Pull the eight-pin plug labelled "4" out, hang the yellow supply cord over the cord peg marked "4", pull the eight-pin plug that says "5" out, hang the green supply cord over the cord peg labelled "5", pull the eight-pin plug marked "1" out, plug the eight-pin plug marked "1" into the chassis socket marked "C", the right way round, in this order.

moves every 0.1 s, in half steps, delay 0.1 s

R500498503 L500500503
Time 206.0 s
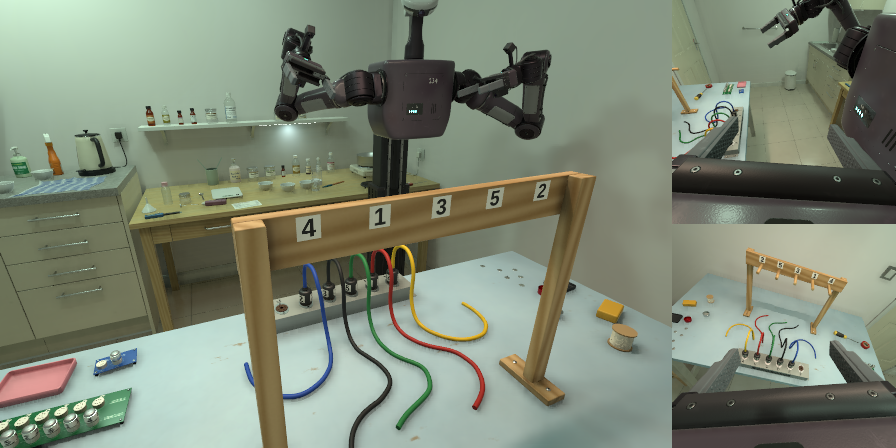C521 R484500495531550419419469450110e451514606 L602504539406529481483508598110e691536603

B501497500
B502491502
R498500501 L498498501 B504482504
B506472506
B508463507
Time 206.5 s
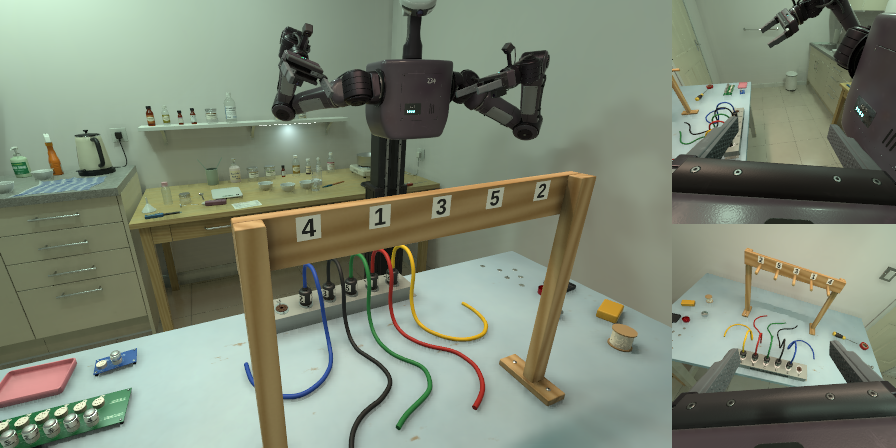C521 R481499492531550419419469450110e448514603 L600504537406529480482508598110e687536601

B510457508
B511451509
B512446510
B513443511
B513442511
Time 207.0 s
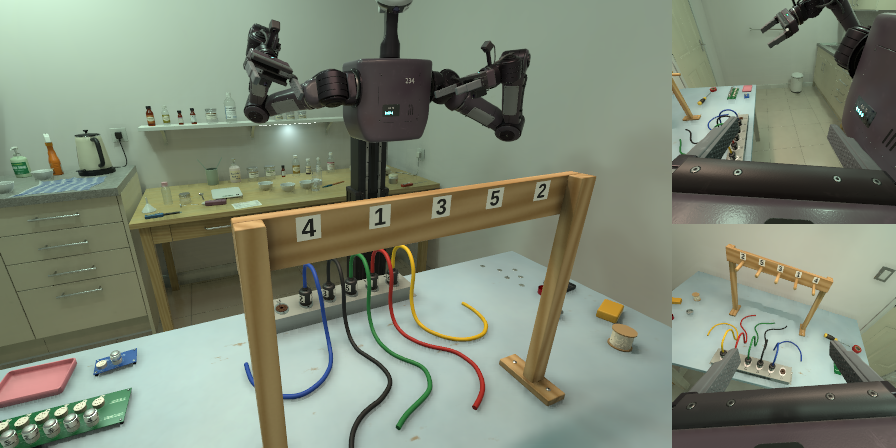C521 R461500474534550420421469447110e426514586 L578504524407529477478508597110e666536592

B513442511
B513444511
B513446511
B512450510
B510456509
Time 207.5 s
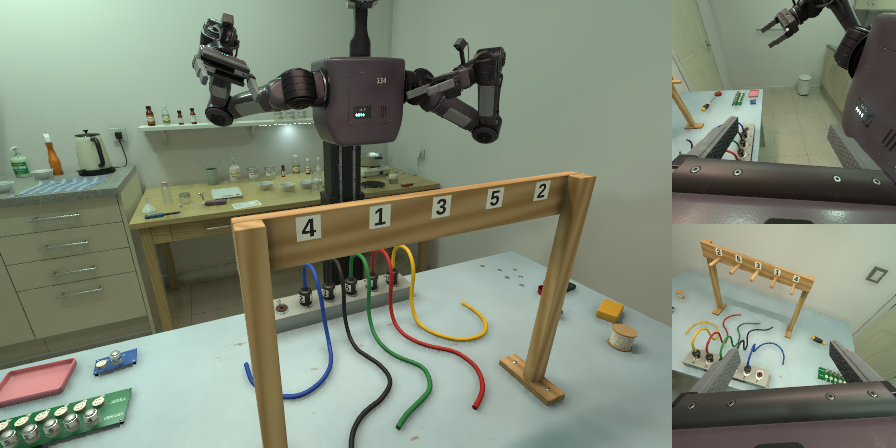C521 R439500453538550422423470443110e400514564 L553504507408529473474508596110e639536580

B508463507
B506470506
B504479504
B503488502
hold
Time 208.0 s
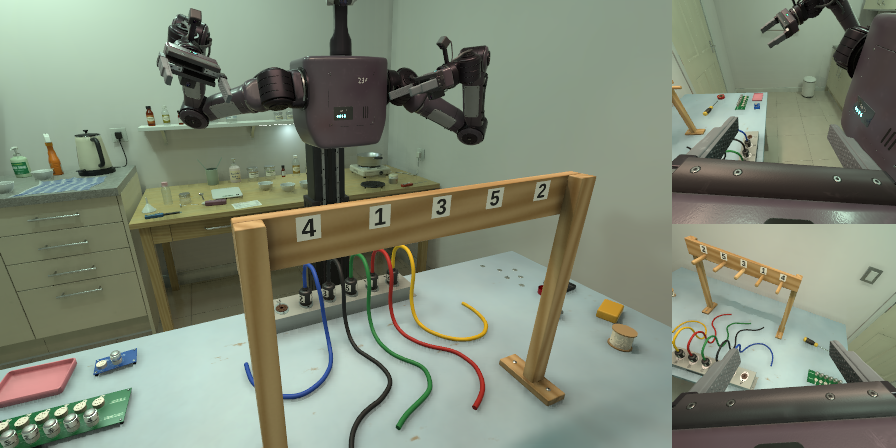C521 R427500441540550423425470442110e384514549 L540504498409529471472508596110e623536572

hold
hold
hold
hold
hold
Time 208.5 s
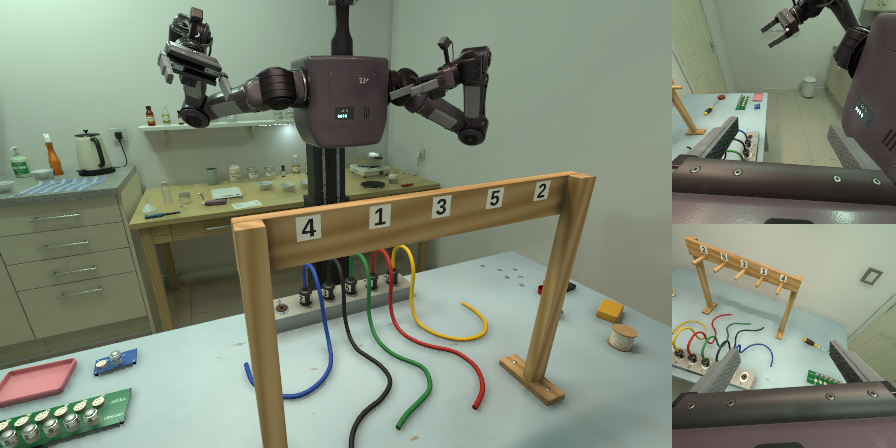C521 R428500442539550423425469442110e383514549 L541504498409529471472508596110e622536571

hold
hold
hold
R521514503507500499460
R540534501514500498460
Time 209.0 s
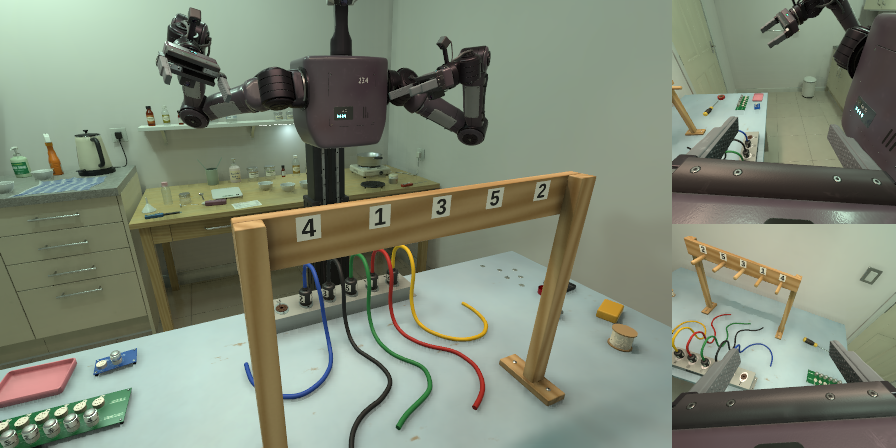C521 R428500441540550423425470442110e383514549 L541504498409529471472508596110e622536571

R558554498523500499460
R575566499528498500500
R582572499530498498460
R584572500530498498467e486468418
R582572501530498498500
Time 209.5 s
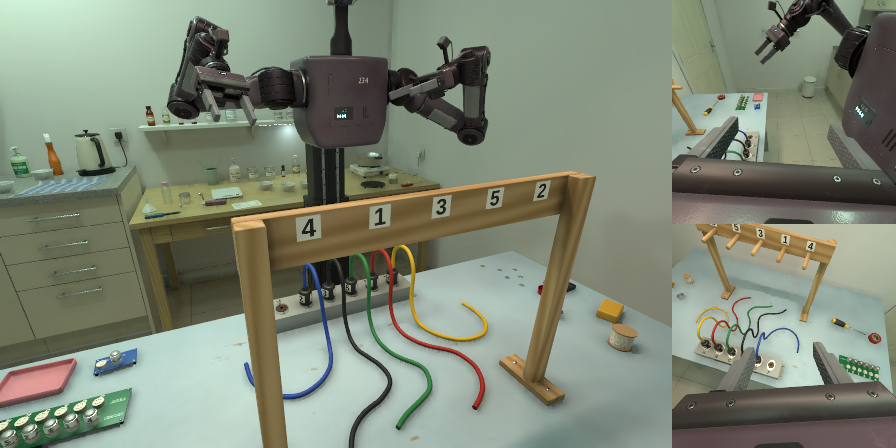C521 R447517440541567438425486435070e380506538 L541504498409529471472508596110e622536571

R581572503530500498500
R579574507527500498500
R577572508523500499500
R577572511520502499500
R575574515517504499500
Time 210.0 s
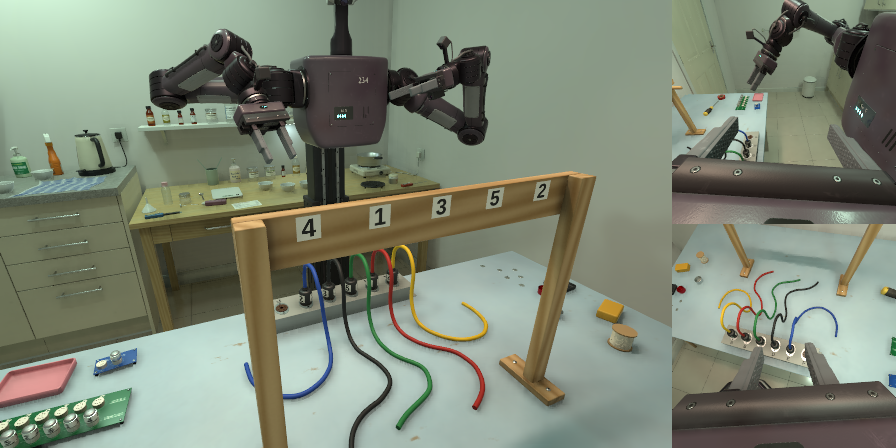C521 R470538440542580457425504434050e380498512 L541504498409529471472508596110e622536571

R572574518512506498500
R571576522509506498500
R567576527503508497500
R564576530499510498500
R561576532496510498500
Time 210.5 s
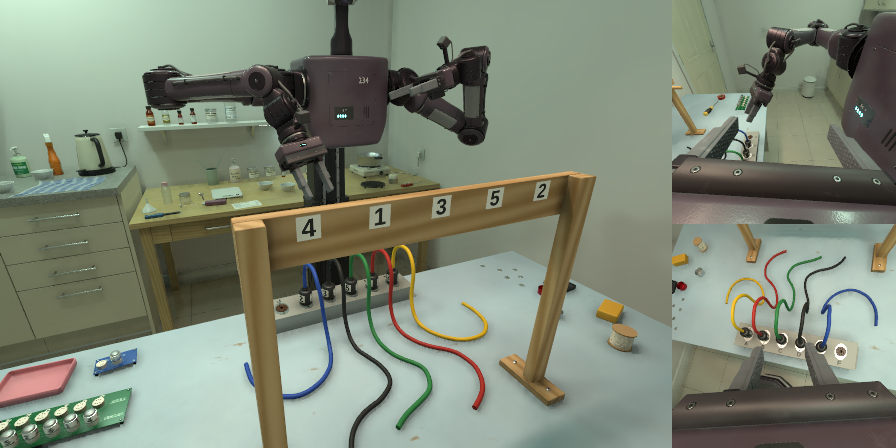C521 R489560446541583462421511440050e388499490 L541504498409529471472508596110e622536571

R560578534493510498500
R556578536489512499500e566540429
R554578536486512499500
R552576537486514499500
R553578542486514499500
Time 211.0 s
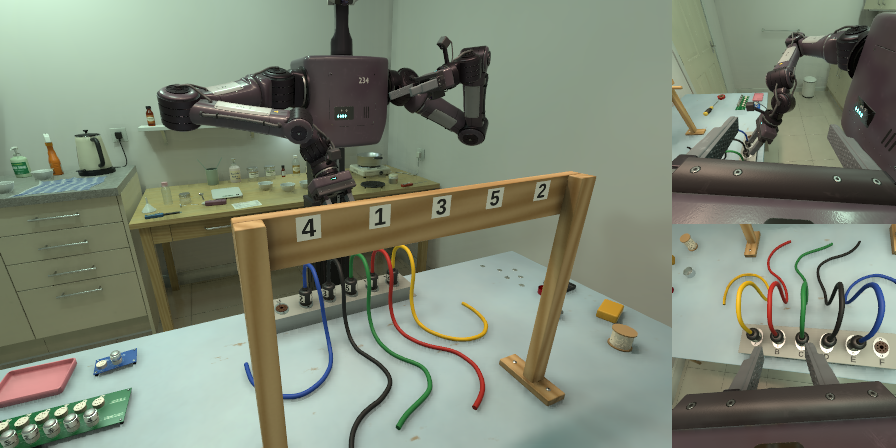C521 R506582455537579451415508448050e404509471 L541504498409529471472508596110e622536571

R555578540484512500500
R552578540486514502500
R551576538486514499500
R549574537486512499500
R540560529487510500500
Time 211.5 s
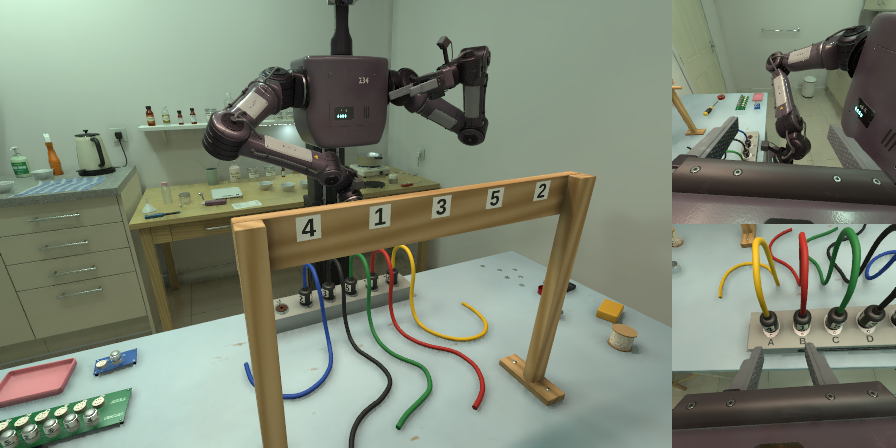C521 R520604465529571437409502460050e433525459 L541504498409529471472508596110e622536571

R529544525493506501500
R513522515497504500500
hold
R497498500
hold
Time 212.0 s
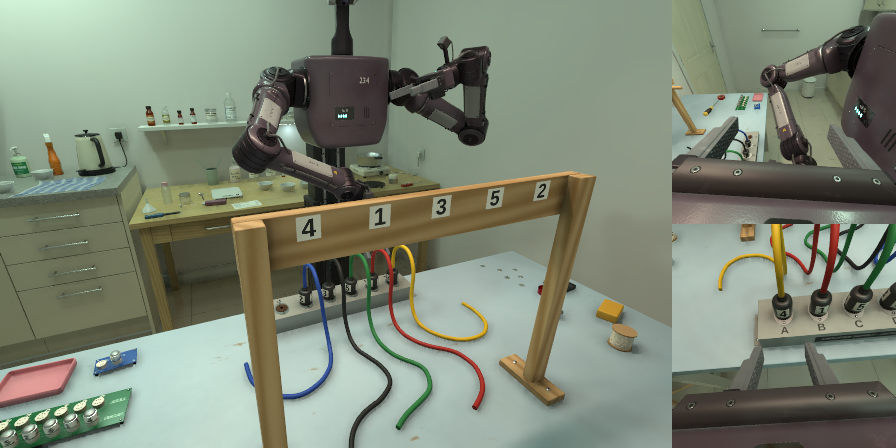C521 R526613470526568432407499464050e449533459 L541504498409529471472508596110e622536571

hold
hold
R497498503
hold
hold
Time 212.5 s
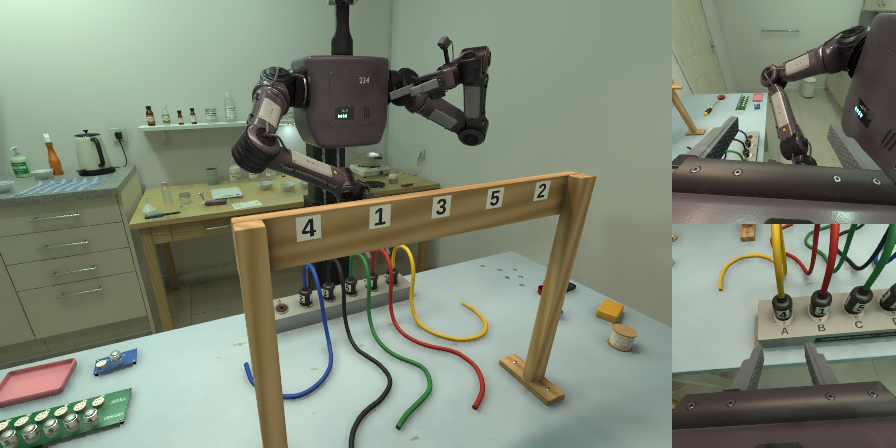C521 R526612470526569432407500464050e449533459 L541504498409529471472508596110e622536571

hold
R506500479
R515500456
R521502441
R523506434500498500500
R519510442
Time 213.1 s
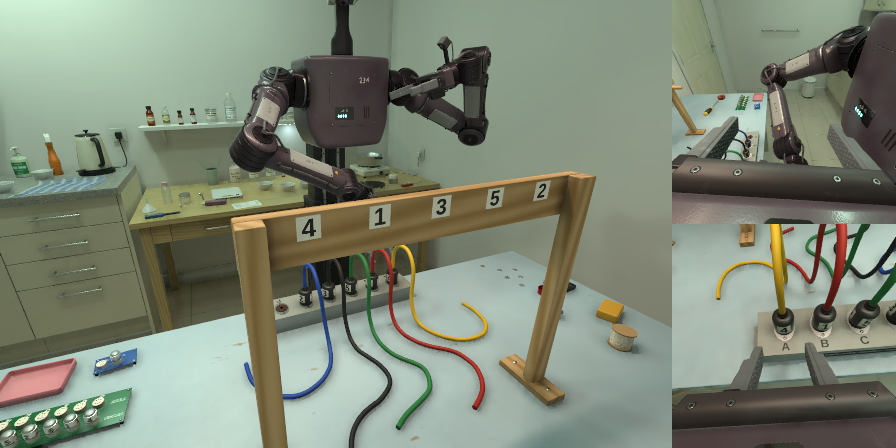C521 R529613461526568432407499464050e448532459 L541504498409529471472508596110e622536571

R515516459
R511520470
R509520477
R503512487
hold
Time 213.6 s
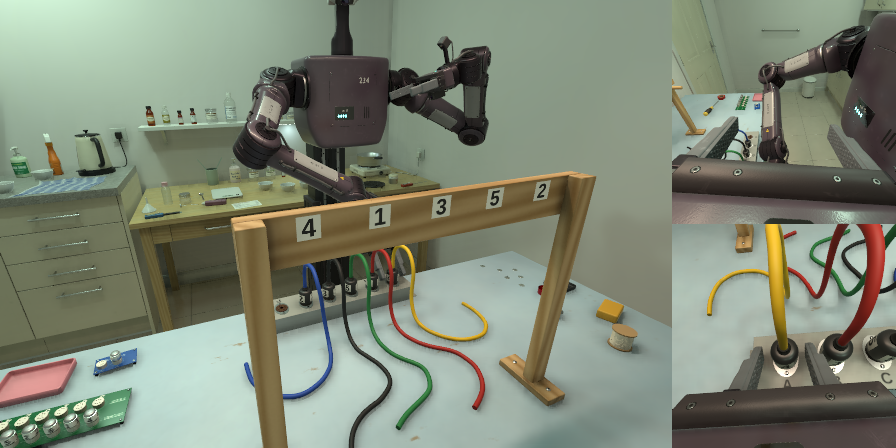C521 R534618449526568432407499464050e451530458 L541504498409529471472508596110e622536571

hold
R498498501499500498460
R498498501499500498460
R498498501500500500460
hold
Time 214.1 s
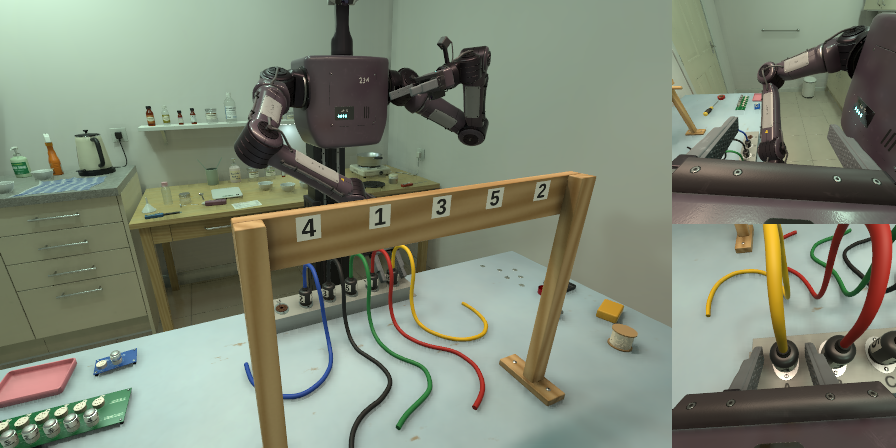C521 R534618449527568432407500463050e451530458 L541504498409529471472508596110e622536571

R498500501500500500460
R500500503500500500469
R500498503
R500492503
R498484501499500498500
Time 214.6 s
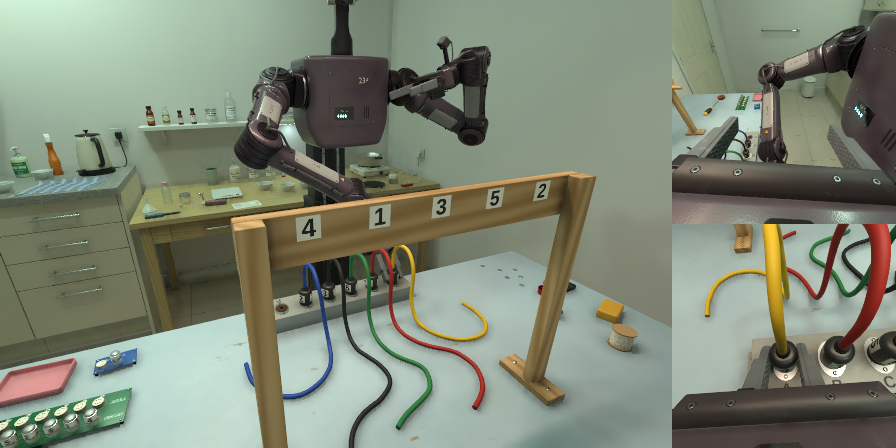C521 R534618448526568432407499464030e451530458 L541504498409529471472508596110e622536571

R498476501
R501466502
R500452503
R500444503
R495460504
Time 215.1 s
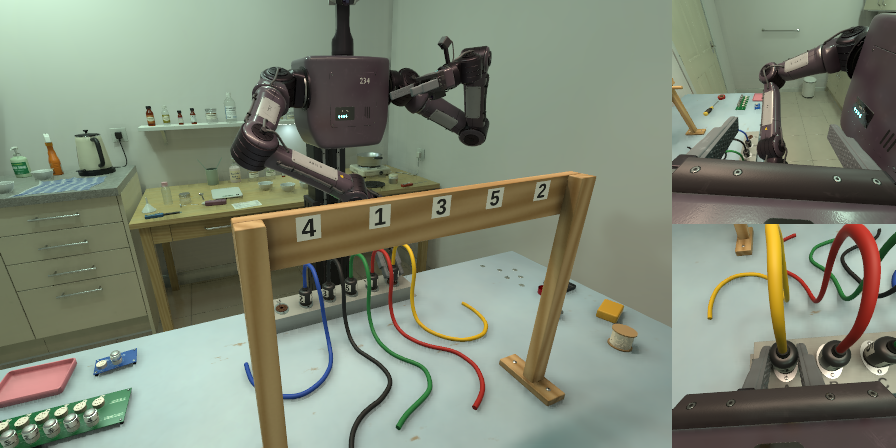C521 R534613448526568432407500464031e448530458 L541504498409529471472508596110e622536571

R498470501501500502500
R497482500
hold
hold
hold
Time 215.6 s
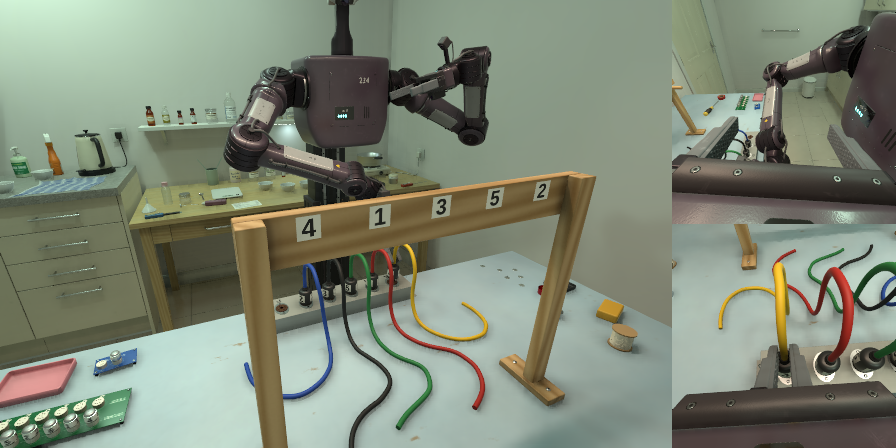C521 R534606449526568432407499464012e443532459 L541504498409529471472508596110e622536571

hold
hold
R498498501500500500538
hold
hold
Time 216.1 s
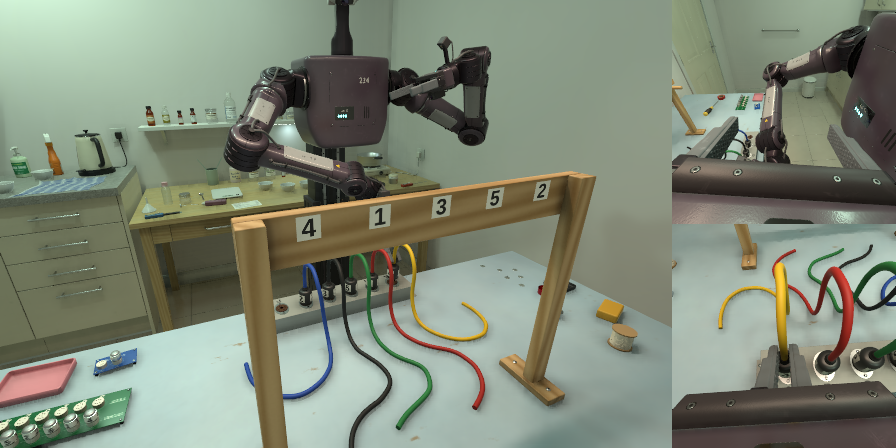C521 R534606449526568432407499464012e443532459 L541504498409529471472508596110e622536571

hold
hold
R497500500
hold
hold
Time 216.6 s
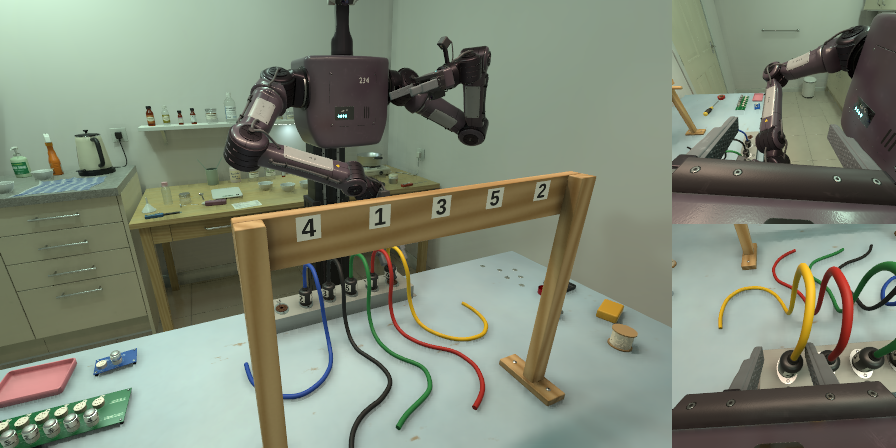C521 R534606449526568432407499464050e443532459 L541504498409529471472508596110e622536571

hold
hold
R498512501
R497526500
R497534500
R497536500
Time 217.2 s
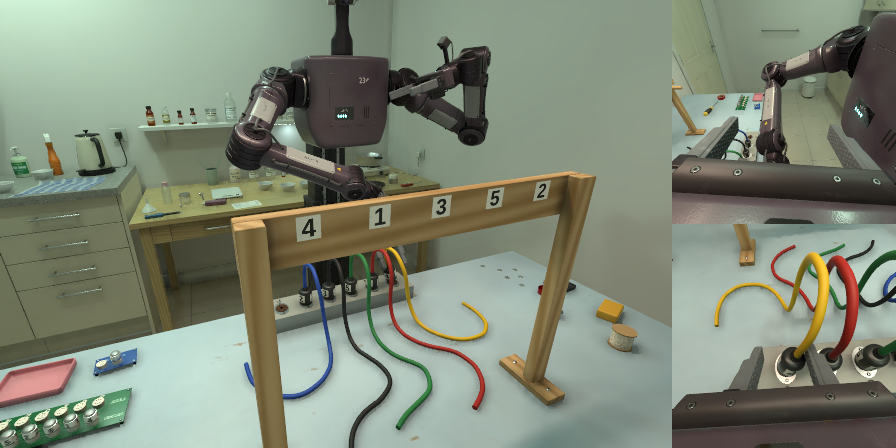C521 R534609448526568431407499464050e445531459 L541504498409529471472508596110e622536571

R498534501
R501526504
R500514503
R500504503
hold
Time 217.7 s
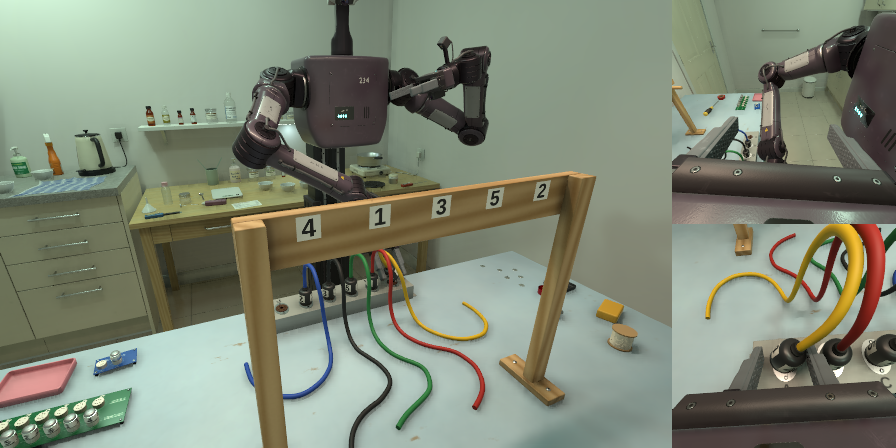C521 R534617448526568432407499464050e450530458 L541504498409529471472508596110e622536571

R498498501502500499460
R498500501502500499460
R497500500500500500460
hold
R498498501500500500460
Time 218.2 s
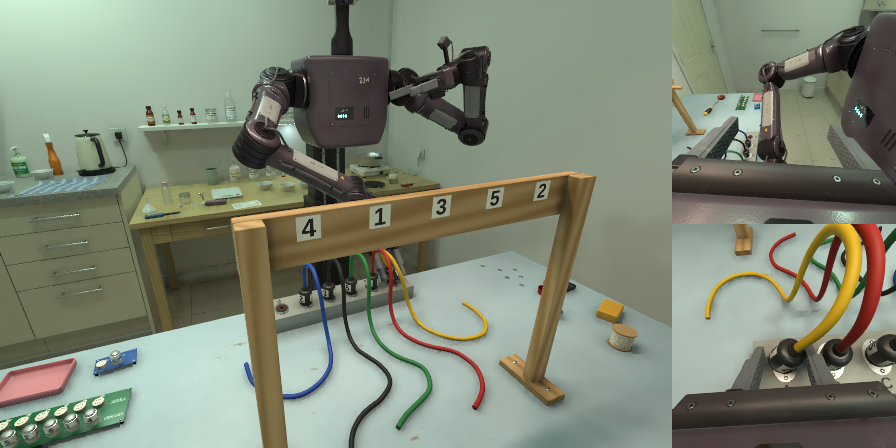C521 R534617448526568432407500464042e450530458 L541504498409529471472508596110e622536571

R497500503500500500490
R497500503500500500490
R497496503500498500490
R497492500
R499486498
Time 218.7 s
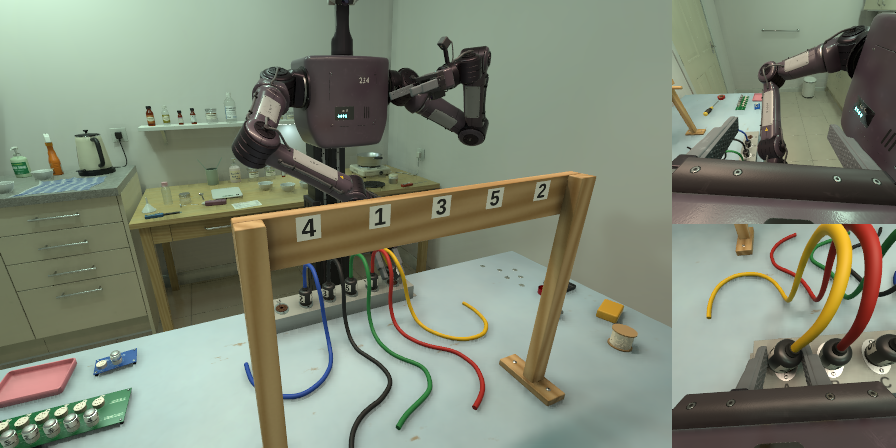C521 R534616449527568432407500463039e450530458 L541504498409529471472508596110e622536571

R498482501
R497474503
R498464501
R497462500
R497466500
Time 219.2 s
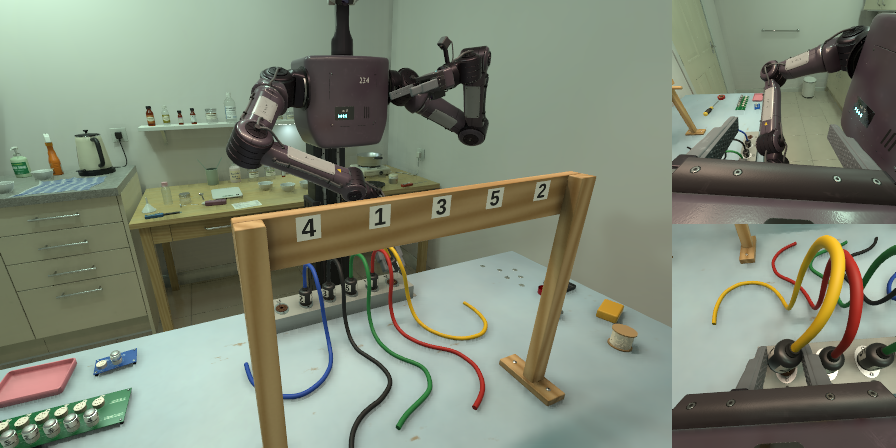C521 R534609448527569432407500463039e446530458 L541504498409529471472508596110e622536571

R498480501
hold
hold
R498498501
hold
R497494500
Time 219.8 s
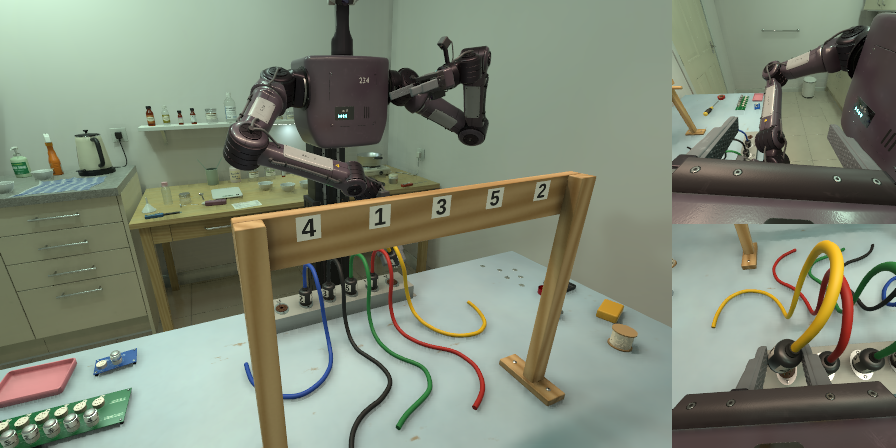C521 R534606448527568432407500463039e443531459 L541504498409529471472508596110e622536571

R498476494494498502500
R497454487490494506500
R496428477488490510500
R496410470485488513500
R494402465482486515500
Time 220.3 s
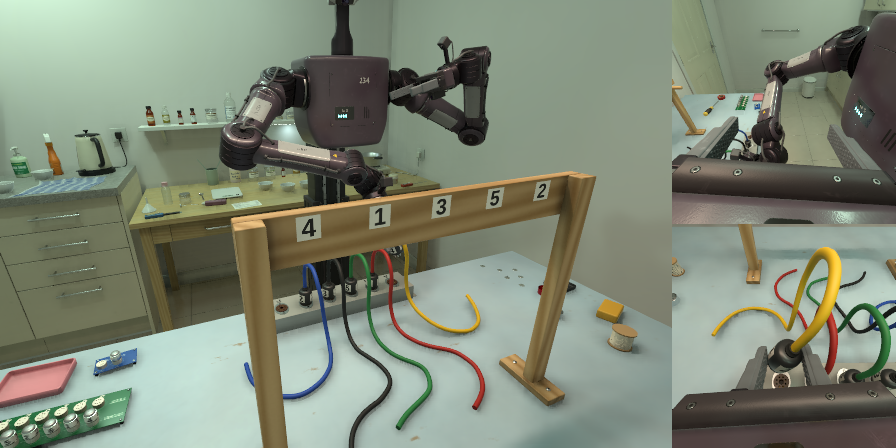C521 R534594444527565429410491458039e440531460 L541504498409529471472508596110e622536571

R496398467480486517500
R496398467480486514500
R497398466480486514500
R492398462480486514500
R485402460482486513500
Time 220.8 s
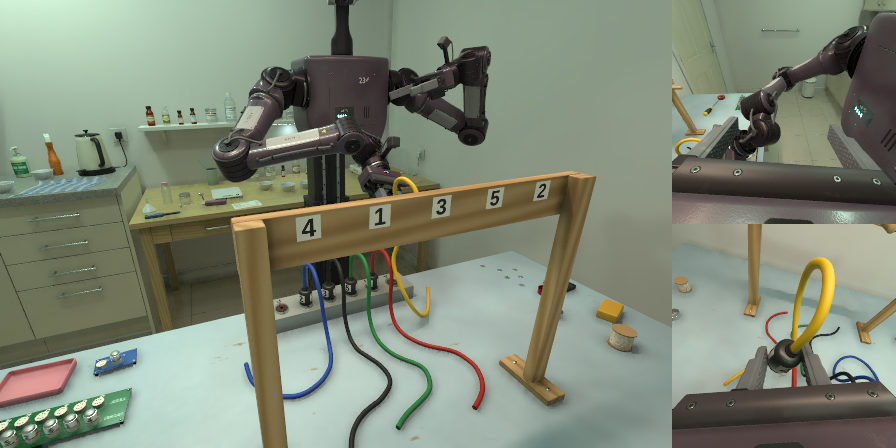C521 R533567434528556422419470449039e434539466 L541504498409529471472508596110e622536571

R474404457482486513500
R463412453485486513500
R451424447488486510500
R441436445491488508500e429440487
R430448444494488505500e406428500
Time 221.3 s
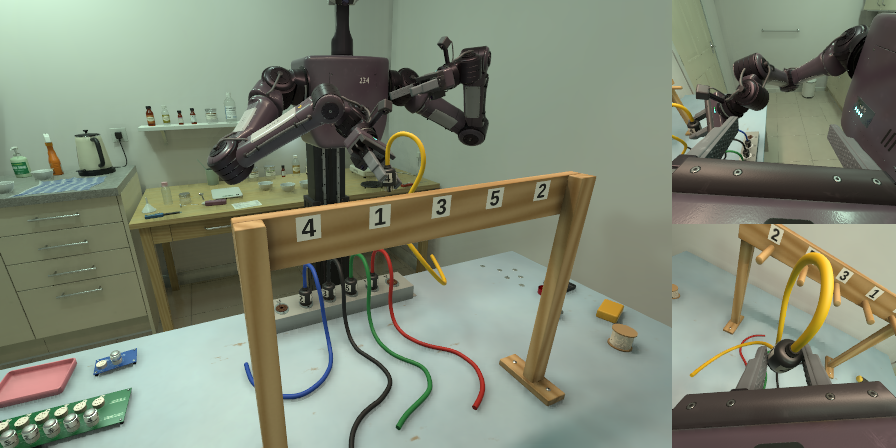C521 R523544421533549419432454444039e430542469 L541504498409529471472508596110e622536571

R422464445497488503500e395428521
R418476446498490501500e396428538
R417486447500492500500e408432549
R415494449503492500500
R415500451504492499500
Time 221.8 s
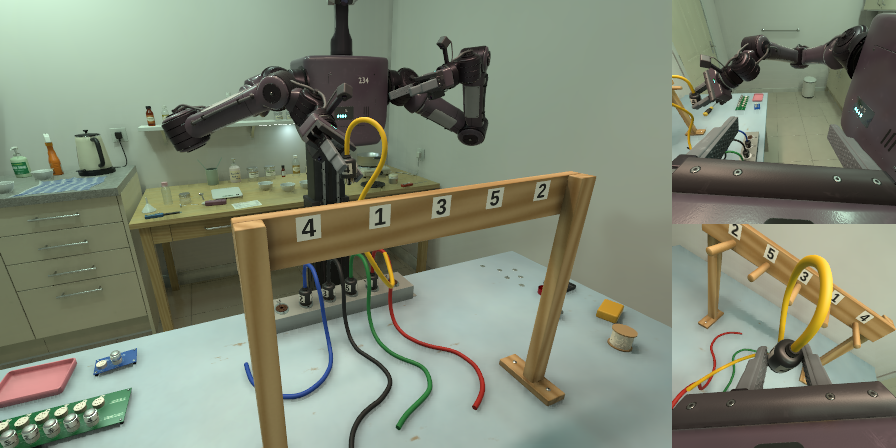C521 R501537405539549422438451438039e403523476 L541504498409529471472508596110e622536571

R413502450504494499500
R413502450504494499500
R416502450504494499500
R419502453503494497500
R432502463502496499500
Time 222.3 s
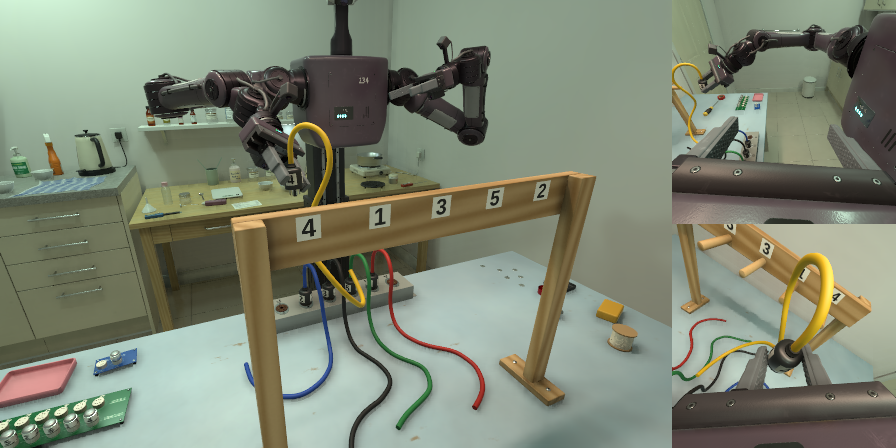C521 R478538390545552427442455432039e389504489 L541504498409529471472508596110e622536571

R451500476501496502500
R475498489
R494498500500500500500
hold
hold
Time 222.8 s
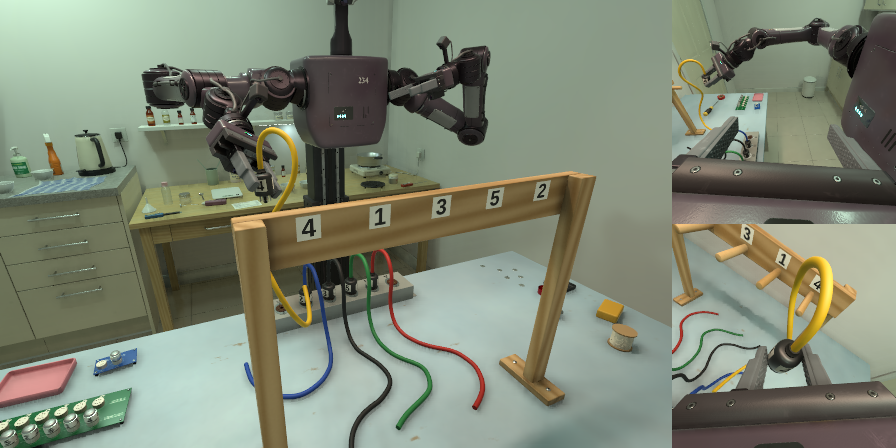C521 R469539385546553429444455430039e387498492 L541504498409529471472508596110e622536571

hold
hold
hold
R502498506
hold
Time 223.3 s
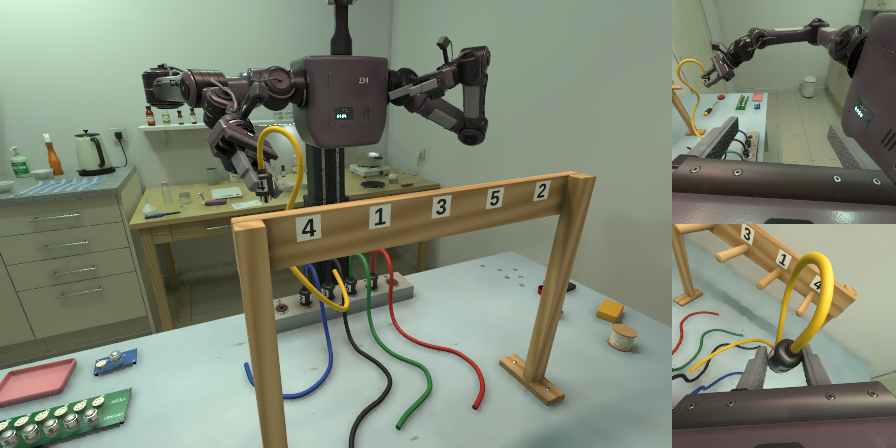C521 R469539385546553429444455430039e387498492 L541504498409529471472508596110e622536571

hold
hold
hold
hold
hold
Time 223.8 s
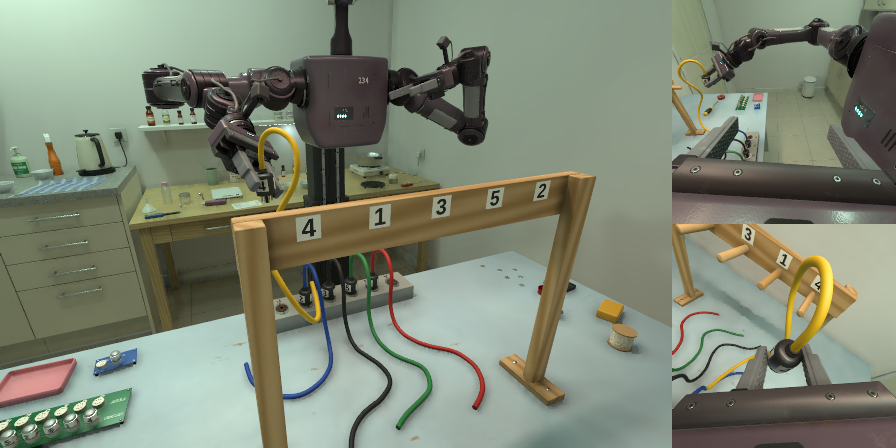C521 R469539385546553429444456430039e387498492 L541504498409529471472508596110e622536571

hold
hold
hold
hold
hold
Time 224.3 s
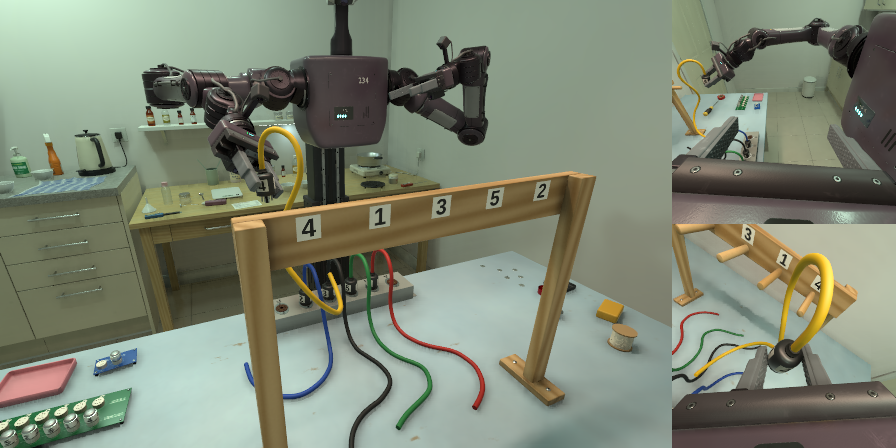C521 R469539385546553429444455430039e387498492 L541504498409529471472508596110e622536571

hold
hold
hold
hold
hold
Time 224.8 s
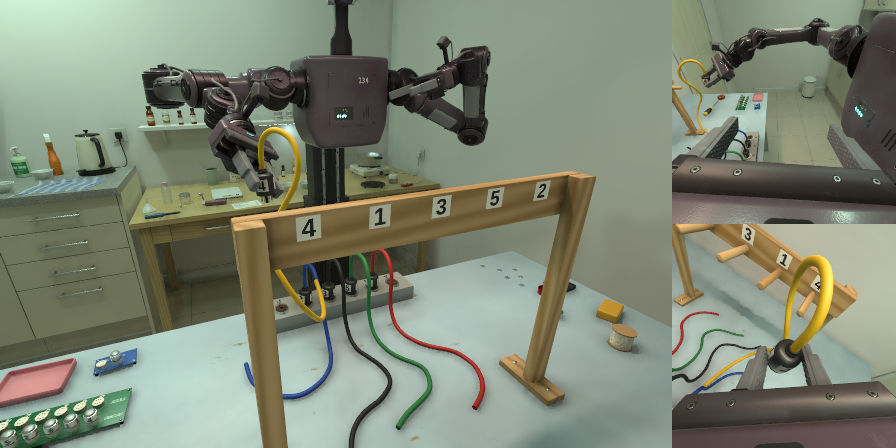C521 R469539385546553429444455430039e387498492 L541504498409529471472508596110e622536571

hold
hold
hold
hold
hold
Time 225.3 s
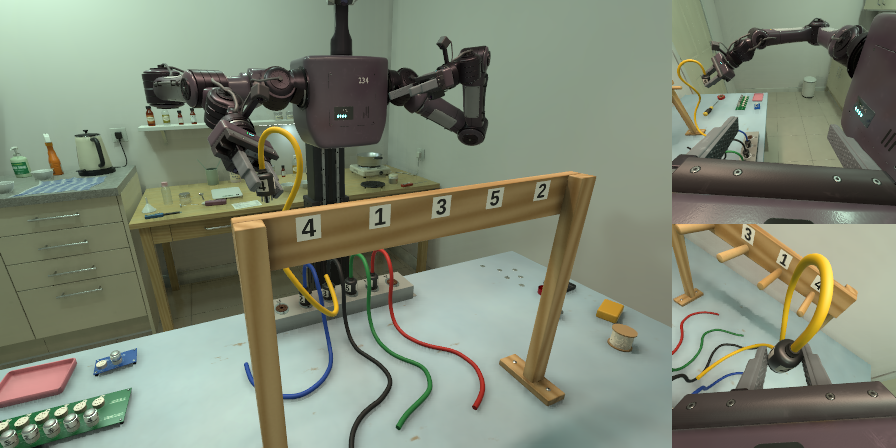C521 R469539385546553429444455430039e387498492 L541504498409529471472508596110e622536571

hold
hold
hold
hold
hold
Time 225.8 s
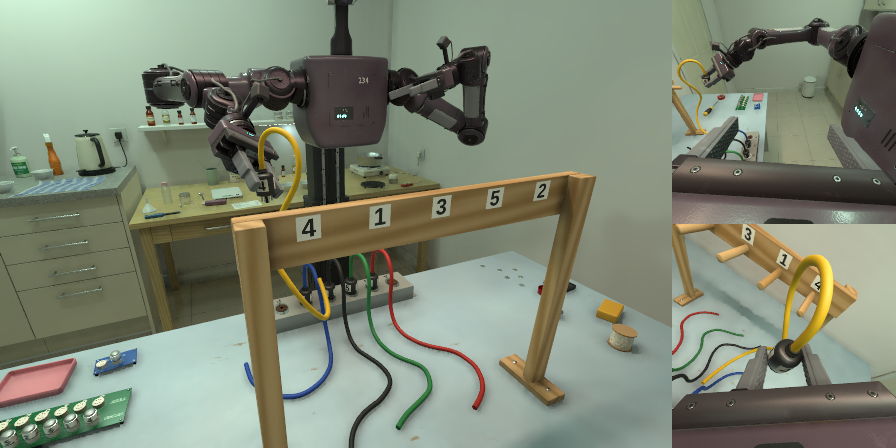C521 R469539385546553429444455430039e387498492 L541504498409529471472508596110e622536571

hold
hold
R500498500
R504506483501500502500
R509518461503500503500
R514530442504500505500
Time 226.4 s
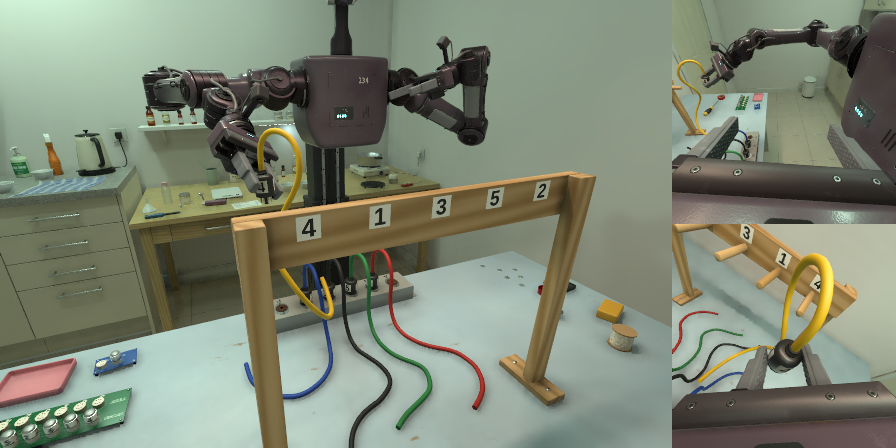C521 R469540384546554429444455430039e388501490 L541504498409529471472508596110e622536571

R516536432504502505500
R513538434504502505500
R505536441502504506500
R498534444502506506500
R494536450502508506500
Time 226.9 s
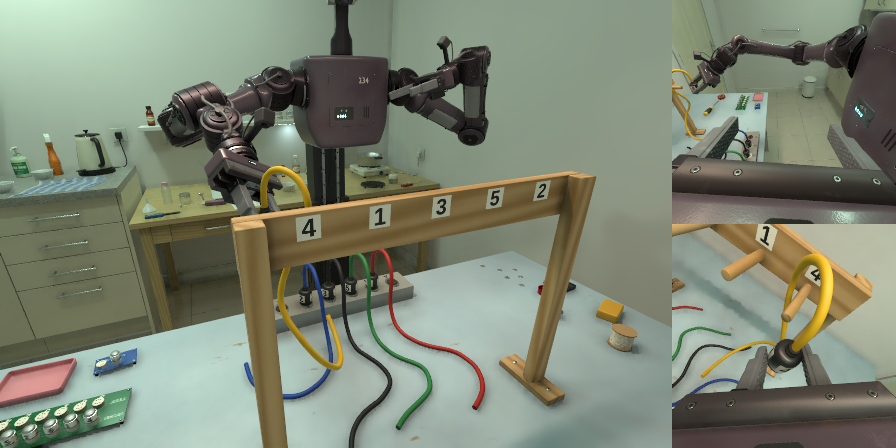C521 R472550365543559431445456429039e402520476 L541504498409529471472508596110e622536571

R492546460501516504500
R492556472501524502500
R493560485500528500500
R493560495497526500500
R499558496496518498500
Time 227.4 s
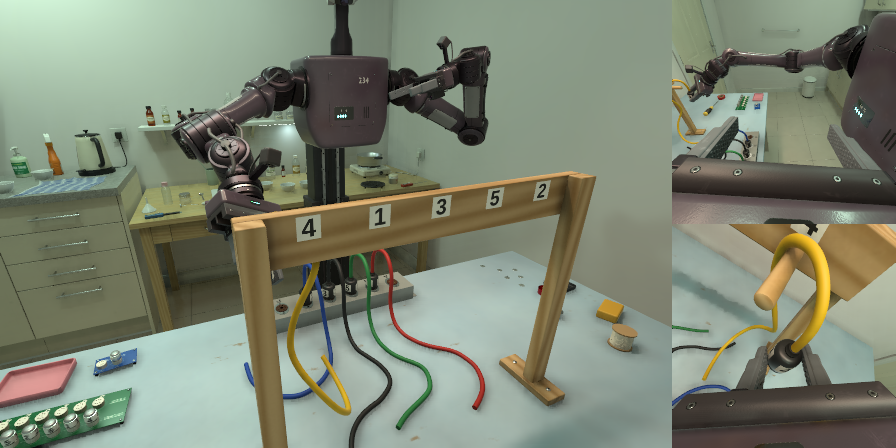C521 R471564355529562427436456437039e411527471 L541504498409529471472508596110e622536571

R502558493
R502560490499504498500
R499564490497502497500
R504558486496498495500
R507550484496496495500
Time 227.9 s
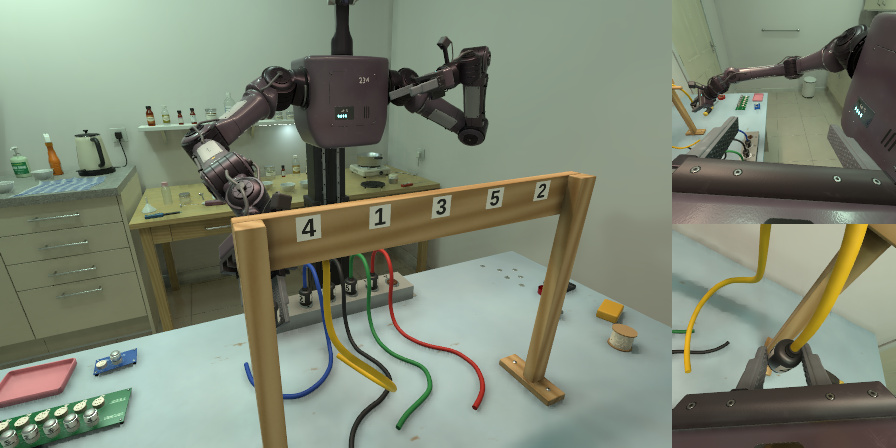C521 R472580352524559423430455445039e415533471 L541504498409529471472508596110e622536571

R513534478493496495500
R519524476492494494500
R519518476491492492500
R516514479492494491521
R509510489496496495500
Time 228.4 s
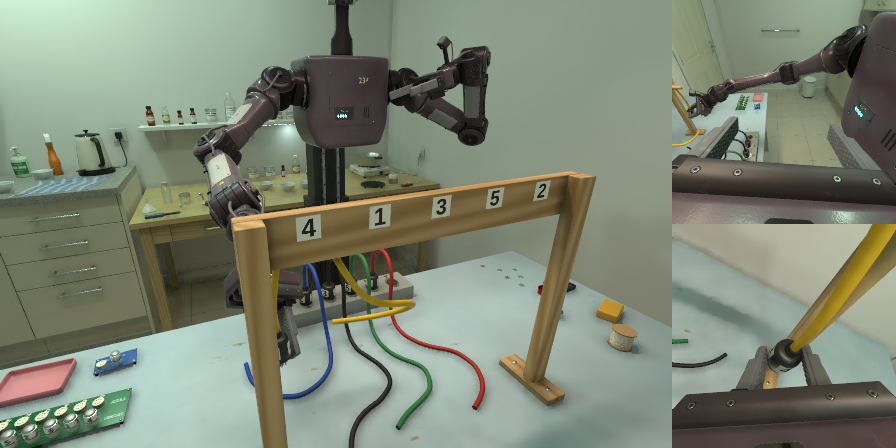C521 R477587345531551420430455444039e424537469 L541504498409529471472508596110e622536571

hold
hold
R497504503
hold
hold
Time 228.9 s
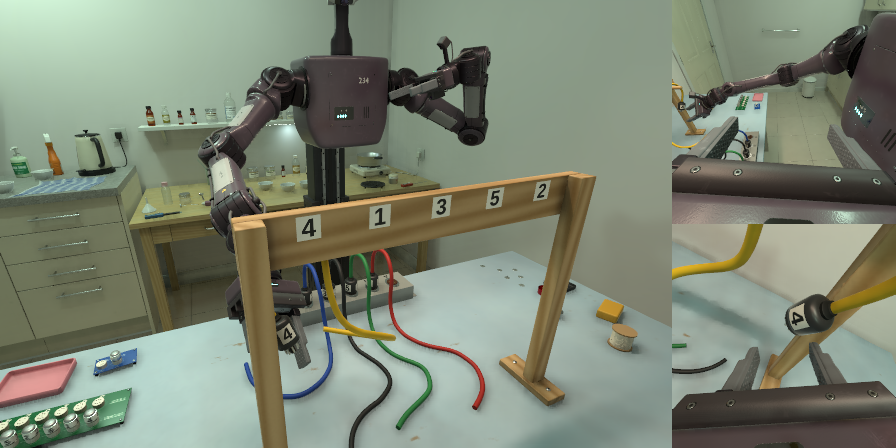C521 R478589343534549420430456444060e426538468 L541504498409529471472508596110e622536571

hold
hold
hold
hold
hold
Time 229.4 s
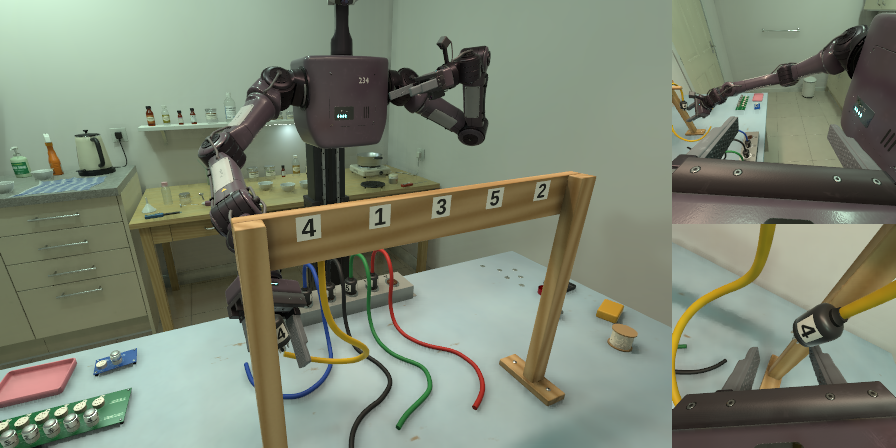C521 R478589343534549420430456444060e426537468 L541504498409529471472508596110e622536571

hold
hold
hold
hold
hold
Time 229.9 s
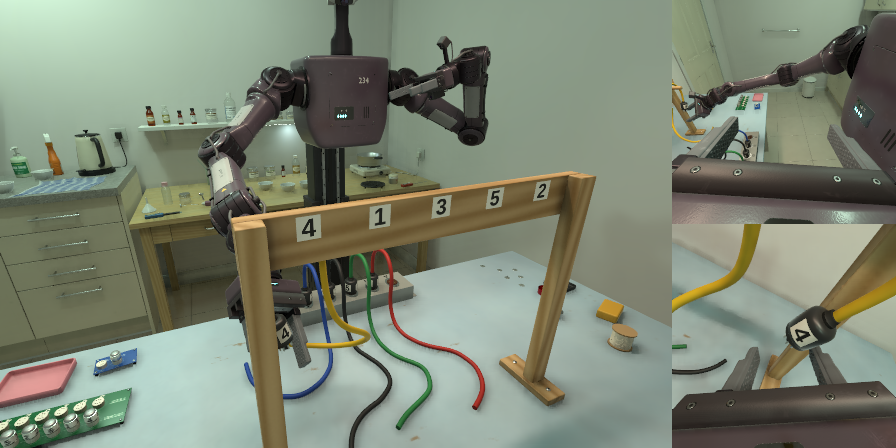C521 R478589343534549420430456444060e426537468 L541504498409529471472508596110e622536571

hold
hold
hold
hold
hold
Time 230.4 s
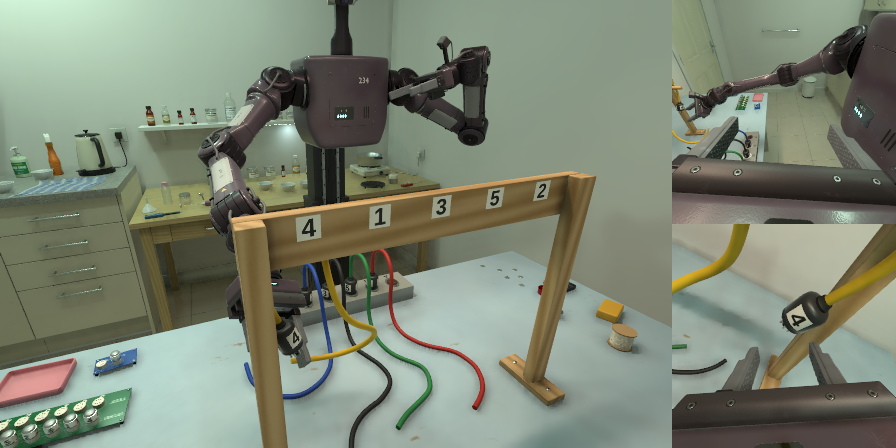C521 R478589343534549420430456444060e426537468 L541504498409529471472508596110e622536571

hold
hold
hold
hold
hold
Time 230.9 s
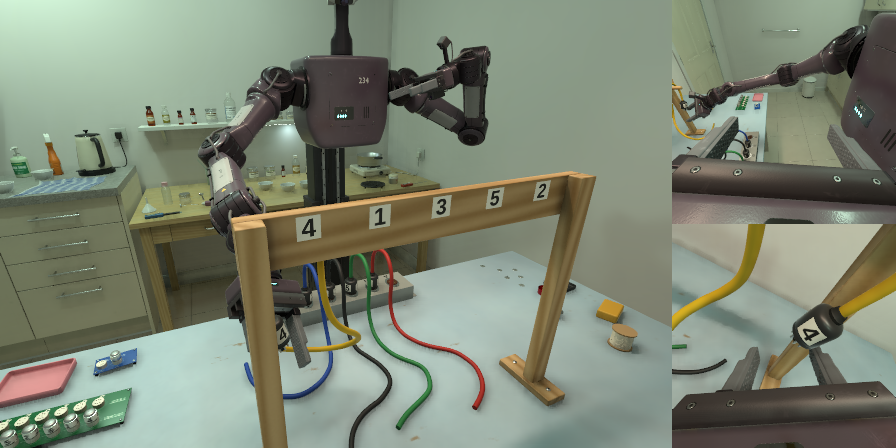C521 R478589343534549420430456444060e426537468 L541504498409529471472508596110e622536571

hold
hold
hold
hold
hold
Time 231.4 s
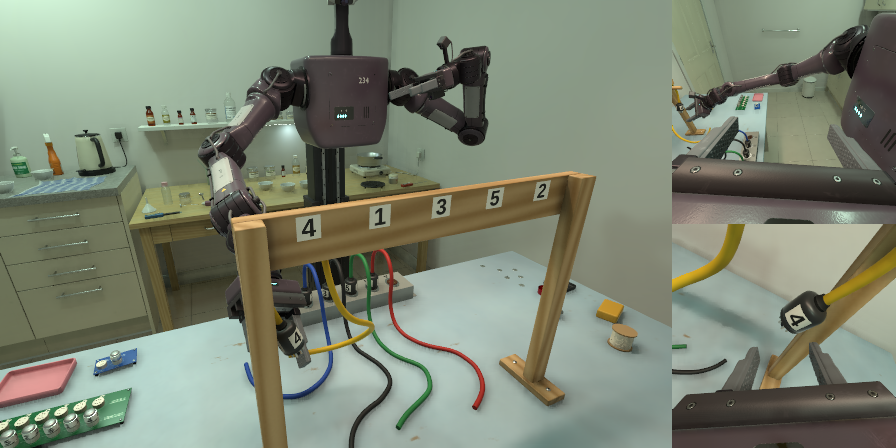C521 R478589343534549420430456444060e426537468 L541504498409529471472508596110e622536571

hold
hold
hold
hold
hold
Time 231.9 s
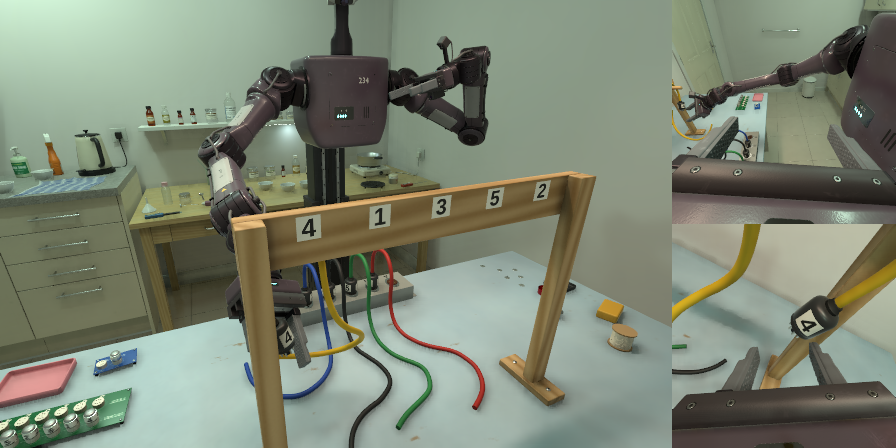C521 R478589343534549420430456444060e426537468 L541504498409529471472508596110e622536571

hold
hold
hold
hold
hold
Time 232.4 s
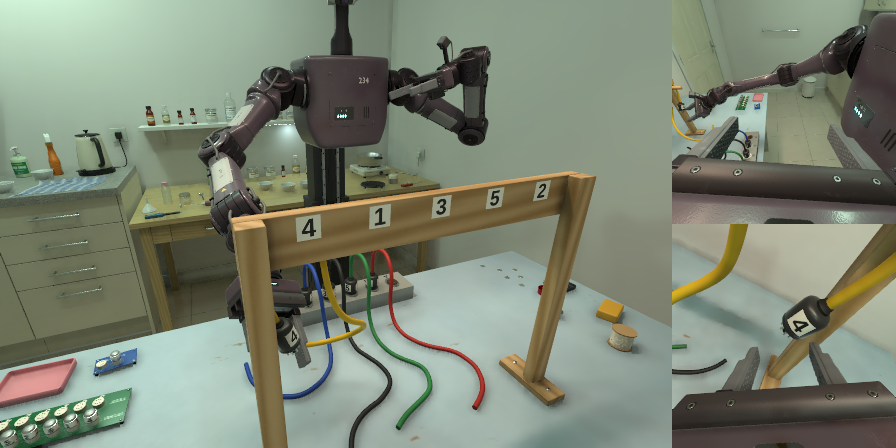C521 R478589343534549420430456444060e426537468 L541504498409529471472508596110e622536571

hold
hold
hold
hold
hold
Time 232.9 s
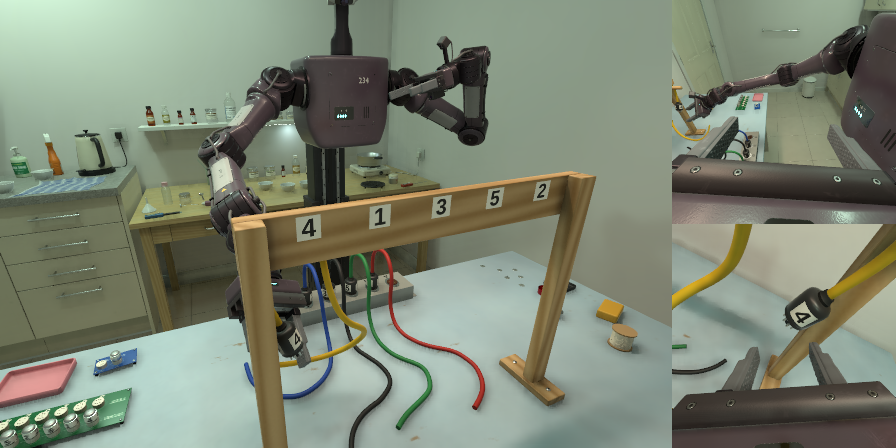C521 R478589343534549420430456444060e426537468 L541504498409529471472508596110e622536571

hold
hold
hold
hold
hold
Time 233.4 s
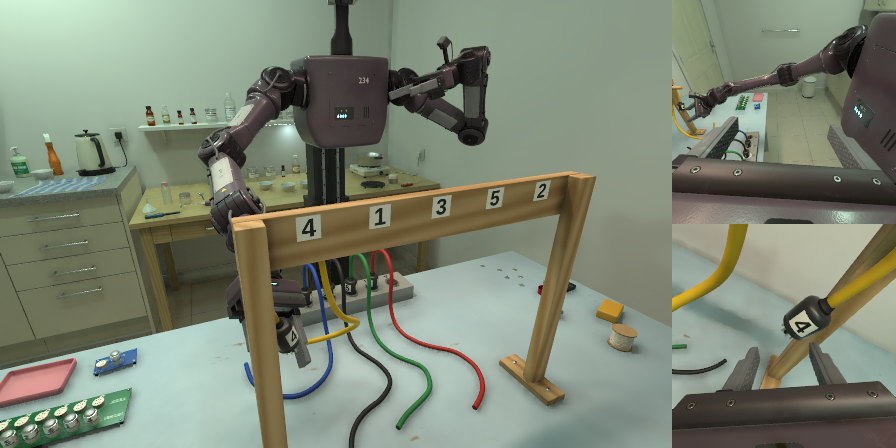C521 R478589343534549420430456444060e426537468 L541504498409529471472508596110e622536571

hold
hold
hold
hold
hold
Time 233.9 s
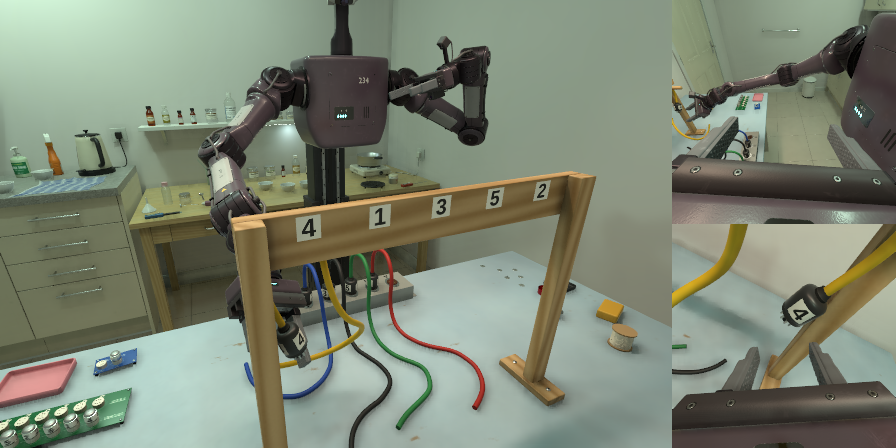C521 R478589343534549420430456444060e426537468 L541504498409529471472508596110e622536571

R487492519505500493500
R473486539512502487500
R456478560519502482500
R450472574525502477500
R448470581526502475500
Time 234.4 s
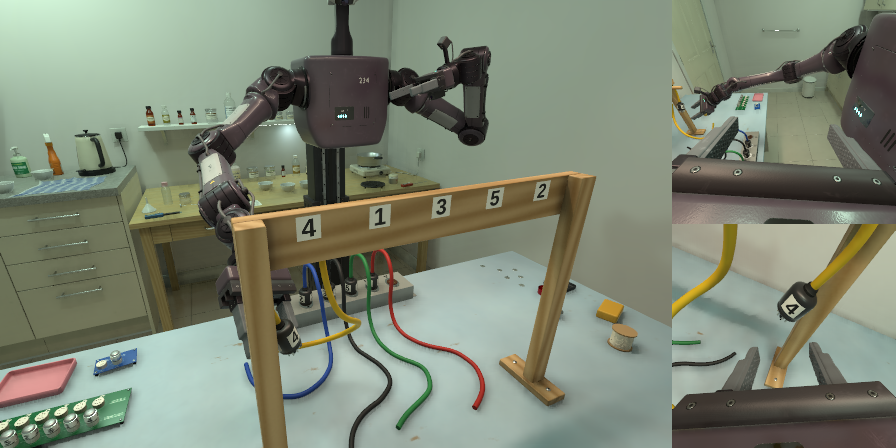C521 R473587350537553424426467441060e416536472 L541504498409529471472508596110e622536571

R454472585526500475482e432472547
R469478597523498478500
R488482604519496482500
R512490607511494488500
R532496606502492493500
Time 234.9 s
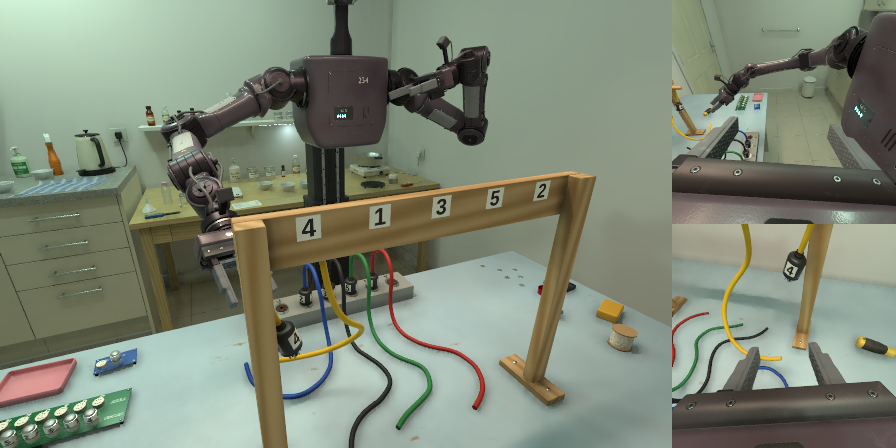C521 R463580375549559436422497437052e395525486 L541504498409529471472508596110e622536571

R545500606499490496500
R548502603499490496500
R548502601497490497500
R548502603497490497500
R545500603497490497500
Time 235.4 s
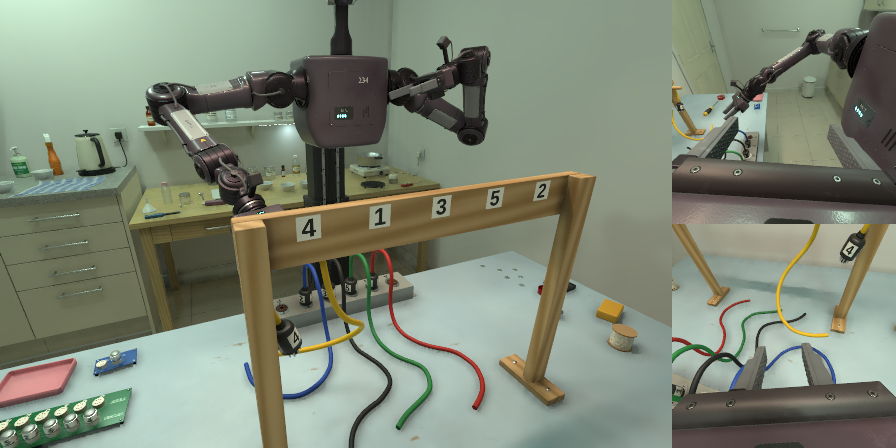C521 R474581403556557440427500431042e387505492 L541504498409529471472508596110e622536571

R545502603497490497500
R547502602497490497500
R547504602497490497500
R545504600497490497500
R544510599497492497500
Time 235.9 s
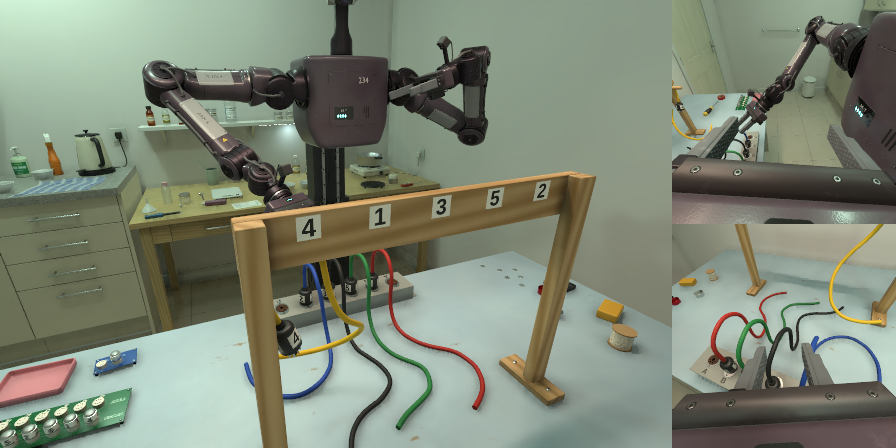C521 R487581431563554445434500425042e387496491 L541504498409529471472508596110e622536571

R535536588501498502500
R525564570505506506500
R512588542508514509500
R501598520512518511500
R496586511511518509500
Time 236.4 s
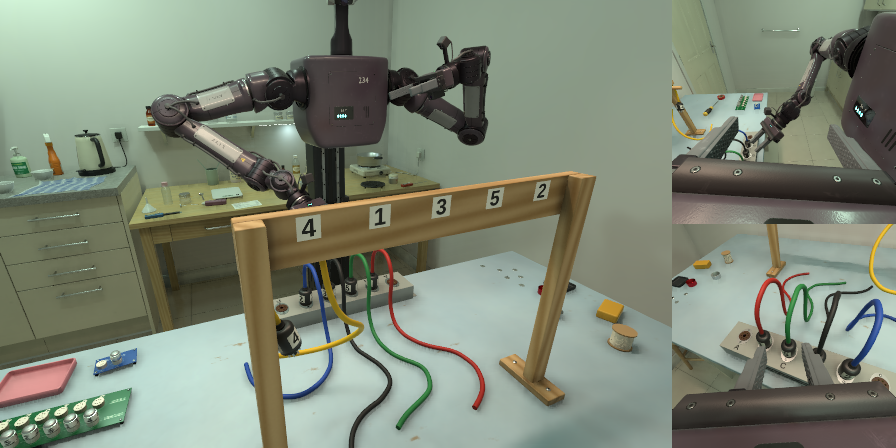C521 R495595451560558444432500427042e386519500 L541504498409529471472508596110e622536571

R497562505506514508500
R497532503504506505500
R497510503
hold
hold
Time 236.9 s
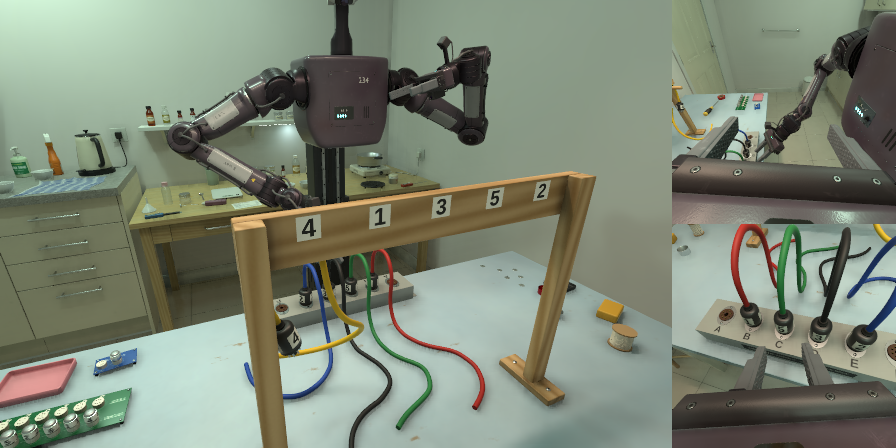C521 R495609452551564443425500434042e390533506 L541504498409529471472508596110e622536571

hold
hold
R500498500
R499498498
hold
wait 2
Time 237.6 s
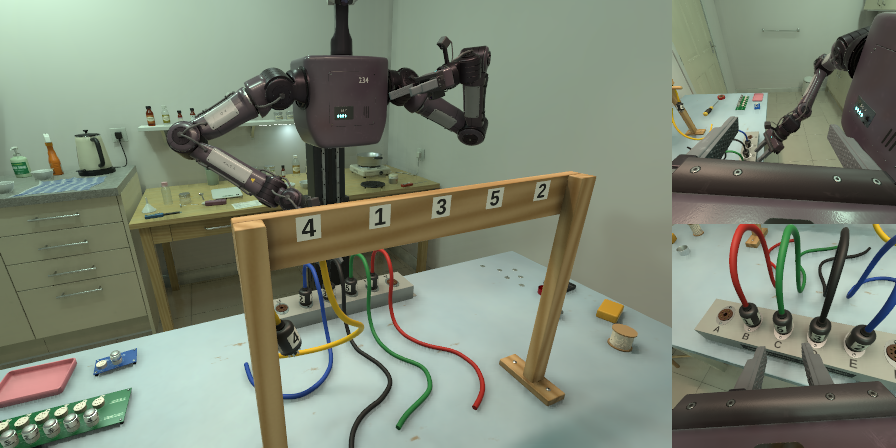C521 R494609452551564443425500434042e390533506 L541504498409529471472508596110e622536571

R512504490
R527512472
R535516460500502500500
R538518458
R533520465
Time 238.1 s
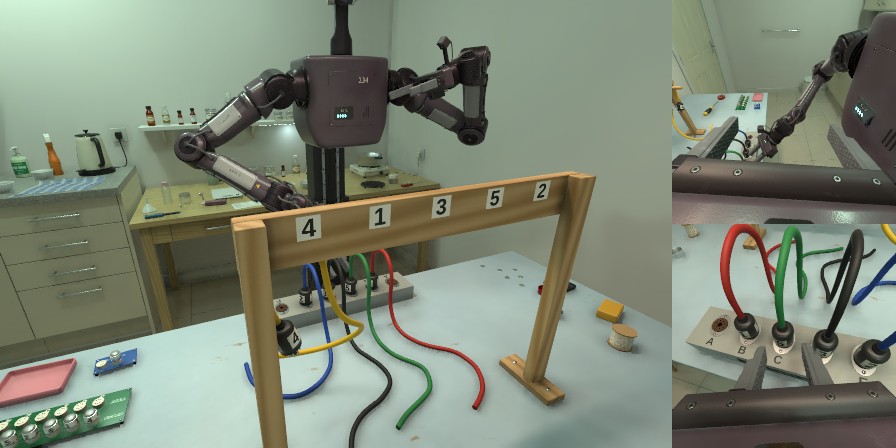C521 R500612445550564442425500434042e394540506 L541504498409529471472508596110e622536571

R525520474
R519520479
R516518484
R509510492
R502502499
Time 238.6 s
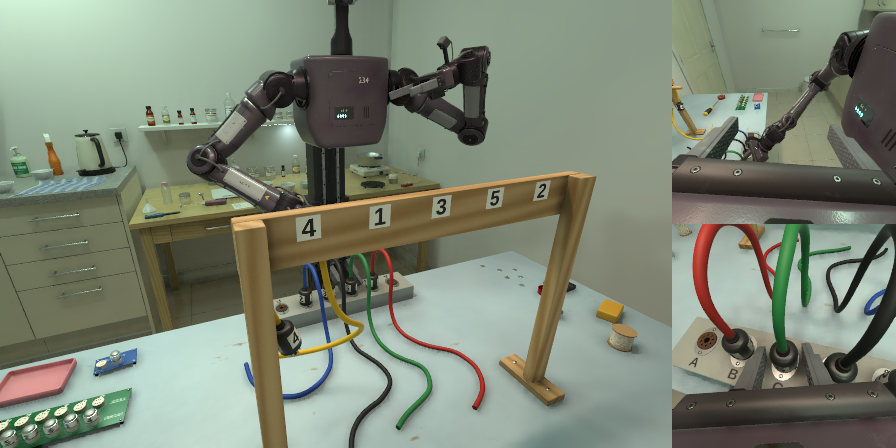C521 R507618438550564442425500434042e402549505 L541504498409529471472508596110e622536571

hold
R498498501500500500460
R498498501500500500460
R498498501500500500460
hold
R500500503500500500462
hold
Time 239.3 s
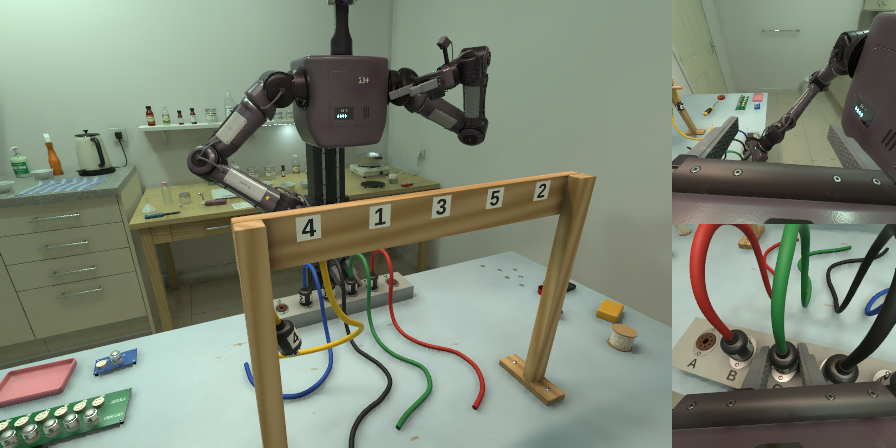C521 R507618438551564443425500434031e402549505 L541504498409529471472508596110e622536571

R500498503
R500494503
R498488501499500498500
R498484501
R498480501
R500476503
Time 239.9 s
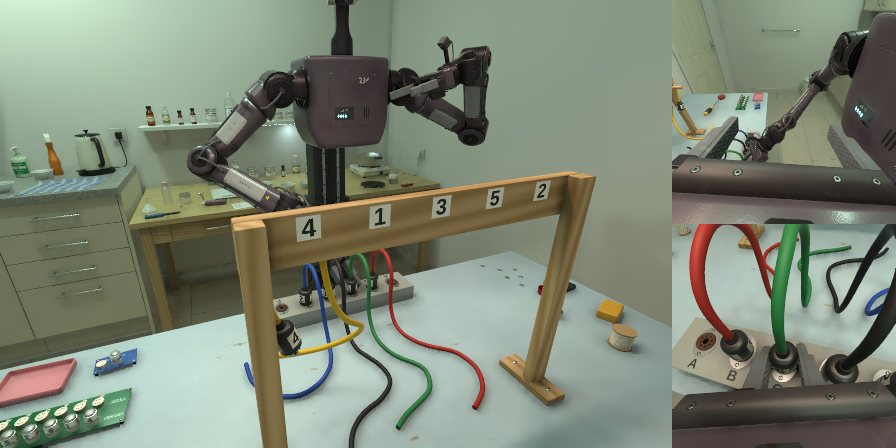C521 R507618438550565443425500434030e402549505 L541504498409529471472508596110e622536571

R501472502496500498500
R501468502
R500466500
R498462501
R498460501497500497500
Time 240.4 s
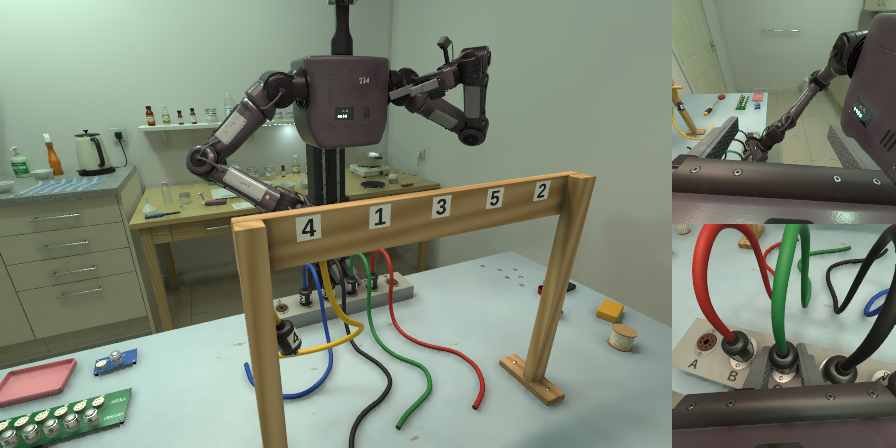C521 R507617438550565443425500434030e402549504 L541504498409529471472508596110e622536571

R498474501
R500488500501500502500
R500492497
hold
hold
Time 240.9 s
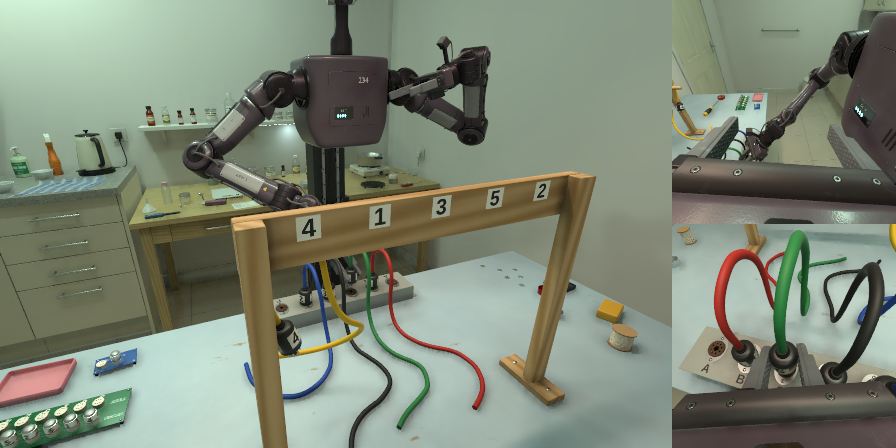C521 R507611438550565442425500434030e400546503 L541504498409529471472508596110e622536571

hold
hold
hold
R503476495499504498500
R507450484497508497500
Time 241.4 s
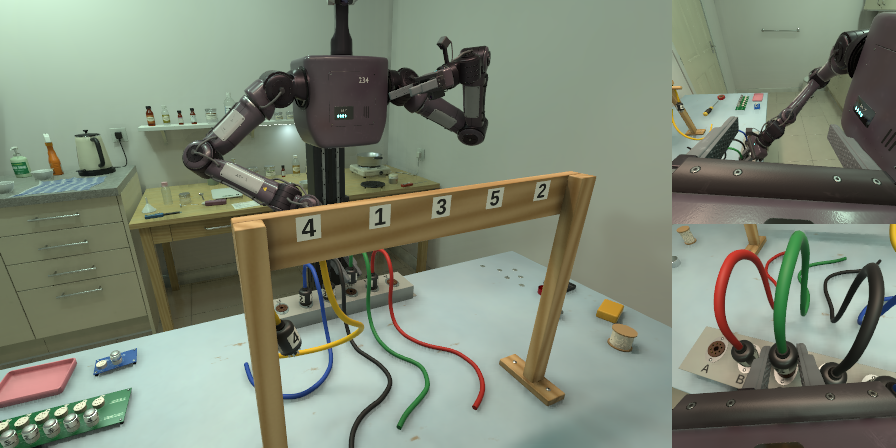C521 R507611438550565442425500434030e400546503 L541504498409529471472508596110e622536571

R511424475497512497500
R514408470496516495500
R517400467498516494500
R517398467498516494500e526518484
R516396466496518495500e537528485
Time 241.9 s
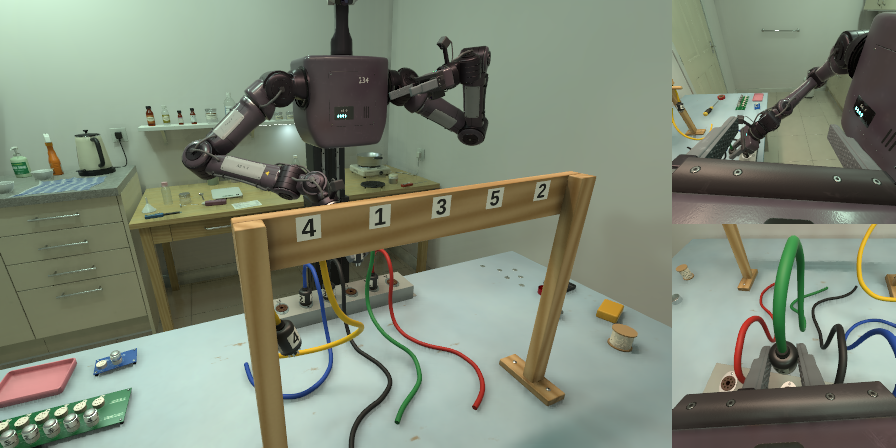C521 R510590430545561435417502444030e402546500 L541504498409529471472508596110e622536571

R516398466496518495500
R517400465497518497500
R521402466497518497500
R531408466499522498500
R547416466500526503500
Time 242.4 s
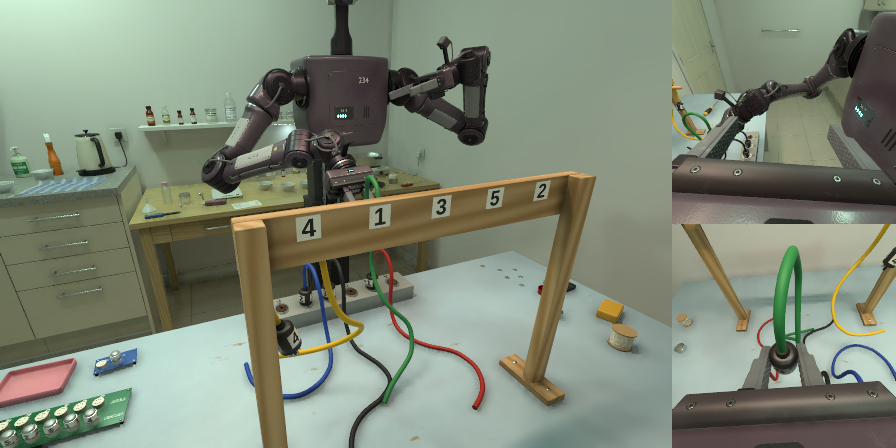C521 R515563420536558427409504458030e417557495 L541504498409529471472508596110e622536571

R562426468501528504500
R568438466501528507500
R566458457502522506500
R560478447504516505500
R551500439
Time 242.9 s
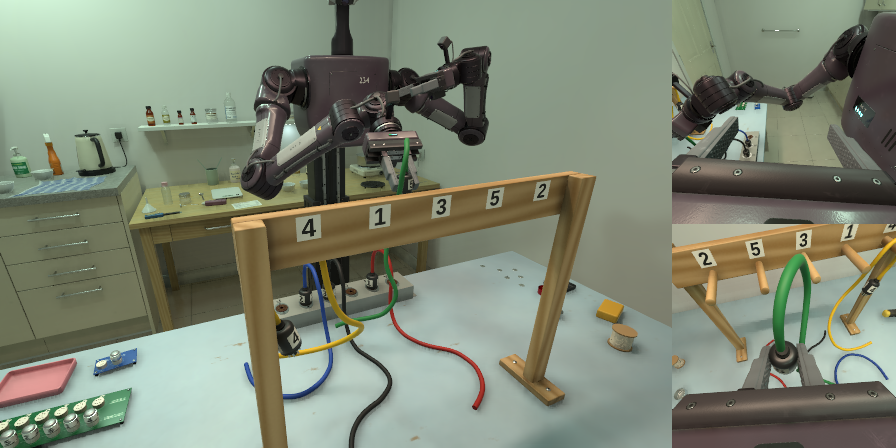C521 R532545409514561422402500482030e449554476 L542504498409529471472508596110e622536571

R542516436502502499500
R536526441503500497500
R537530451503500497500
R536536459502502499500
R537542466502502499500
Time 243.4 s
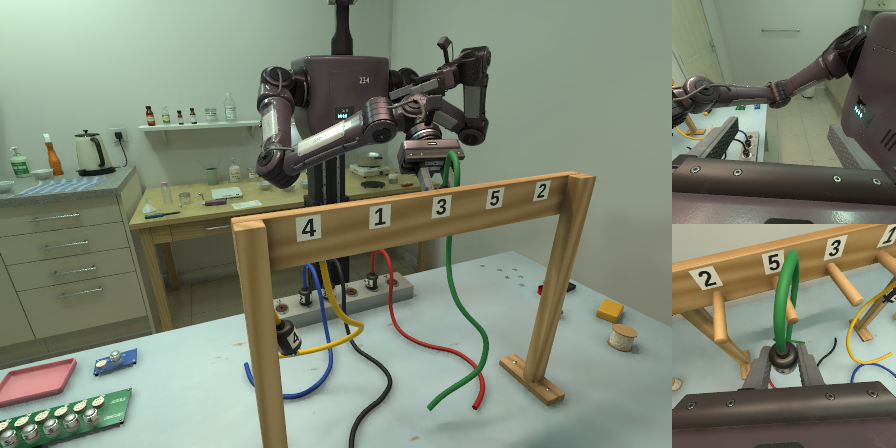C521 R545550393510564423401499487030e461544466 L541504498409529471472508596110e622536571

R528550477500502497500
R517560486500504497500
R505566493
R502566499500504500500
R499566498
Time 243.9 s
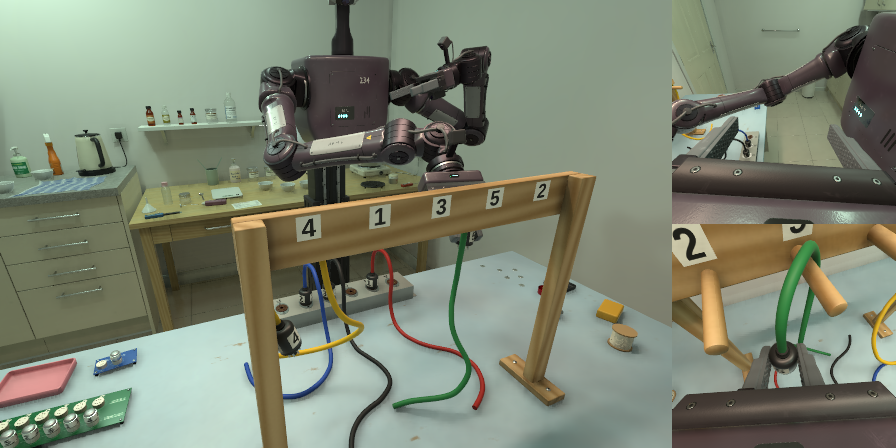C521 R553564387507564424400500490030e466539464 L542504498409529471472508596110e622536571

R500564497497504500500e511506507
R499566498
R500568500498502501500
R502568499498504501500
R502570499498504501500
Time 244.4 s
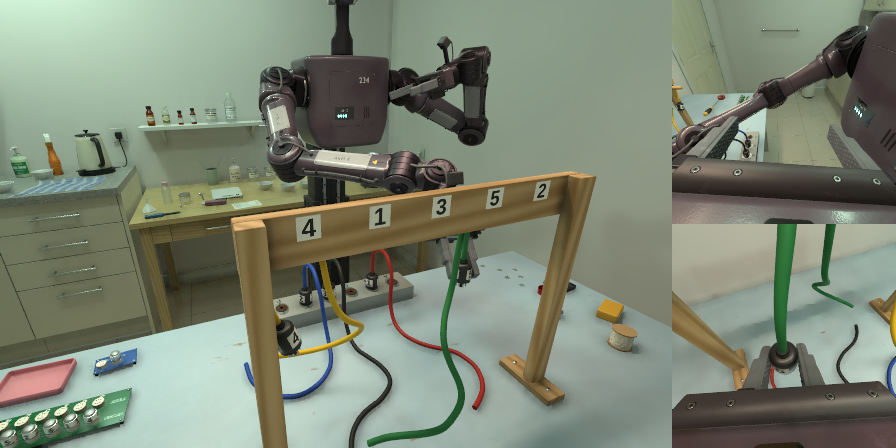C521 R553582385504563422400500495030e468540465 L541504498409529471472508596110e622536571

R499570498498502501500
R499564498498502501500
R497534500497506503500
R497498500493510504500
R499474498491512505500
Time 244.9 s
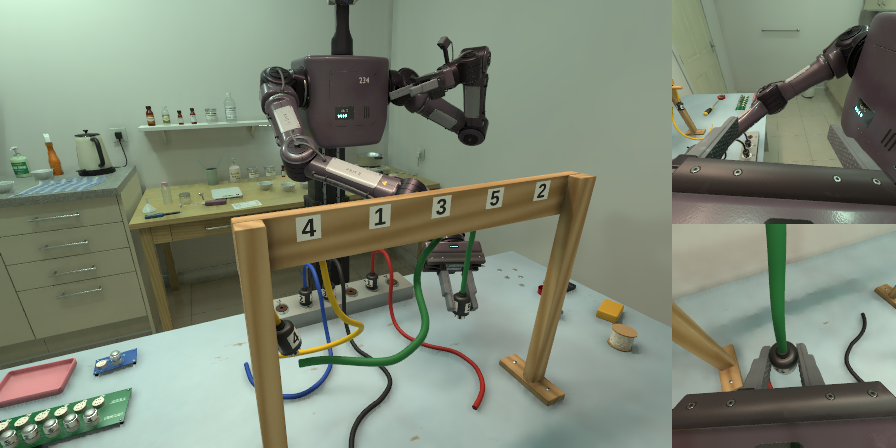C521 R553596383499560420400498500030e475540467 L541504498409529471472508596110e622536571

R495462497490512506500
R496456498488512505500
R495456497488512505500
R495458497491510505500
R496462498493510504520
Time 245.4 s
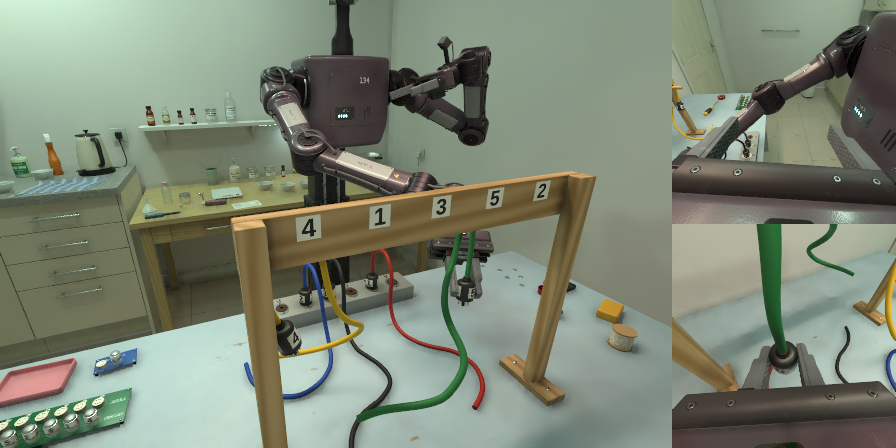C521 R553587382487551415401494511030e480536467 L541504498409529471472508596110e622536571

R497478500494506502500
hold
hold
hold
hold
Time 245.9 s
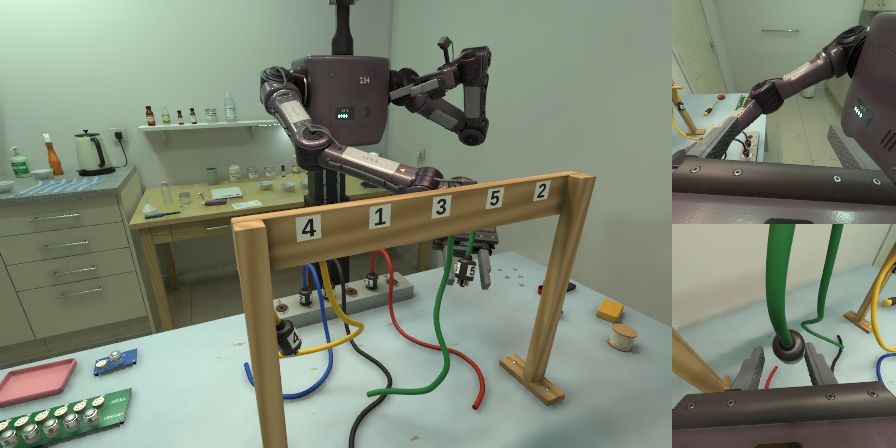C521 R553582381483548414402493516050e483534466 L541504498409529471472508596110e622536571

hold
hold
hold
hold
R494498502
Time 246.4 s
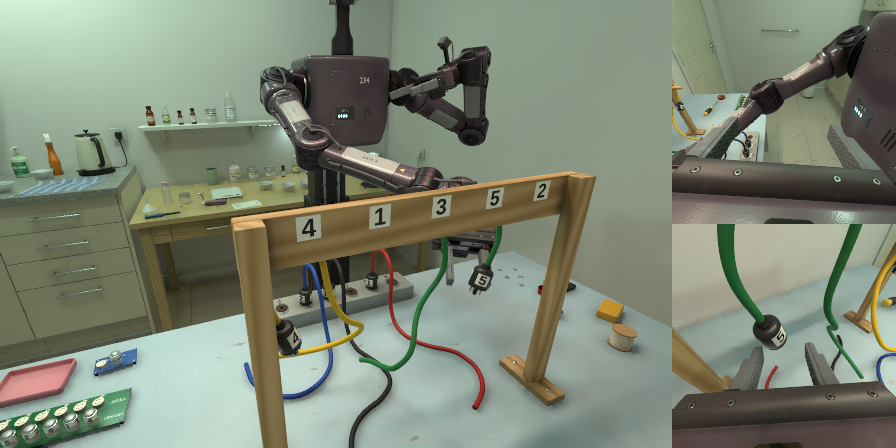C521 R553582381483548414402493516050e483534466 L541504498409529471472508596110e622536571

hold
R494498502
hold
hold
hold
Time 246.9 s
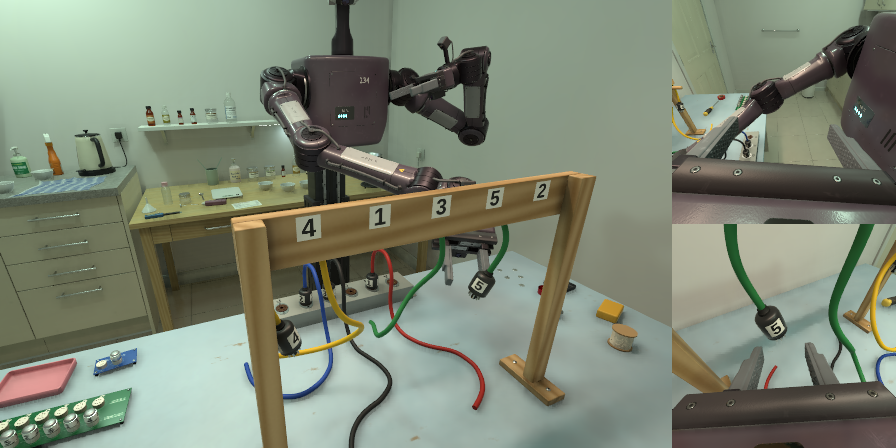C521 R553582381483548414402493516050e482534466 L541504498409529471472508596110e622536571

hold
hold
hold
hold
hold
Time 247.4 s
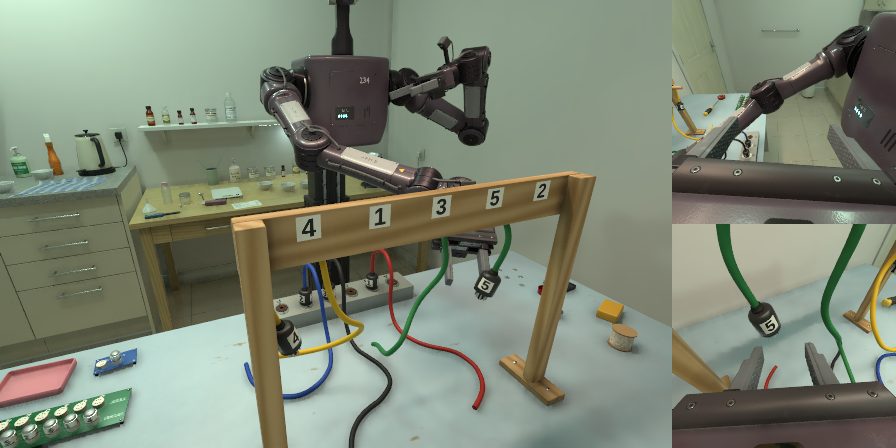C521 R553582381483548414402493516050e482534466 L541504498409529471472508596110e622536571

hold
hold
hold
hold
hold
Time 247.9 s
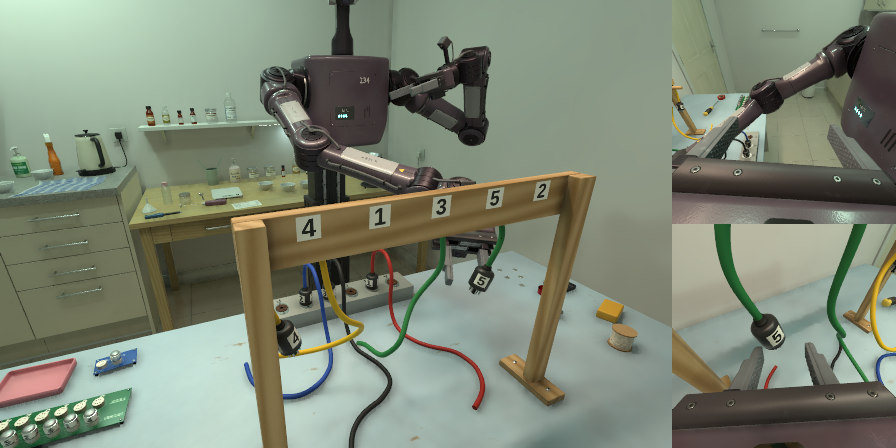C521 R553582381483548414402493516050e482534466 L541504498409529471472508596110e622536571

hold
hold
hold
hold
hold
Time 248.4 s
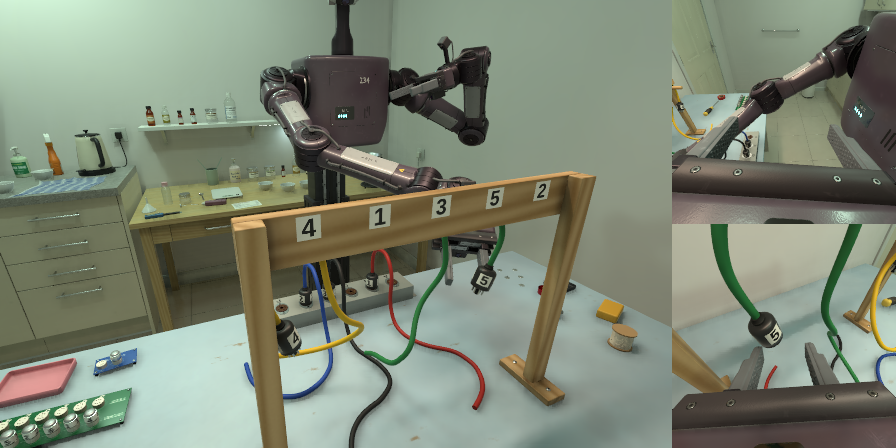C521 R553582381483548414402493516050e482534466 L541504498409529471472508596110e622536571

hold
hold
hold
hold
hold
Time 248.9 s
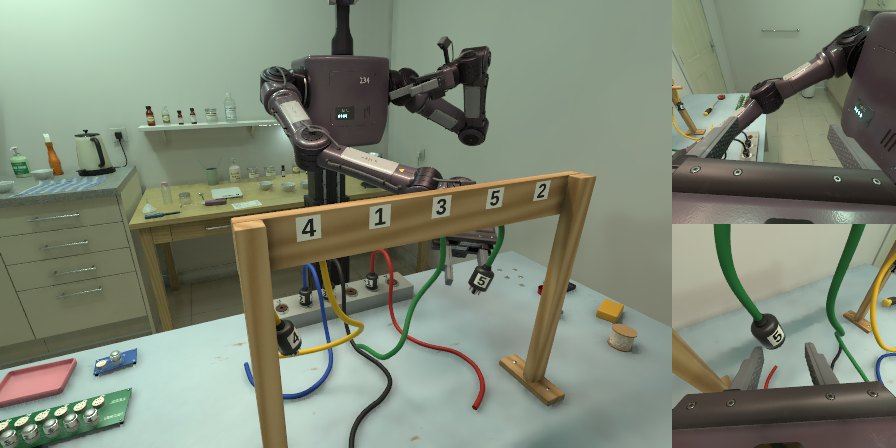C521 R553582381483548414402493516050e482534466 L541504498409529471472508596110e622536571

hold
hold
hold
hold
hold
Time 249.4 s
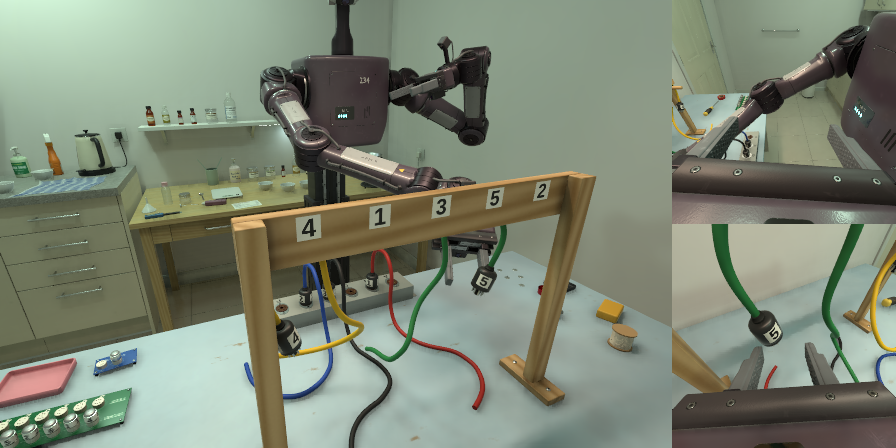C521 R553582381483548414402493516050e482534466 L541504498409529471472508596110e622536571

hold
hold
hold
hold
hold
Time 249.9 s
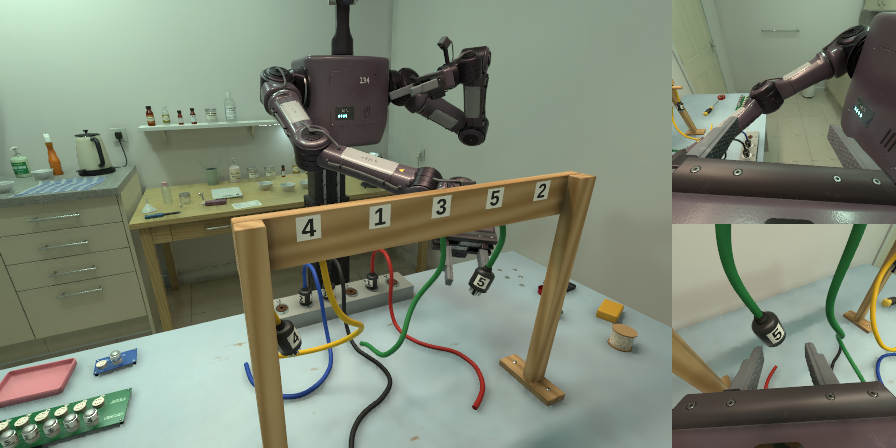C521 R553582381483548414402493516050e482534466 L541504498409529471472508596110e622536571

hold
hold
hold
hold
R493494526505494496500
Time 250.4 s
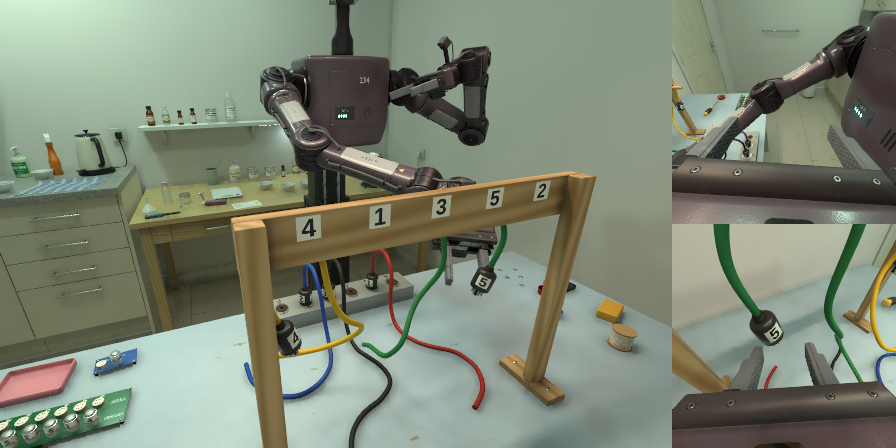C521 R553582381483548414402493516050e482534466 L541504498409529471472508596110e622536571

R490488553508488494500
R482482572509482492500
R476480586512478493500
R455480583512476493500
R430484572512474495500
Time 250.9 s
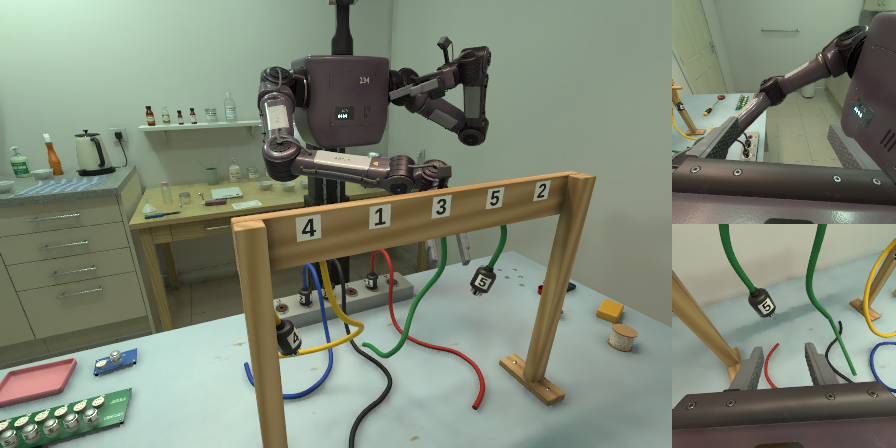C521 R549578399499556417400498500050e464539464 L541504498409529471472508596110e622536571

R410486555509476498500
R401488541506476500500e377530546 L496500501500500500460
R398490534504476502500e382528562 L494514492502500499460
R396492535504478502500e390526577 L490534479505502496460
R396490535504478502500e400524589 L488556463507502496460
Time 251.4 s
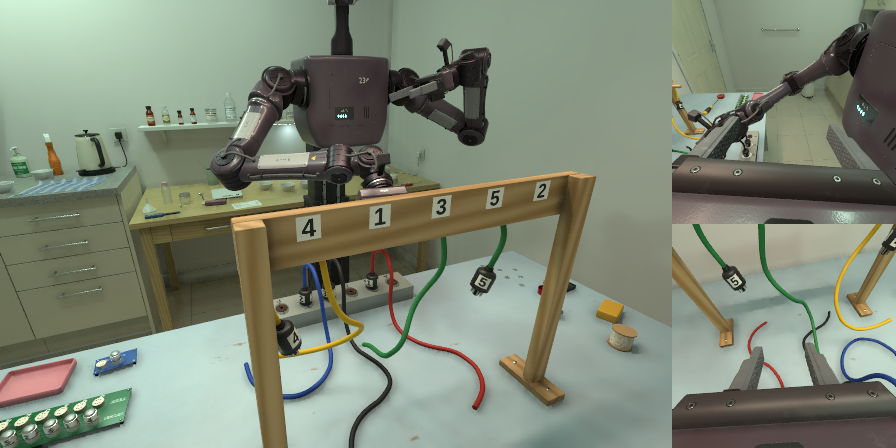C521 R524575412518561423403500477050e429547474 L541507497409530472472507596100e622536571

R398492534505478503500e414520596 L484574450509502495460
R396494532505478503500e421502590 L481580446510502494471e500492466
R396496532506478500500e414470575 L482582445510502494500e500492463
R402500530504480502500e413440555 L486578452509502492500
R414504525505482503500e418424543 L487570459508500494500
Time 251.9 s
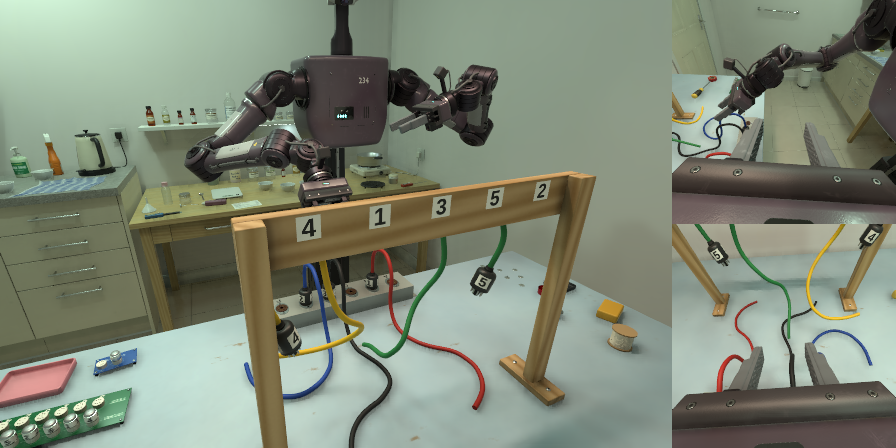C521 R496573421533565431410500456050e403547498 L536528482410536477476499597050e621535563

R423506523504480502500e440440556 L489566462506500495500
R421508522504480502500e467486585 L492572462506500495500
R413516521504480502500e489514598 L493576461506498492500
R405522517503478503500e492506587 L493584461505498491500
R399528514503476503500 L493590461505498491500
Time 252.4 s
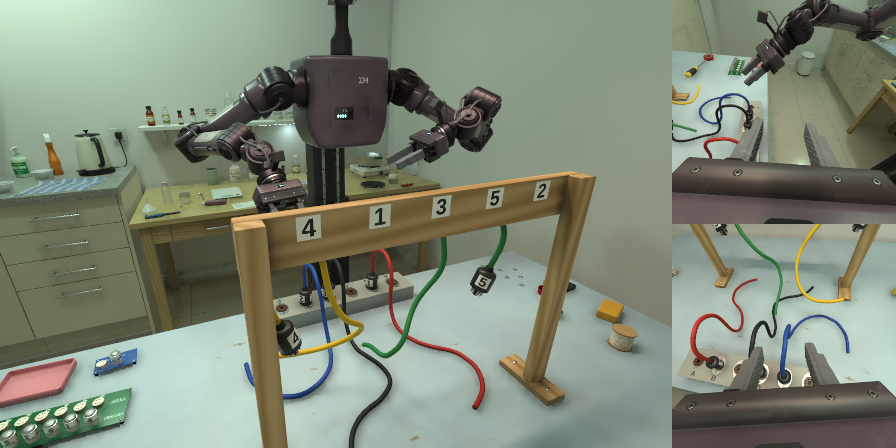C521 R473576427545568442421500439050e389537519 L533548471412543480476494597050e617539553

R397532511503476503500 L496594461504496489500
R398534510503476503500 L500598463503494487500
R415528511503480503500 L503600469500494487500
R438520510503484503500 L505600475500494487500
R467510507 L506600476500492487500
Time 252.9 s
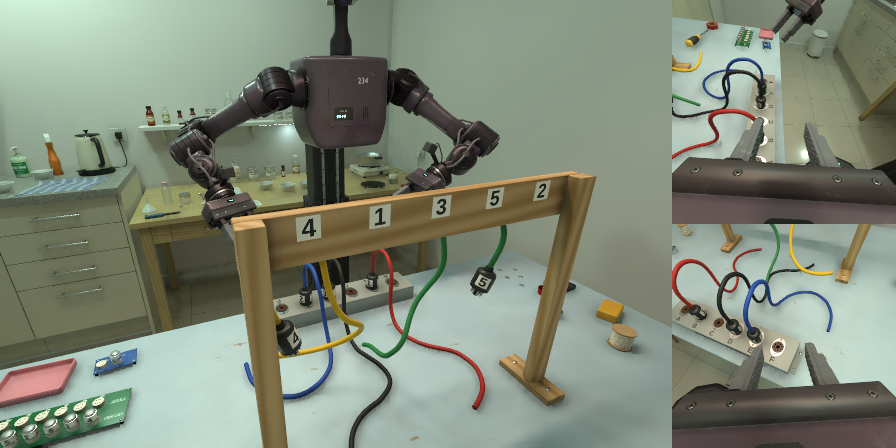C521 R447585429554570454435500424050e387533533 L532576460418553479472495596050e612543547

R490502503500498500500 L508600475500492487500
L508600475498492486500
L508598475498492486500
L506582479498494488500
L504560486499496493500
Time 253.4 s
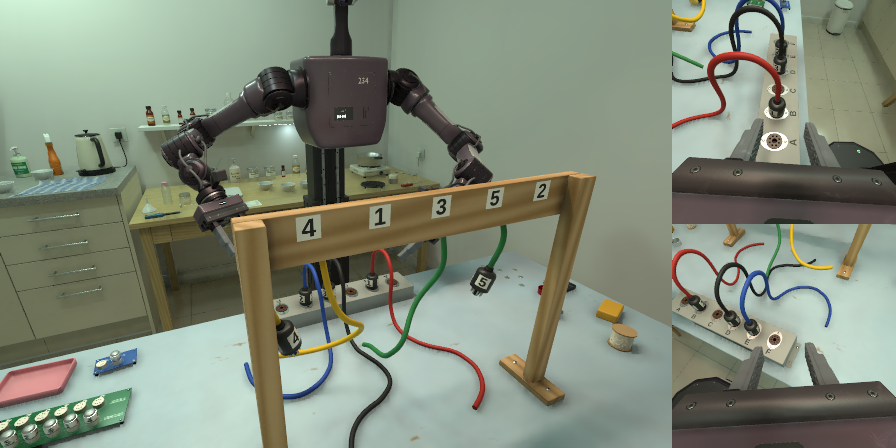C521 R444586430555571456437500422050e386532533 L534604453426562473465499594050e606547543

L503532495500498494500
L503510500500498497500
hold
hold
hold
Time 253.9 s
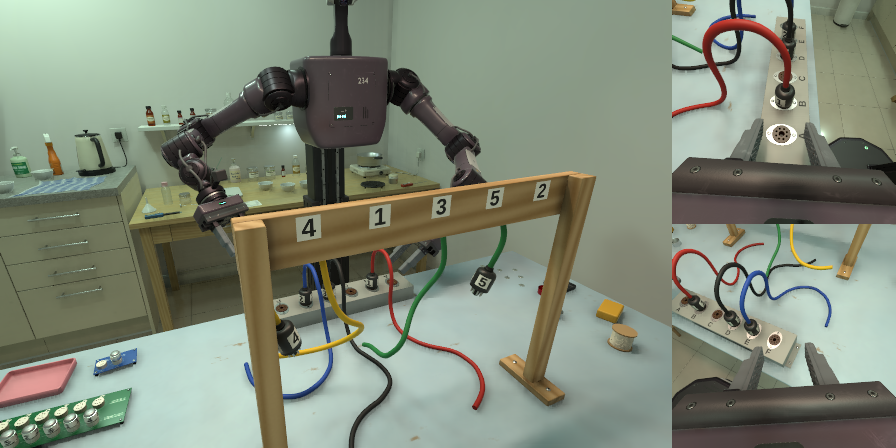C521 R444586430555571456437500422050e386532533 L535610451429564472464500593050e603549541

hold
hold
R504500502 L501496504
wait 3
L483504496
L463510487
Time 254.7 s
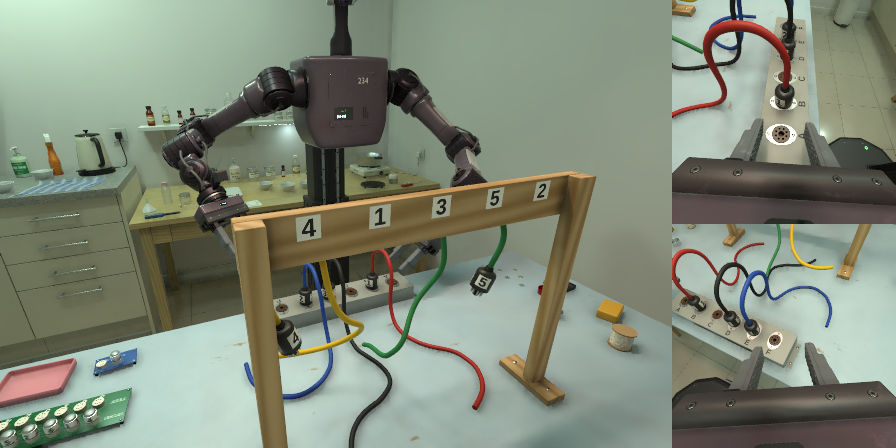C521 R445586430555571456437500422050e386532533 L535610451429564472463500593050e604549541

L448514481
L446516480e457514471
L455520483
L465520490
L474520493e480500480
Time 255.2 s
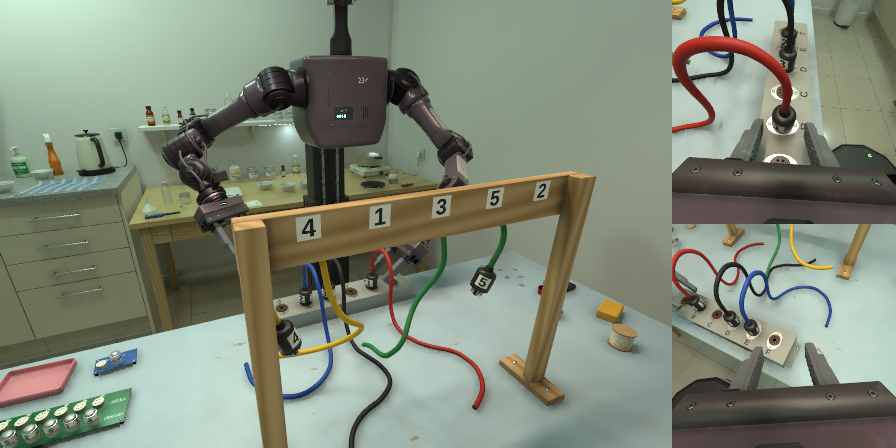C521 R444586429555571456437500422050e386532533 L522614446429564472464500593050e595552534

L478518495e488494479
L489510496e493494485
L497500500e496496493
hold
L501498504500500500460
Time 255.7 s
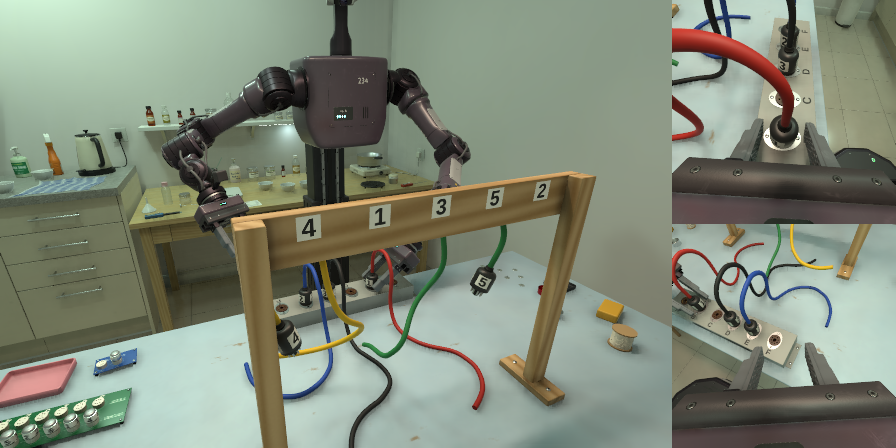C521 R445586430555571456437500422050e386532533 L517618444429564472464500593050e592551531

L501500504500500500460
L501498502500500500460
L501498502500500500460
L500498503500500500468
hold
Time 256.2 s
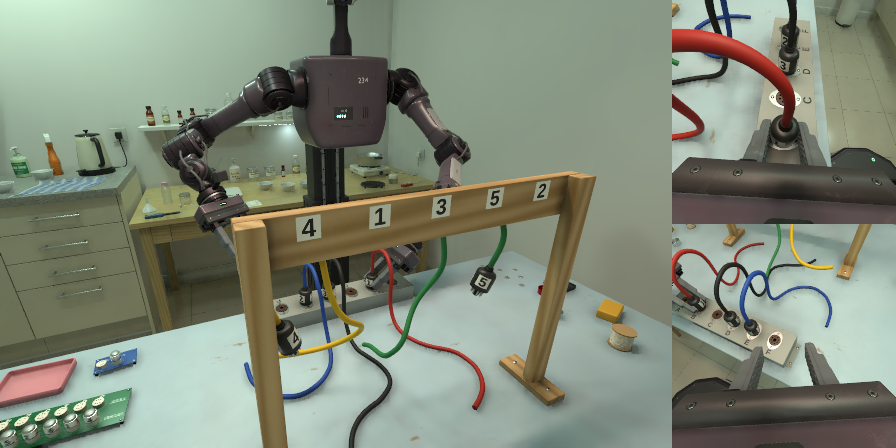C521 R445586430555571456437500422050e386532533 L517618444429565472463500593031e592551531

R501496504
hold
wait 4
L501492504498500501500
L501486504
L501482504
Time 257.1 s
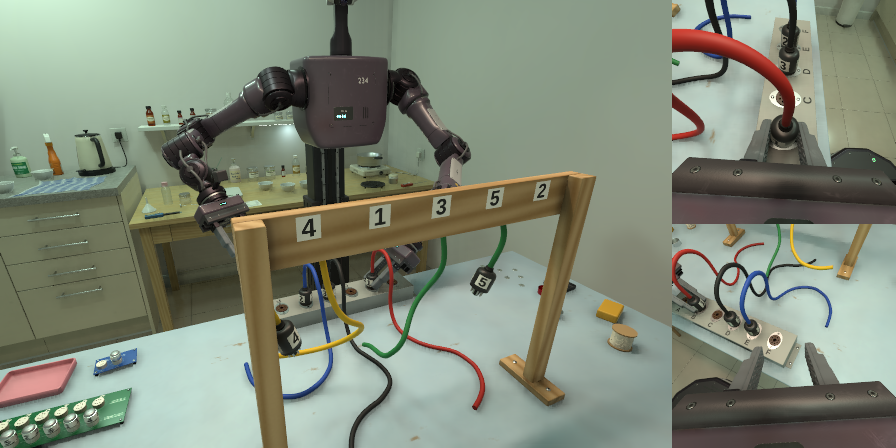C521 R445586429555571456437500422050e386532533 L517618444429564472463500593031e592551531

L501478504
L501474504498500504500
L500470503
L500466503
L500462503
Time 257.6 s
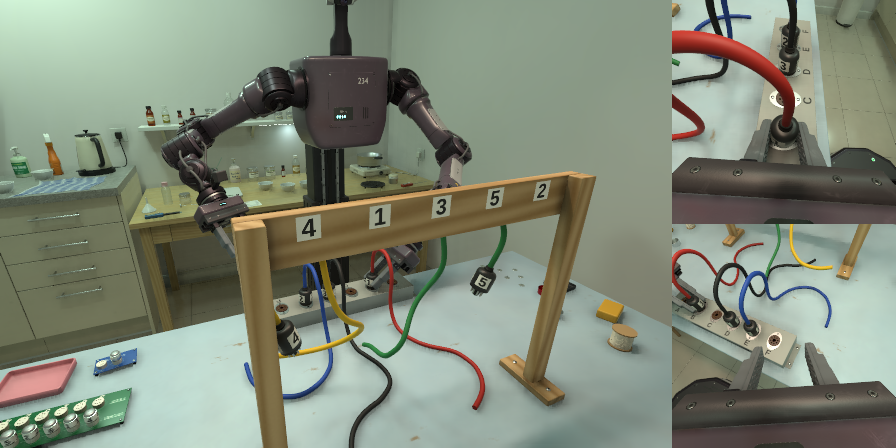C521 R445586429555571456437500422050e386532533 L517618444429565472463500593030e593551532

L501456504
L498456504498500501500
L490480498
L473484486
L449492477
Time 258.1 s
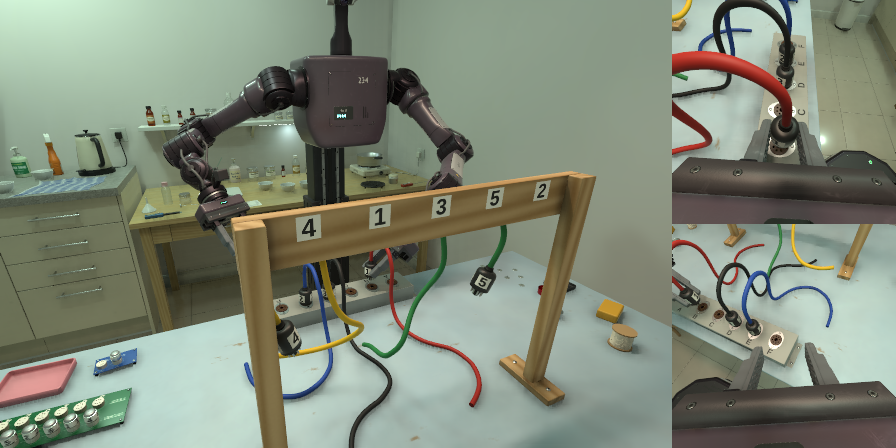C521 R445586430555571456437500422050e387532533 L515610444429564472463500593030e594550532

L434498474
L449508483
L475518495
L496522501
L501520502
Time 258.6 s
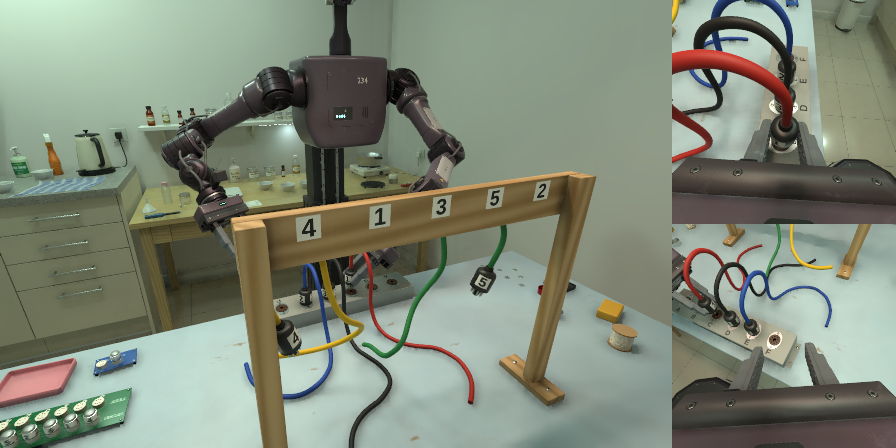C521 R444586430555571456437500422050e386532533 L503613439429564472463500593030e585550525

L503518503
L500516503
hold
hold
L501504504
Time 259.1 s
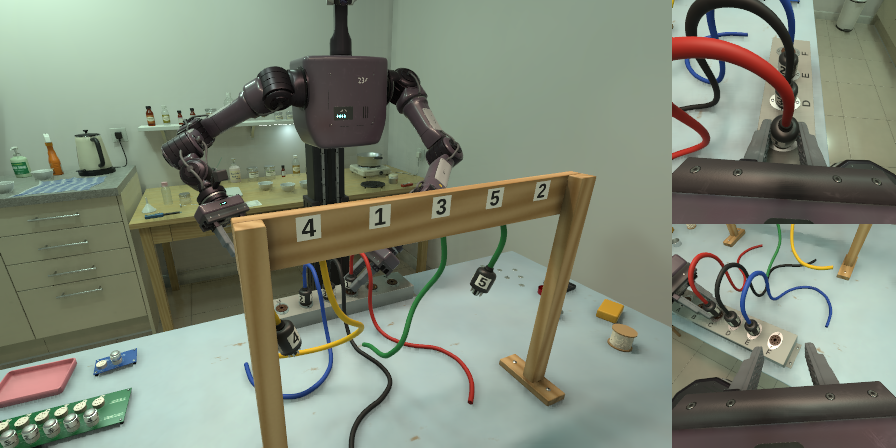C521 R445586430555571456437500422050e386532533 L503616439428564471463500593030e583550524

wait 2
L501510504
L502516506
L502520506502500496500
L502524506e493492488
L504530505e494490487
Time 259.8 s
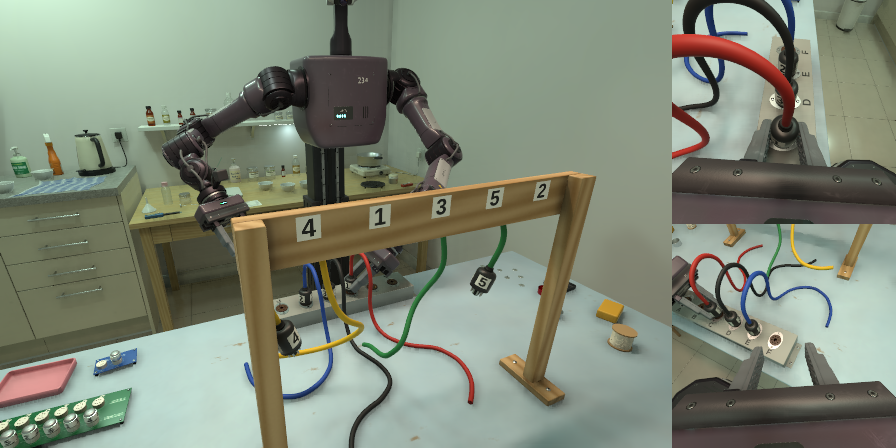C521 R445586430555571456437500422050e386532533 L503617439429564471463501593030e583550524

L505532506e494494490
L505532506e491500492
Le491502495
hold
L505526506503500495500
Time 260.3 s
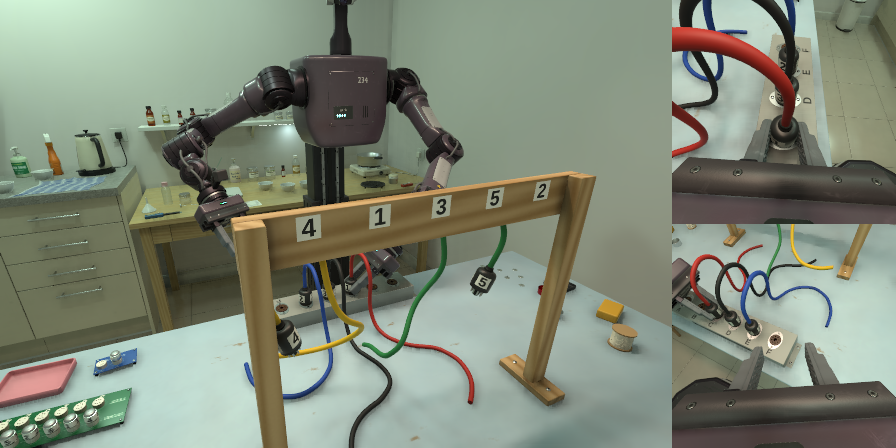C521 R445586430555571456437500422050e386532532 L503618439428563471463501593030e583548522

hold
L505524506
L504516505
L502506506503500497500
L502498506502500499500
L501490504
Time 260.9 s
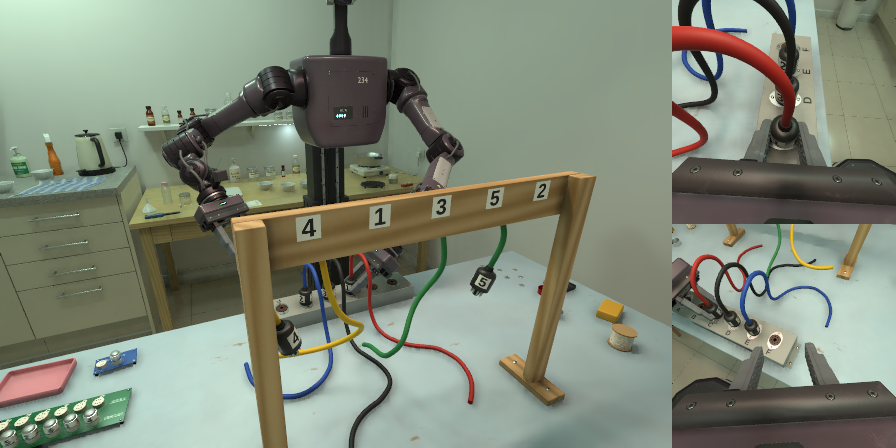C521 R445586430555571456437500422050e386532532 L503618439429564472463500593030e583548522

L501488504
hold
hold
hold
L501492504
L501496504498500501520
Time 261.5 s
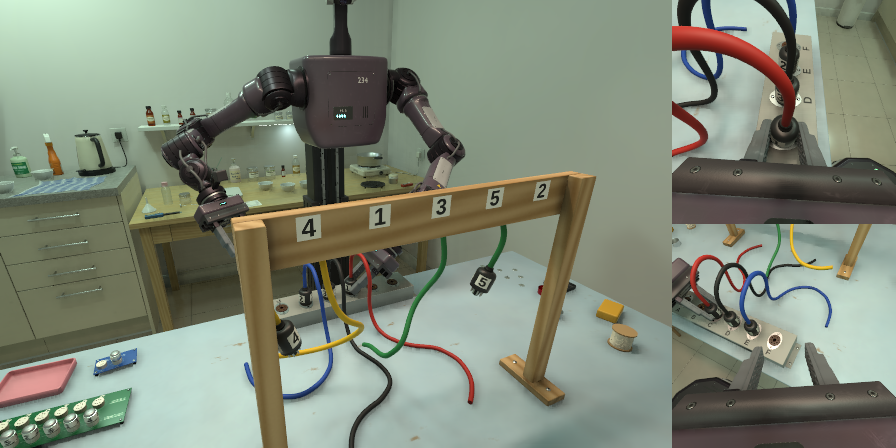C521 R445586430555571456437500422050e386532533 L503618439429565472463500593030e584548523

hold
hold
hold
hold
hold
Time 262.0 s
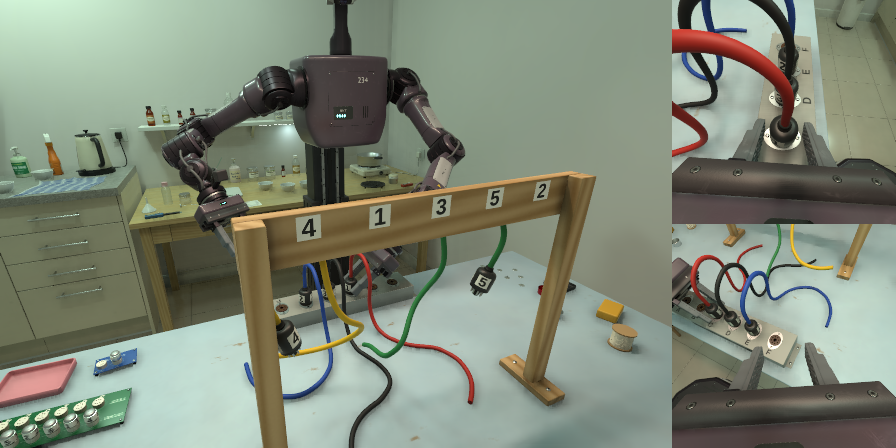C521 R445586430555571456437500422050e386532533 L503618439429564472463500593050e584548523

L504498505
L519494510
L540488516
L557480525502498499500
L569472529502496496500
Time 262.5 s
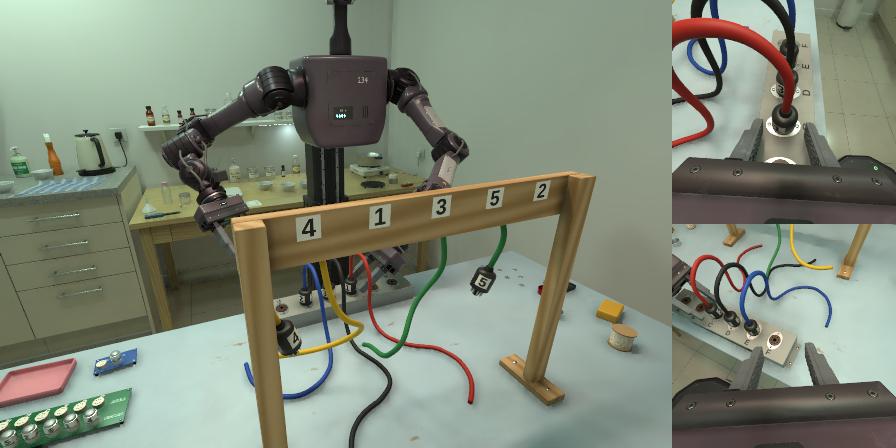C521 R445586430555571456437500422050e386532533 L509616441429565472463500593050e588548525

L581464531502492493500
L586460534504488492500e562488549
L573464530505490493500
L552474522503492495500
L527486511
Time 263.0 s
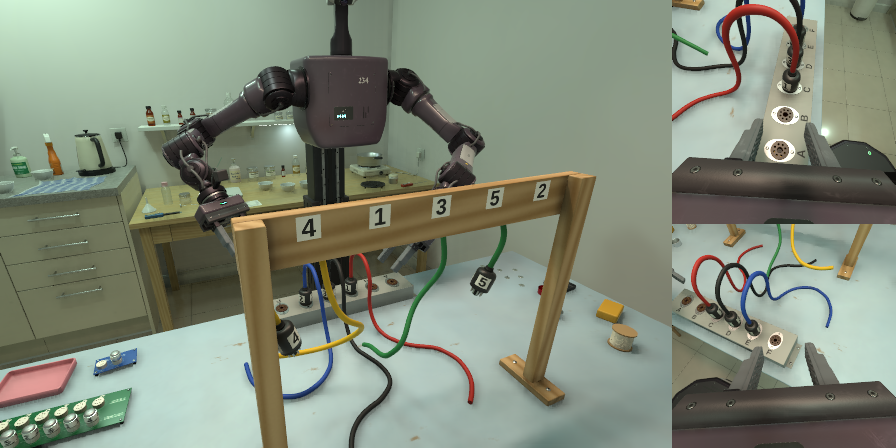C521 R445586430555571456437500422050e386532533 L530607449436570468455500589050e605545537

L508496506
hold
hold
hold
hold
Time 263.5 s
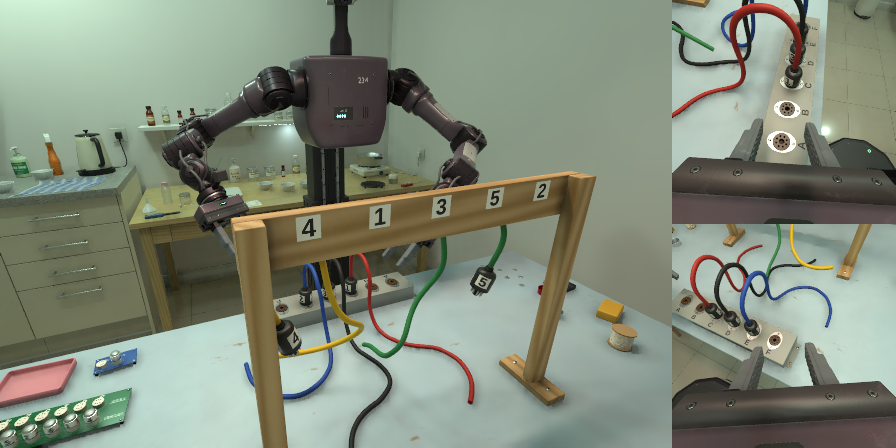C521 R445586430555571456437500422050e386532533 L532606450437571467454500589050e607544539

hold
hold
hold
hold
hold
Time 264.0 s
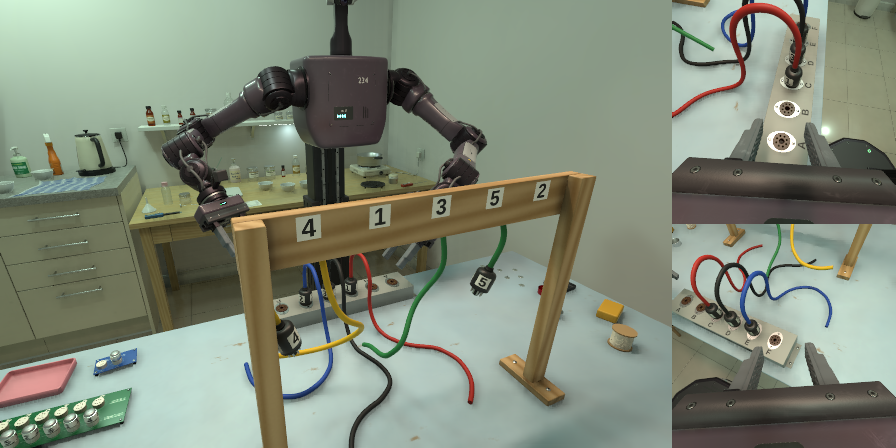C521 R445586430555571456437500422050e386532533 L532606450437570467454500589050e607544539

hold
hold
hold
hold
hold
hold
hold
hold
hold
hold
hold
L501498502
done
